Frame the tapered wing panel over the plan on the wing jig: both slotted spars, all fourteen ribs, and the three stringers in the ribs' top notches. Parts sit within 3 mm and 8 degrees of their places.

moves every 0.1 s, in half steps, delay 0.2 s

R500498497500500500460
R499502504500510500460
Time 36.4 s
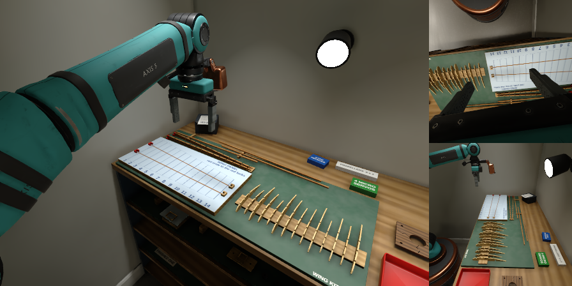C530 R488571396500600500414500550110

R499510514500524500460
R499526533500540500460
R501542552500548500460
R500554570500552500464
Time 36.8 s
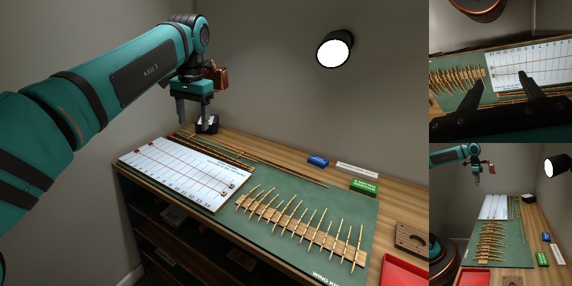C530 R488572398500600500419500558049

R501564581500552500500
R500570588500552500500
R502572589501552498500
R500572591501552498500
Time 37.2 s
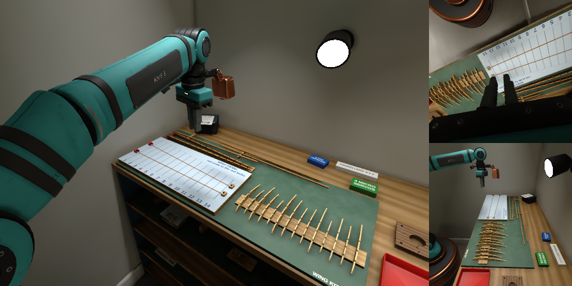C530 R489582410500600499438500578013

R500572591501552498500
R500572591500550500500
R502572592502550501500
R502572592502550501500
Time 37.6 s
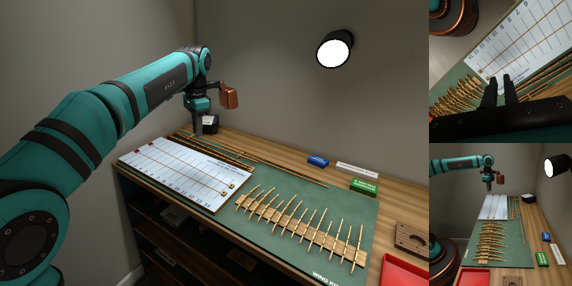C530 R489593424500600500462501593013

R502572592502552501500
R500572591500552500500
R500572591500552500500
R500572591501552498500
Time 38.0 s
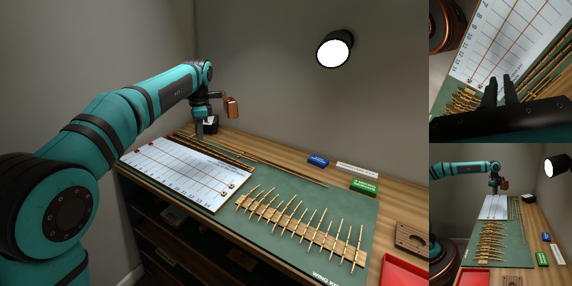C530 R489605439500600500489500599013

R502572592501552498500
R502572592501552498500
R502572592500552500500
R502572592502552501500
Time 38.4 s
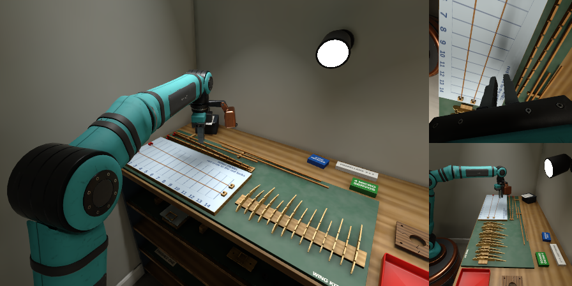C530 R489616453500600500517500599013

R502574589502552501500
R501574584502552501500
R502572577500552500500
R502562561500542500500
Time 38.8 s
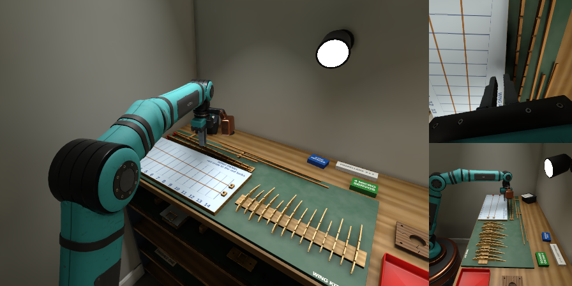C530 R490628468500600500543500590013

R501550543
R499534523
hold
hold
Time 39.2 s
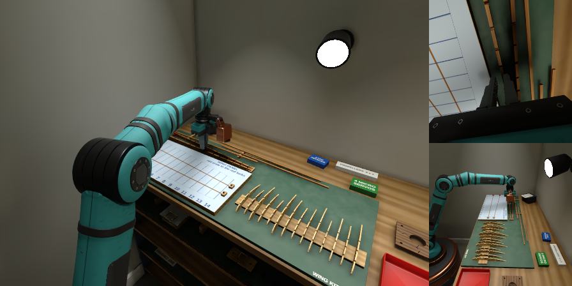C530 R490637476500600500559500581013

R501500498
hold
hold
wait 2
R501496496
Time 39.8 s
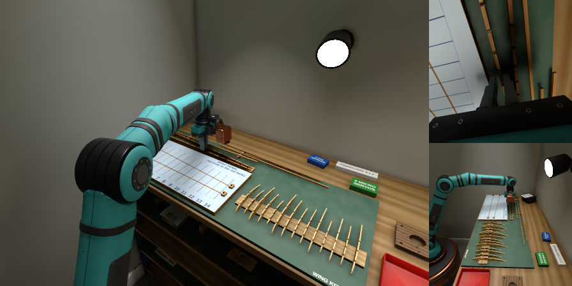C530 R490638476500600500559500581013

R501494496
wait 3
R501498498
R503504497
R504510498
R504518498
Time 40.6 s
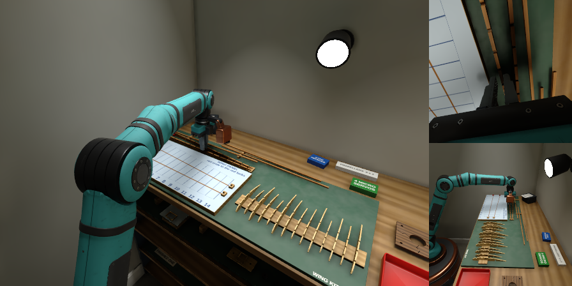C530 R490638476500600500559500581013

R501522498
R500522497
R500518497
hold
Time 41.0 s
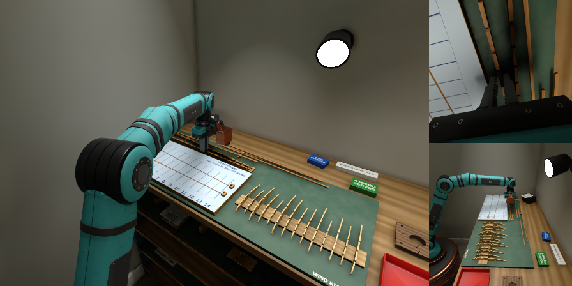C530 R490641476500600500559500581013

R501504498
hold
R501498498500500500486
R500498497
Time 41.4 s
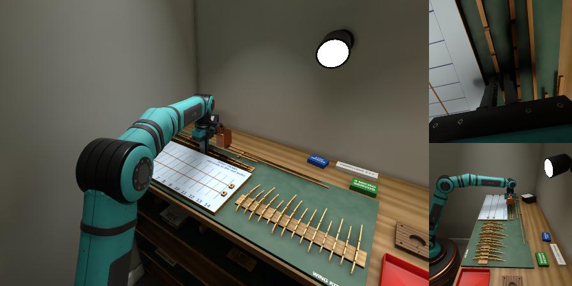C530 R490643476500600500559500581013

hold
hold
hold
hold
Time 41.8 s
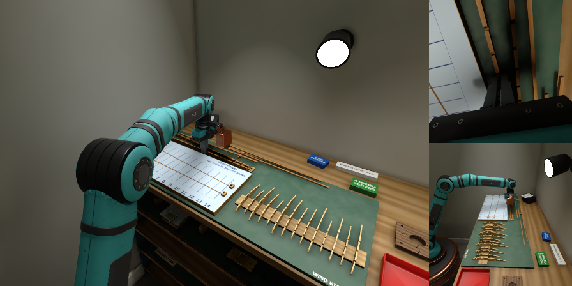C530 R490643476500600500559500581005

R501484498
R500468497
R496446489
R488432477
R467436449
R447450423
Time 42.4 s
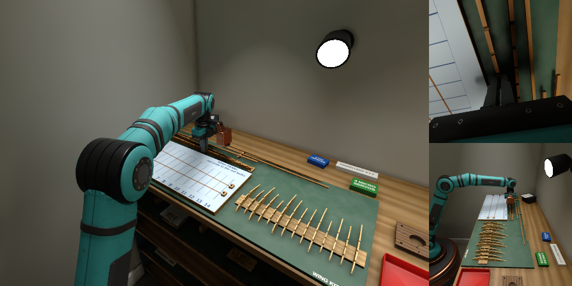C530 R490639476500600500559500581005

R429468400500500497500
R421482388
R418492383
R419498381
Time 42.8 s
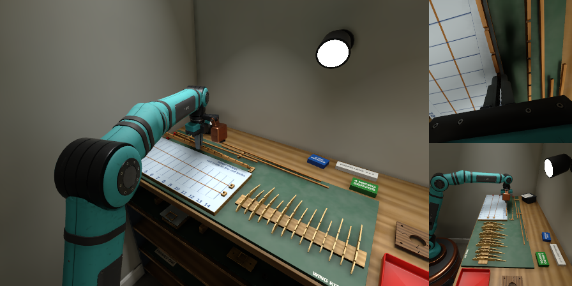C530 R482632465501600500559500581005

R422500384
R426504392497500500500
R440508412
R455514435
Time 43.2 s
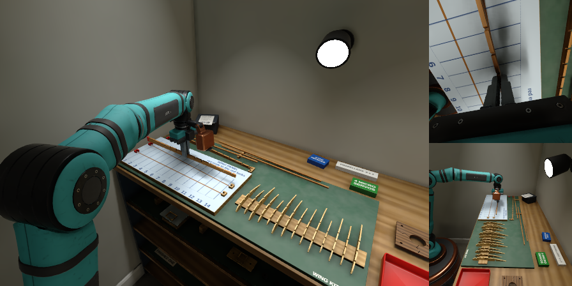C530 R469632448502600500559499581005

R474510463
R488506480500500500500
hold
hold
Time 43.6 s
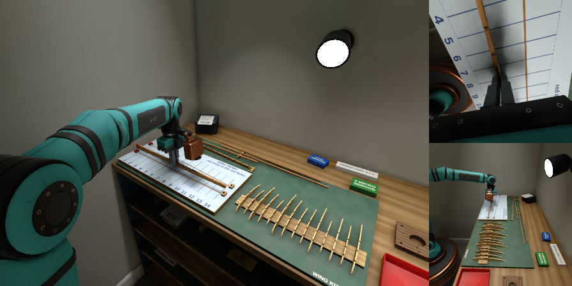C530 R462634438502600499559500581005

hold
hold
R500502497
R500504497
R500508497
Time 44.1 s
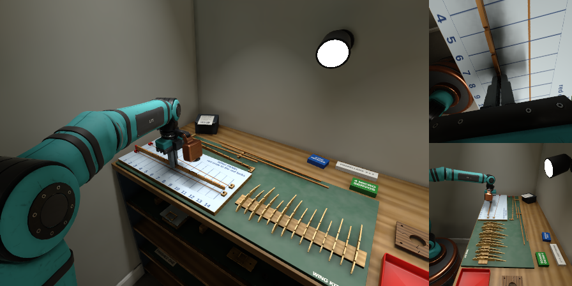C530 R462634437502600499559500581005

R501510498
R500510497
R498510499
R498510499
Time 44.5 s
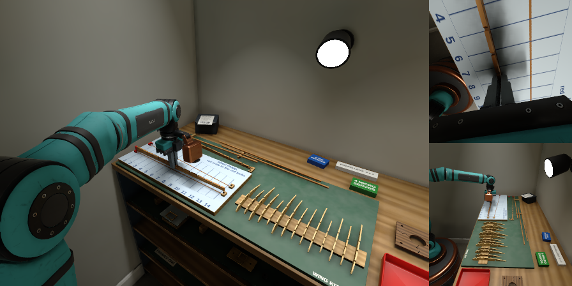C530 R462635437502600499559500581005

R498508499502500501500
R501510498
R501508498502500504500
hold
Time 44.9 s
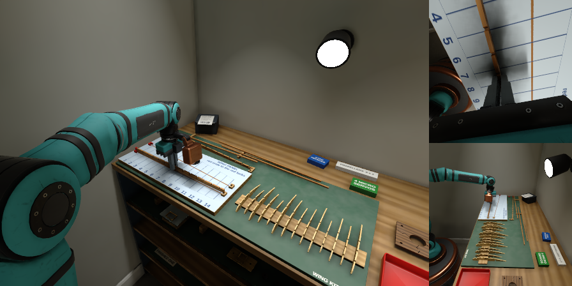C530 R462637438502600499559500581005

R500502497
hold
hold
hold
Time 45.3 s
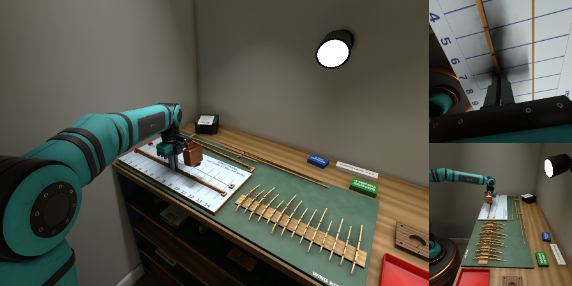C530 R462639438500600500559500581005

hold
R501498498500500500510
R503498497500500500509
hold
hold
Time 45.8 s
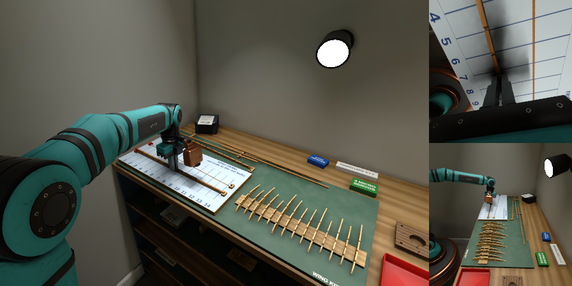C530 R462639438500600500559500581015

R500486497
R501468498501502498500
R511454515
R531448538500504500500
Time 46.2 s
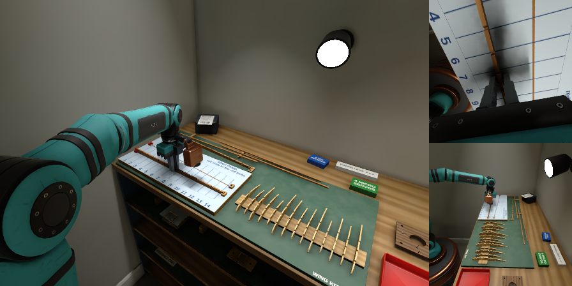C530 R462638438500600500559500580014

R552458569502504501500
R572472595
R582486611500504500500
R587494618500504500500
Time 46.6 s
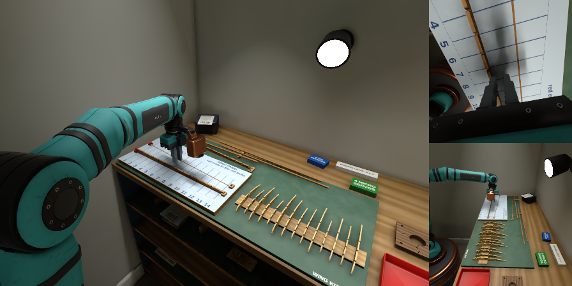C530 R468631446500600500561500579014

R590498621
R590500621501504498500
R588506619501504498500
R586518615501506498500
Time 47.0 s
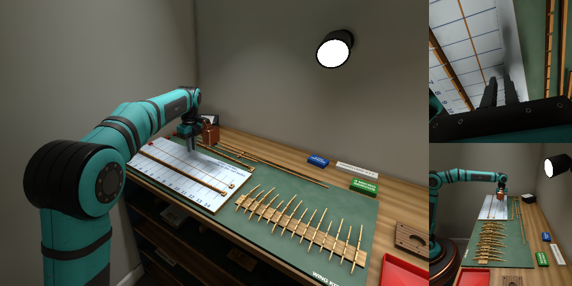C530 R481630464500600499562501578014

R572532595
R552544566
R529540537
hold
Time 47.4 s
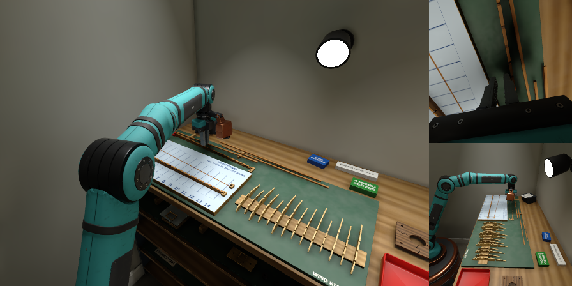C530 R493635481500600499564500577014

R505510504
hold
hold
hold
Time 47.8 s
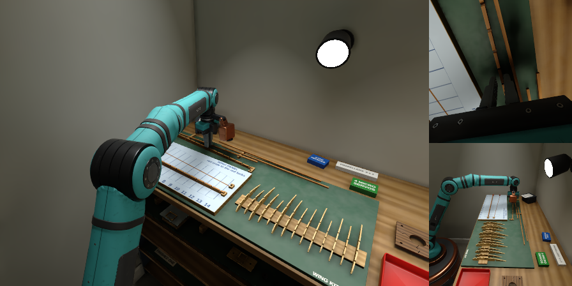C530 R495638483500600500564500577014

hold
R501502498
R501510498502500501500
R501518498
R501524498
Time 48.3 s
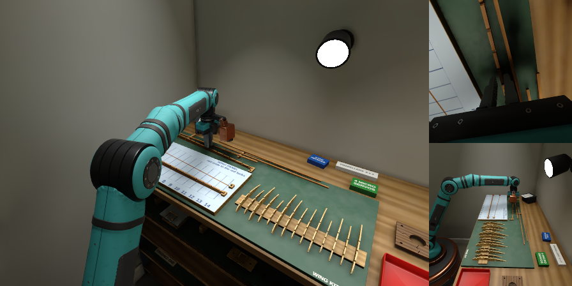C530 R495639483500600500564500577014

R500522497
R500518497
hold
hold
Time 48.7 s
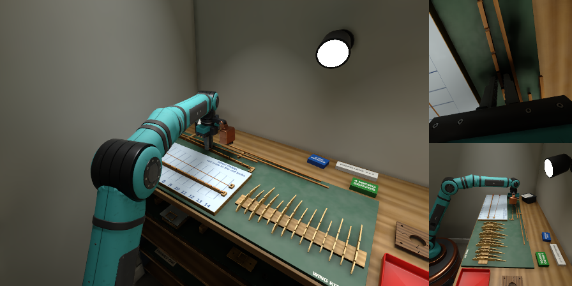C530 R495643483500600500564500577014

hold
R501498498500500500486
hold
hold
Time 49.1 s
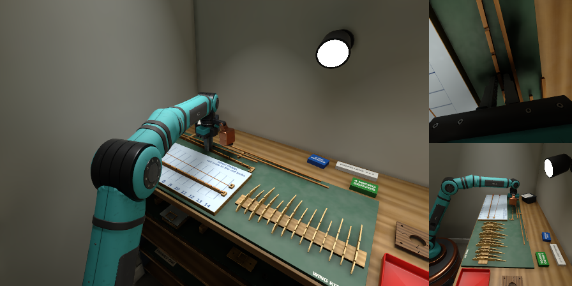C530 R495643483500600500564500577005

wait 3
R500482497
R498464496
R493442489
R486430476
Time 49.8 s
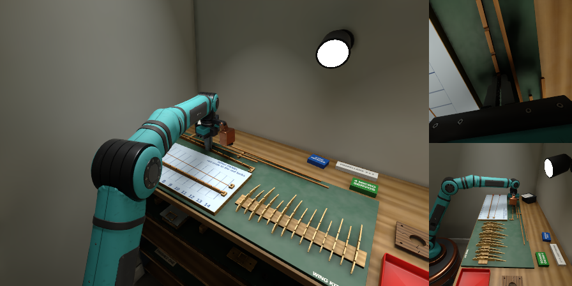C530 R495642483500600500564500577005

R466436446498500499500
R444452417
R426470392
R417486380498500499500
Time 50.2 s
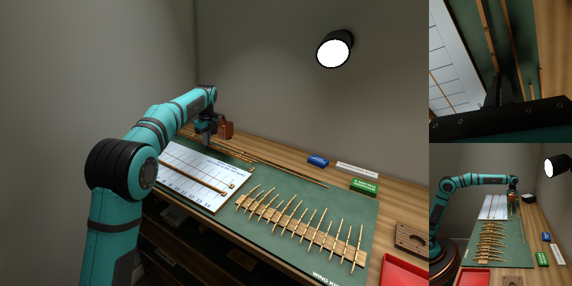C530 R491633477500600500564500577005

R417496377
R419502384498500499500
R434510404
R452512429
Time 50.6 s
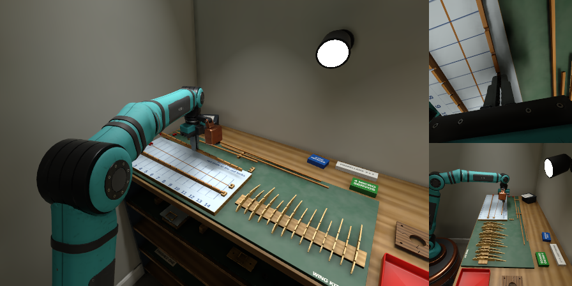C530 R478632459501600500564500577005

R473512457
hold
hold
hold
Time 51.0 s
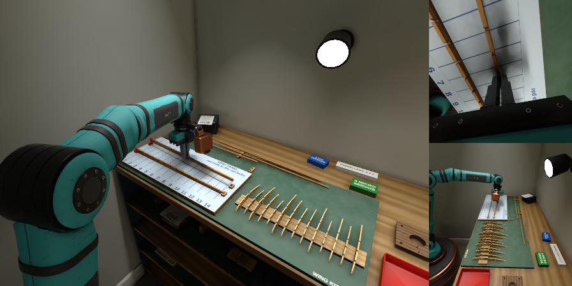C530 R472634451502600499564500576005

R500496497
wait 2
R500502497
R500506497
R500510497
R501510498
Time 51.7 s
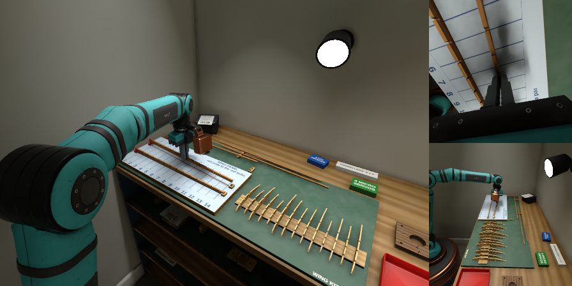C530 R471634450502600499564500577005

R500510500
R497510500
R497508500
R498508499502500501500
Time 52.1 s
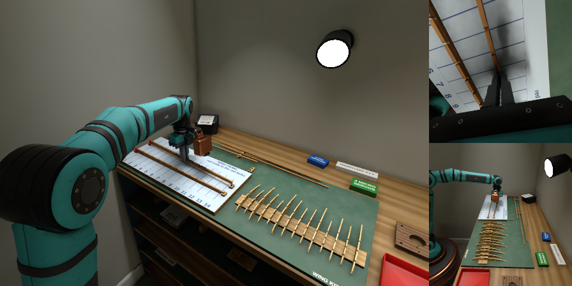C530 R471636451502600499564500577005

R500508497
R501510496503500503500
hold
R501502498502500501500
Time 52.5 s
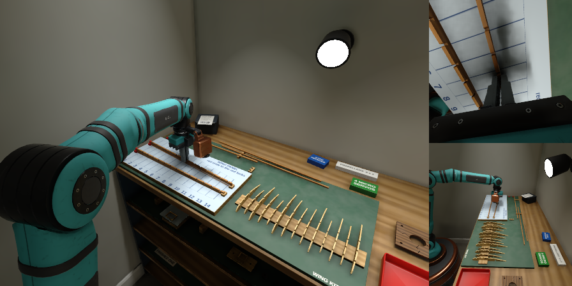C530 R471638451501600500564500576005

hold
hold
hold
R500496497500500500510
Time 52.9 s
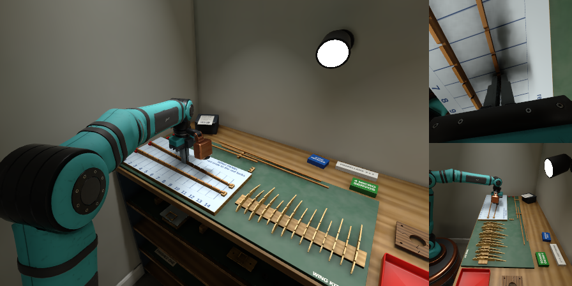C530 R471639451500600500564500577005

R500496497500500500509
hold
hold
R503496497500498500500
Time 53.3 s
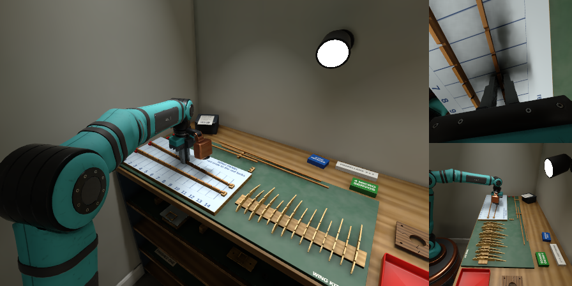C530 R471639451500600500564500577014

R503482497500484500500
R505466494500470500500
R524456481502458501500
R546454463502452501500
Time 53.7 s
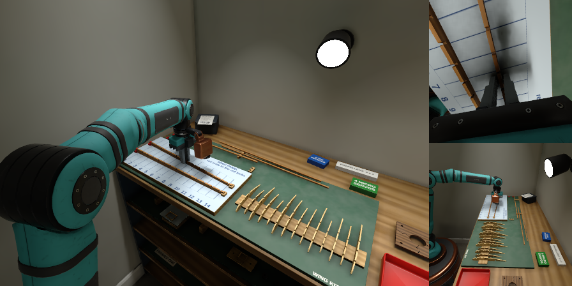C530 R471637451500600500560500580014

R574466442500450500500
R593476429500450500500
R605488420500450500500
R610492417500450500500
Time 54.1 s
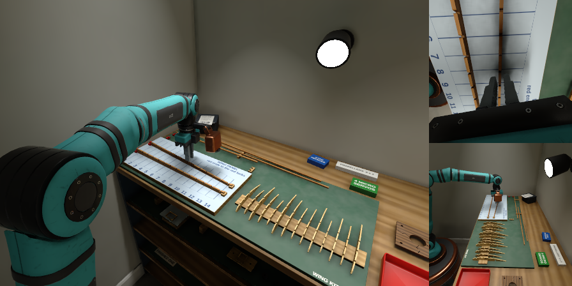C530 R480632444500600500537500593014

R610496417500450500500
R610498417500448500500
R608498416500448500500
R610498414501448498500
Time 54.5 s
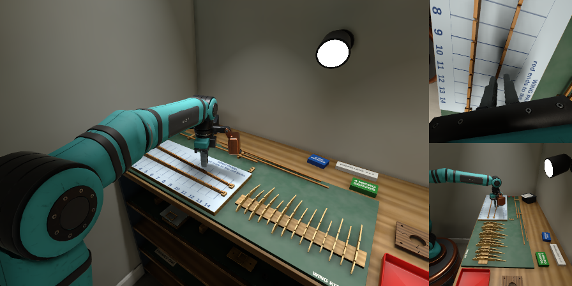C530 R497631432499600500511500599014

R610498414500450497500
R610496417500450497500
R610498417498450499500
R610498417500450500500
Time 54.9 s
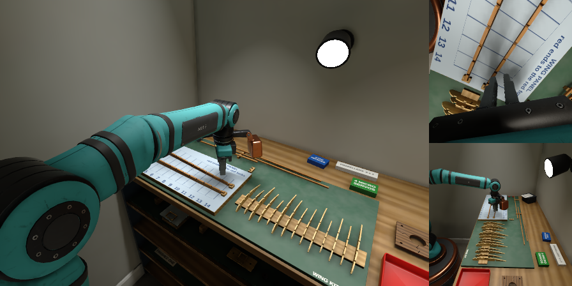C530 R514631419499600500483500599014

R610498417500450500500
R608496416501450498500
R608498416500450497500
R608498416500450497500
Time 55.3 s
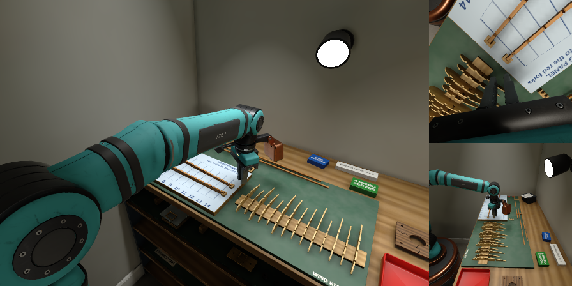C530 R531631406499600500458499591014

R608498416498448499500
R607502417500448500500
R599510424500448500500
R589520433500452500500
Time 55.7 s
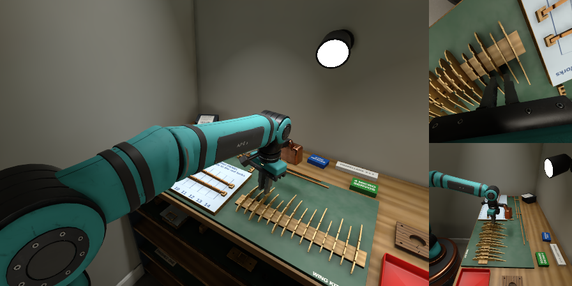C530 R548631393499600500435500576014

R562534453498466499500
R534544471498480499500
R513548487
R501544496
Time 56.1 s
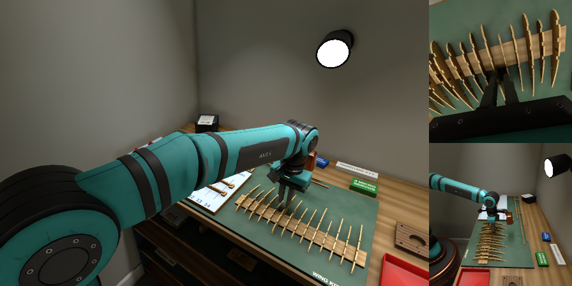C530 R559636384499600500420499560014

R498532499
hold
hold
hold
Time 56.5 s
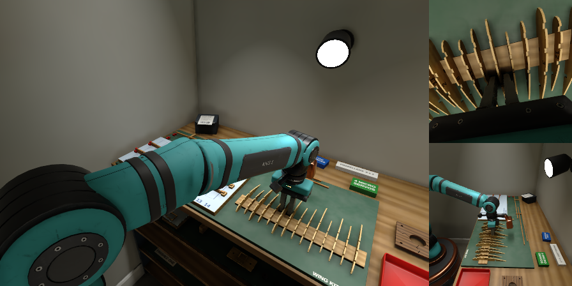C530 R560642384499600499419500559014

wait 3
R496498502
R494498501
hold
hold
R497496500
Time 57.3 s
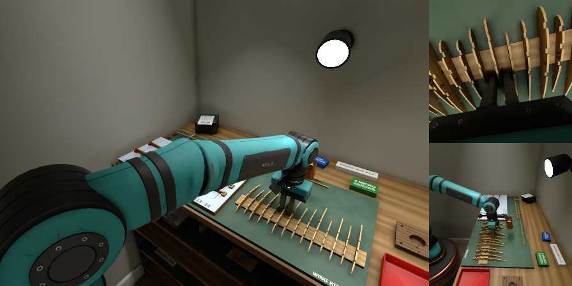C530 R560642384499600500419500559014

hold
hold
R497498500500500500486
hold
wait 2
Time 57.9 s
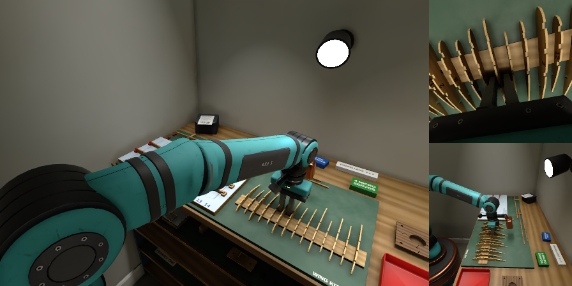C530 R560642384499600499419500559003

R497488500
R497474500
R493450502
R488428505
R466422519
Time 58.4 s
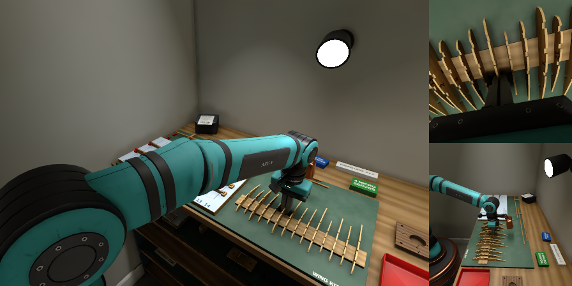C530 R560641384499600499419500559002

R436434540
R406454560
R386474575
R377488580
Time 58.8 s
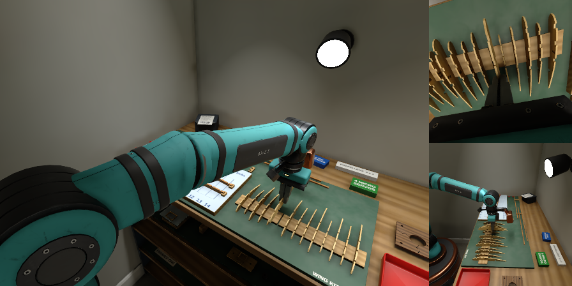C530 R554630388499600499419500559002

R374494583
R372496583
R372498583
R372498583
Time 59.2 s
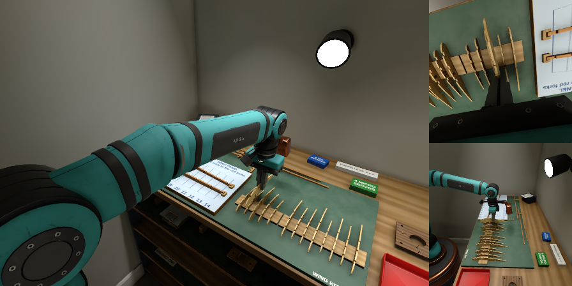C530 R536628400500600499419500559002

R373498585
R373498585
R373498585
R373498582
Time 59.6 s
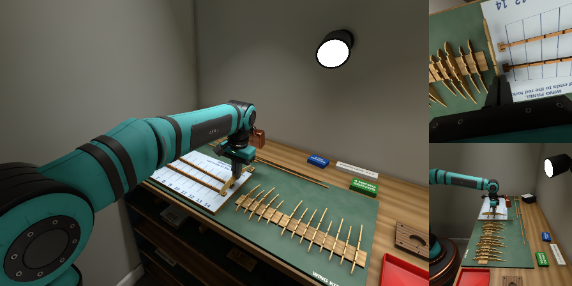C530 R517628414500600499419500559002

R373498582
R374498583
R374498583
R374498583
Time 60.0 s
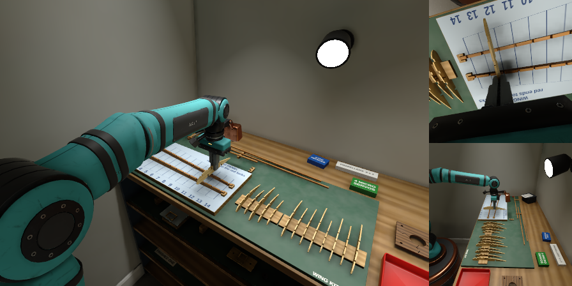C530 R497628427500600499419500559002

R374498583
R374498583
R374498583
R374496583
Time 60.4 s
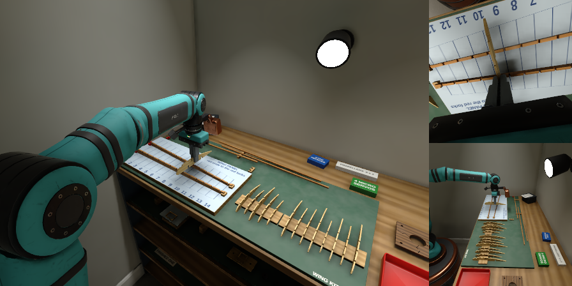C530 R478628440500600499419500559002

R374498583
R374498583
R374498583
R374496583
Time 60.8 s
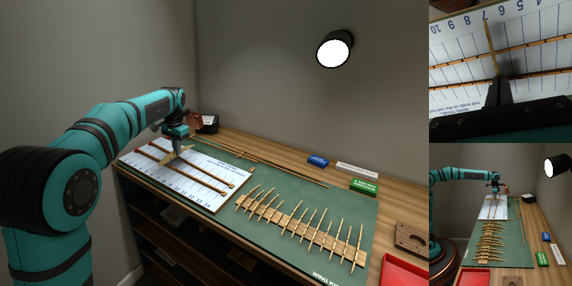C530 R459628454500600499419500559002

R376498582
R377498580
R380502577
R393506570
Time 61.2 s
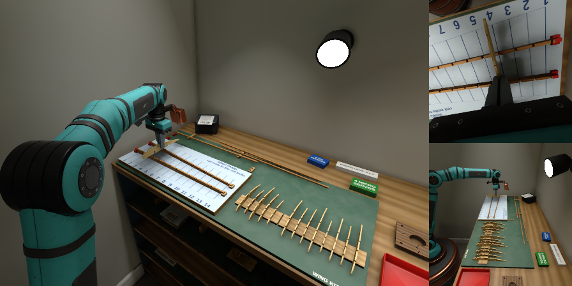C530 R440628467500600499419500559002

R416512555
R445512535
R470506517
hold
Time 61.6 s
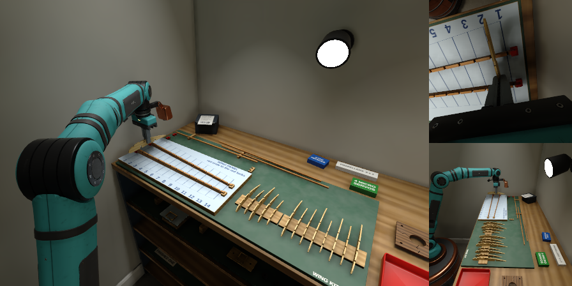C530 R424630478500600499419500559002

R497498500
hold
hold
hold
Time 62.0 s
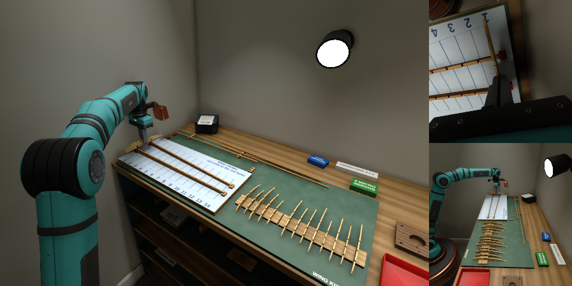C530 R421631480499600499419500559002

hold
R504496495
hold
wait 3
R500502497
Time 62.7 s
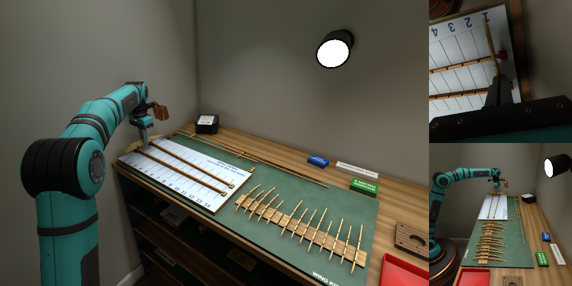C530 R422631479499600499419500559002

R501508498
R501512498
R501516498
R500516497
R500516497
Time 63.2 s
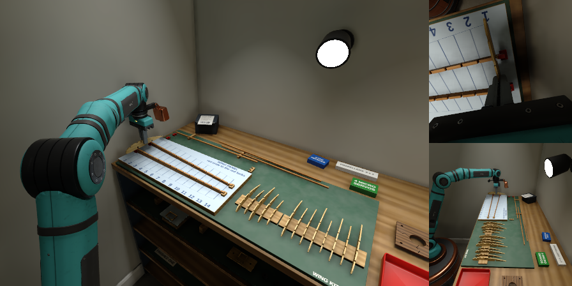C530 R422632479499600499419500559002

R500516497
R500516497
R500516497
R501512498
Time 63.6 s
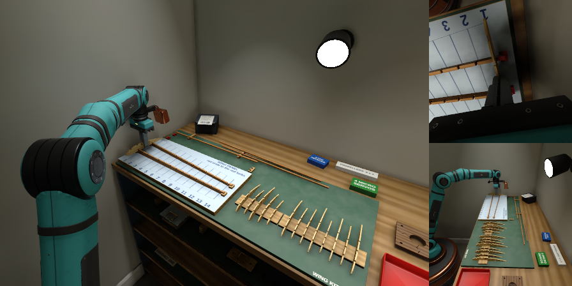C530 R422636479499600499419500559002

R501508498
hold
hold
hold
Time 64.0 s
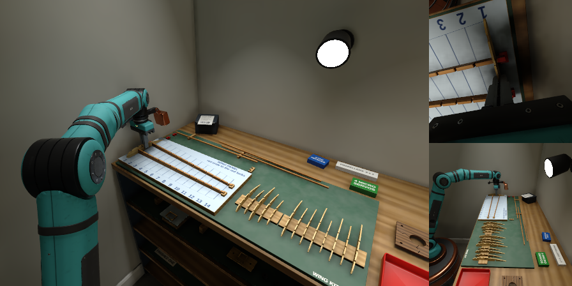C530 R422638480499600499419500559002

R500498497500500500512
hold
hold
hold
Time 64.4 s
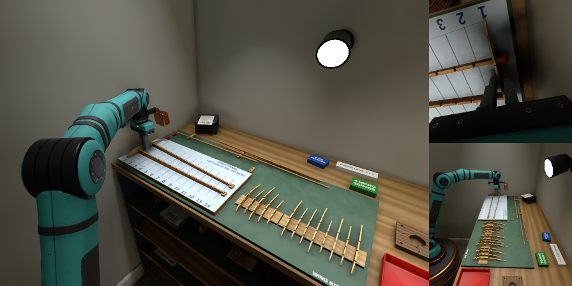C530 R422638480499600499419500559014

R500492497
R501476496
R504456495
R517440486
R539436472
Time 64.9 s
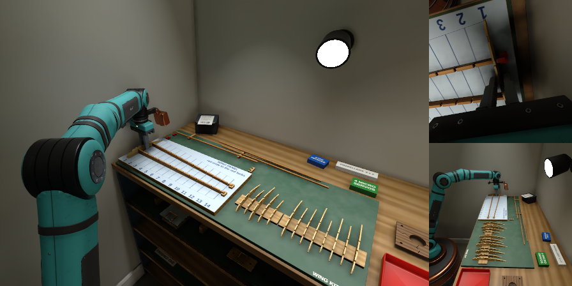C530 R421637479499600499419500559014

R569450451
R598466431
R617482418
R625490411
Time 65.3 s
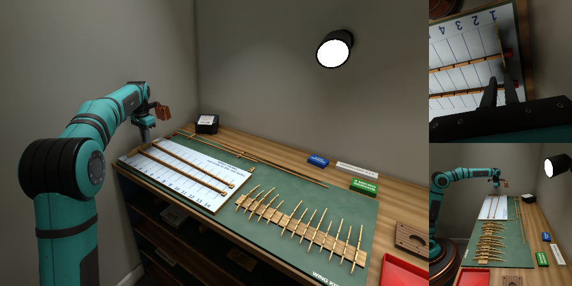C530 R428628475499600499419500559014

R626494410
R628496411501500498500
R628496411
R628496411
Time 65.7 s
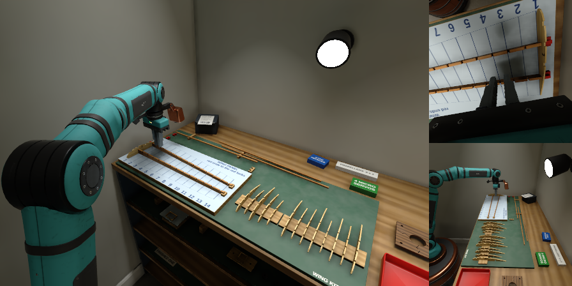C530 R446627462499600499419500559014

R626496410
R628498408
R628498408
R628498408
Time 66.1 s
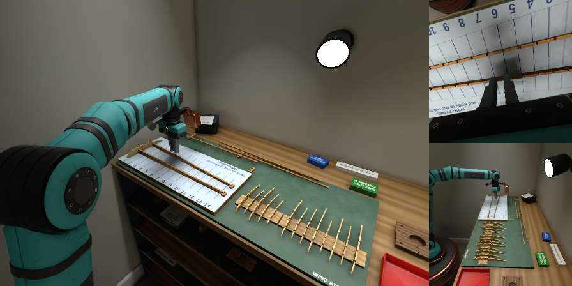C530 R466627449499600500419499559014

R628496411
R628496411
R628496411
R626498410
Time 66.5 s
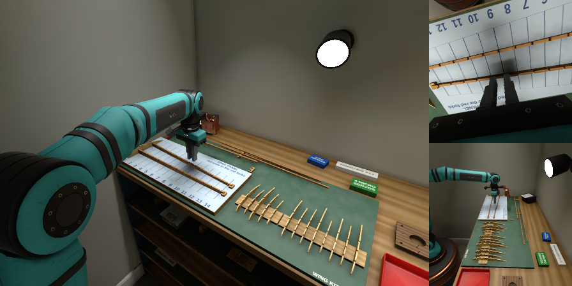C530 R485627435499600500419499559014

R626496410
R626498410
R628498411
R628498411
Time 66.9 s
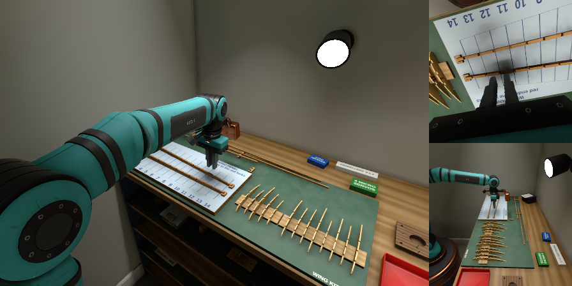C530 R505627421499600500419499559014

R626498410
R625498411
R625498411
R627498413
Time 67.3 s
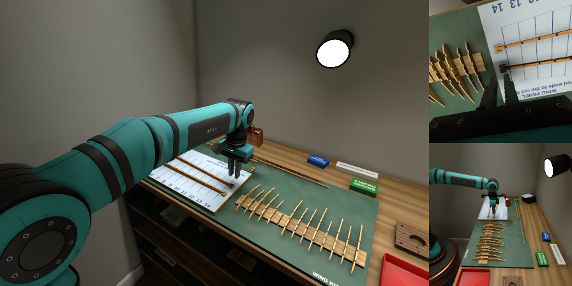C530 R525627408499600500419499559014

R628498411
R626498410
R626496410
R625496411
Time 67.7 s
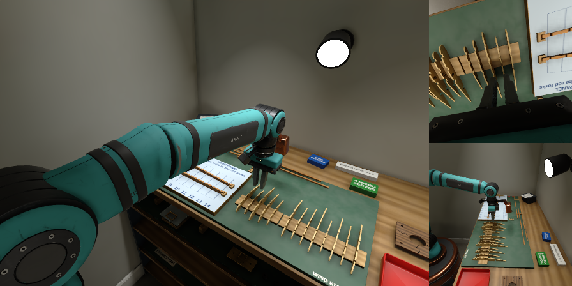C530 R544627394499600500419499559014

R627498413
R624506413
R617520418
R602536426
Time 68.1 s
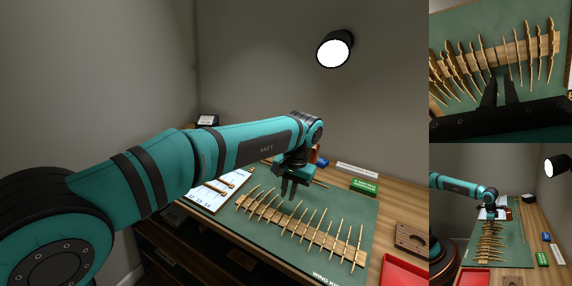C530 R564627380499600500419499559014

R573556446
R542566468
R517564486
R504556495
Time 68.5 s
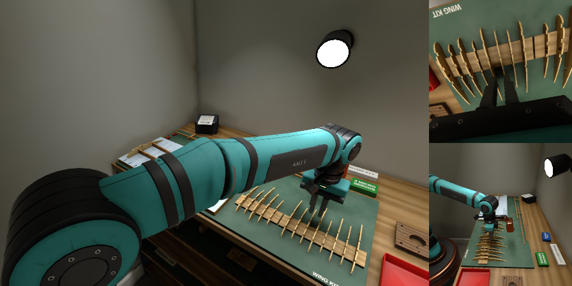C530 R579633369499600500419499559014

R500538500
hold
R497504500
hold
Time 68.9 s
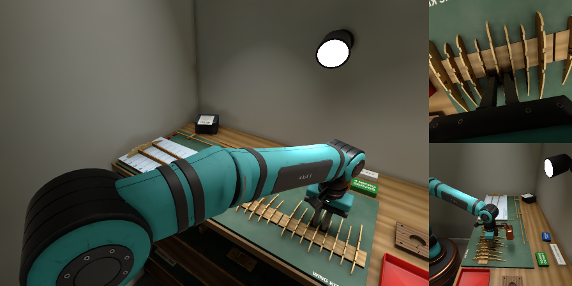C530 R581642368499600500419500559014

hold
hold
hold
R494498501
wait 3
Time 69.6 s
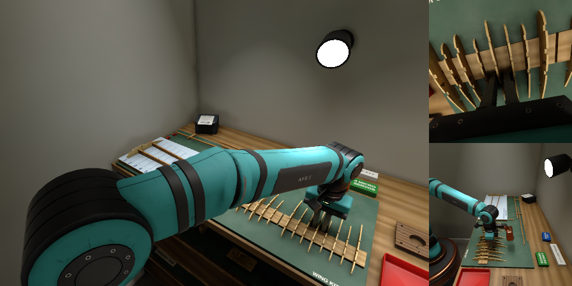C530 R580642368500600500419500559014

R497496500
hold
hold
R497498500500500500486
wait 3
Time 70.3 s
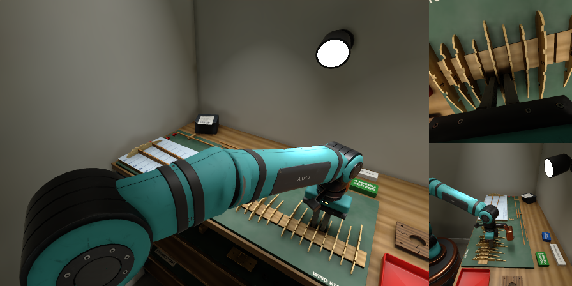C530 R580642369500600500419500559003

R497490500
R497474500
R493452502
R484428507
R464420522
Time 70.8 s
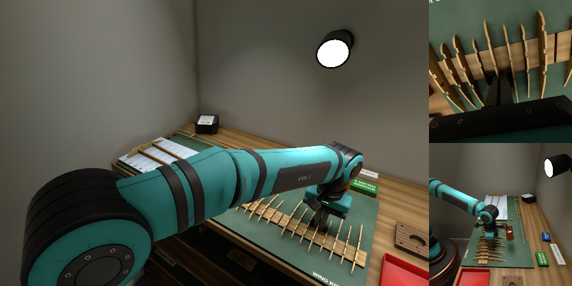C530 R580641369500600500419500559002

R433434543
R404454563
R381474578
R372486583
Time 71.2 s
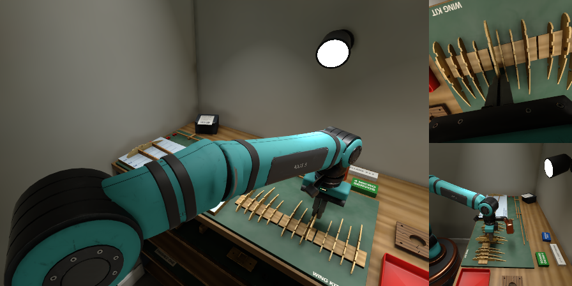C530 R575630373500600500419500559002

R372494586
R369496586
R369498586
R369498586
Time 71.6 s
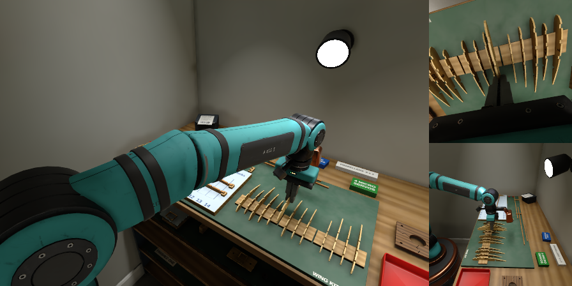C530 R556628386500600499419500559002

R369498586
R369498586
R369498586
R370498585
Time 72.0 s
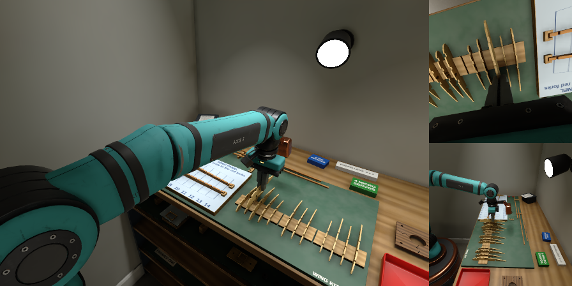C530 R536628399500600499419500559002

R372498586
R372498586
R371498588
R369498586
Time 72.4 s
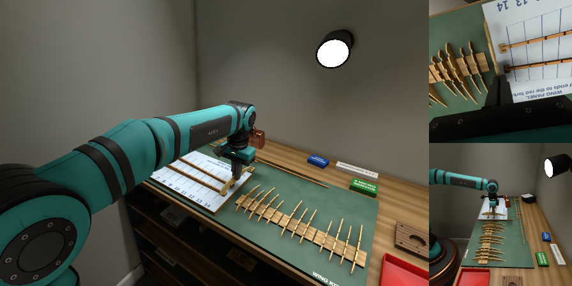C530 R517628413500600499419500559002

R370496585
R370496585
R372498586
R372498586
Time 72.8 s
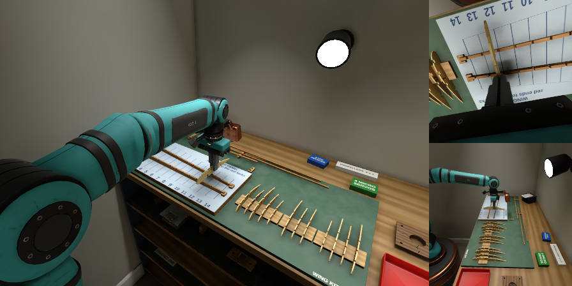C530 R497628427500600499419500559002

R372498586
R372498586
R372498586
R372498586
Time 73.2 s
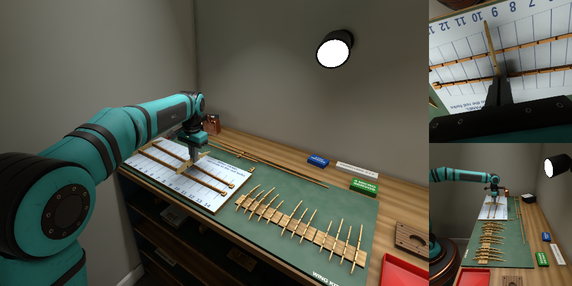C530 R477628440500600499419500559002

R372498583
R372498583
R372498583
R373498585
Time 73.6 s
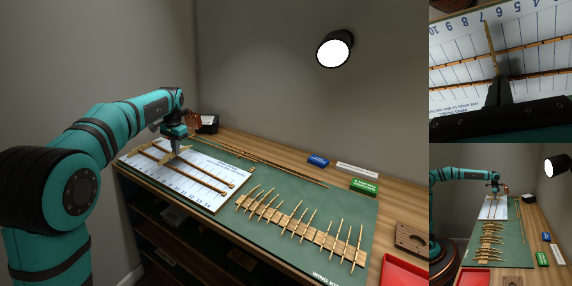C530 R458628454500600500419500559002

R376500584
R389504575
R412510557
R440512538
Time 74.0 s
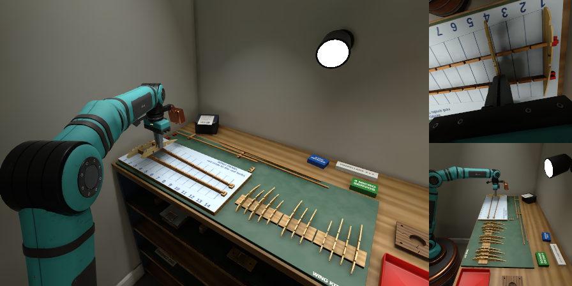C530 R438628468500600500419500559002

R466508519
hold
hold
hold
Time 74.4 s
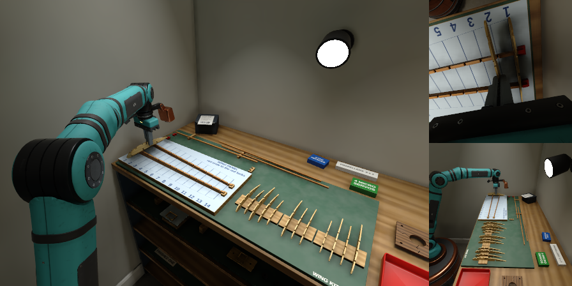C530 R428631474500600500419500559002

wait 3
R504498495
hold
hold
R503496497
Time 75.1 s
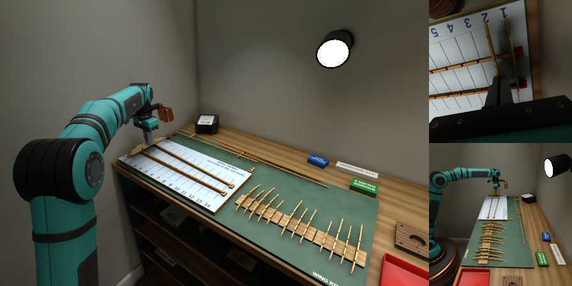C530 R428631474500600500419500559002

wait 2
R501502498
R500508497
R500512497
R500516497
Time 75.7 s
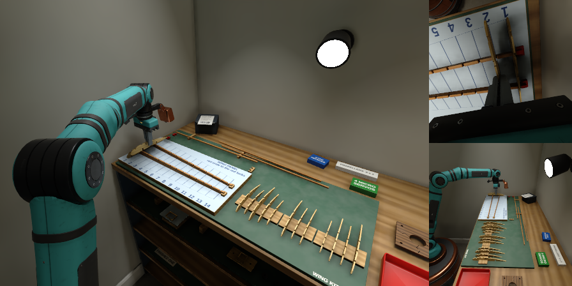C530 R429631474500600500419500559002

R500516497
R501516498
R501516498
R501516498
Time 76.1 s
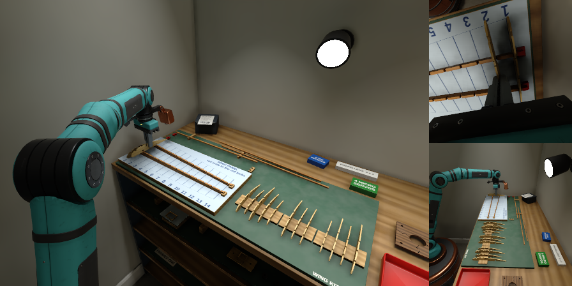C530 R429634474500600500419500559002

R500516497
R500514497
hold
hold
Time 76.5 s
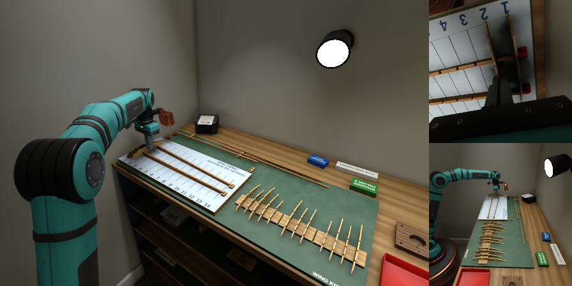C530 R429637474500600500419500559002

hold
hold
R501498498500500500512
hold
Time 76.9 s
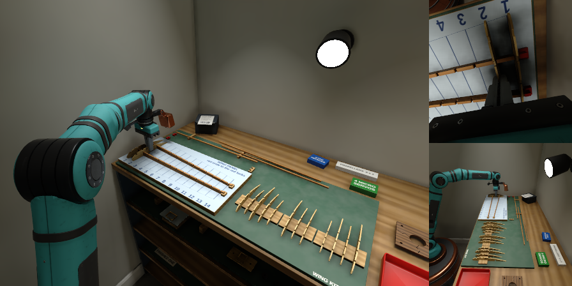C530 R428638474500600500419500559002

hold
hold
R500484497
R500464497
R510446490
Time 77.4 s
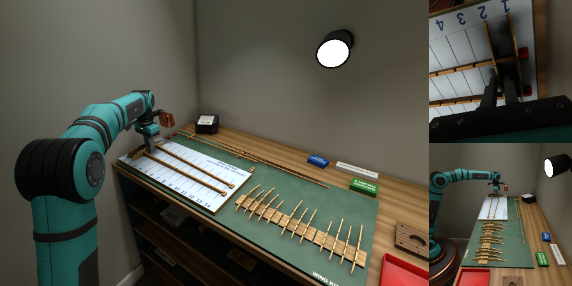C530 R429638474500600500419500559014

R529438477
R558444457
R591458437
R615476421
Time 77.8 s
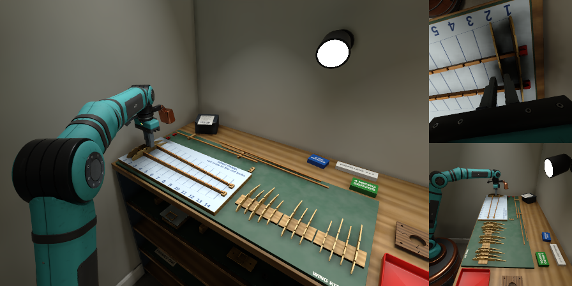C530 R432630472500600500419500559014

R625488414
R629494409
R630496408
R632498409
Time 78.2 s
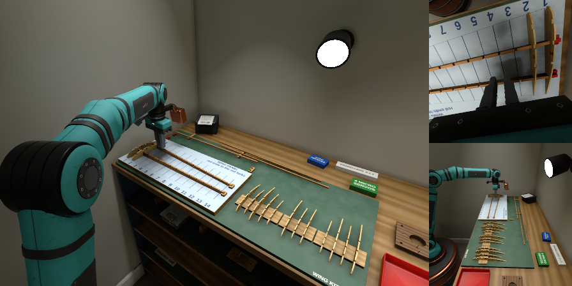C530 R449627460499600500419500559014

R632496409
R632496409
R632496409
R633498408
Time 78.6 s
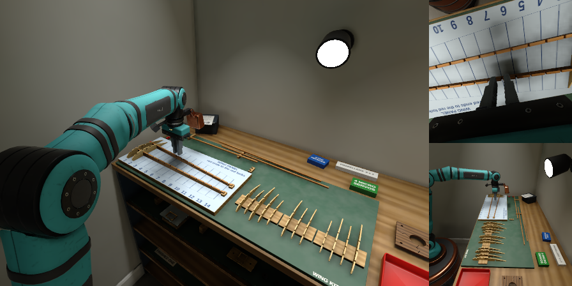C530 R470627446499600500419499559014

R632498409
R632496409
R630498408
R632496409
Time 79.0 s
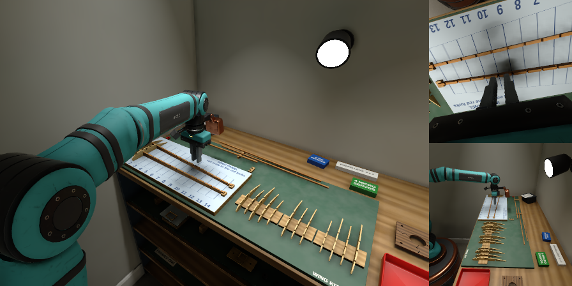C530 R490627432499600500419499559014

R630498408
R632498409
R631498411
R631498411
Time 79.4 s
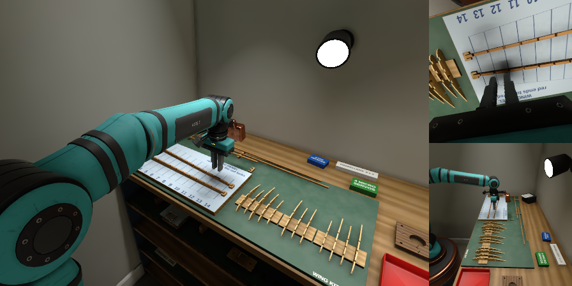C530 R510627418499600500419499559014

R629498409
R628508411
R622522414
R600544429
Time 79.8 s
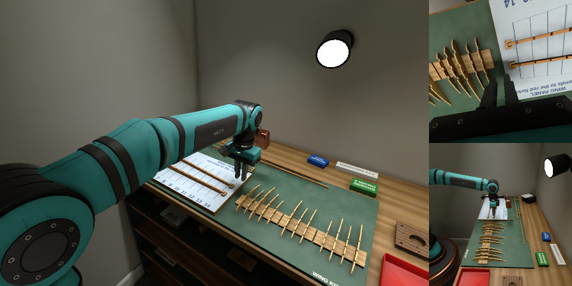C530 R530627405499600500420499559014

R568560452
R534568474
R513564490
R504550495
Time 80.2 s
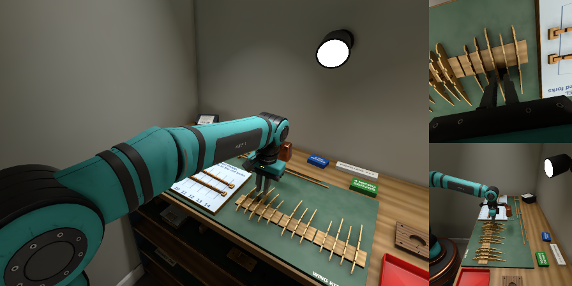C530 R543635396499600500419499559014

R500530497
hold
hold
hold
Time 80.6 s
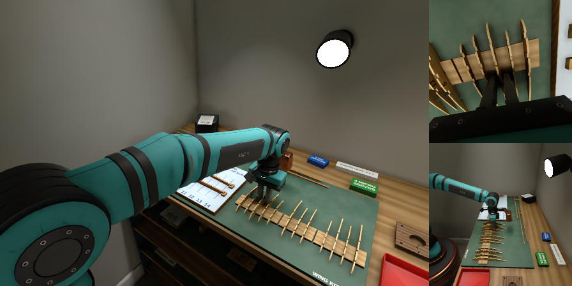C530 R544642395500600500419500559014

hold
hold
hold
R496498502
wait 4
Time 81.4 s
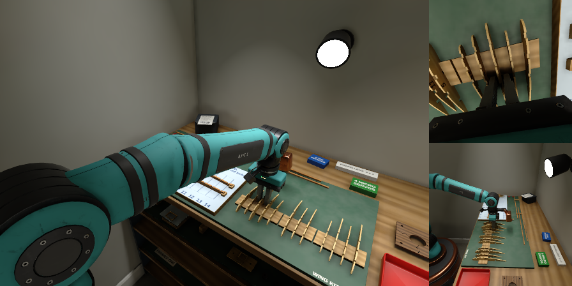C530 R544642395500600500419500559014

R498498499500500500486
hold
hold
hold
R498488499
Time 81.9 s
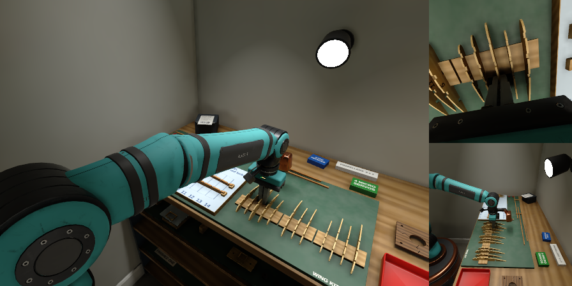C530 R544642395500600500419500559002

R498474499
R493452502
R486432507
R465426520
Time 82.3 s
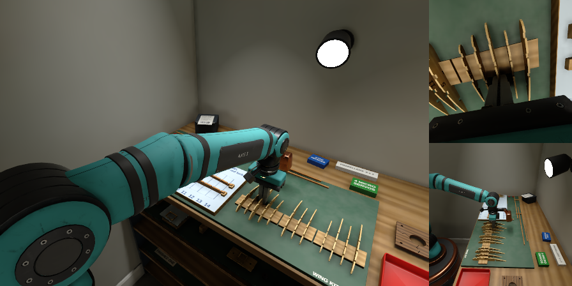C530 R544641395500600500419500559002

R436436540
R406454560
R385474574
R377486580
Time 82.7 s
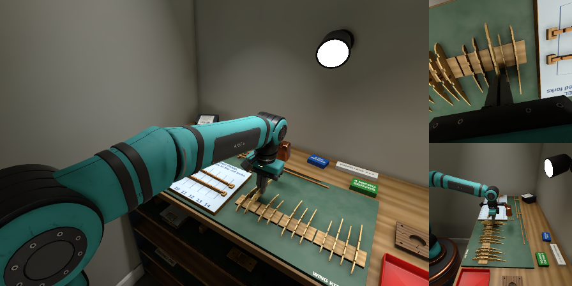C530 R538631399500600500419500559002

R374494580
R374496580
R374498580
R376498582
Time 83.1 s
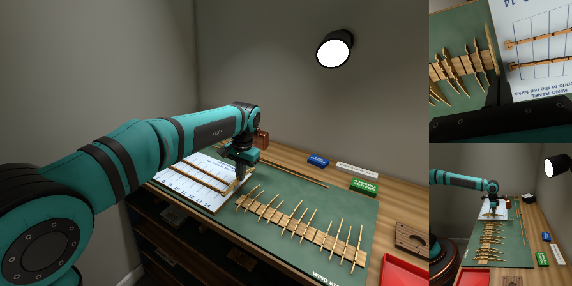C530 R520628411500600499419501559002

R376498582
R376498582
R374498580
R374498580
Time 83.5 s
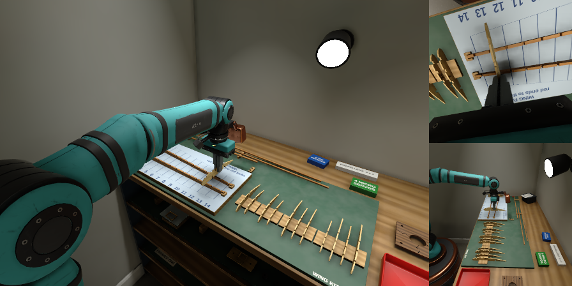C530 R501628424500600499419501559002

R374498580
R376498582
R376498582
R377500580
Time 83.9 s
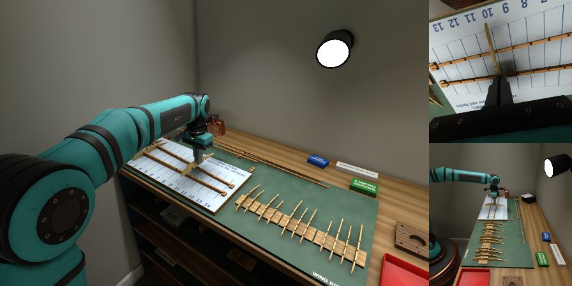C530 R482628437500600499419501559002

R377498580
R377498580
R377496580
R378498579
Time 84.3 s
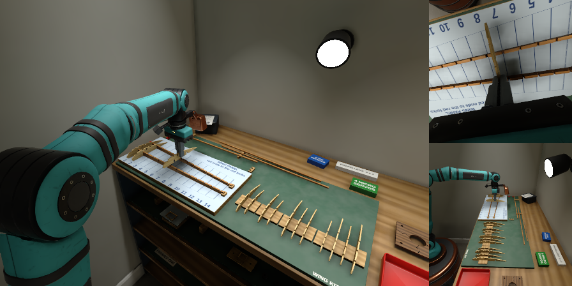C530 R463628450500600499419500559002

R380502577
R396506567
R418512552
R446512534
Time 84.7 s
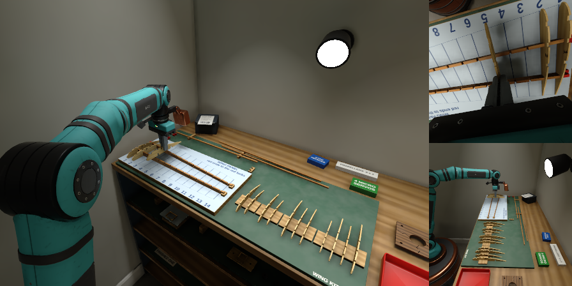C530 R444629463500600499419500559002

hold
R488502505
hold
hold
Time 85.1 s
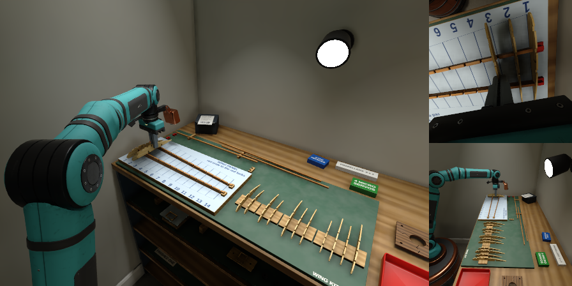C530 R435631469500600499419500559002

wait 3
R503496497
R504496495
hold
hold
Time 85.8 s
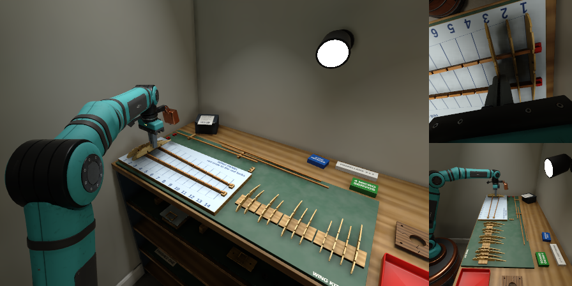C530 R435631469500600500419500559002

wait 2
R501502498
R501506498
R501512498
R500514497
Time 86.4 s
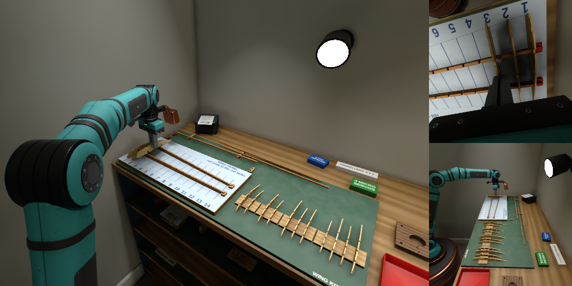C530 R436631469500600500419500559002

R500516497
R500516497
R500516497
R500516497
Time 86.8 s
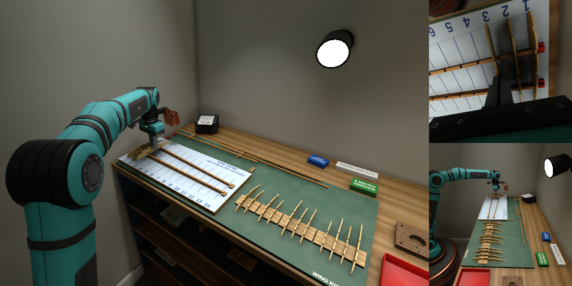C530 R435634469500600500419500559002

R500514497
R501512498
R501508498
hold
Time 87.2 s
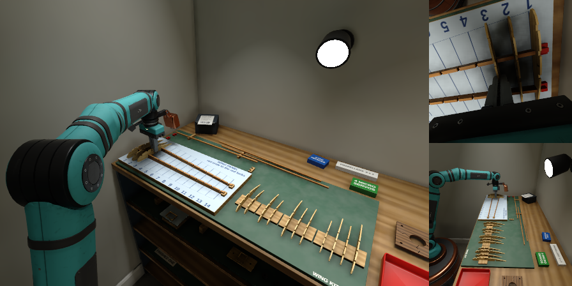C530 R435637469500600500419500559002

hold
hold
hold
R500496497500500500512
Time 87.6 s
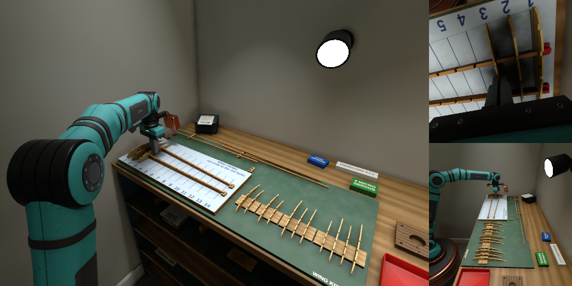C530 R435638469500600500419500559002

hold
hold
hold
R500486497
R500466497
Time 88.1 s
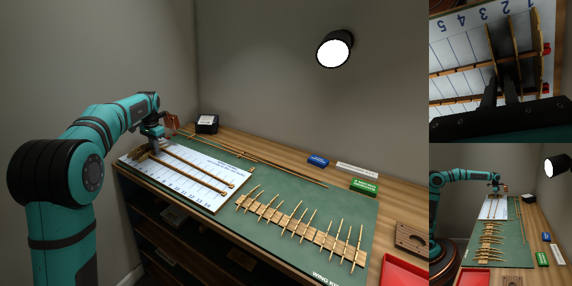C530 R435638469500600500419500559014

R512448489
R532438477
R561444457
R592460436
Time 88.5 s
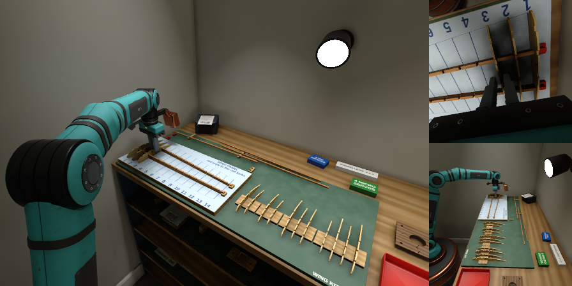C530 R436632468500600500419500559014

R613478419
R625490411
R630494408
R630496408
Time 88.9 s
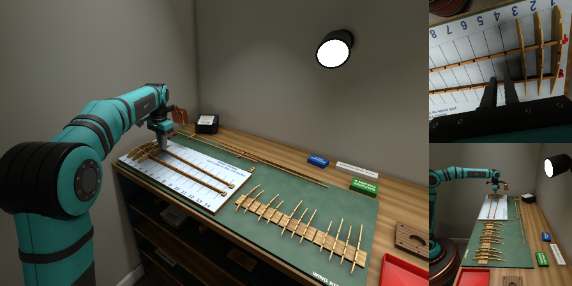C530 R452627457499600500419500559014

R632496406
R632498406
R632498406
R630498408
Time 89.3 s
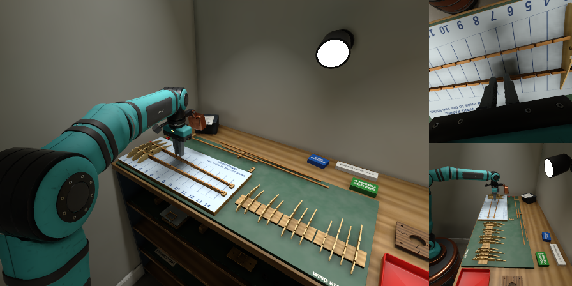C530 R472627443499600500419499559014

R630496408
R630498408
R630496408
R632498406
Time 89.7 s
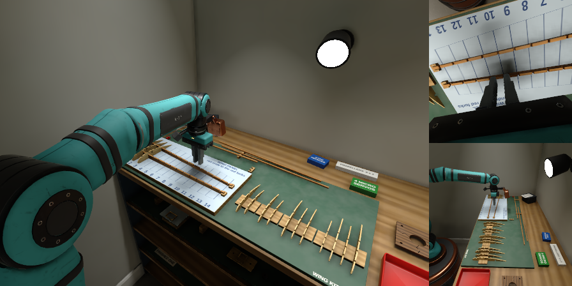C530 R492627429499600500419499559014

R630498408
R632496406
R630496408
R630498408
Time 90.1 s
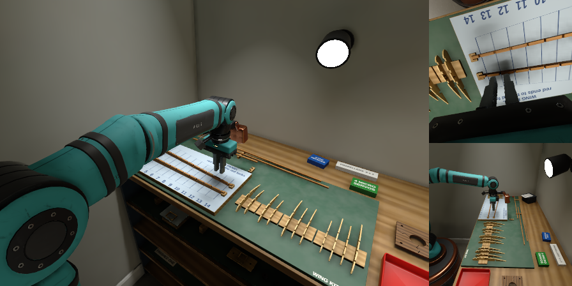C530 R512627415499600500419499559014

R630498408
R630498408
R630498408
R630498408
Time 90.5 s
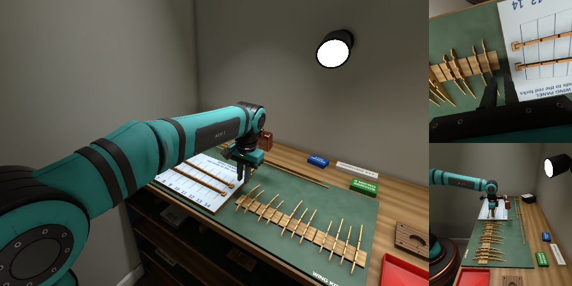C530 R532627401499600500419499559014

R629498409
R629498409
R629498409
R630498408
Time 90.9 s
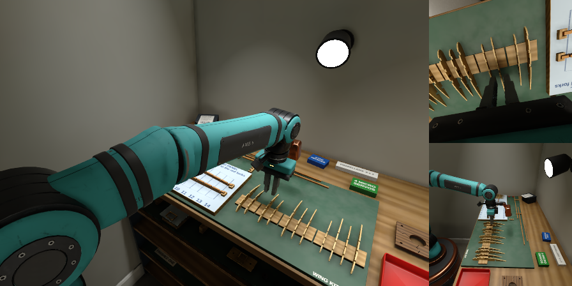C530 R552627387499600500419499559014

R630498408
R629498409
R629496409
R629498409
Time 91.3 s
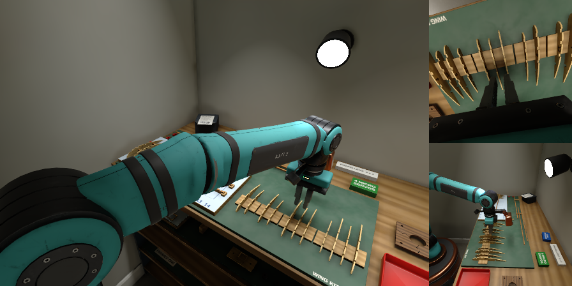C530 R572627373499600500419499559014

R625508411
R620522415
R600540429
R569558451
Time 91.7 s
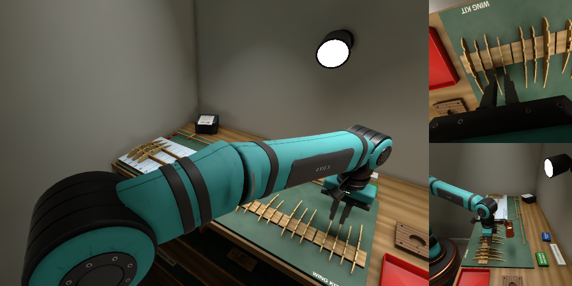C530 R592628359499600500419499559014

R539566472
R513566487
R503550497
R498530499
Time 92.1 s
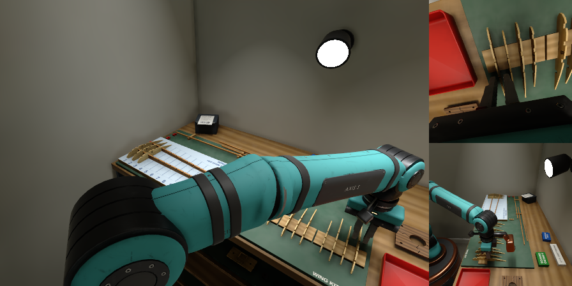C530 R601638353499600500419499559014

hold
hold
hold
hold
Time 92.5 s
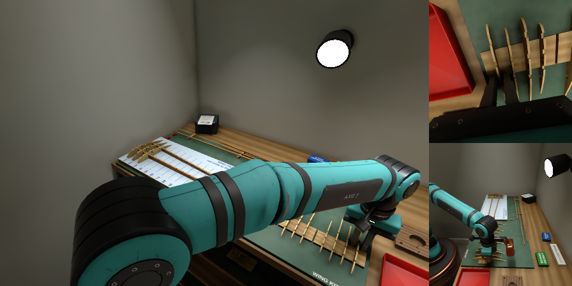C530 R601642353500600500419500559014

hold
R496496499
R494496501
R493496502
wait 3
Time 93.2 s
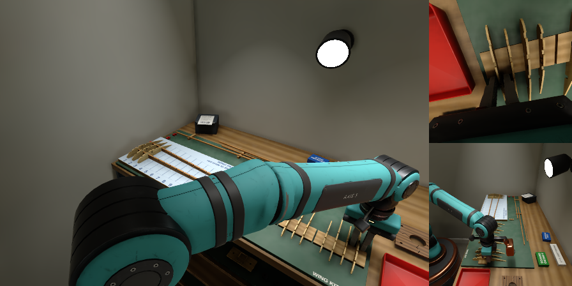C530 R601642353500600500419500559014

hold
R498498499500500500486
hold
hold
hold
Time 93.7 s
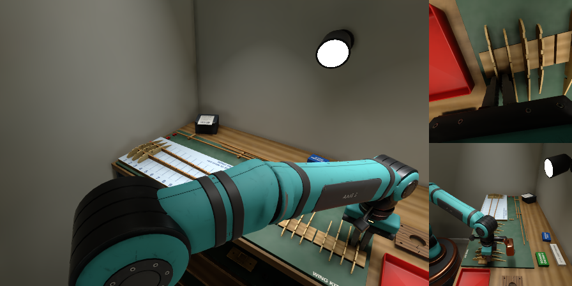C530 R601642353499600500419500559002

R496488499
R496472499
R492450504
R484428510
R461424525
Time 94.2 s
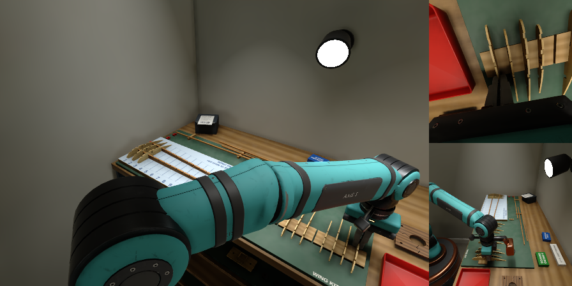C530 R601640353499600500419500559002

R429436545
R403456565
R384474578
R374488583
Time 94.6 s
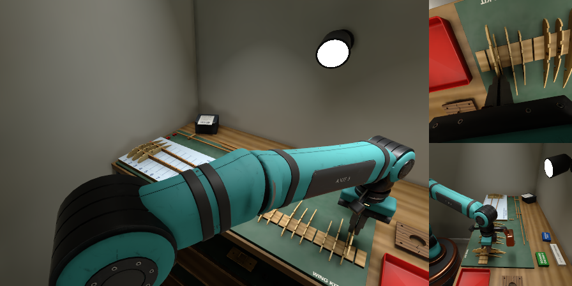C530 R593630358500600499419500559002

R373496585
R372496583
R373496585
R370496585
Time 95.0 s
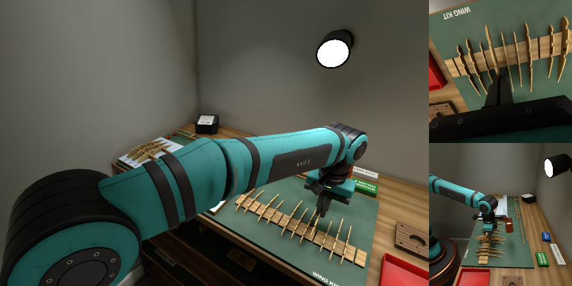C530 R574629372500600499419500559002

R372498586
R372498586
R373498585
R373498585
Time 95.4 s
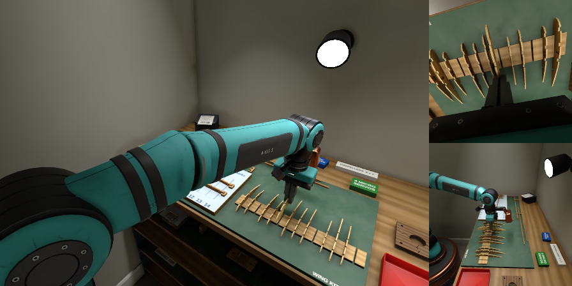C530 R555629385500600499419500559002

R372498583
R372496583
R372496586
R372498586
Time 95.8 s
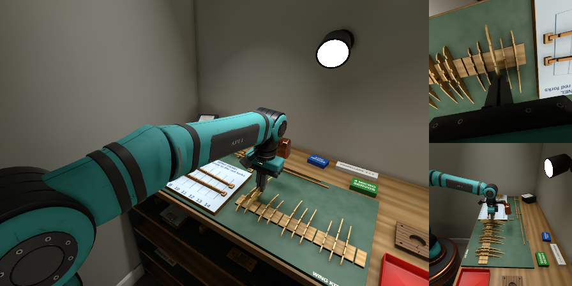C530 R536629398500600499419501559002

R372498586
R373498585
R373498585
R373498585
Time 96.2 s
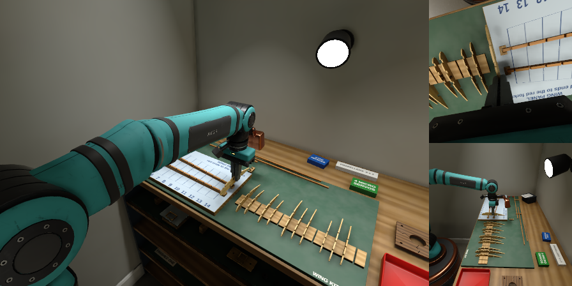C530 R516629412500600499419501559002

R373498585
R373496585
R374496583
R374498583
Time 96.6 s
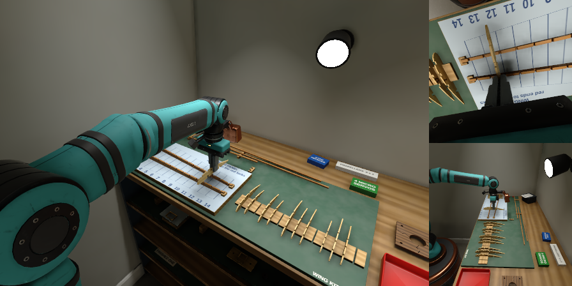C530 R497629425500600499419501559002

R373498585
R373498585
R375498586
R376498584
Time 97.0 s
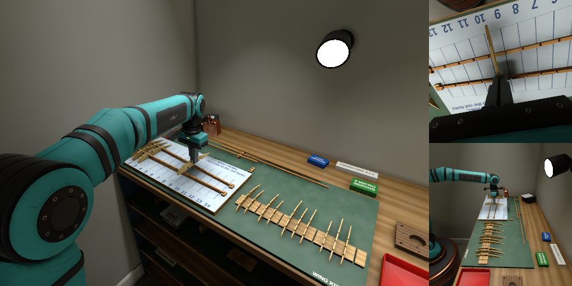C530 R477628439500600499419501559002

R376498584
R376500582
R379500581
R393506570
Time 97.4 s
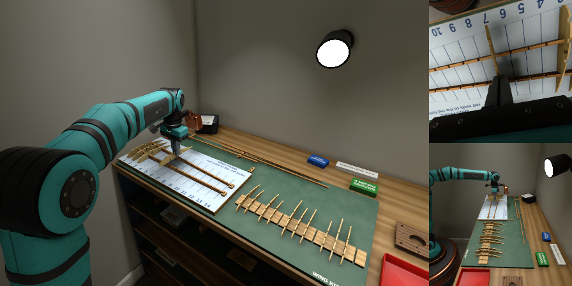C530 R458629452500600499419501559002

R416510555
R445512535
R470508517
hold
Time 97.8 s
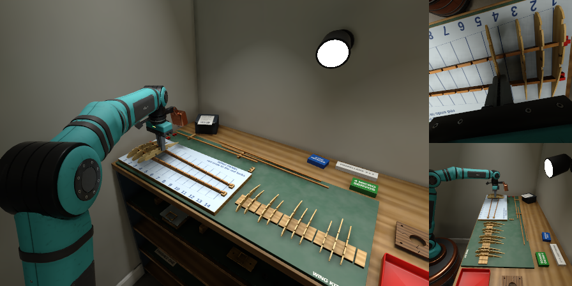C530 R444630462500600499419500559002

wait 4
R503496497
R504496495
hold
hold
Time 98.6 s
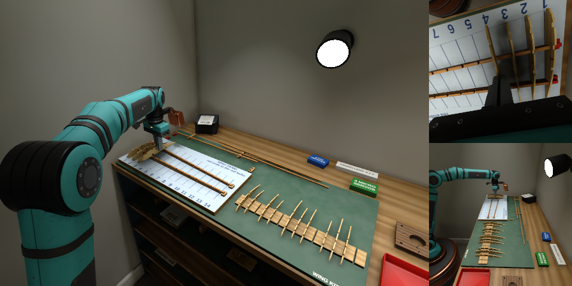C530 R442631463500600499419500559002

hold
hold
R501502498
R501508498
R501512498
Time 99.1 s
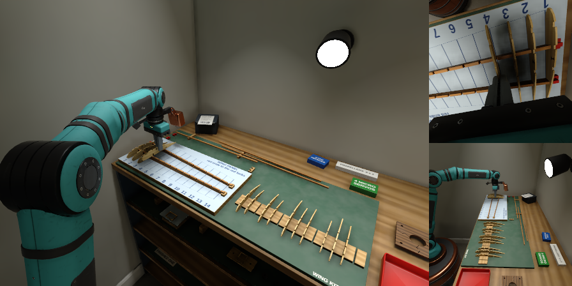C530 R442631463500600499419500559002

R500514497
R500514497
R500516497503500500500
R501516498
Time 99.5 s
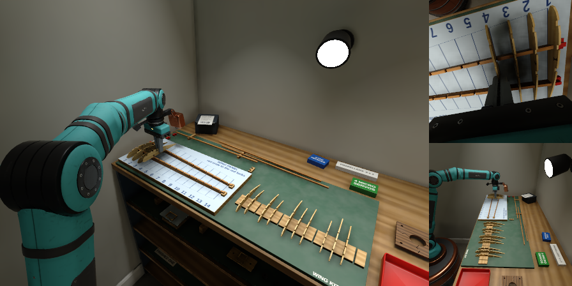C530 R442634463500600499419500559002

R501516498
R500514497500500500500
R501514498
hold
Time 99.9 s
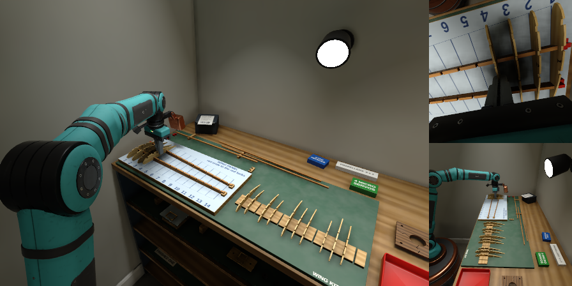C530 R442636463500600500419500559002

hold
hold
hold
R500498497500500500512
hold
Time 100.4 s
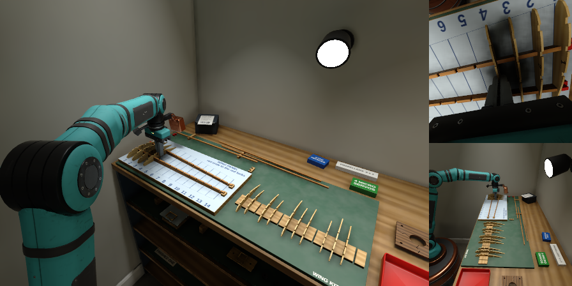C530 R442638463500600500419500559002

hold
hold
R501486498
R501466498
R510448490
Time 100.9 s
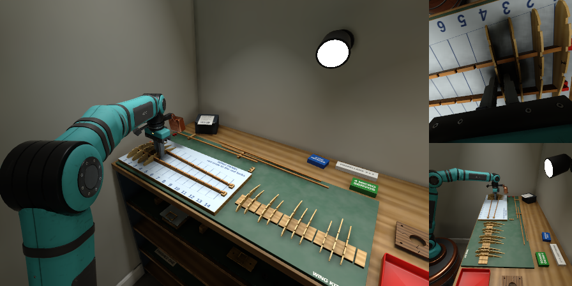C530 R442638463500600500419500559014

R529438477
R558446457
R588462438
R609478424
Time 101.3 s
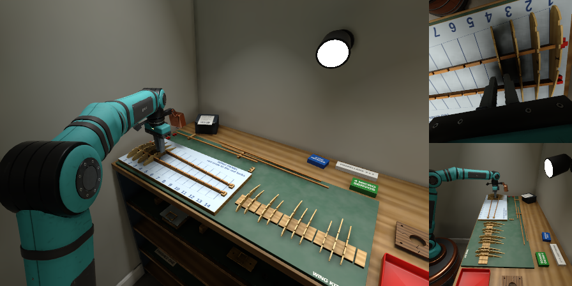C530 R446630461500600500419500559014

R622488414
R627494413
R628496411
R628498411
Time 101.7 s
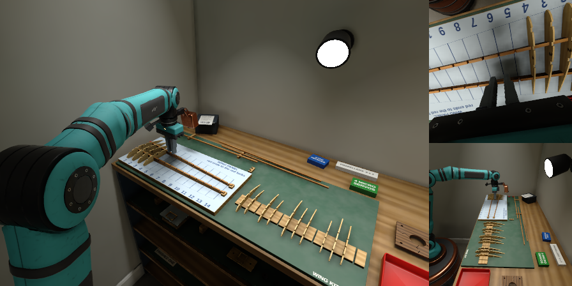C530 R463628449499600500420499559014

R628496411
R628498411
R628496411
R628498411
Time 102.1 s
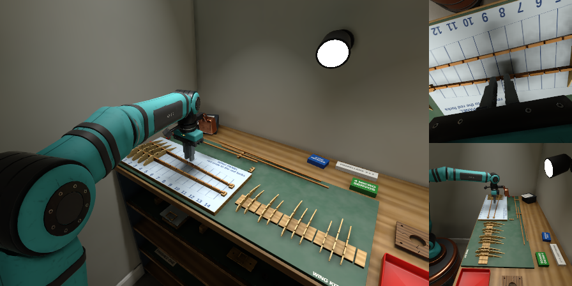C530 R483628436499600500419499559014

R628496411
R626498410
R628498411
R628498411
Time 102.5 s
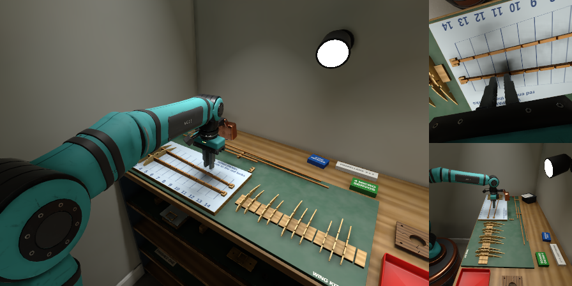C530 R502628422499600500419499559014

R628498411
R628498411
R627498413
R627498413
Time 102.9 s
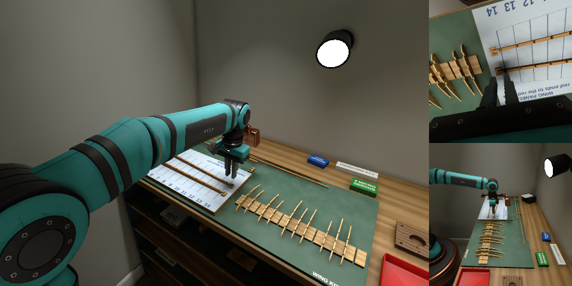C530 R522628409499600500419499559014

R627498413
R625498411
R625498411
R624508413
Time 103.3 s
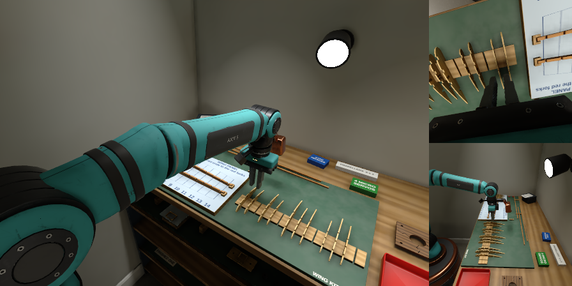C530 R541628395499600500420499559014

R617522418
R597542432
R567558454
R534566474
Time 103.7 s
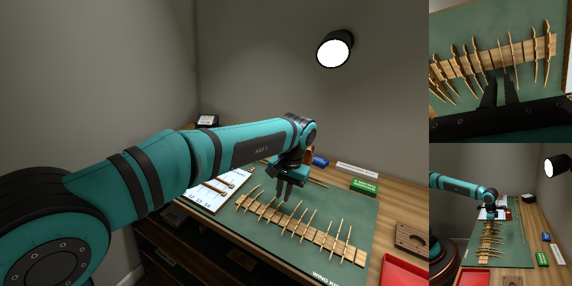C530 R560630382499600500419499559014

R512562489
R501548496
R498528499
hold
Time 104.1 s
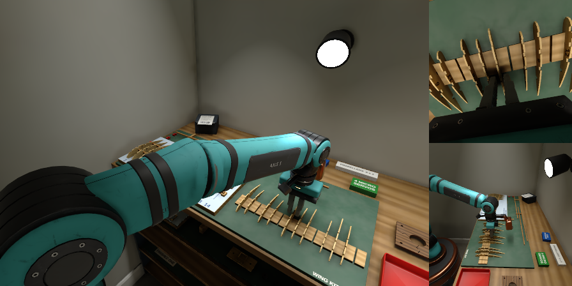C530 R564640379499600500419500559014

hold
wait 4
R496498502
hold
hold
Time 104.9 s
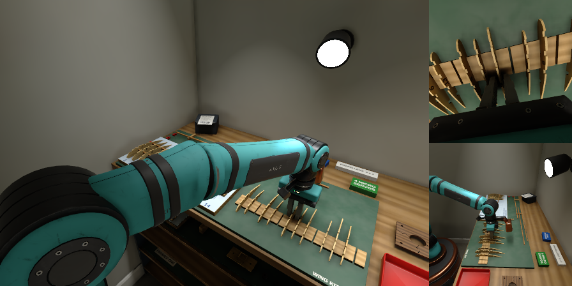C530 R564642379499600500419500559014

hold
R496496499
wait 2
R498498499500500500486
R498498499
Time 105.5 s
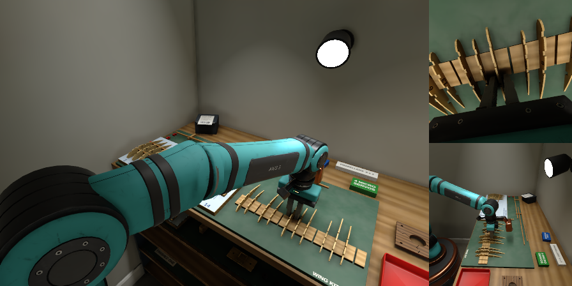C530 R564642379499600500419500559014

hold
hold
R497490500
R497474500
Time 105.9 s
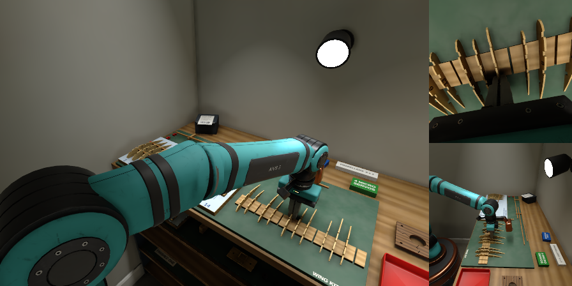C530 R564642379499600500419500559002

R492452504
R481430510
R458426525
R425436547
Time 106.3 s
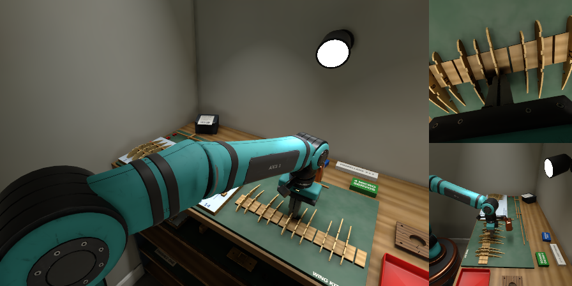C530 R564638380499600500419500559002

R398456567
R378476579
R372490583
R368496585
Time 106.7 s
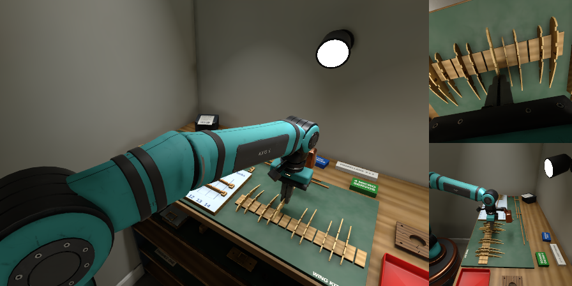C530 R553629387500600499419500559002

R368498585
R368498585
R369498586
R369498586
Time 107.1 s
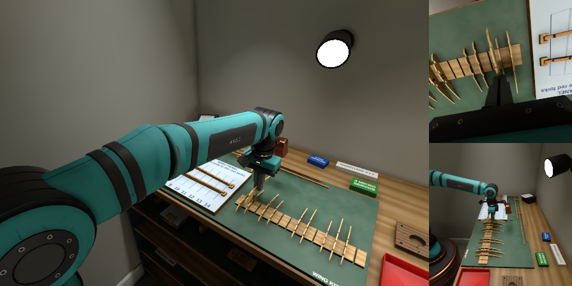C530 R534629400500600499419500559002

R369498586
R369498586
R369498586
R369498586
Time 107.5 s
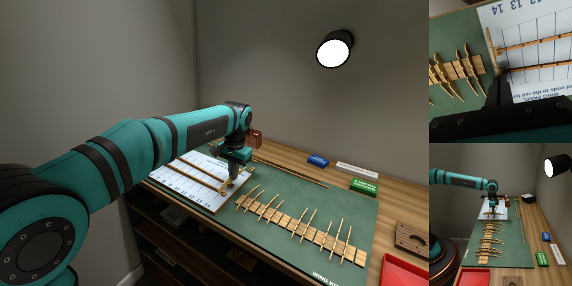C530 R514629414500600499419500559002

R368498585
R368498585
R368498585
R370498585
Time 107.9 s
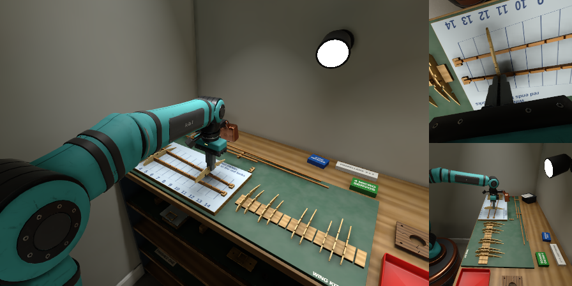C530 R494629427500600499419500559002

R370498585
R370498585
R370498585
R374500583
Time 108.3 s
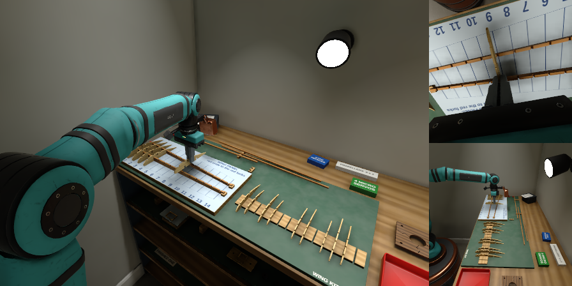C530 R474629441500600499419500559002

R386506575
R410510558
R439512540
R466508519
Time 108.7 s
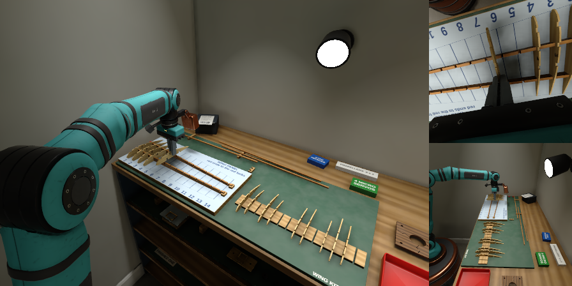C530 R455630454500600499419500559002

hold
hold
hold
hold
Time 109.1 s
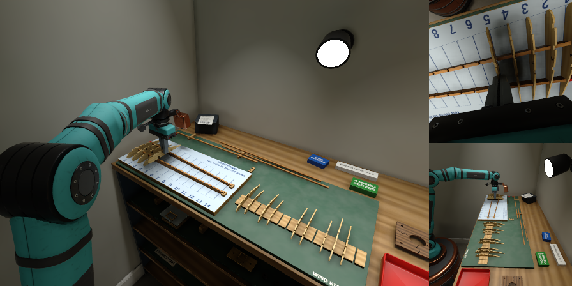C530 R449631458500600499419500559002

hold
hold
R505496497
hold
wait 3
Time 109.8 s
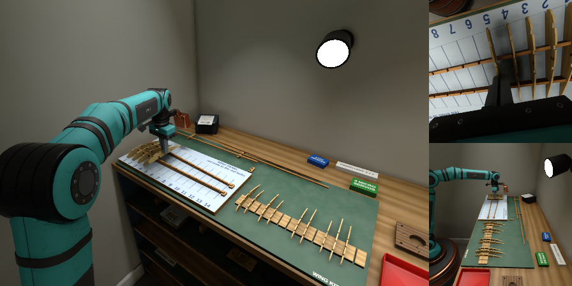C530 R449631458499600500419500559002

R500502497
R500508497
R500512497
R500514497
R500514497
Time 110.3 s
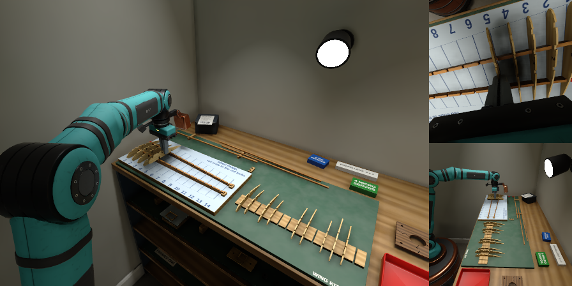C530 R449632458499600500419500559002

R501516496
R501516496
R501516496
R500514497
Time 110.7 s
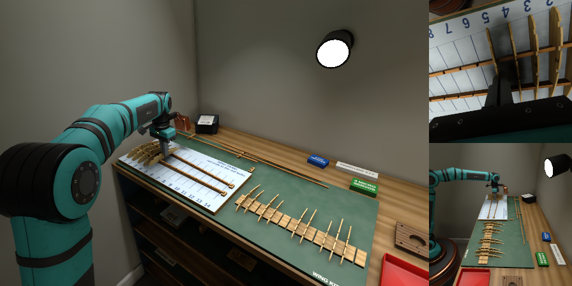C530 R449635458499600499419500559002

R501512498501500498500
R501510498
hold
hold
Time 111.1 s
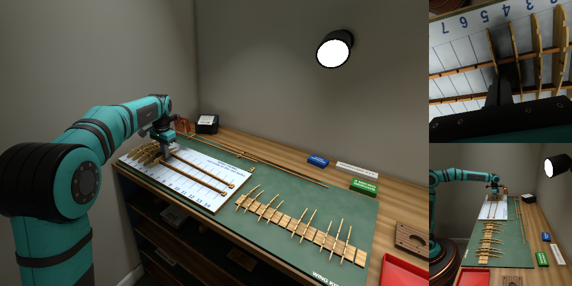C530 R449638458500600500419500559002

R500498497500500500512
hold
hold
hold
R503494497
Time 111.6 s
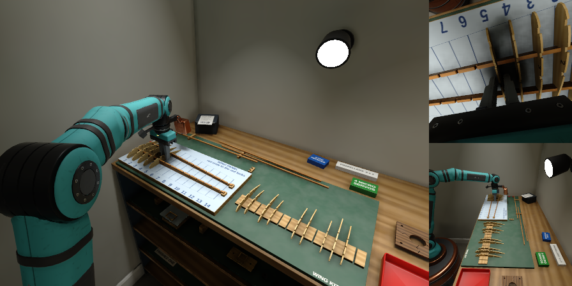C530 R449638458500600499419500559014

R503478497
R504458495
R520444485
R541440469
R574454447
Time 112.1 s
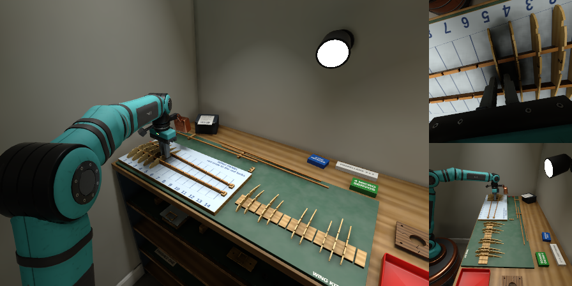C530 R450634457500600500419500559014

R598470431
R617484418
R624492413
R625496411
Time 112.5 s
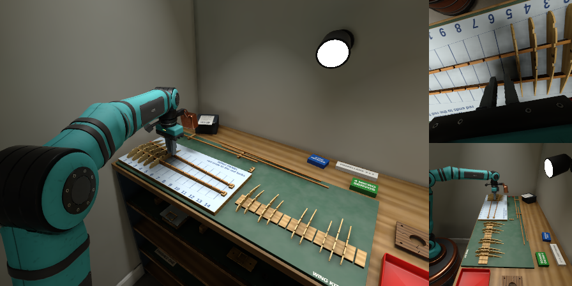C530 R463628449500600500420500559014

R626496410
R628498411
R628498411
R628498411
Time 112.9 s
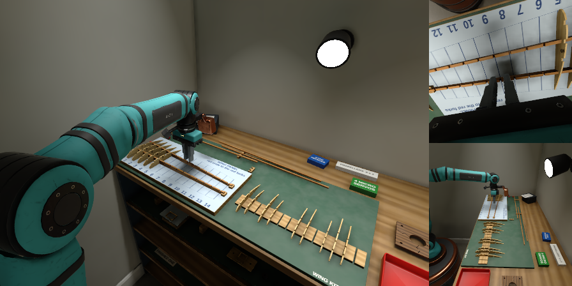C530 R482628435499600500419500559014

R625498411
R625498411
R625496411
R628496411
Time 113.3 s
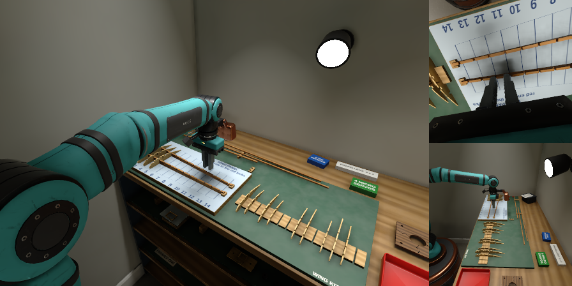C530 R501628422499600500419499559014

R628496411
R628498411
R625498411
R625498411
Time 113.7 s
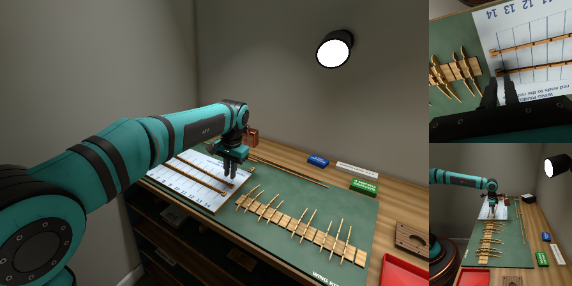C530 R521628408499600500420499559014

R625498411
R627498413
R627498413
R627498413
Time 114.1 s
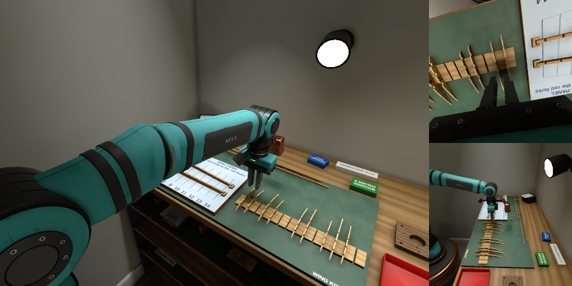C530 R540628394499600500419499559014

R625498411
R625498411
R624498413
R625498414
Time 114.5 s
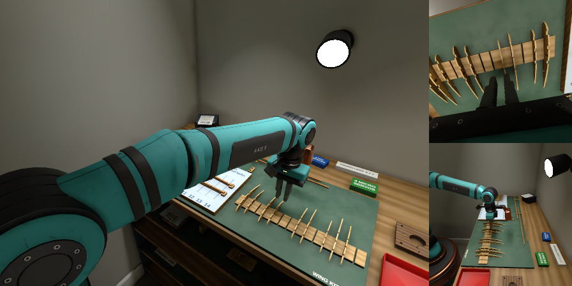C530 R560628381499600500419499559014

R624502413
R621512416
R610530423
R582548441
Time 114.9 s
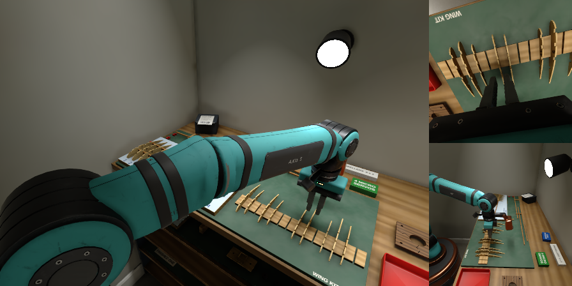C530 R579628368499600500419499559014

R552564462
R522564482
R506558492
R500538497
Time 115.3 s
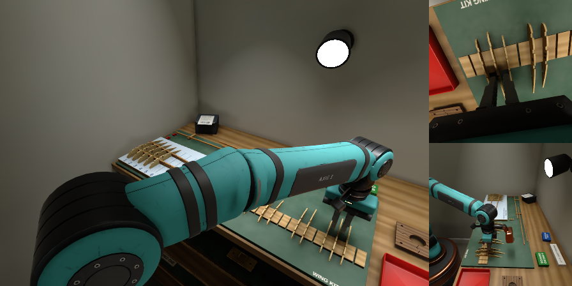C530 R590637360499600500420500559014

hold
hold
hold
hold
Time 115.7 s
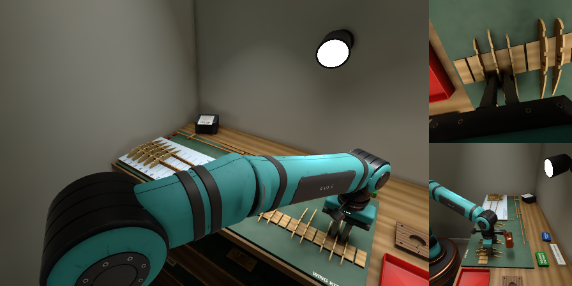C530 R591642360500600500419500559014

hold
hold
R496496502
R495496503
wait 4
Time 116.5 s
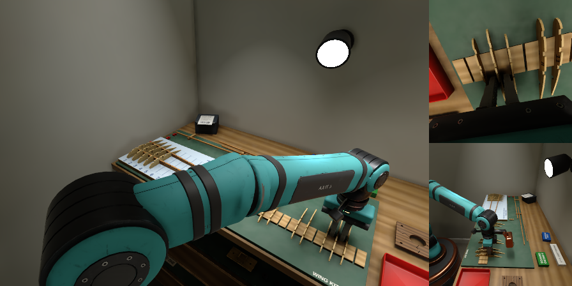C530 R590642360500600500419500559014

R497498497500500500486
hold
hold
hold
R497490500
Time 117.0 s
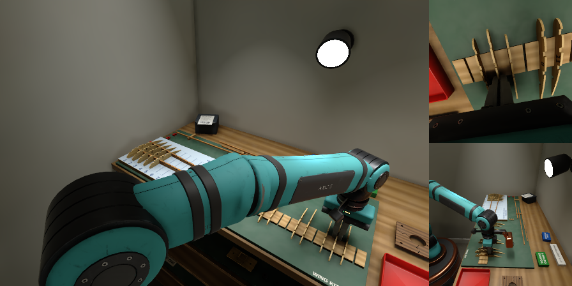C530 R590642360500600500419500559002

R497474500
R492452504
R481430510
R458424525
R428438547
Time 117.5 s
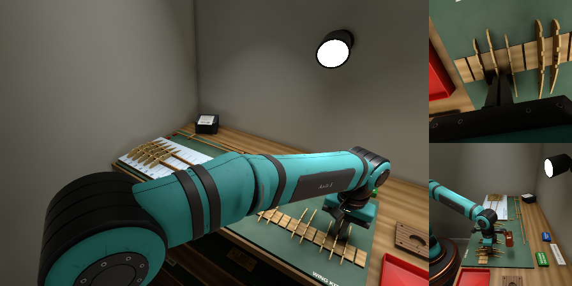C530 R590639360500600499419500559002

R401456566
R381476578
R373488585
R370494585
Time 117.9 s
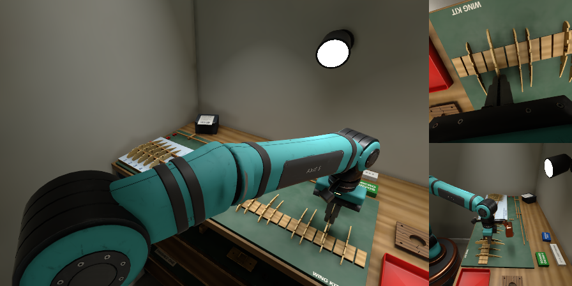C530 R580630367500600499419500559002

R369498586
R368498585
R368498585
R368498585
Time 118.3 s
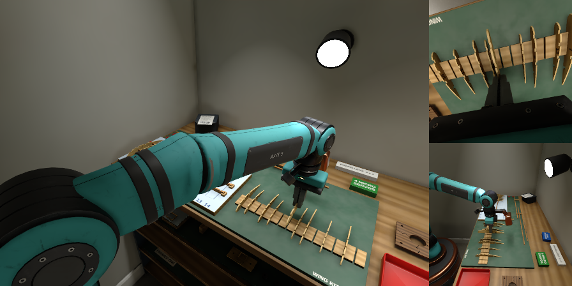C530 R560629381500600499419501559002

R368498588
R368496588
R368496588
R369498586
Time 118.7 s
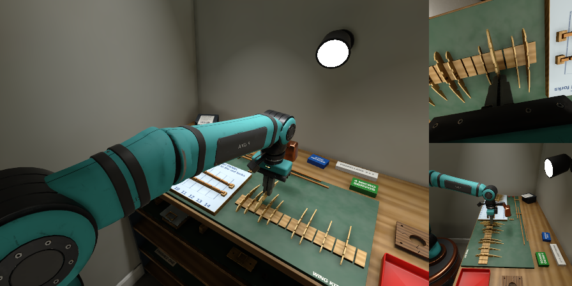C530 R540629394500600499419501559002

R369498586
R369498586
R369498586
R369498586
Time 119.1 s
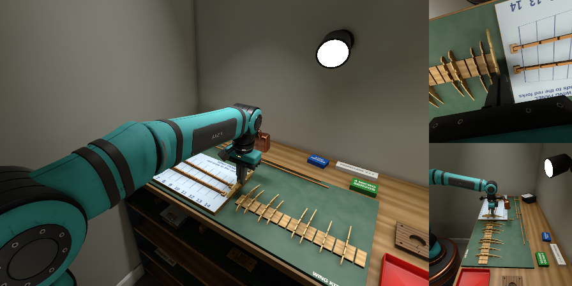C530 R520629408500600499419501559002

R372498586
R372498586
R372498586
R369498586
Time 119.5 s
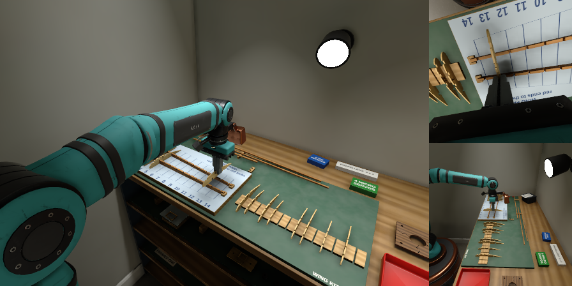C530 R501629422500600499419501559002

R369498586
R369498586
R370500585
R374500583
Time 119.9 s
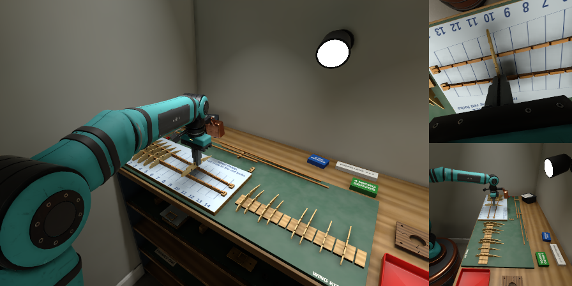C530 R481629436500600499419501559002

R386506575
R410510558
R439514540
hold
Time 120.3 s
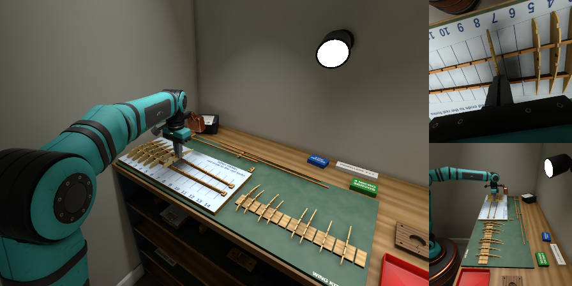C530 R462630449500600499419501559002

hold
hold
hold
hold
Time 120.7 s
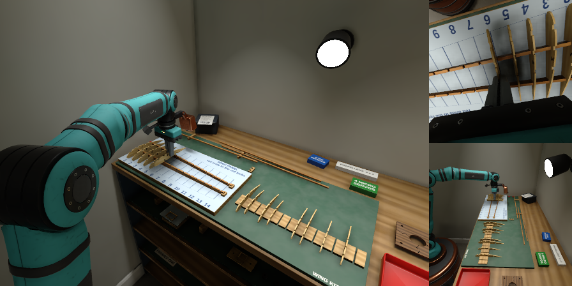C530 R456631453500600499419500559002

hold
hold
R504498495
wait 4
R500500497
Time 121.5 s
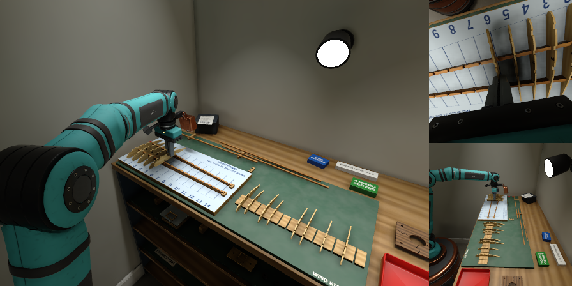C530 R456631452500600499419500559002

R498506499
R498510499
R500514497
R500514497
R500514497
R501514498
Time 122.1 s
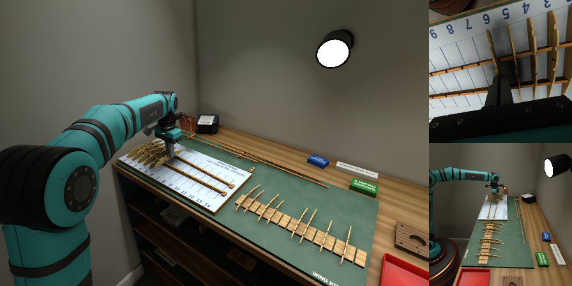C530 R456633452500600499419500559002

R501516498
R501514498
R500512497
hold
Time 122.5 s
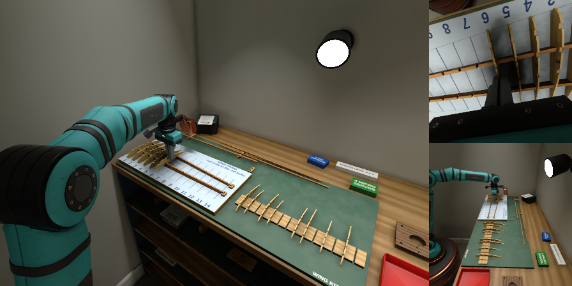C530 R456636453500600499419500559002

R501502496
hold
hold
R501498498
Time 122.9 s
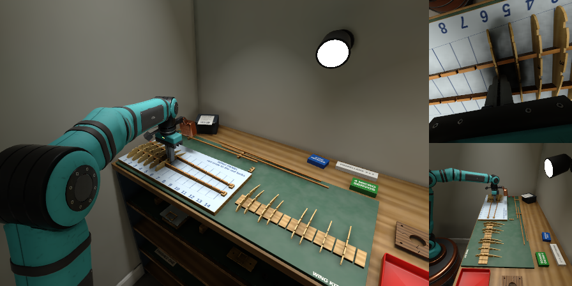C530 R456638452500600499419500559002

hold
R501498498502500501512
hold
hold
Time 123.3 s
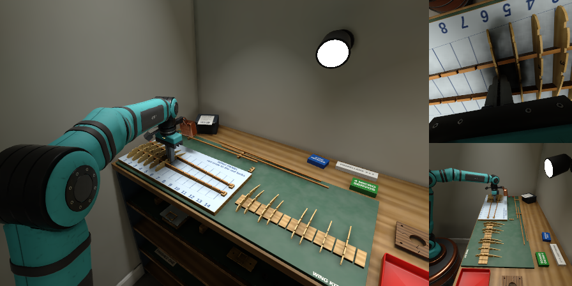C530 R456638452500600499419500559004

R500496497
R500494497
R500476497
R504458495
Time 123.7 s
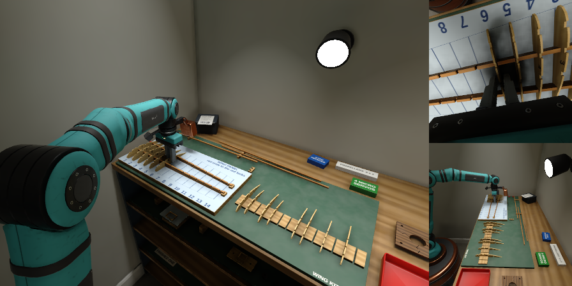C530 R456638452499600500419499559014

R524444483
R548444467
R580456447
R605472429
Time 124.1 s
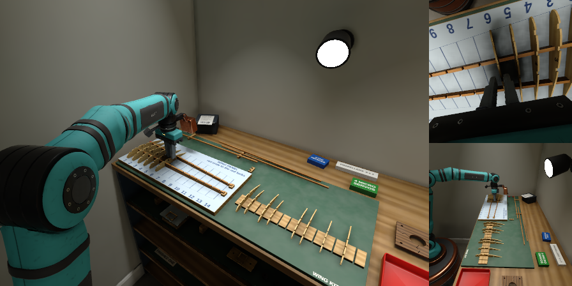C530 R459631451499600500419499559014

R621486419
R628494414
R631496414
R629496412
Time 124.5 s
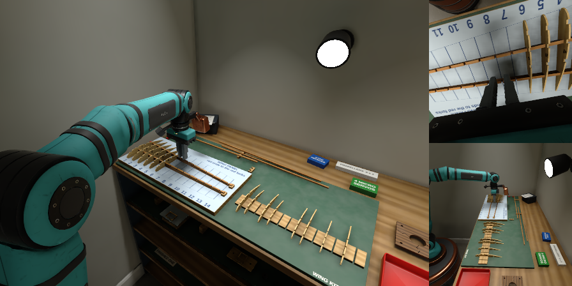C530 R475628440499600500419499559014

R631498411500500497500
R631498411
R631498411
R631498414
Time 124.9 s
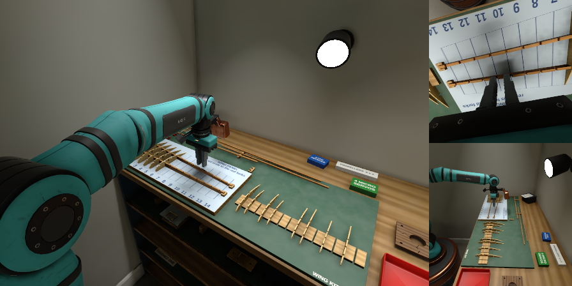C530 R498628425499600500419499559014

R631498414
R628500414
R627512415
R617526420
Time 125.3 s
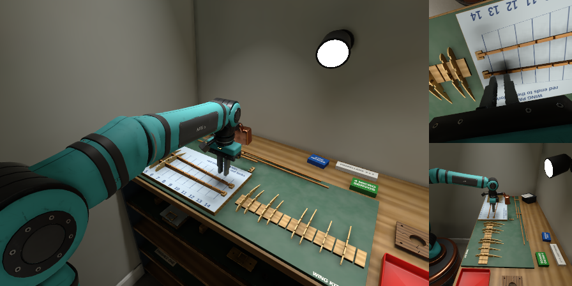C530 R515628413499600500419499559014

R591548440
R559562460
R528566479
R510558490
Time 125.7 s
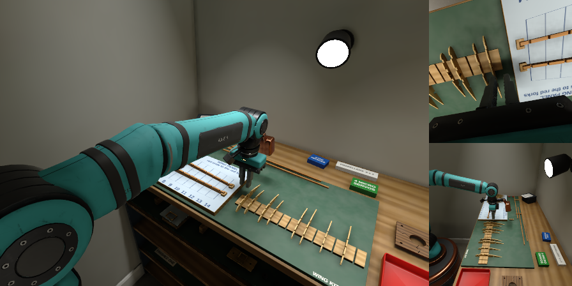C530 R531634403499600500419499559014

R501540496
hold
hold
R498500499
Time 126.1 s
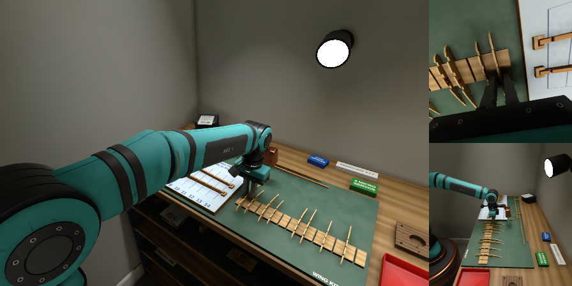C530 R533642402500600500419500559014

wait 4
R497498500
hold
hold
R497496500
hold
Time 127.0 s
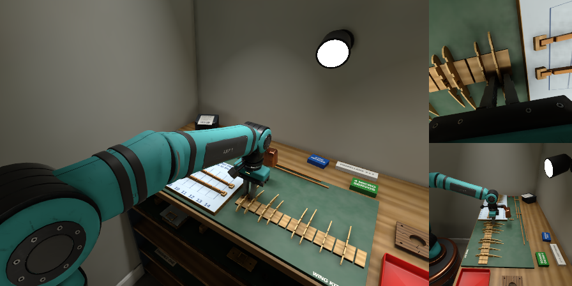C530 R533642402500600500419500559014

hold
R498498499500500500486
R498498499
hold
hold
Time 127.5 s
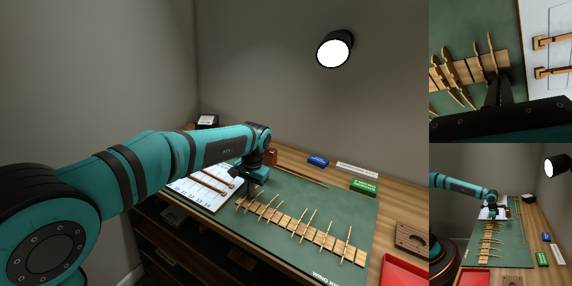C530 R532642402500600500419500559002

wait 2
R498482499
R497466500
R489442504
R477430512
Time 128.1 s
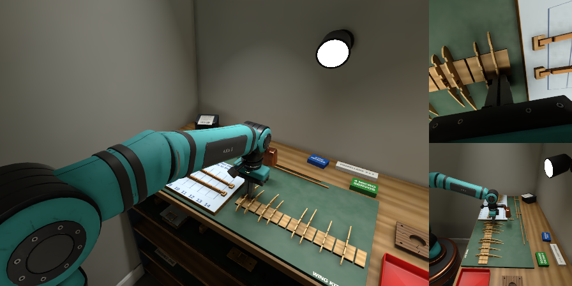C530 R532641402500600500419500559002

R449432530
R421446549
R395468564
R383484572
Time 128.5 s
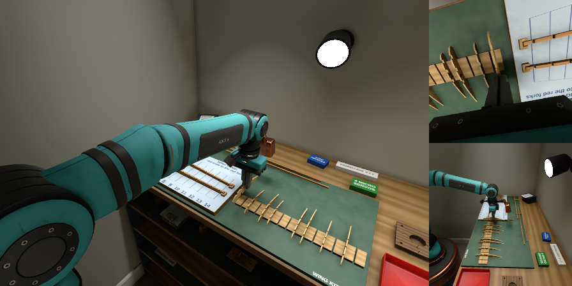C530 R527631406500600500419500559002

R378494576
R378496576
R375498576
R375496576
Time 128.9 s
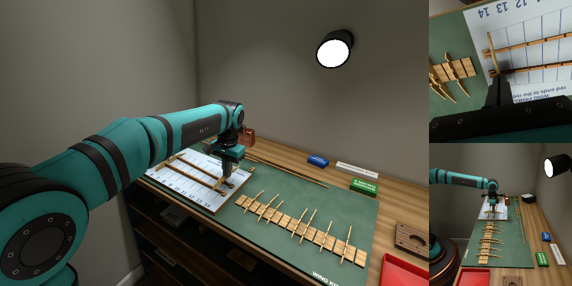C530 R509629417500600500419500559002

R375498576
R378498576
R378498576
R378498576
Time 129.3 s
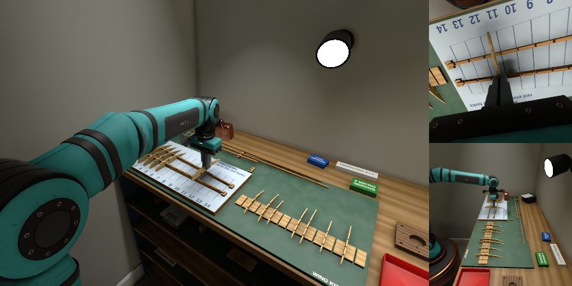C530 R490629429500600500419500559002

R381500573
R387504568
R407510556
R433512541
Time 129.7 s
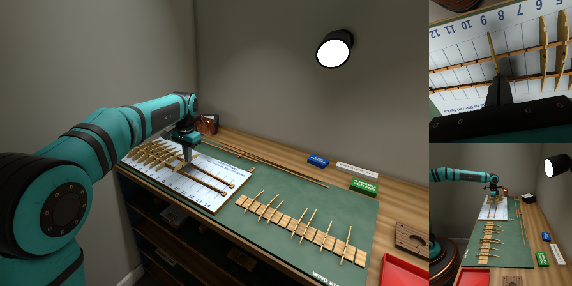C530 R472629441500600500419500559002

R461510522
hold
hold
hold
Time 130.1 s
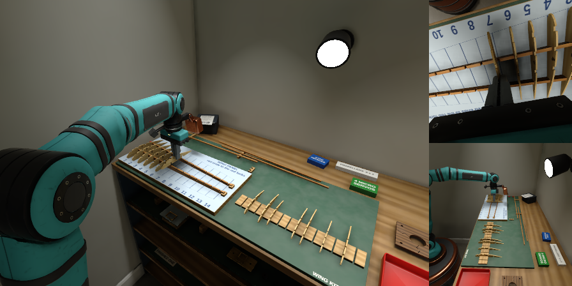C530 R463631447500600500419500559002

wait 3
R503496497
hold
hold
R501502498
R501506498
R501512498
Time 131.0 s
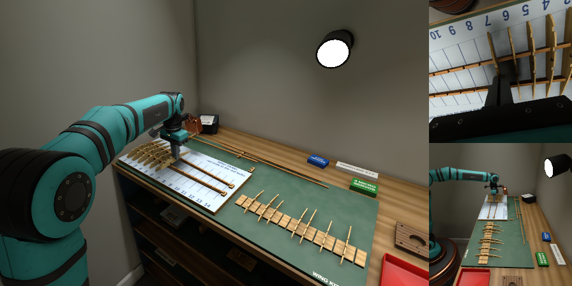C530 R463631447500600500419500559002

R500514497
R500514497
R500514497
R500514497
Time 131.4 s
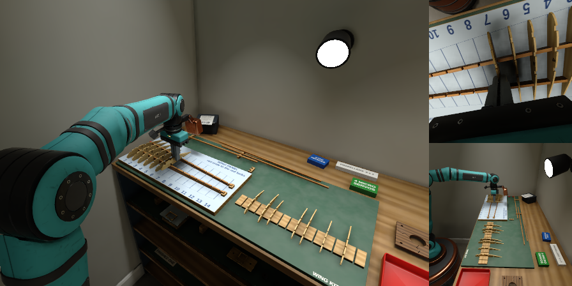C530 R463634447500600500419500559002

R501514496
R501514496
R501512498
hold
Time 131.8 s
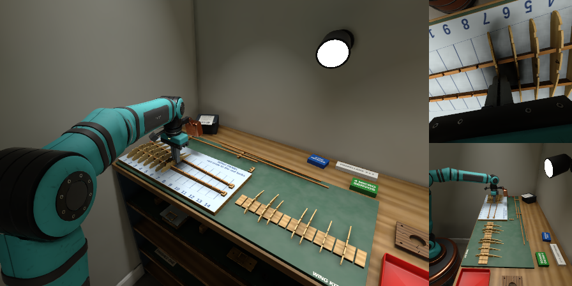C530 R463636447500600500419500559002

R501502498
hold
hold
R500498497501500498512
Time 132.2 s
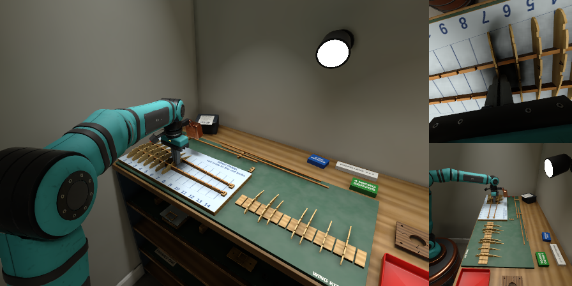C530 R463638447500600500419500559002

hold
hold
hold
R501486498
R501468498
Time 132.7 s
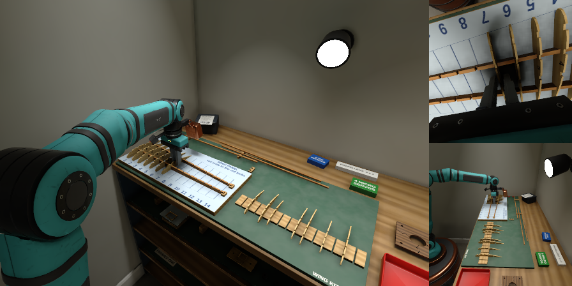C530 R463638447500600500419500559014

R513452490
R533444475
R562452456
R589466436
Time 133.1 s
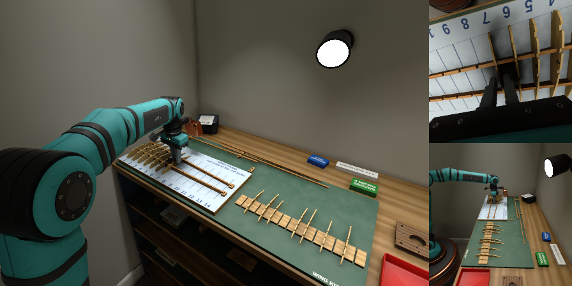C530 R464634447501600500419500559014

R609480424
R620490417
R624494416
R625496414
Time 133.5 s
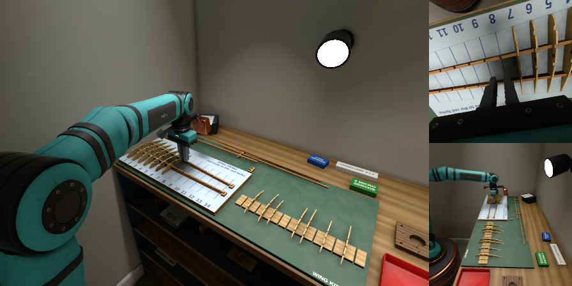C530 R477629438500600501419500559014

R625496411
R625498411
R624498413
R625498414
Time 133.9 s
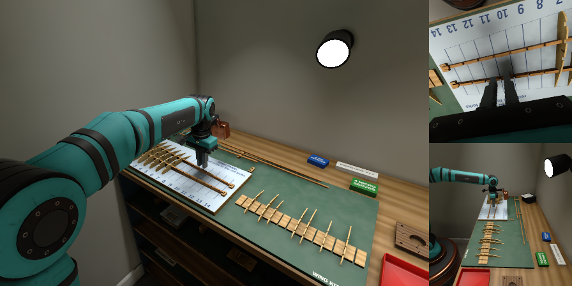C530 R496628425500600501419500559014

R625498414
R625498414
R625498414
R625498414
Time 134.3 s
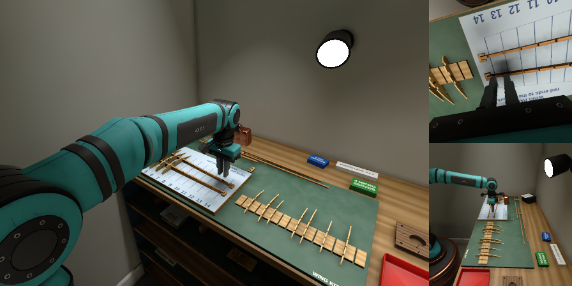C530 R515628411500600501419499559014

R625498414
R622498414
R622498414
R622498414
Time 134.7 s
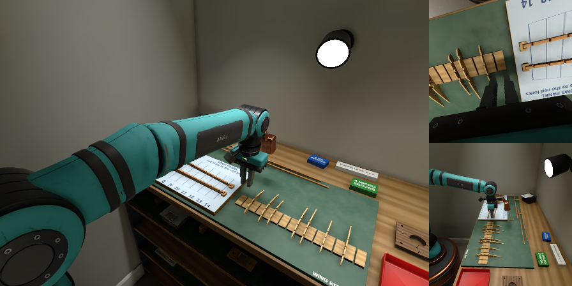C530 R534628398500600501419499559014

R624498416497500500500
R624498416
R621506416
R617520418
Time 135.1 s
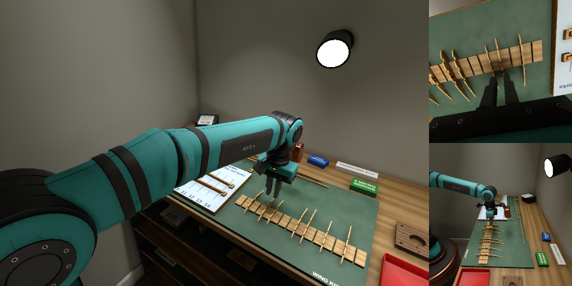C530 R556628384499600500419499559014

R598538431
R569556451
R539562472
R515562489
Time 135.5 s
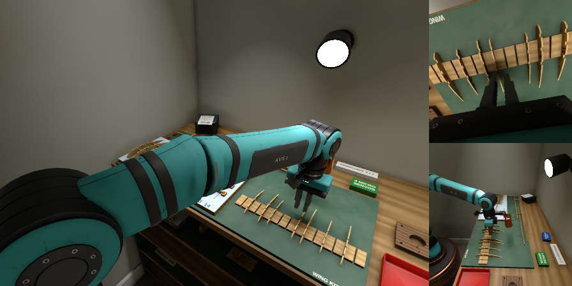C530 R571632373499600500420499559014

R504546495
R498528499501500498500
hold
hold
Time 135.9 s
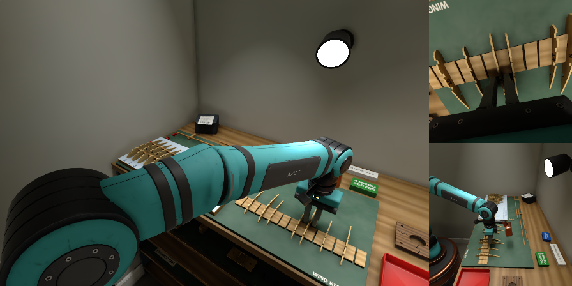C530 R574641371499600500420500559014

hold
hold
hold
R494496501
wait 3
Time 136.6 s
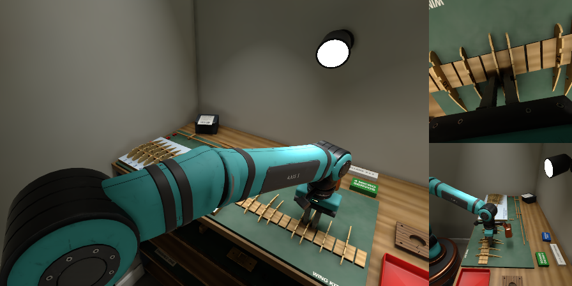C530 R574642371500600500420500559014

R497498500
hold
hold
R496498499500500500486
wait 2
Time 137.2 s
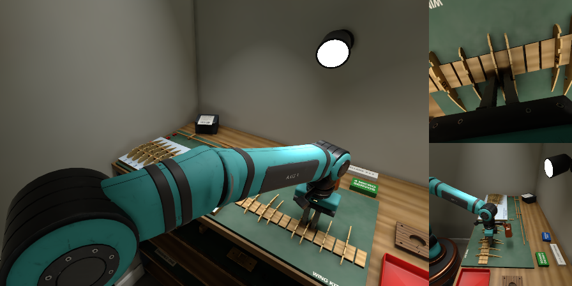C530 R574642371500600500420500559004

R497496500
R497488500
R497472500
R492450504
R481428510
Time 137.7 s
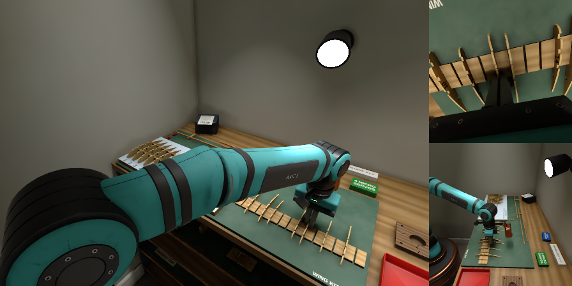C530 R574642371500600500420500559002

R457426527
R425440547
R396462567
R377478580
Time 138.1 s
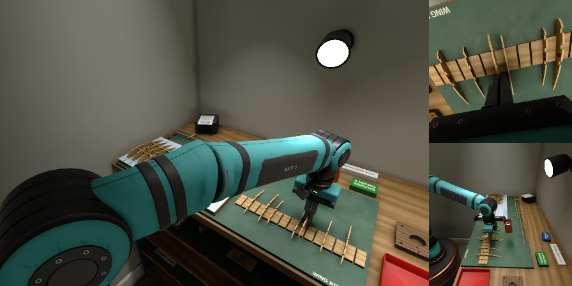C530 R571633373500600500420500559002

R372488583
R369494584
R369498584
R368498585
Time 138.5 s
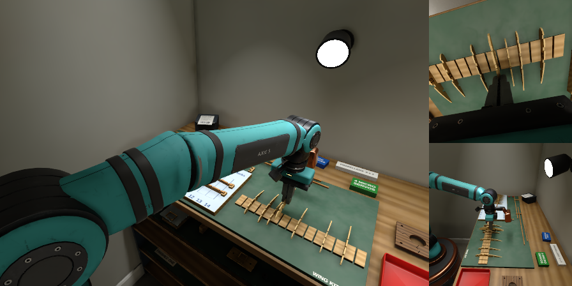C530 R553629385500600500419500559002

R369498586
R369500586
R370498585
R369498584
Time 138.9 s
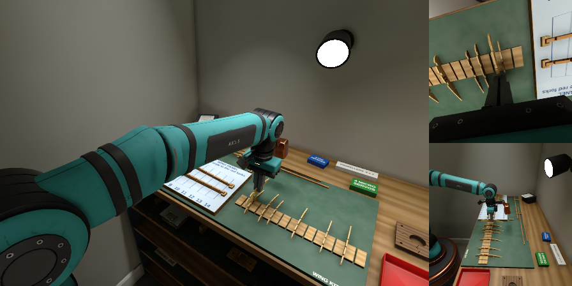C530 R533629399500600500419500559002

R369498584
R369498584
R370498585
R370498585
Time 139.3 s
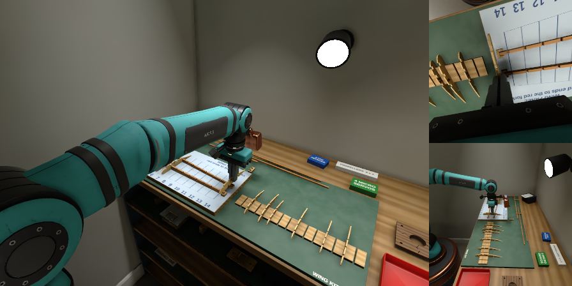C530 R514629412500600500420500559002

R370498585
R370498585
R372500583
R373502582
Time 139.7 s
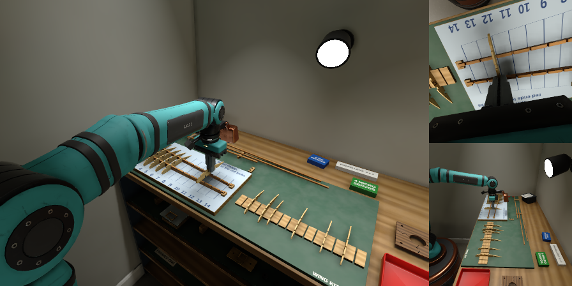C530 R494629425500600500420500559002

R388508573
R412512557
R442512535
R469508519
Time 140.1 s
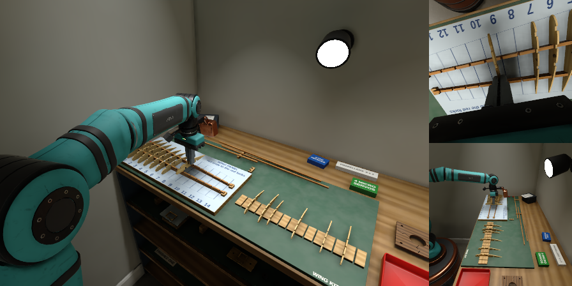C530 R475630438500600500420500559002

hold
hold
hold
hold
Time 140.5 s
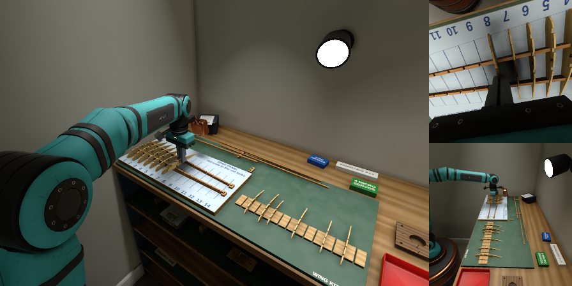C530 R469632442500600500419500559002

hold
R501498496
R504498495
R505498494
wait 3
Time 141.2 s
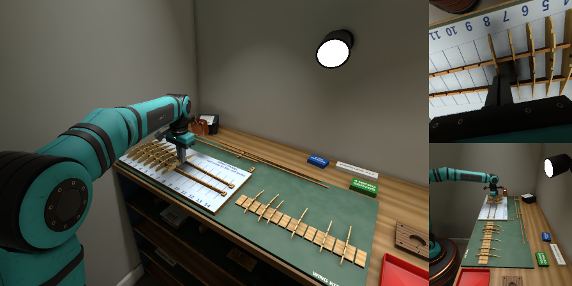C530 R470632442500600500420500559002

hold
R498502499
R498508499
R498514499
R501518498
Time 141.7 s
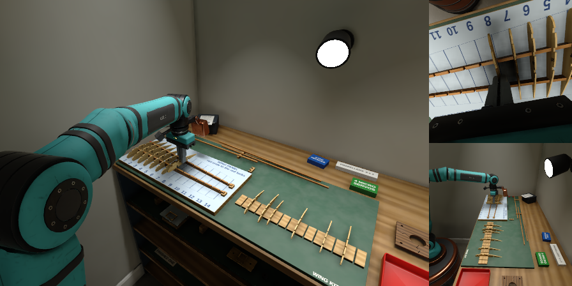C530 R470632441500600500420500559002

R501518498
R500520497
R500518497
R500516497
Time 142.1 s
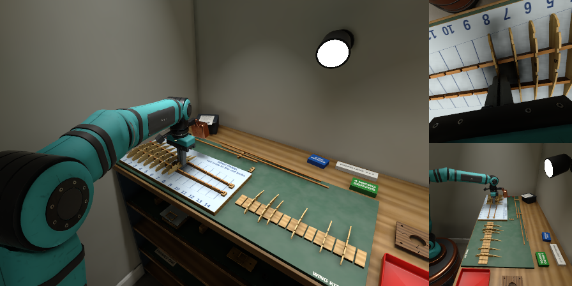C530 R470635442500600500420500559002

hold
hold
hold
hold
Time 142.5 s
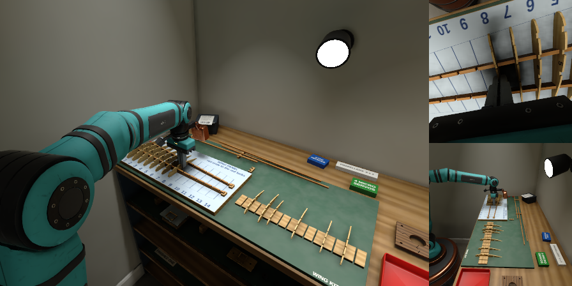C530 R470638442500600500420500559002

R500498497501500498512
hold
hold
hold
R501494498
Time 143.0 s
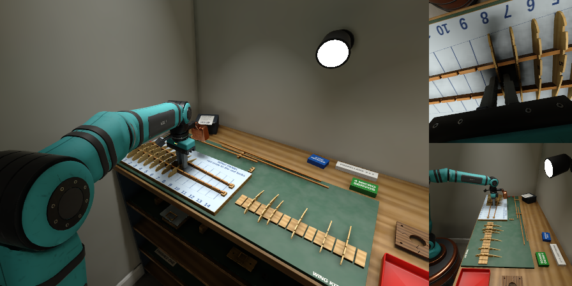C530 R470638442500600501420500559014

R501478498
R507458495
R525446482
R551444464
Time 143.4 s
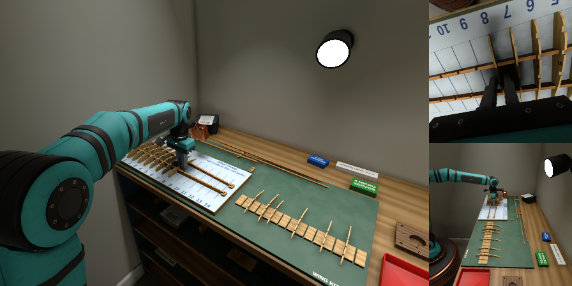C530 R470636442500600501420500559014

R584458442
R607474427
R624488418
R628494414
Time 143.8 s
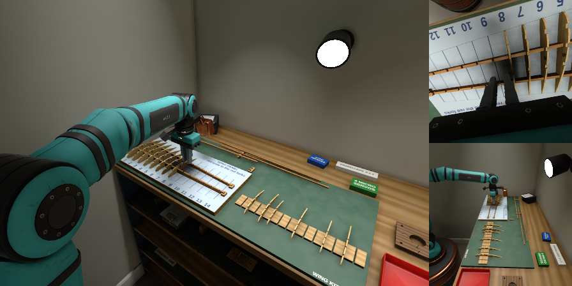C530 R480629435500600501419500559014

R631496414
R629498412
R631498411
R631498414
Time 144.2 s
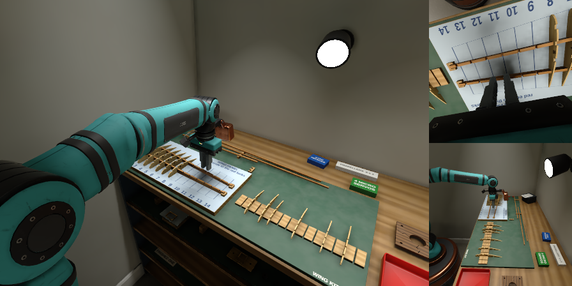C530 R500628422500600501420499559014

R631498414
R631498414498500499500
R631498411
R629500412
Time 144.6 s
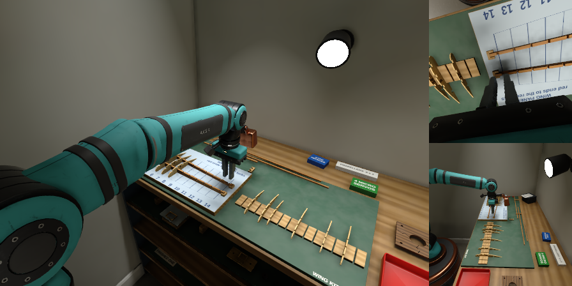C530 R520628409500600501420499559014

R628510414
R620524420
R596544437
R565562455
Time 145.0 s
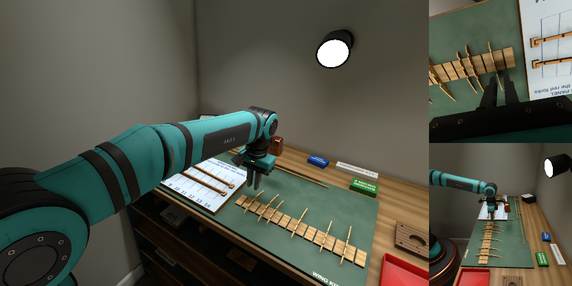C530 R540630395500600501420499559014

R533566475
R515560489
R502538494
R498520499500500500500
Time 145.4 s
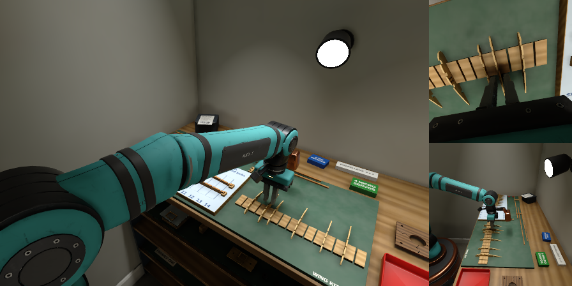C530 R548639390500600500420500559014

hold
hold
hold
hold
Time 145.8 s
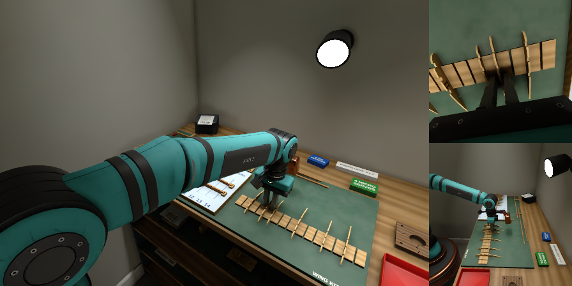C530 R548642390500600500420500559014

hold
hold
R497498500
R496498502
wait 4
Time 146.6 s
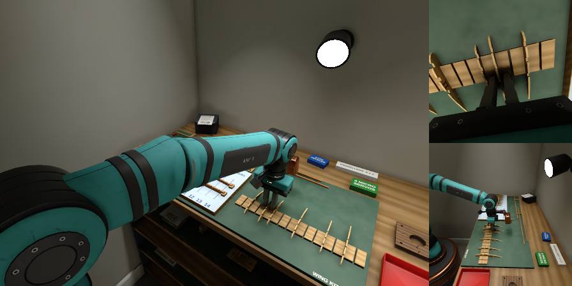C530 R548642390500600500420500559014

R498498499500500500486
hold
hold
hold
R497490497
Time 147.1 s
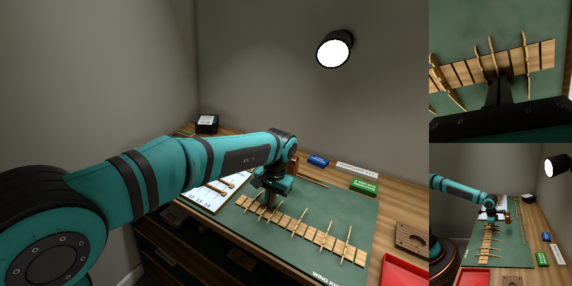C530 R548642390500600500420500559002

R497474497
R493454502
R482434509
R460430524
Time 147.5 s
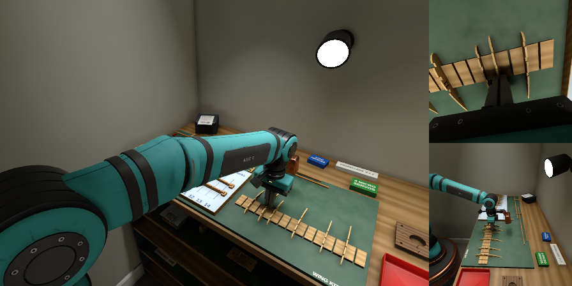C530 R548640390500600500420500559002

R429440542
R402458559
R383476572
R377490577
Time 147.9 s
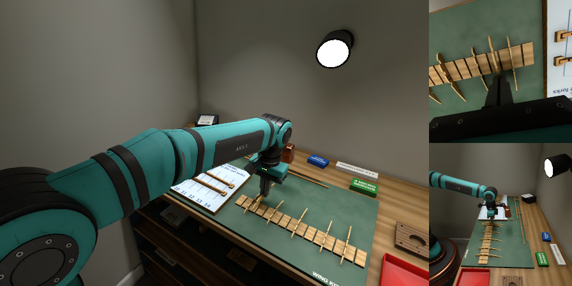C530 R540630395500600500420500559002

R375496579
R374498578
R374498578
R374498578
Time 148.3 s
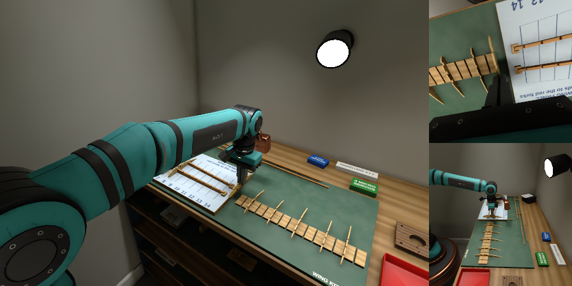C530 R521629408500600500420500559002

R375498579
R375498579
R375498579
R377500577
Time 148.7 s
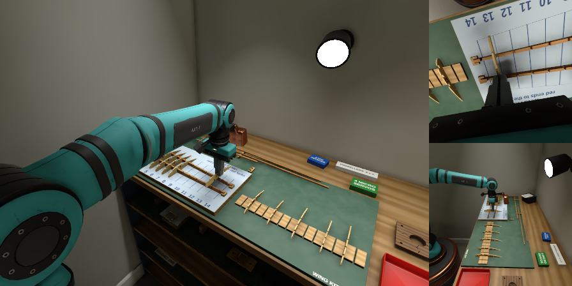C530 R502629420500600500420500559002

R379502574
R395506564
R418512549
R445512532
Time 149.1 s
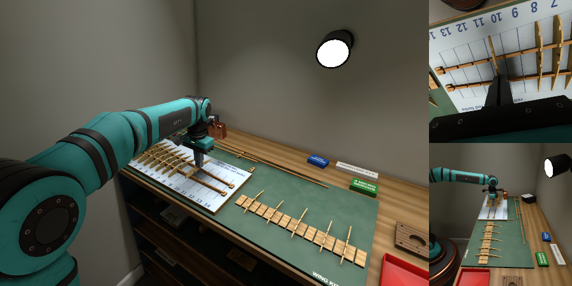C530 R483630432500600500419500559002

hold
hold
hold
hold
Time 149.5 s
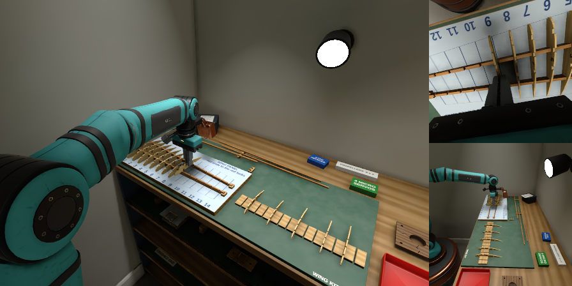C530 R477632436500600500420500559002

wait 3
R503498497
hold
hold
R503502497500500497500
R503508497
R500514497
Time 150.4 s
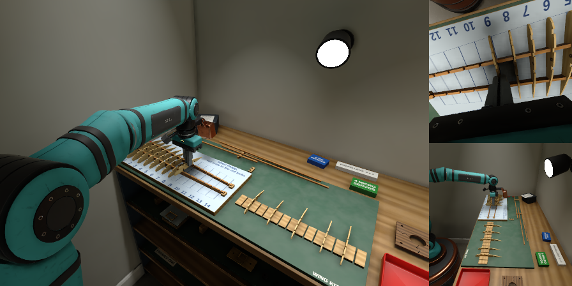C530 R477632436500600500420500559002

R500518497500500497500
R500518497
R500518497
R501518498
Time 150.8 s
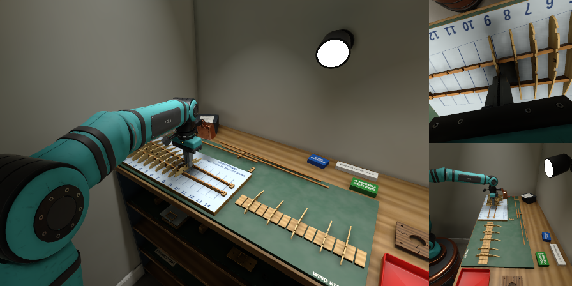C530 R477634436501600500420501559002

R501516498
R501512498
hold
hold
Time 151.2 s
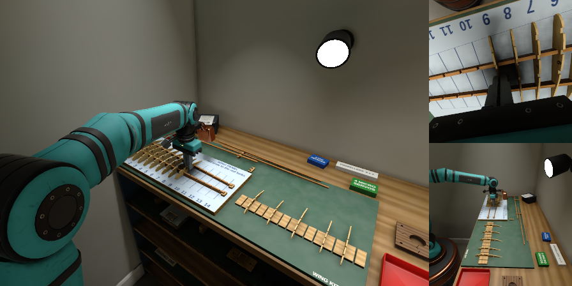C530 R477637436502600500420502559002

hold
R500498497501500498512
hold
hold
hold
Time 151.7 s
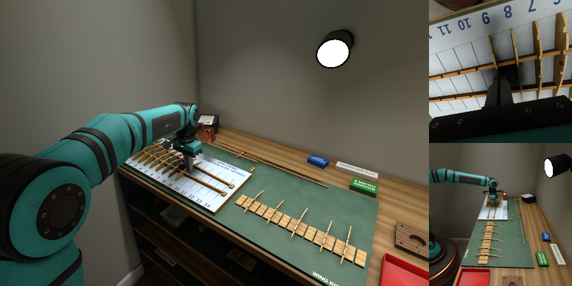C530 R477638436502600500420502559002

hold
hold
R500494497
R501478498
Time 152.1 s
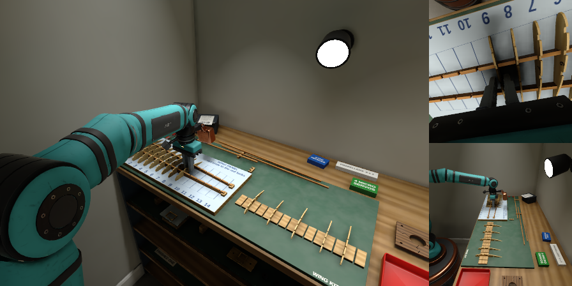C530 R477638436502600500420502559014

R504460495
R527448480502500501500
R552446462
R585460441
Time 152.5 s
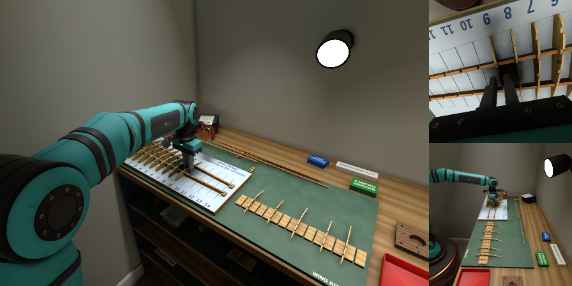C530 R477634436502600500420502559014

R609474424499500502500
R622488414
R628494411
R629496409500500500500
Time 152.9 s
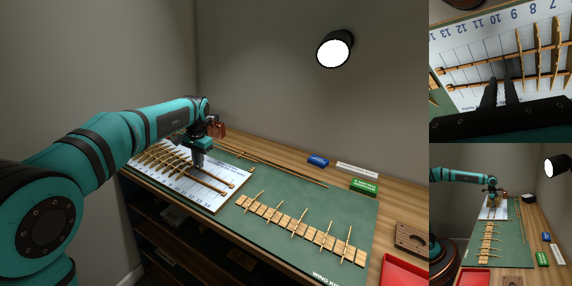C530 R492629426501600500420501559014

R629498409
R631498411
R629498409
R629496409
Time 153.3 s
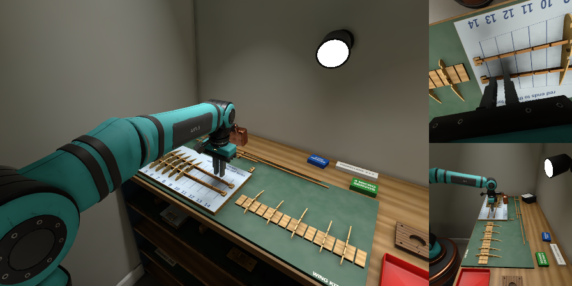C530 R512629412500600500420500559014

R629498409
R629498412
R629498412
R629498412500500500500
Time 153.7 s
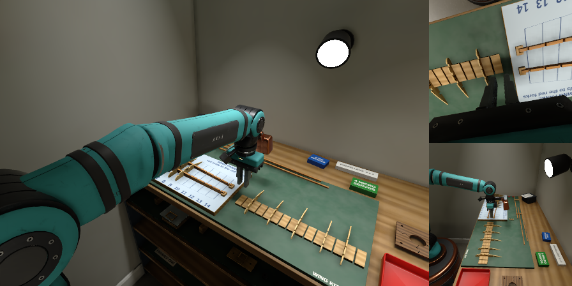C530 R532629398500600500420500559014

R628496411
R629498409
R628498411
R628498411
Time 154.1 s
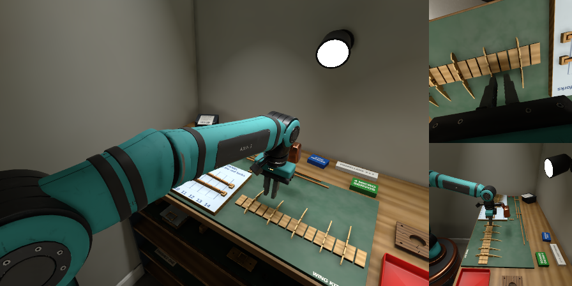C530 R552629385500600501420499559014

R628498411
R628498411
R628500411
R627508413
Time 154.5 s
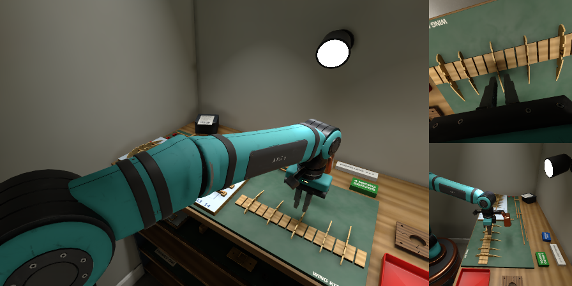C530 R572629371500600501420499559014

R618520416
R594542433
R565560453
R534566474
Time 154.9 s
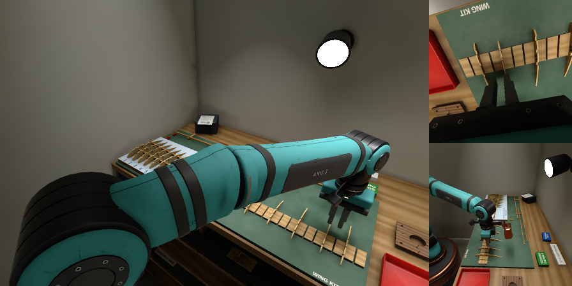C530 R590632358500600501420499560014

R515560489
R503538497
R498518499500500500500
hold
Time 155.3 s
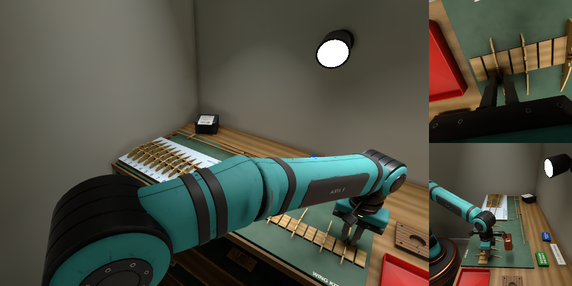C530 R595641355500600500420500559014

hold
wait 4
R496496502
hold
hold
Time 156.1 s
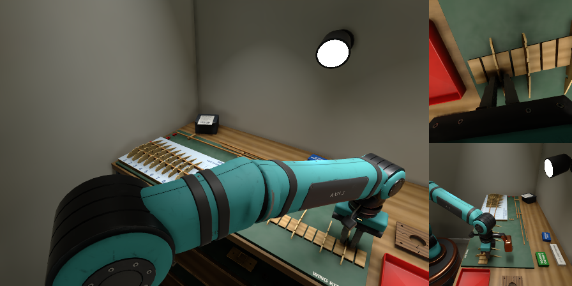C530 R595642355500600500420500560014

hold
R496498499
hold
hold
R497496500500500500486
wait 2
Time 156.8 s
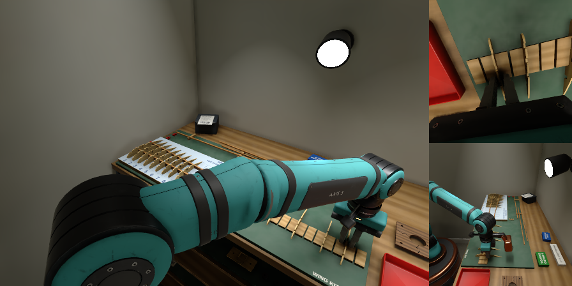C530 R595642355500600500420500559014

hold
R497494500
R497482500
R494464501
R481442510
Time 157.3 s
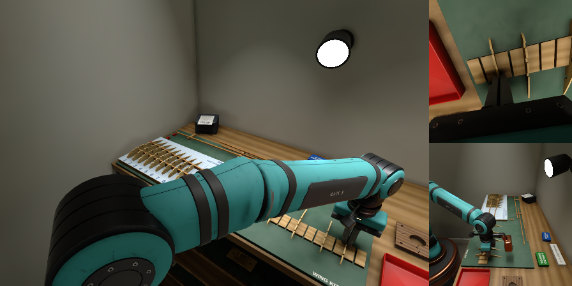C530 R595642355500600500420500559002

R461426522
R433432543
R406450560
R388472573
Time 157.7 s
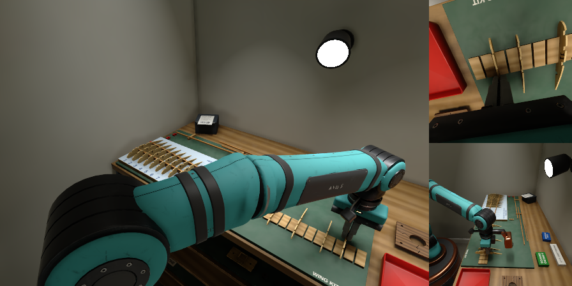C530 R592634357500600500420500559002

R377486580
R373492582
R373496582
R373496582
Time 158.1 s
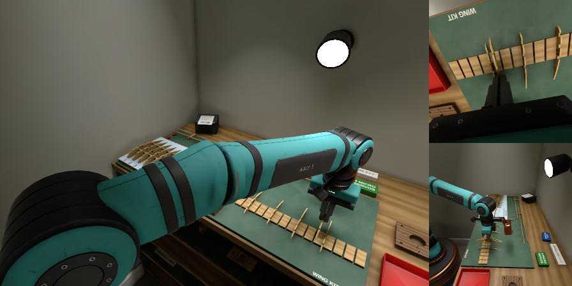C530 R576630368500600500420500559002

R373498582
R374498583
R374498583
R374496583
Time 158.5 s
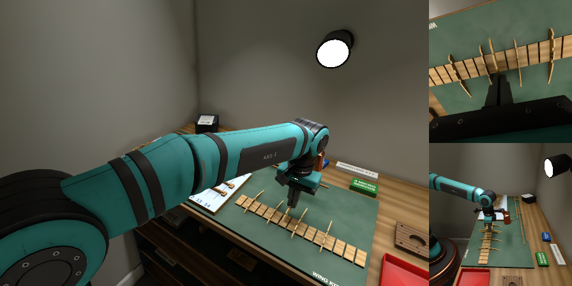C530 R556629381500600500420500559002

R373498582
R373498582
R374498580
R376496582
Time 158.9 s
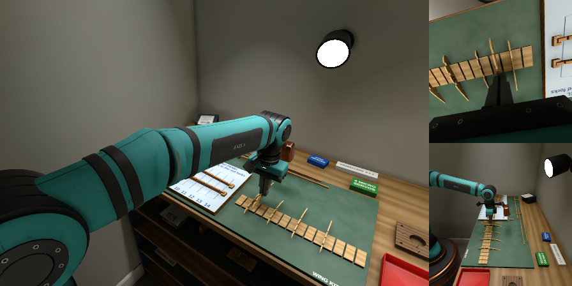C530 R537630394500600500420500559002

R376496582
R374496583
R373498582
R373498582
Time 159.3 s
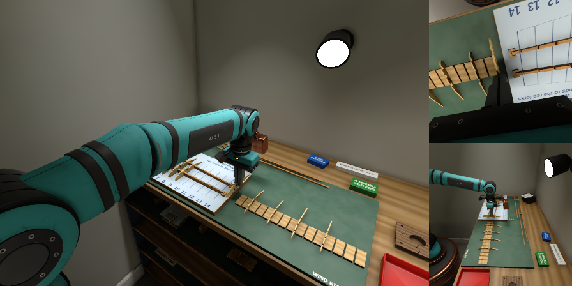C530 R519629407500600500420500560002

R376498582
R378500579
R386504575500500500500
R405510562
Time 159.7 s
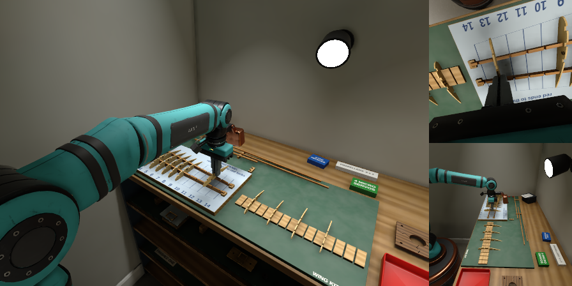C530 R499629420500600500420500559002

R429514545
R458510525
hold
hold
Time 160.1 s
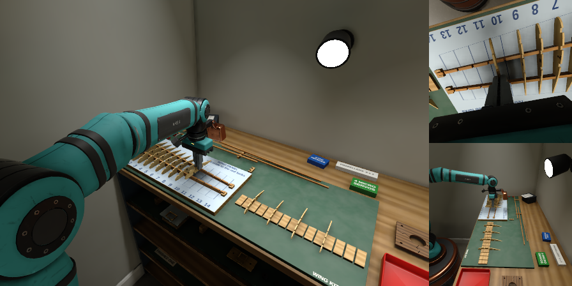C530 R485631430501600500420501560002

hold
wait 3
R503498497
hold
hold
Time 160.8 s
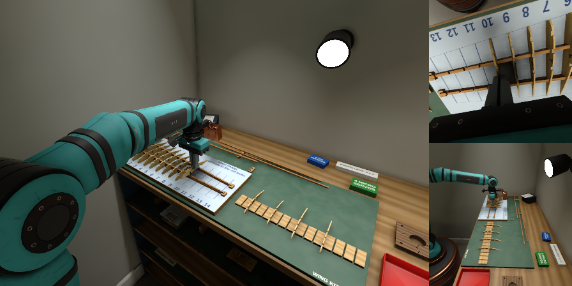C530 R483632431500600500420500559002

hold
R500498497
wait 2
R500504497
R500508497503500500500
R500514497
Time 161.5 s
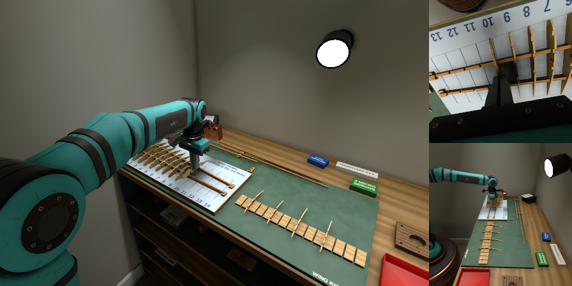C530 R484632431500600500420500560002

R500516497
R500518497
R500520497500500500500
R500518497
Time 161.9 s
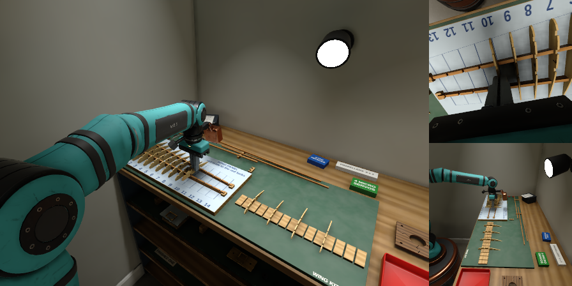C530 R484635430500600501420500560002

R501514498
R501510498
hold
hold
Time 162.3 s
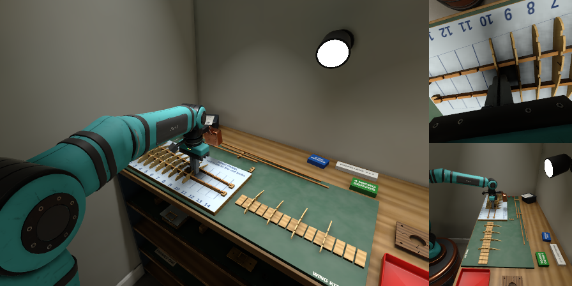C530 R484638430500600501420500559002

hold
R500498497500500500512
hold
hold
hold
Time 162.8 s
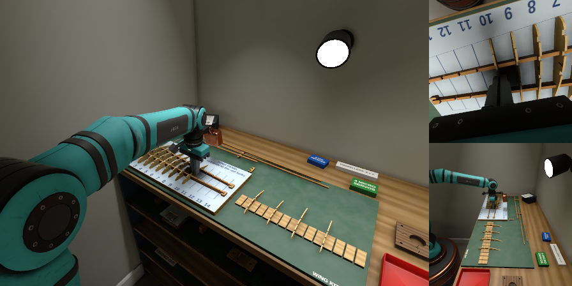C530 R484638430500600500420500559014

R500488497
R501470498
R513454490
R536446475
R565454455
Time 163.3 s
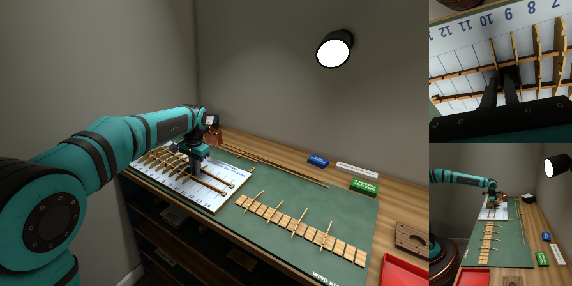C530 R484636430500600500420500559014

R593468437
R612482424
R623490417
R624496416
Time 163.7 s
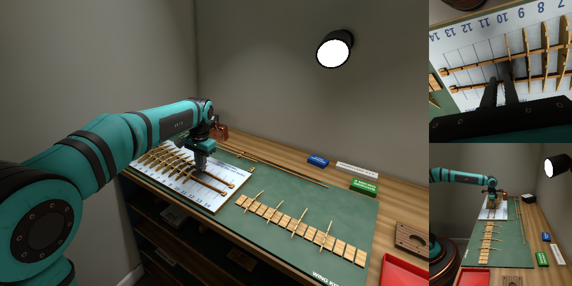C530 R493630424500600501420500559014

R625498414
R624498416
R625498414
R624498416
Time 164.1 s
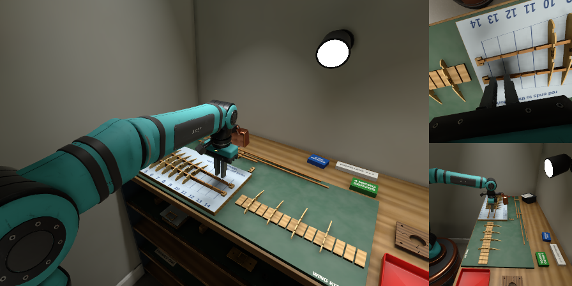C530 R512629411499600501420499559014

R624498416
R626498417
R626496417
R626498417
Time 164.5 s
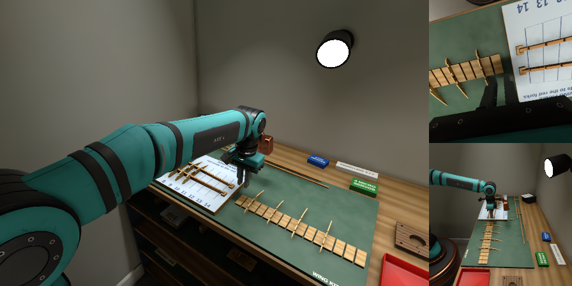C530 R532629398499600501420499560014

R624498416
R623506417
R620516417
R604532430
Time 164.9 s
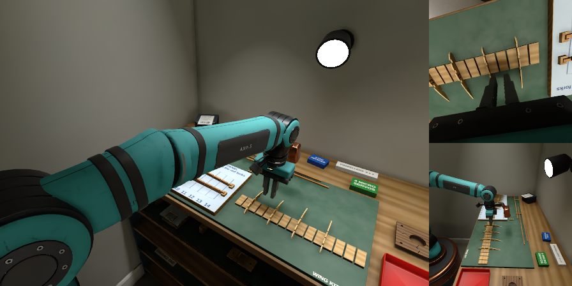C530 R551629386499600501420499559014

R577552447
R545562467
R521562484
R506546492498500499500
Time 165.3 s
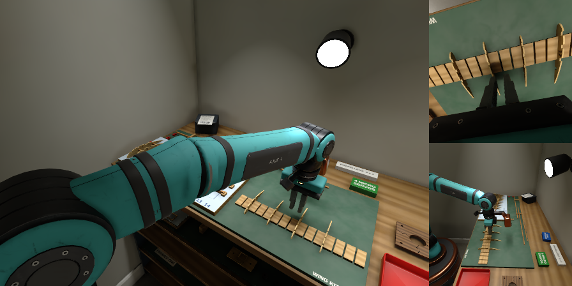C530 R567635375499600501420499560014

hold
R498512499
hold
hold
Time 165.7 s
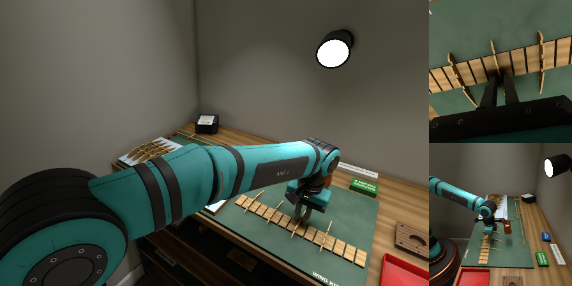C530 R569642374500600500420500559014

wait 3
R496496502
hold
R493496502
hold
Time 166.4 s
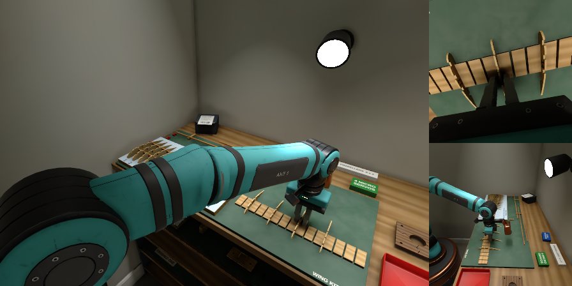C530 R569642374500600500420500559014

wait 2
R498498499
hold
R498498499500500500486
hold
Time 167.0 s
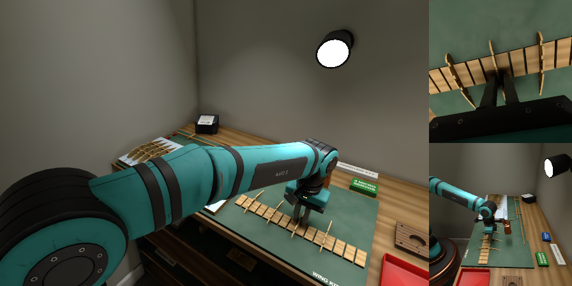C530 R568642374500600500420500559014

hold
hold
R497488500
R497472500
R486450507
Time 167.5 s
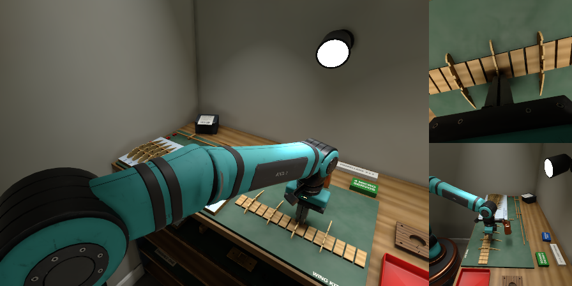C530 R568642374500600500420500559002

R469430519
R438428537
R410444556
R386464572
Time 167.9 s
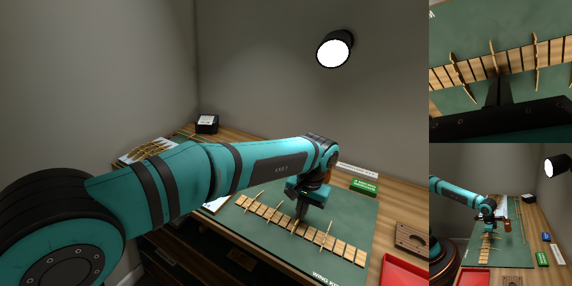C530 R566636376500600500420500560002

R374482578
R369492581
R367496582
R367498582
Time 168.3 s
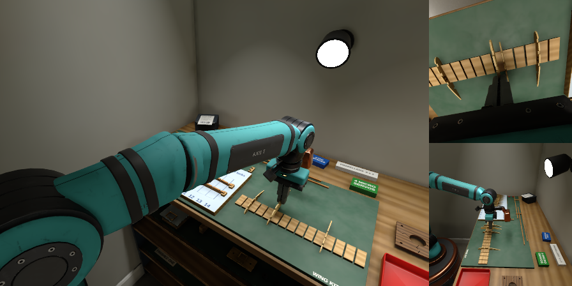C530 R550630386500600499420500559002

R366498584
R367498582
R367496582
R367498582
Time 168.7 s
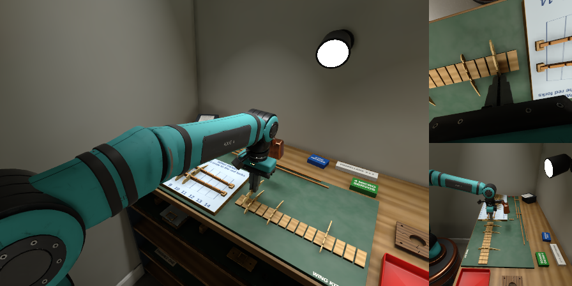C530 R530630399500600499420500559002

R367498582
R369500584
R371502581
R386506572
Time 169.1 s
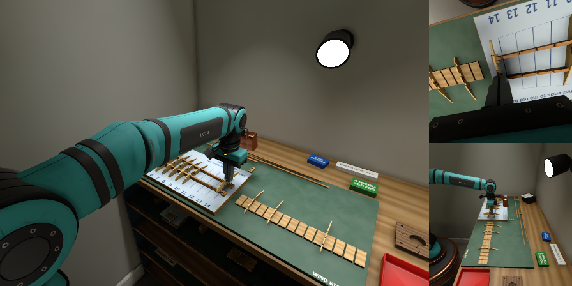C530 R510630412500600499420501559002

R410512556
R441512537
R469510519
hold
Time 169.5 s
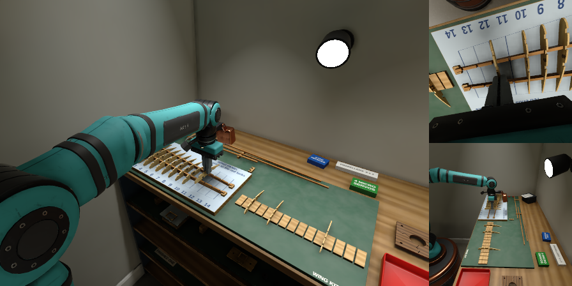C530 R493631423500600500420500559002

hold
hold
hold
hold
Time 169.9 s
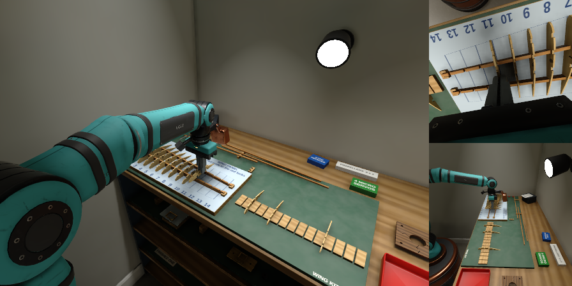C530 R490632425500600500420500559002

hold
R503498497
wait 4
R500502497
R500508497
R500514497
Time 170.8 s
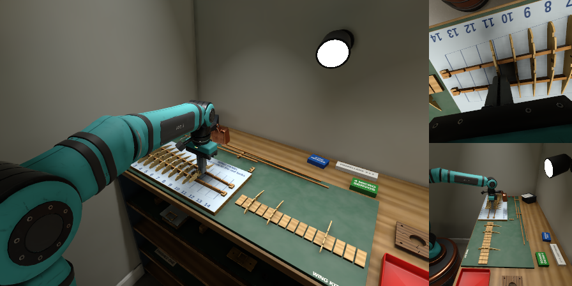C530 R491632425500600500420500559002

R501516498
R501518498
R501518498
R500516497
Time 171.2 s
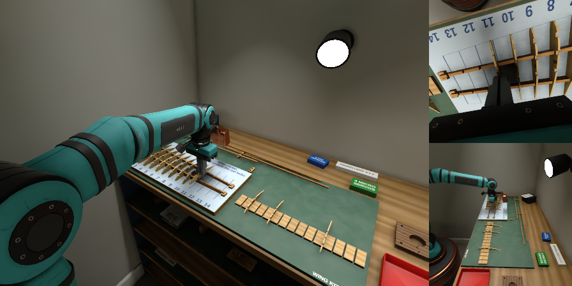C530 R491635425500600500420500559002

R498514499
R500512497501500498500
hold
R500502497
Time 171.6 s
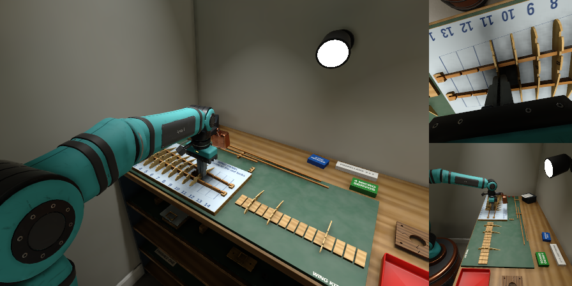C530 R491638425500600500420500559002

hold
hold
R500498497500500500512
hold
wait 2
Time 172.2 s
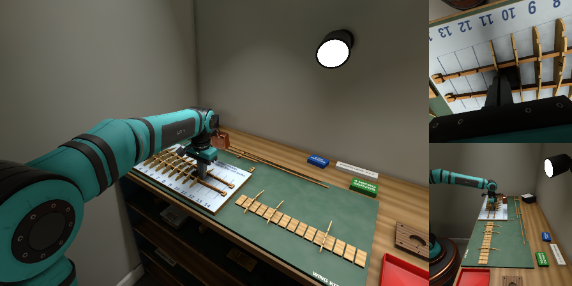C530 R491638425500600500420500559014

R501488498
R501470498
R513456490
R535448477
R563454458
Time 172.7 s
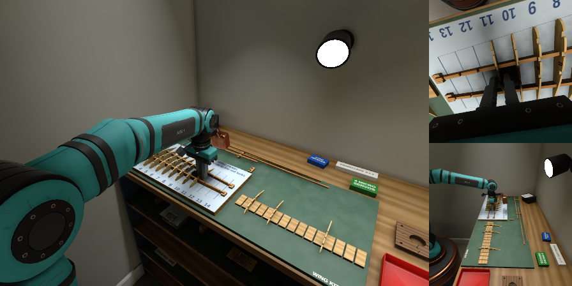C530 R491636425500600500420500559014

R593468444
R611482431
R622492424
R625496421
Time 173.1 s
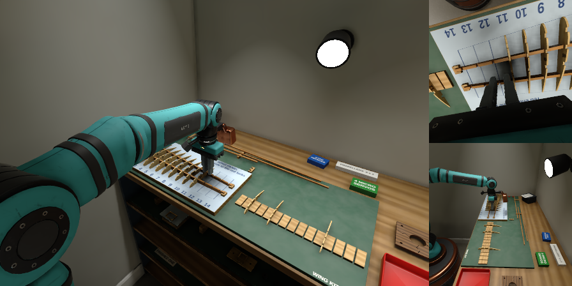C530 R500630419500600500420500559014

R625498421
R623504423
R621514426
R605532436
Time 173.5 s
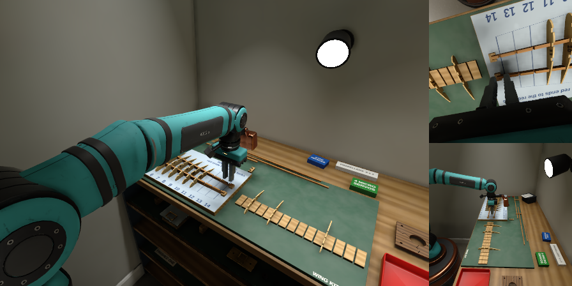C530 R519629407499600500420499559014

R579550451
R548562470
R523562485
R508548494
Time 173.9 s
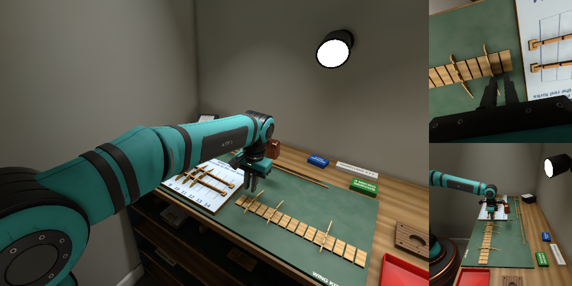C530 R535635398499600500420499559014

hold
hold
hold
hold
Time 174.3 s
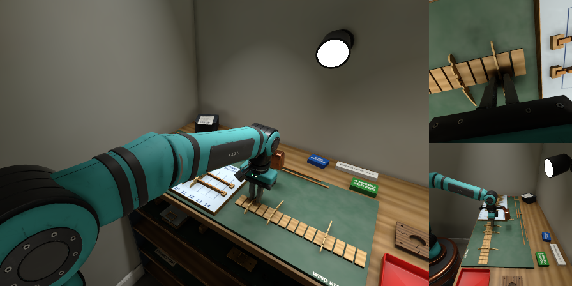C530 R537642397500600500420500559014

hold
hold
R497498500
hold
hold
R497496500
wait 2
R496496499500500500486
hold
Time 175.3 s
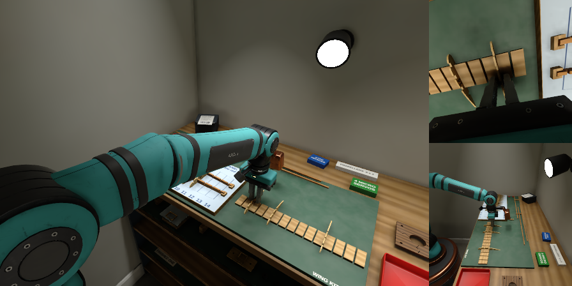C530 R537642397500600500420500559014

hold
R498498499
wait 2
R498482499
R494462501
R478440511
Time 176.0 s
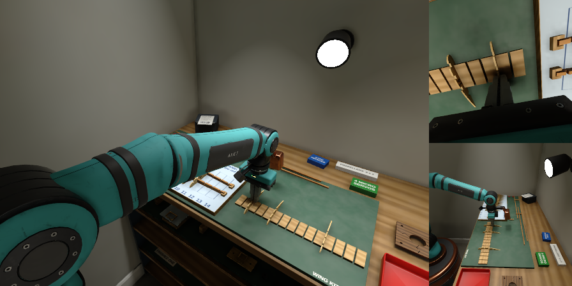C530 R537642397500600500420500559002

R454428524
R420438543
R394456560
R373476569
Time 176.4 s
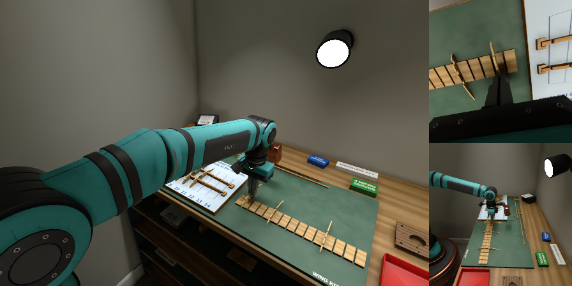C530 R532633400500600500420500559002

R366488574
R366496574
R373502569
R393510557
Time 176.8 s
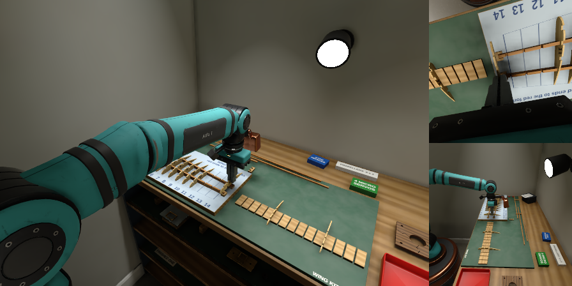C530 R512630411500600500420501559002

R422514542
R452512523
hold
hold
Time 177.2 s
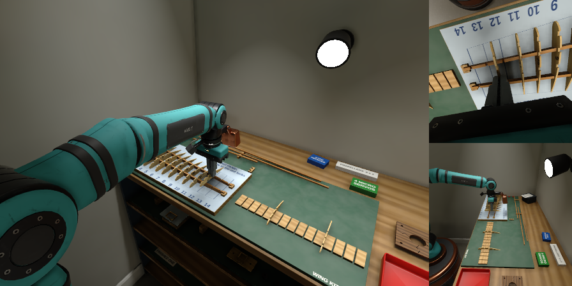C530 R498632419500600500420500559002

R497498500
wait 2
R501504498501498498500
R501508498
R501514498
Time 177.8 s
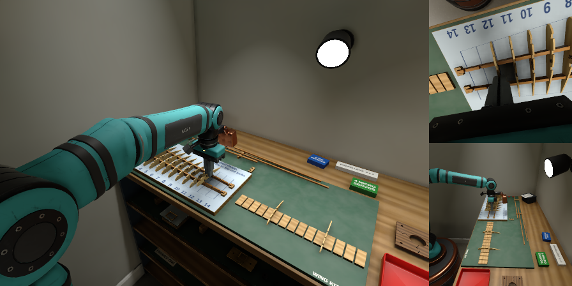C530 R497632420500600500420500559002

R498516499
R498516499
R498516499
R500516497
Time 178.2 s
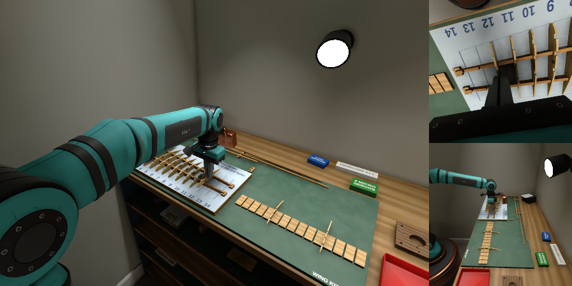C530 R497635420500600500419500559002

R501514498
hold
hold
R498500499
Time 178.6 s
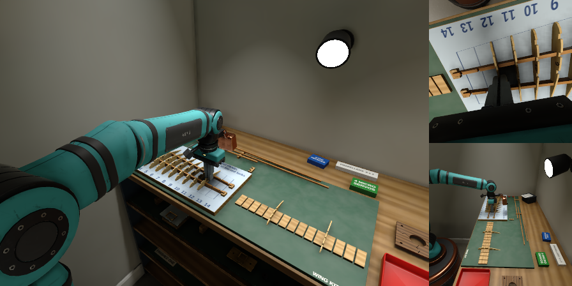C530 R497637420501600500419500559002

hold
hold
R498500499500500500512
hold
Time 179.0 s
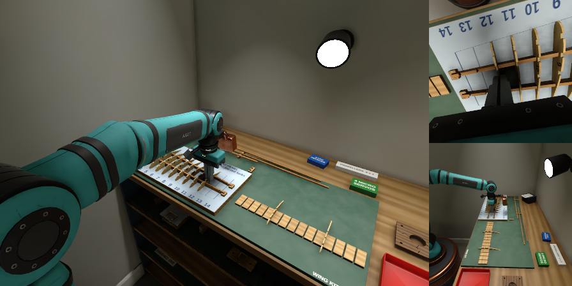C530 R497638420500600500419500559002

hold
hold
R500488497
R500470497
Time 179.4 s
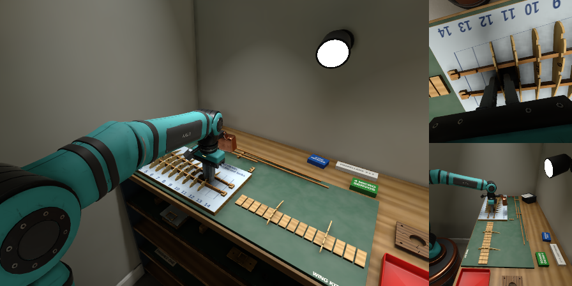C530 R497638420500600500419500559014

R516456487
R540450471
R572456450
R597470435
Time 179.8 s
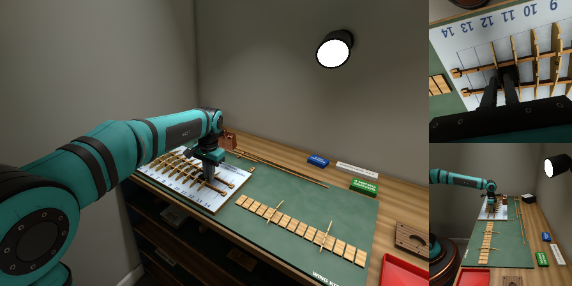C530 R498634419500600500419500559014

R613482422
R621492419
R624496416
R624498416
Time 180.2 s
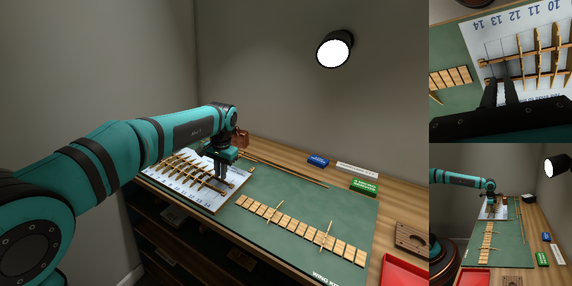C530 R512630410500600500419500559014

R624498416
R624498416
R624498416
R624498416
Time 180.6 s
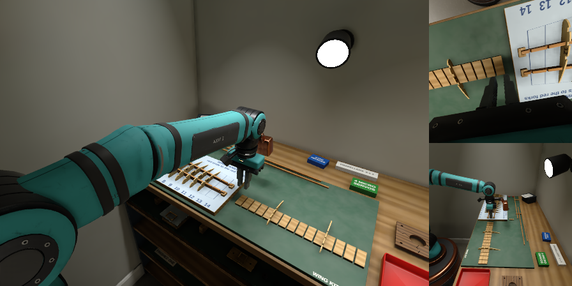C530 R532629397500600501419499559014

R624498416
R624498416
R624498416498502499500
R624498416
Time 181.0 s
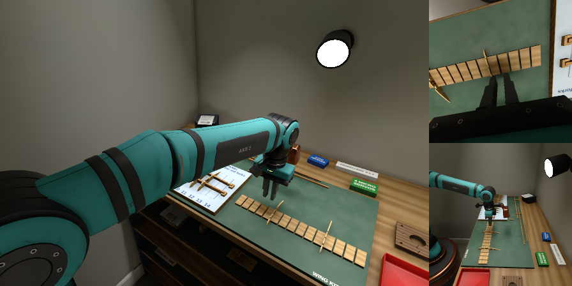C530 R551629384500600501419499559014

R623502417
R621512419
R607530427
R583550444
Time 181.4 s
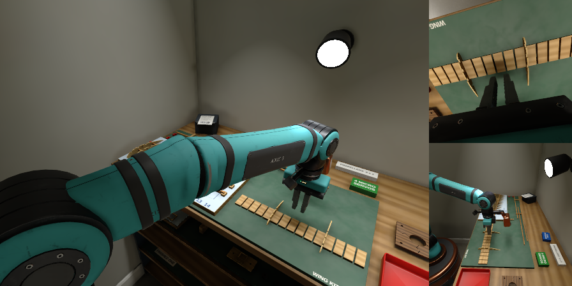C530 R570630371500600500420500559014

R552562462
R525560482
R508546491
R500528497
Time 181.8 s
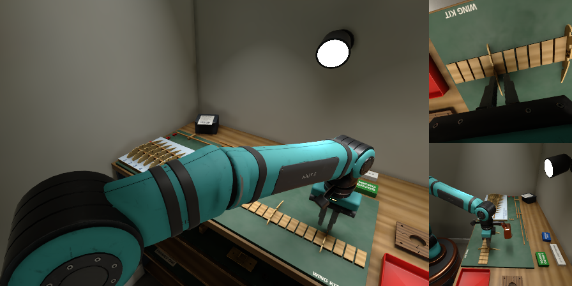C530 R583637363500600500420500559014

hold
hold
hold
hold
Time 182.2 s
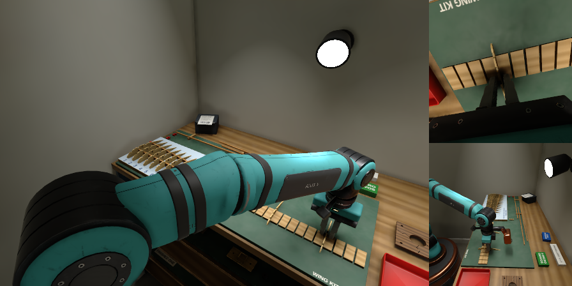C530 R584642362500600500420500559014

R497496500500500500486
hold
hold
hold
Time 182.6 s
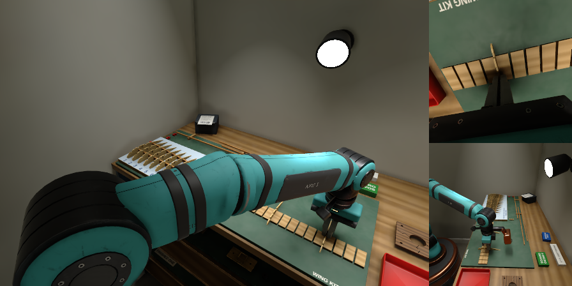C530 R584642362500600500420500559002

R498494499
R498480499
R493462502
R476440514
R452428530
R420438550
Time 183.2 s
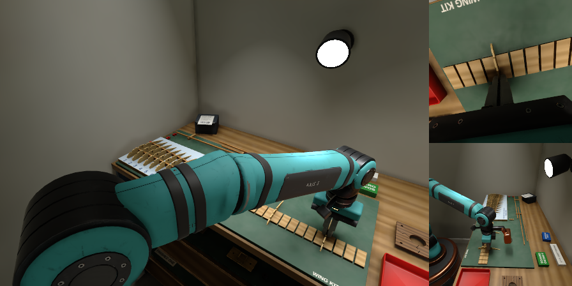C530 R584640362500600500420500559002

R393456567
R375478576
R367490582
R366494584
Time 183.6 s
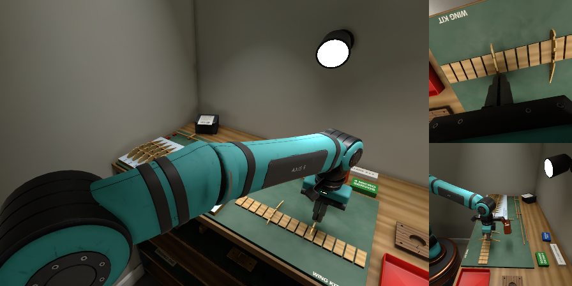C530 R570631372500600499420501559002

R366496584
R366496584
R366498584
R366498584
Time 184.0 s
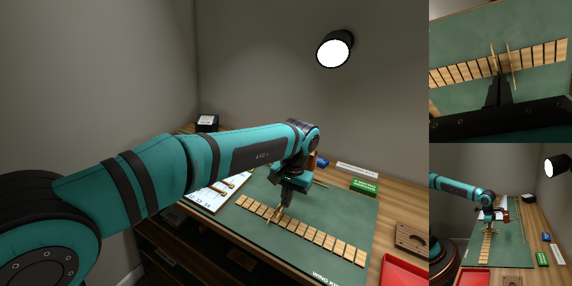C530 R552630383501600499420501559002

R366498584
R366498584
R366498584
R367500582
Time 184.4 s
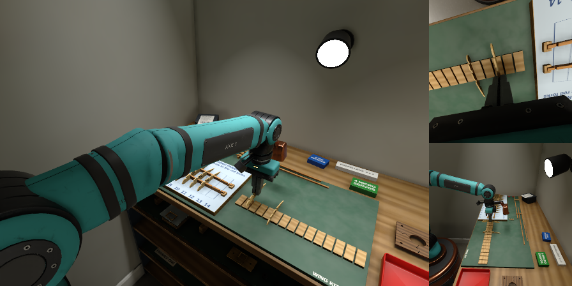C530 R532630396501600499420501559002

R373504579
R395510564
R422514550
R455512530
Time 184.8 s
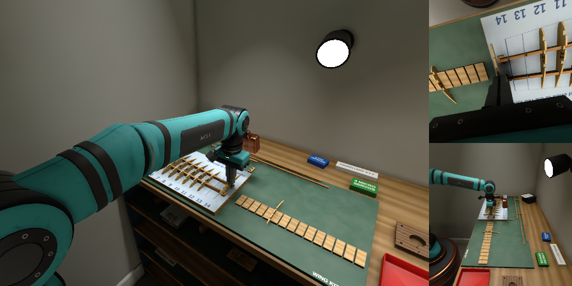C530 R512631409501600499420501559002

R479506513502500501500
hold
hold
hold
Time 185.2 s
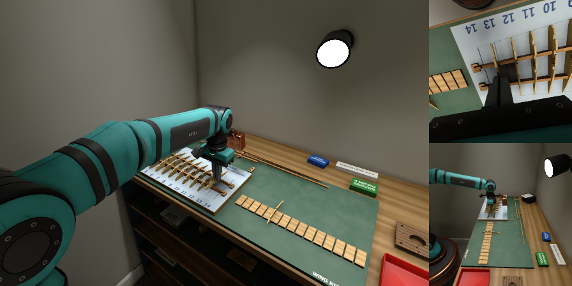C530 R504633414500600500419500559002

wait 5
R500502497
R500508497500498500500
R500514497
R501516498
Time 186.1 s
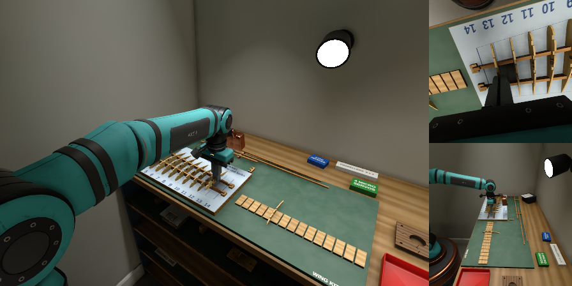C530 R504633414500600500419500559002

R501516498
R500516497
R498516499
R498514499
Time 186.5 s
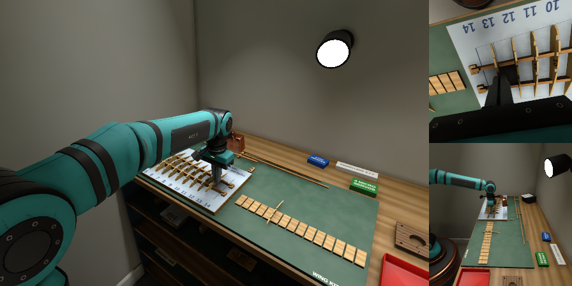C530 R505636414500600500419500559002

hold
hold
hold
R498498499501500498512
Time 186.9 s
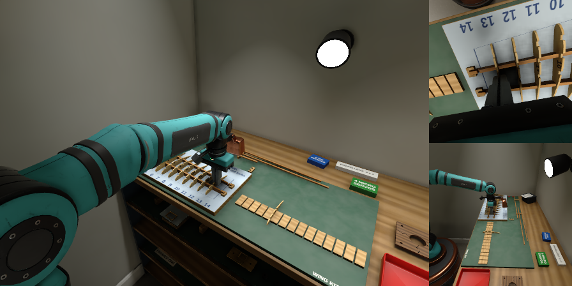C530 R504638414500600500419500559002

hold
hold
hold
R500500497
hold
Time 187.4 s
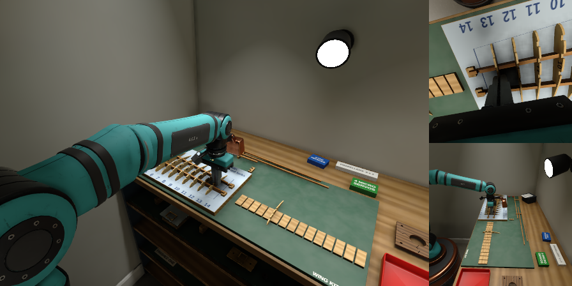C530 R504638414501600500419500559002

hold
hold
R498494499
R498480499
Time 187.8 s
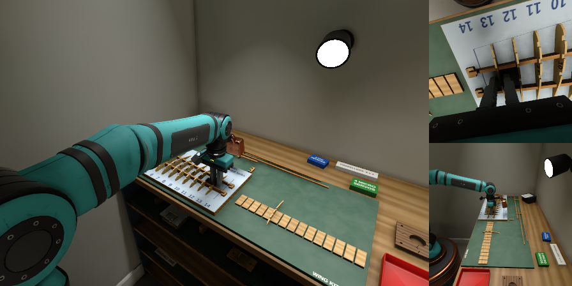C530 R504638414501600500419500559014

R504462495
R525452482
R554450466
R583464449
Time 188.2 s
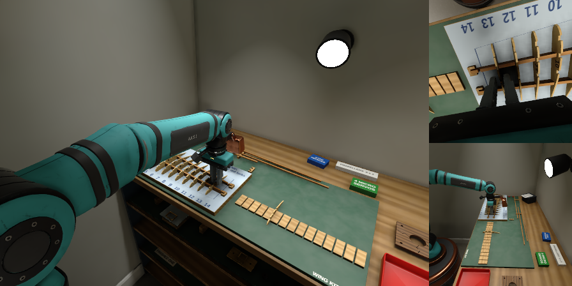C530 R505634414501600500419500559014

R605476436
R618488426
R623496423499500502500
R625498421
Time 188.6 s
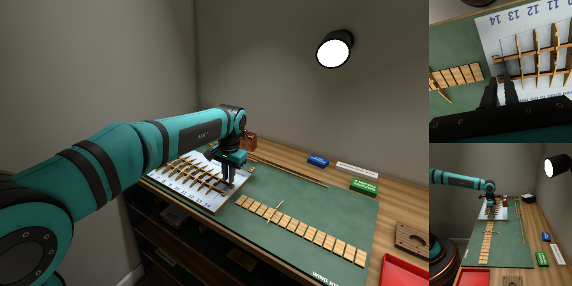C530 R519630405500600501419500559014

R625502421
R623508423
R618518426
R596538440
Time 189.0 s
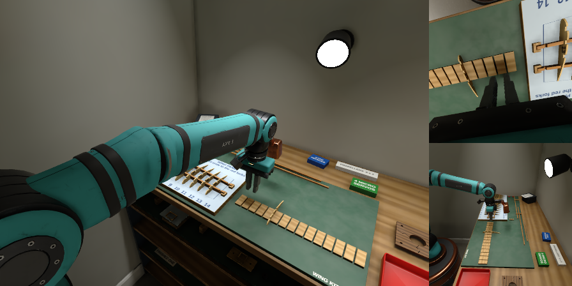C530 R538630393499600500419499559014

R571556455
R540562473
R519554487500502497500
R504536495
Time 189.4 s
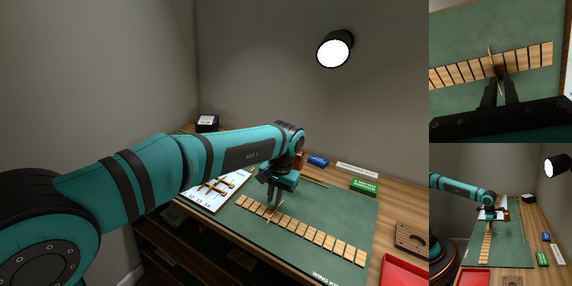C530 R552637385499600500419499559014

hold
hold
hold
hold
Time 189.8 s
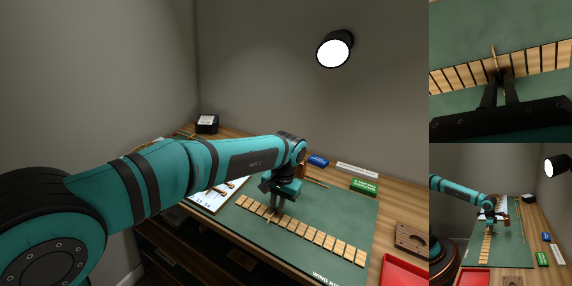C530 R552642385500600500420500559014

hold
hold
hold
R497498500
hold
hold
R496498499500500500486
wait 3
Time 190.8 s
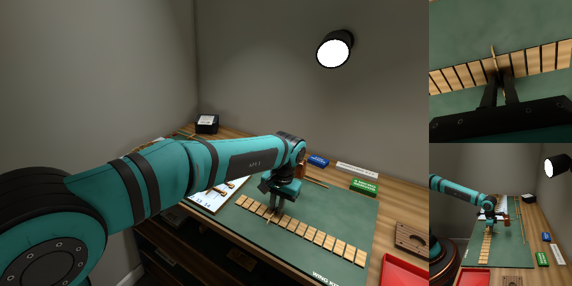C530 R552642385500600500420500559002

R498488499
R498470499
R486450507
R463432519
R431432539
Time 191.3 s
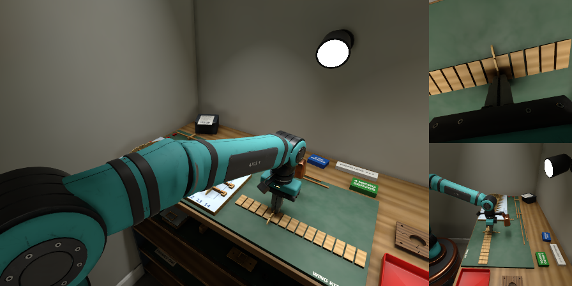C530 R552640385500600500420500559002

R400446555
R377468567
R365484576
R361494577
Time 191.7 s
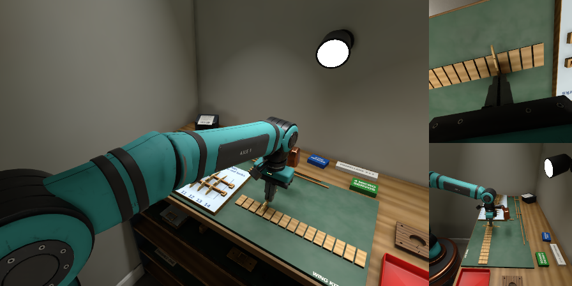C530 R542631391501600500420500559002

R362500576
R377506567
R403514552
R435514535502500501500
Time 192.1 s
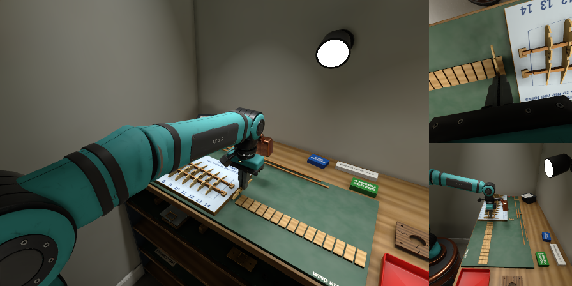C530 R522630403501600500420501559002

R465510518
hold
hold
hold
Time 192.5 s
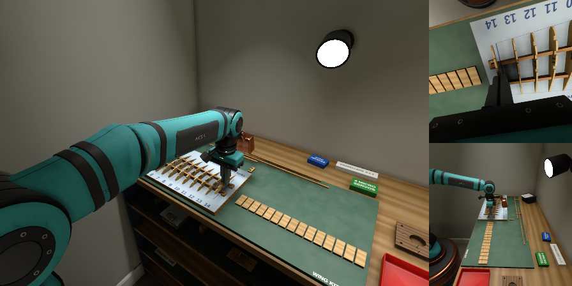C530 R511633409500600500419500559002

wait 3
R501498498
hold
hold
R500504497
R500508497500498500500
R500514497
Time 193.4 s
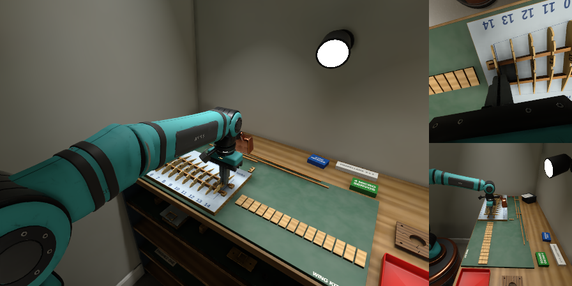C530 R511633409500600500419500559002

R500516500
R498516499
R498516499
R498514499
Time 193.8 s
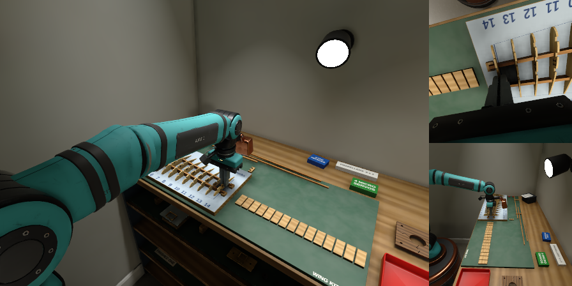C530 R511635409500600500419500559002

R498512499
hold
hold
hold
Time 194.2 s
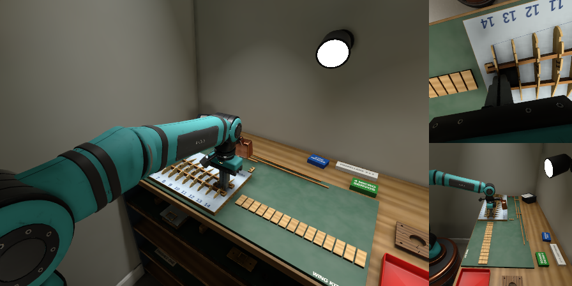C530 R511638409500600500419500559002

hold
R500498497501500498512
hold
hold
R498498499500500500500
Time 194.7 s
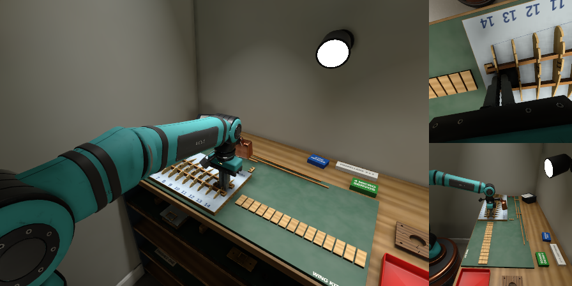C530 R511638409501600501419500559014

R500494500
R500486500
R502474501500508500500
R503464503500524500500
R512460510502540501500
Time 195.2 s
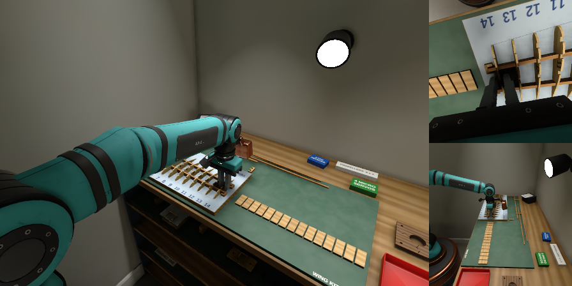C530 R511637409500600500419500559014

R528464523500548503500
R543472536500552503500
R556480546499552502500
R560488552500554500500
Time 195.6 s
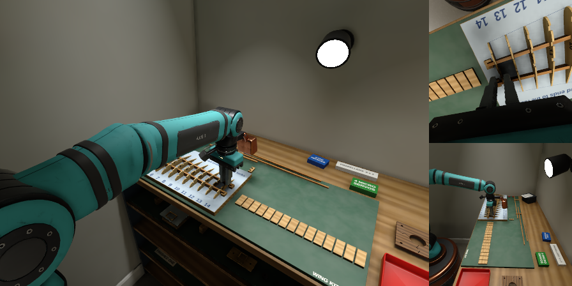C530 R514632411500600501432499573014

R564494555500554500500
R567496558500554500500
R568498556499552502500
R567498558499552502500
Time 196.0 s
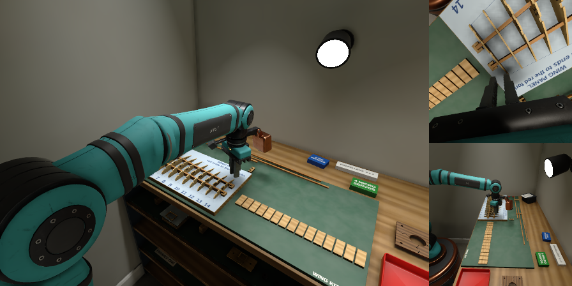C530 R523630419499600501455499590014

R567498558500552500500
R567498558500552500500
R567498558500554500500
R567498558500554500500
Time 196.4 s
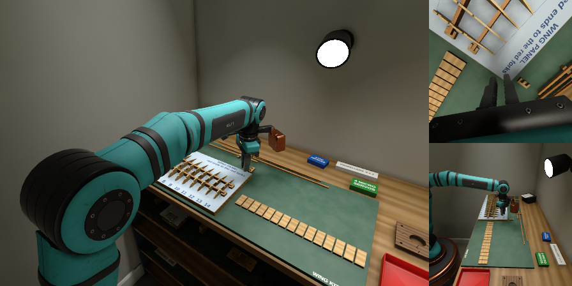C530 R534630428499600500482499598014

R567498558500554500500
R567498558500552500500
R567502558502552501500
R565510556500552503500
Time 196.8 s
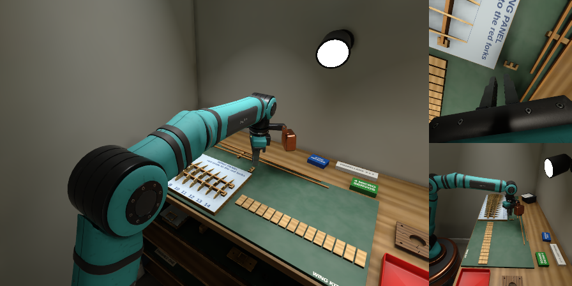C530 R544630437498600501511500599014

R562520554502554501500
R553530546500554500500
R540538536500554500500
R526538522500544500500
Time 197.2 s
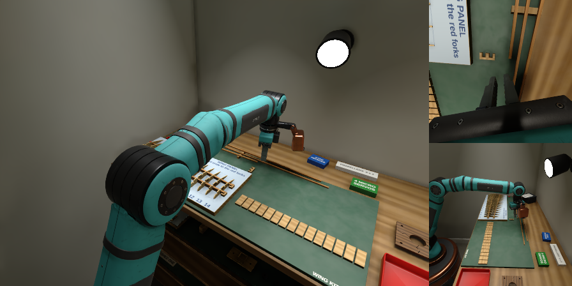C530 R555632446498600501539500592014

R514532511
R506522505500514500500
hold
hold
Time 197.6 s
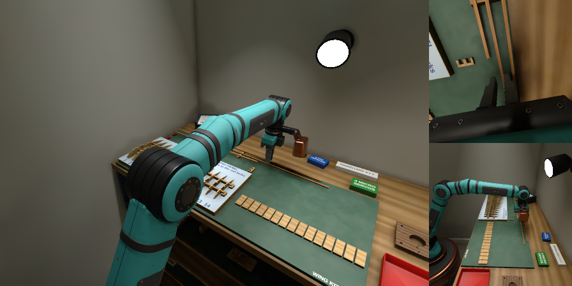C530 R559638450498600502558500581014

R498500499
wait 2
R498502499
R497506500
R497512500
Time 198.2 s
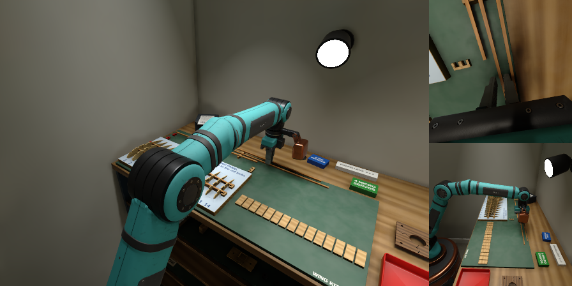C530 R559639450498600502559500580014

R497516500
R498516499
R498512499
hold
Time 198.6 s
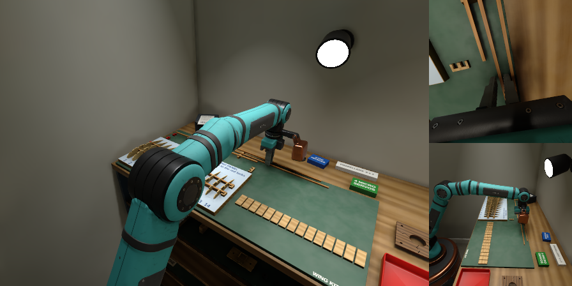C530 R559642450498600501559500580014

R498502499
hold
R498498499500500500486
hold
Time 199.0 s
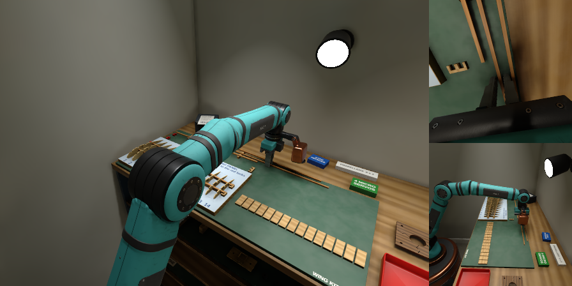C530 R559643450498600502559500580014

hold
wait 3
R498482499
R498464499
R491434498
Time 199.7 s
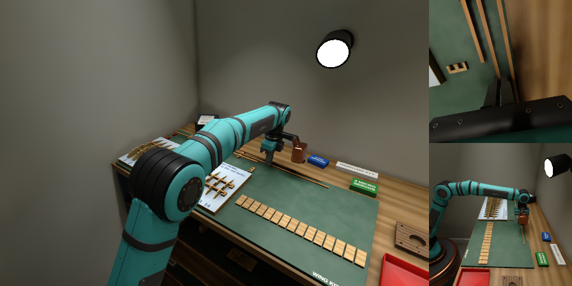C530 R559643450498600501559500580005

R478414495500498500500
R448414488
R416426483
R384452477
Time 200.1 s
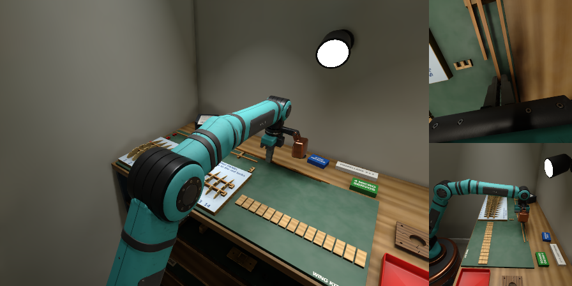C530 R558634450498600501559500581005

R368472474
R357488473498498499500
R355494471
R354496470
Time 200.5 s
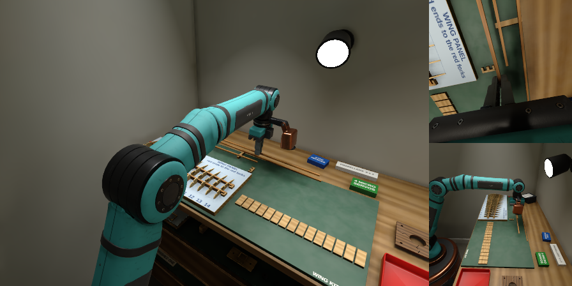C530 R541627447498600501559500581005

R355496471
R356498470
R356498470500498500500
R355498471
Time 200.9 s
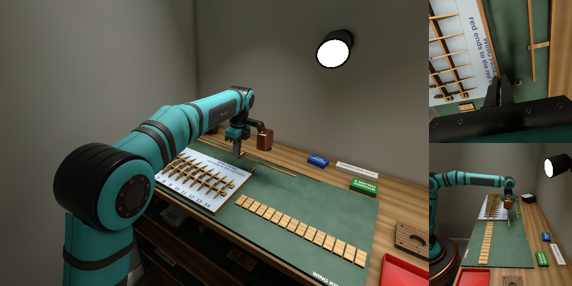C530 R519626443499600501558500581005

R355496471
R355496471
R356496470
R356498470500498500500
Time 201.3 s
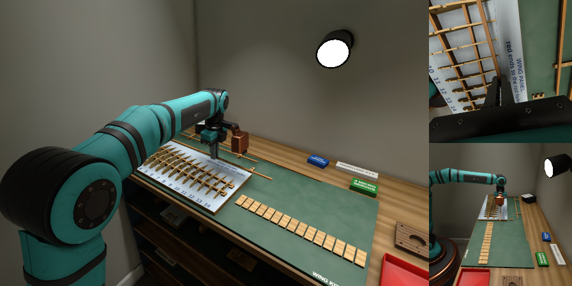C530 R497627439499600501558500582005

R356500470
R361506471498498499500
R370512473
R397524477
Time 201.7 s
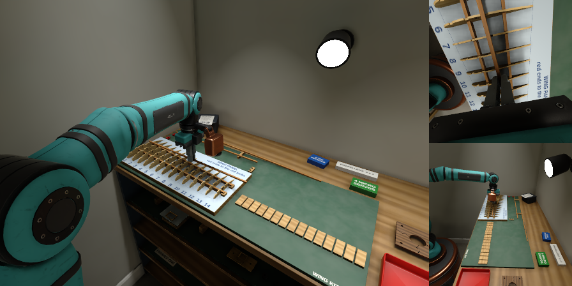C530 R474627435500600501557499582005

R429530483
R462524489
hold
hold
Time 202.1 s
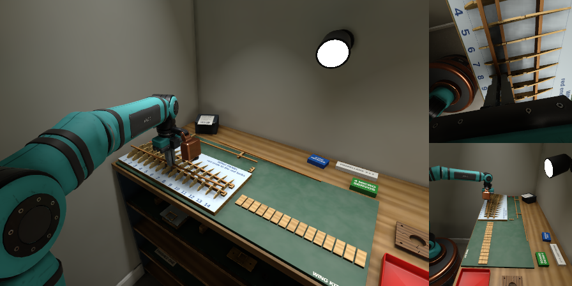C530 R459630432500600500557500582005

R500498497
R501498498
hold
hold
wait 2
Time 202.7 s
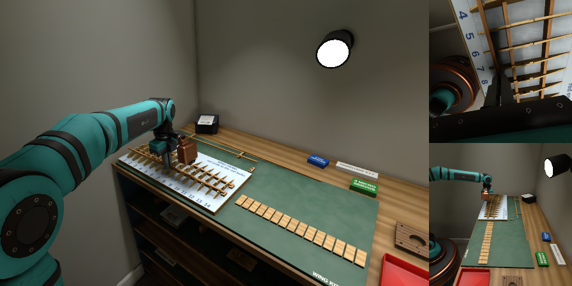C530 R457632432500600500557500582005

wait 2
R501500498
R501506498
R501510498
R500512497
R500512497502500501500
R500510497
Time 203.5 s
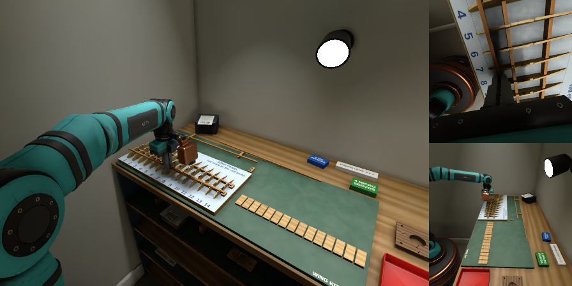C530 R457633432500600500557500582005

R500510497502500504500
R501508498
hold
hold
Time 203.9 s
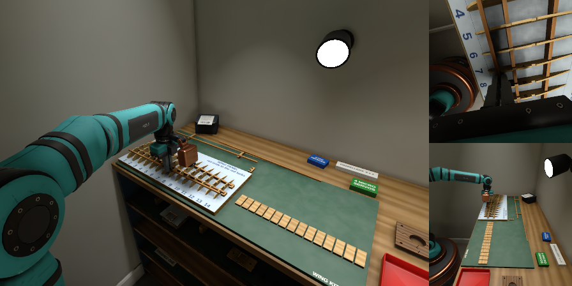C530 R457635432499600501557500582005

R500498497
hold
hold
hold
R501498498502500501510
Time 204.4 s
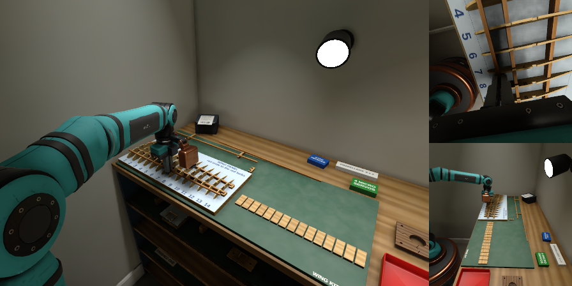C530 R457636432498600501557500582005

R501498498502500501509
hold
hold
R500494497
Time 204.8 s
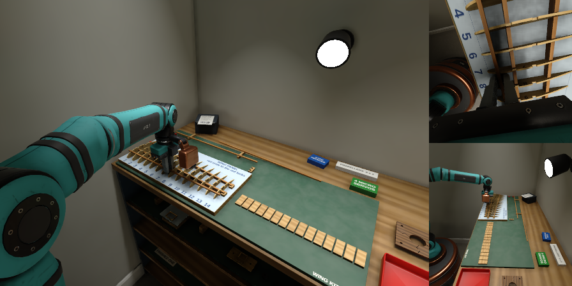C530 R457636432498600501557500582014

R503478497
R510462500
R539454509
R574456520
R612470530500502500500
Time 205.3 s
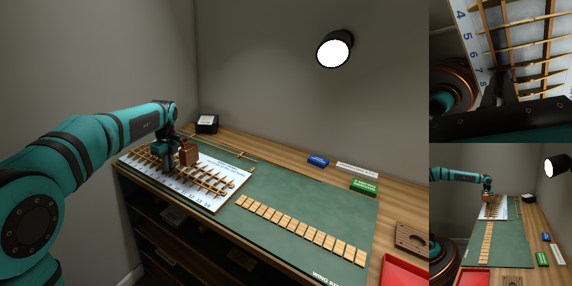C530 R459632432498600501557500582014

R634482535
R644490539
R646496540
R646496540
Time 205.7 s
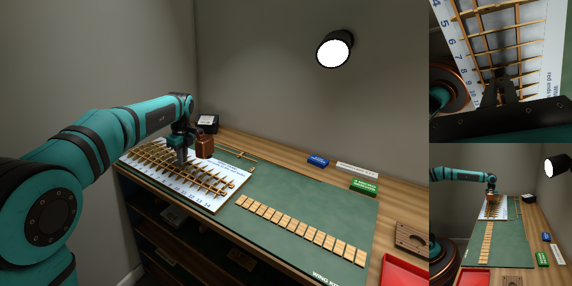C530 R477628437497600501557501582014

R646498540501502498500
R647498538
R649498540
R649498540
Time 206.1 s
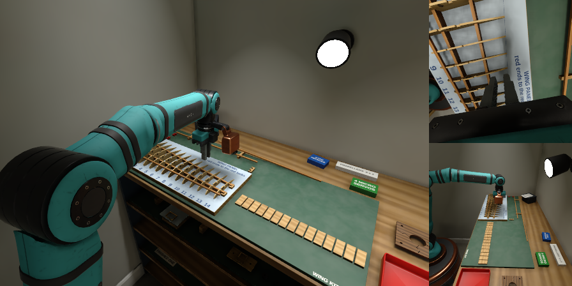C530 R499628444497600501558500582014

R647498541500502500500
R646498540
R646498540
R646500540
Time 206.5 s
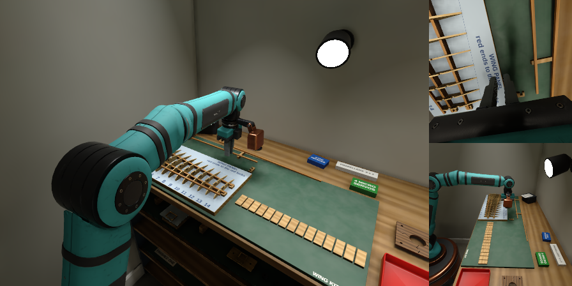C530 R522628450497600501558501581014

R646506540
R636524537501502498500
R620544534
R586556522
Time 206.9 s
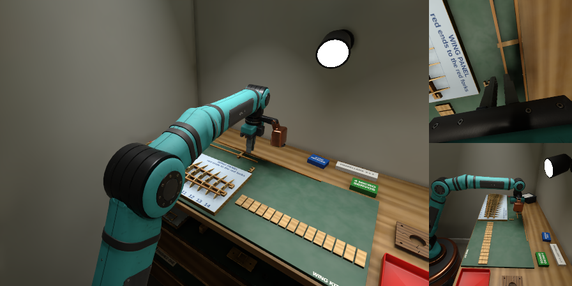C530 R545629457497600501559501581014

R551556514
R523538506
R507520501
hold
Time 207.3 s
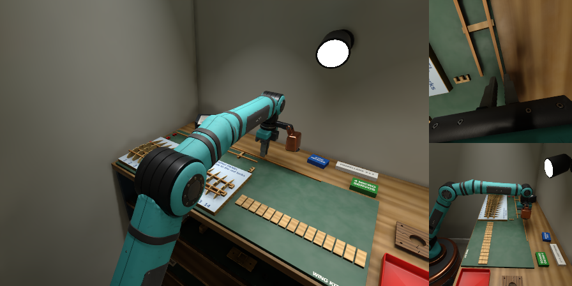C530 R556638460497600502559500581014

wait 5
R497496500
hold
hold
R497502500
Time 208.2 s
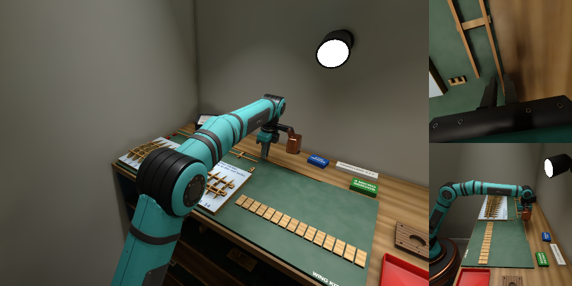C530 R556639460498600502559500581014

R497506500
R497514500
R498516499
R498516499
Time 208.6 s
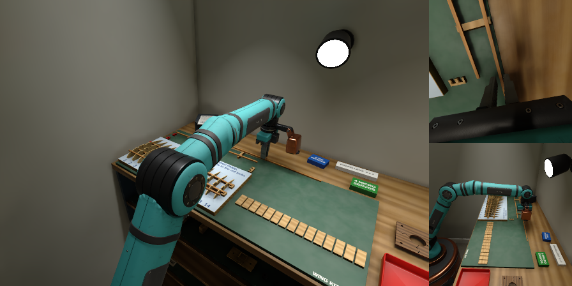C530 R556640460498600502559500581014

R498512499
R498508499
hold
hold
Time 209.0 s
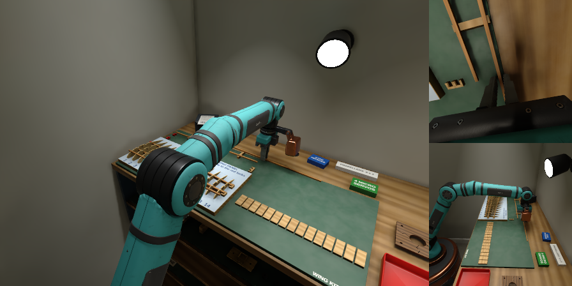C530 R556642460498600502559500581014

hold
R498496499500500500486
hold
hold
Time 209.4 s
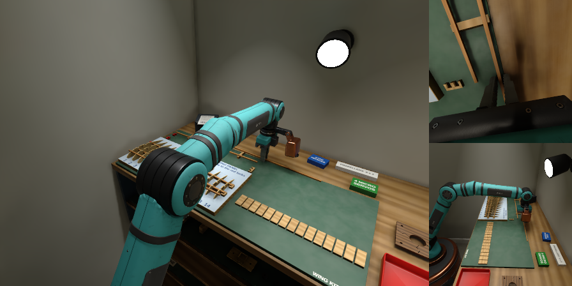C530 R556643460498600502559500581008

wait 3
R500482497
R497462497
R488432495
R472412493
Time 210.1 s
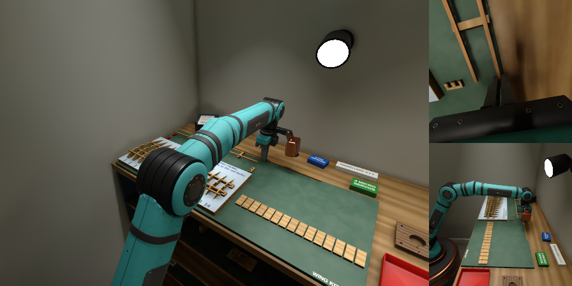C530 R556641460497600502559500581005

R440412484
R408426476
R378452469
R360474465
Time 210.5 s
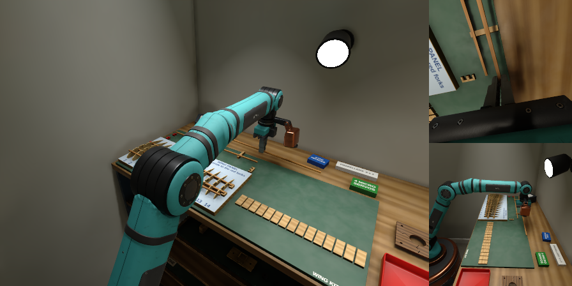C530 R549629458498600502559500580005

R354490463498500499500
R353496462
R353496462
R351496460
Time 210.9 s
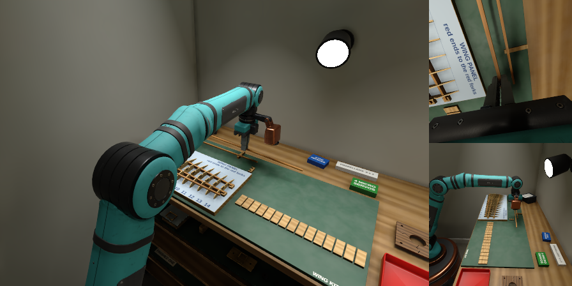C530 R528626453498600501559500580005

R351496460
R353498462
R353498462
R352498463
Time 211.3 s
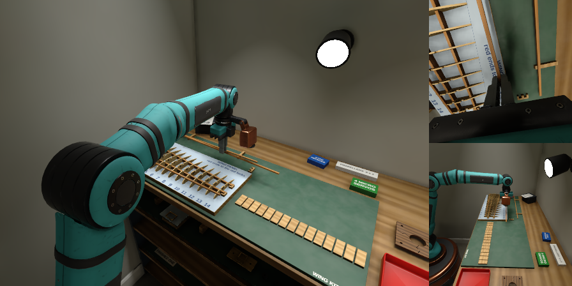C530 R505626448499600501559500580005

R353496462498500499500
R353498462
R357504463
R366510465
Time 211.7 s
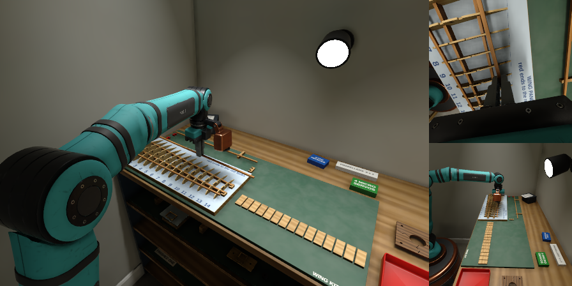C530 R482626443500600501560500580005

R392520471
R424526479
R458522488
hold
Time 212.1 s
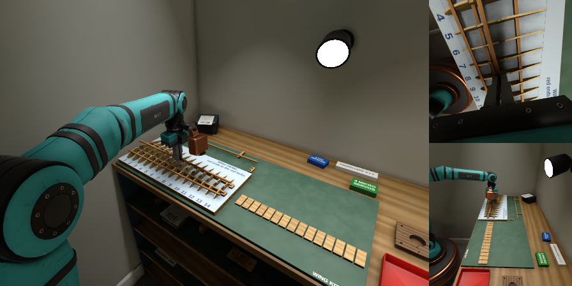C530 R463629438500600500559500580005

hold
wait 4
R504498495
hold
hold
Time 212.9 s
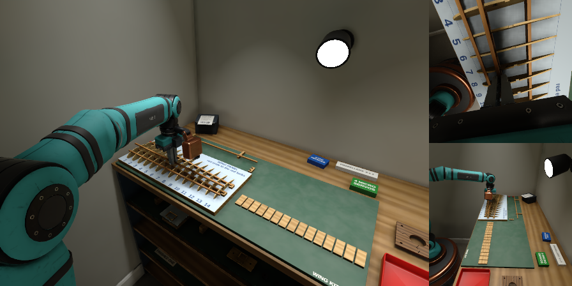C530 R461631438499600500559500580005

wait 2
R500502497
R497506497
R497510497
R498512499
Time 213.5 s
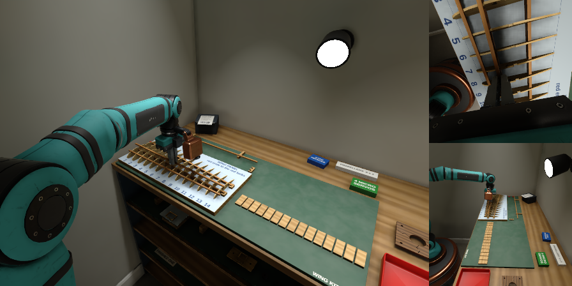C530 R462631438499600500559500580005

R501512498
R501512498502500501500
R501510498
R501506498503500503500
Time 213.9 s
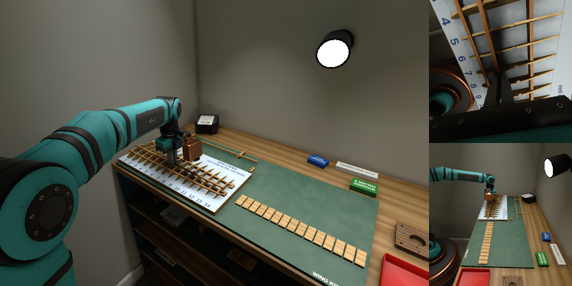C530 R461633438499600500559500580005

R501504498
hold
hold
hold
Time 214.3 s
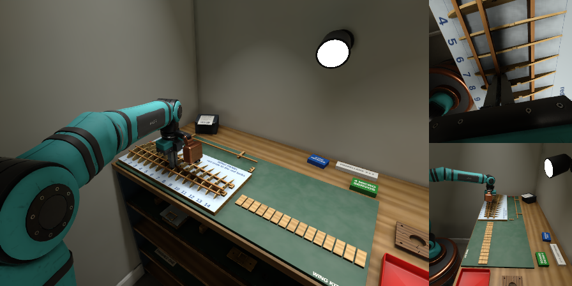C530 R461635438498600501559500580005

hold
R500496497500500500510
R500496497500500500509
hold
hold
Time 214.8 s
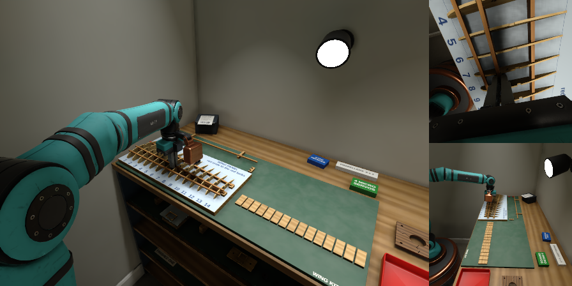C530 R461635438498600501559500580014

R501488498
R503472500
R514460517
R534456544
R555464571
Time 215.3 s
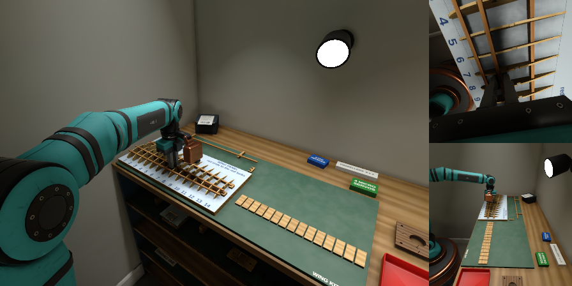C530 R462633438498600501559500580014

R572478595498500499500
R580488607
R583494613
R586496615
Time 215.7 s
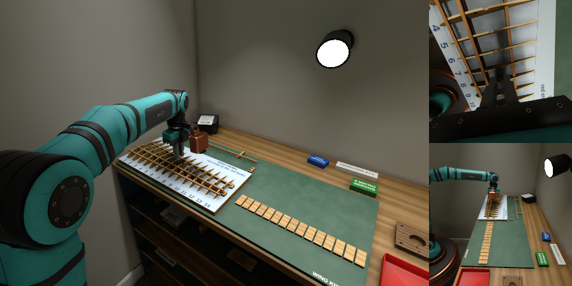C530 R469628449498600501559500581014

R586498612
R588500614500500497500
R586504612
R582516609
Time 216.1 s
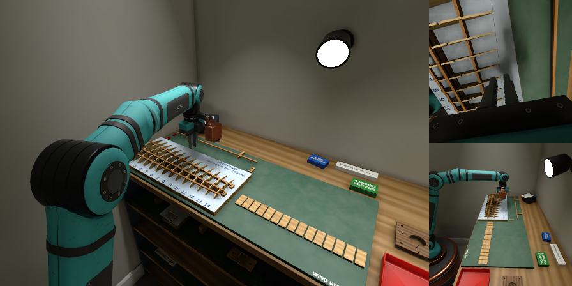C530 R483628467499600500559501580014

R574536599
R560550578
R539556550
R521544525
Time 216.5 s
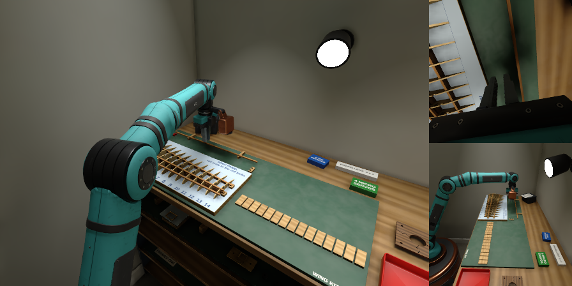C530 R496632485500600500559500581014

R509526508
hold
hold
hold
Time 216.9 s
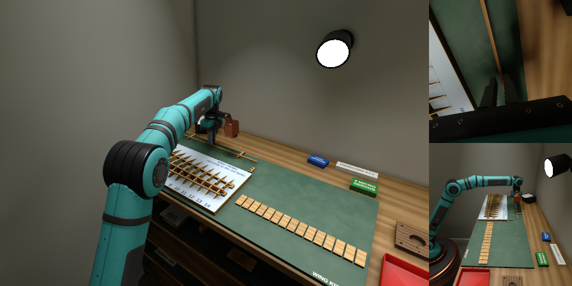C530 R499638488500600500559500581014

hold
R501504498
R501512498
R501518498
R501518498
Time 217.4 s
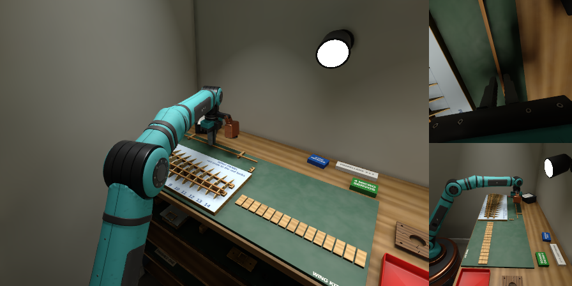C530 R499639488500600500559500581014

R500512497
hold
hold
hold
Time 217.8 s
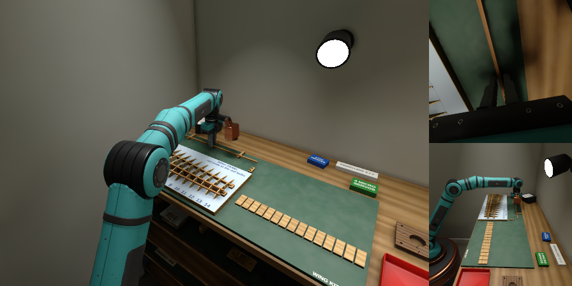C530 R499642489500600500559500581014

R501496498500500500486
hold
hold
hold
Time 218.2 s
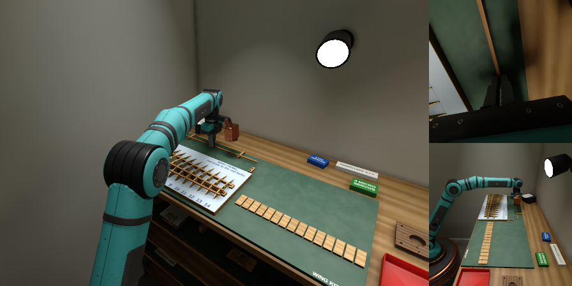C530 R499642489500600500559500581005

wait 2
R500482497
R498462493
R490436481500502500500
R476420462
R454426433
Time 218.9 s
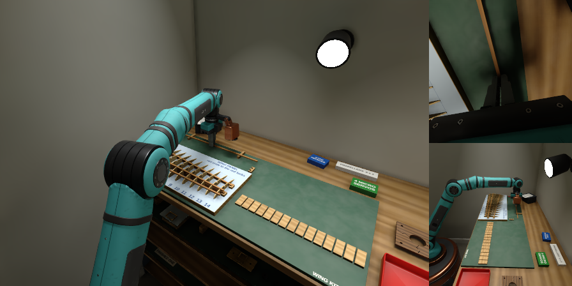C530 R499639489500600500559500581005

R434442407500502500500
R419466387
R413482376
R413492373500502500500
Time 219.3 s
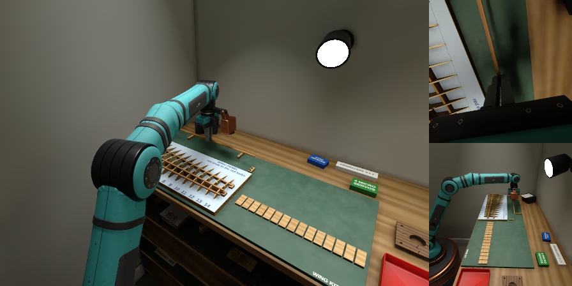C530 R492629479500600500560500580005

R413498373
R413502376
R416506382499502502500
R432514403
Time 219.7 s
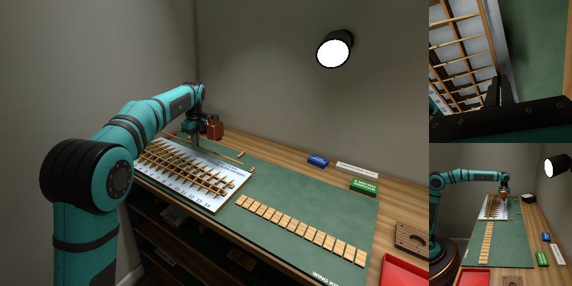C530 R478628460500600500561499579005

R450518428
R475516458
R488510480
hold
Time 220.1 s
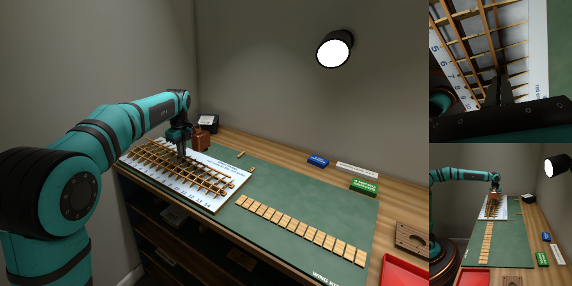C530 R468630446500600500562500579005

hold
hold
hold
R500502497
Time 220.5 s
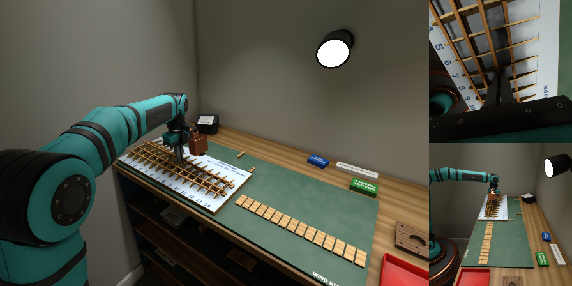C530 R467631444500600500562500579005

R498506499
R498510499
R498512499502500501500
R500512497
R500512497
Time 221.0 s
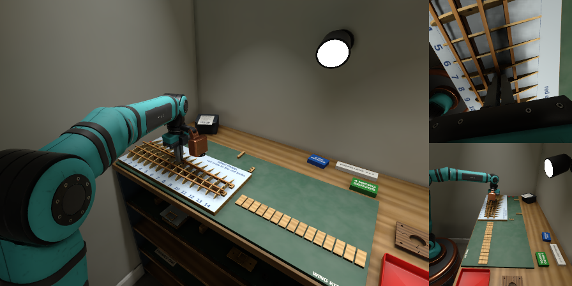C530 R466633445500600500562500579005

R501510496502500501500
R500508497503500503500
hold
hold
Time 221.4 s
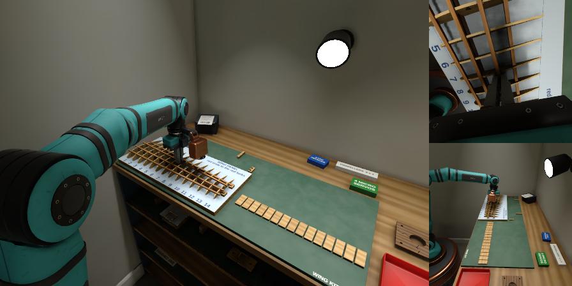C530 R466635444499600501562500579005

hold
hold
R501498498500500500510
R501498498500500500509
hold
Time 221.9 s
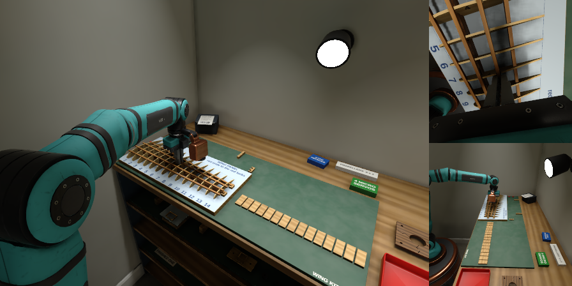C530 R466636445498600502562500579006

hold
R500486497
R500466497
R499434494500500500540
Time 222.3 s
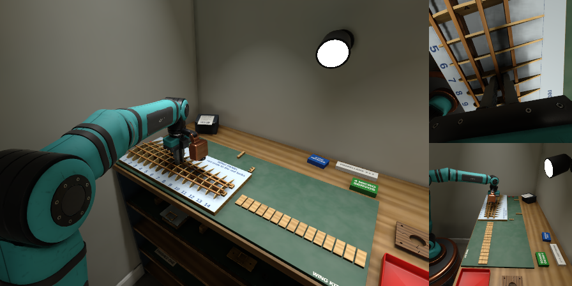C530 R466636445498600501562500579014

R496398492500500500540
R491372485500500500540
R487358479500500500540
R485366474500500500540
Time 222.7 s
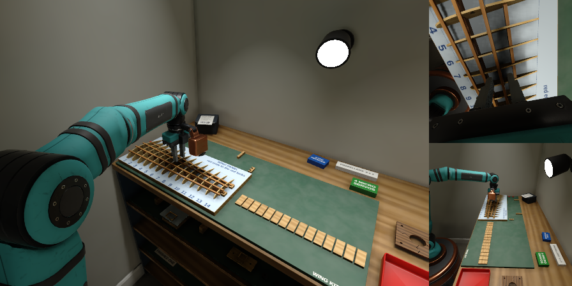C530 R466626444498600501562500579050

R488390477500500500532
R491426482
R495458491
hold
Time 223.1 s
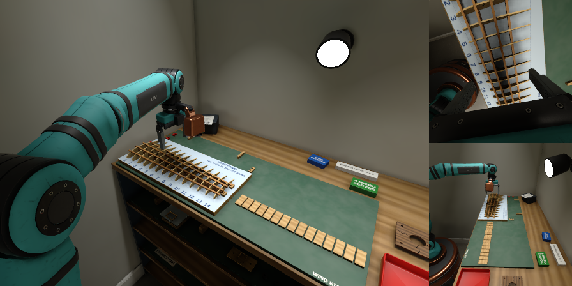C530 R464606441498600501562500579110

hold
hold
hold
hold
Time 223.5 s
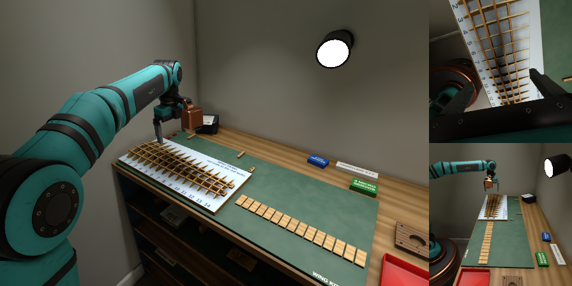C530 R463603441498600501562500579110

hold
hold
hold
hold
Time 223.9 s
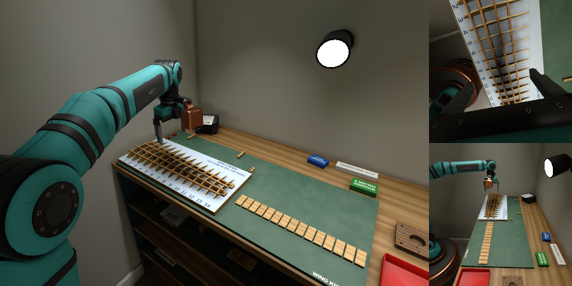C530 R463603441498600501562500579110

hold
hold
hold
hold
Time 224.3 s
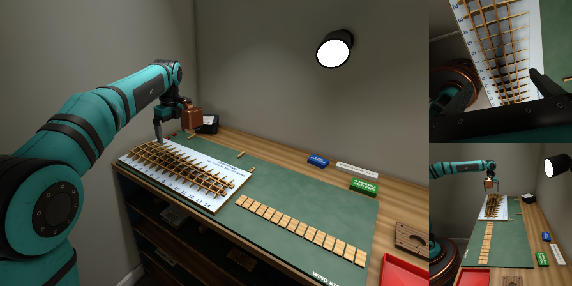C530 R463603441498600501562500579110

done
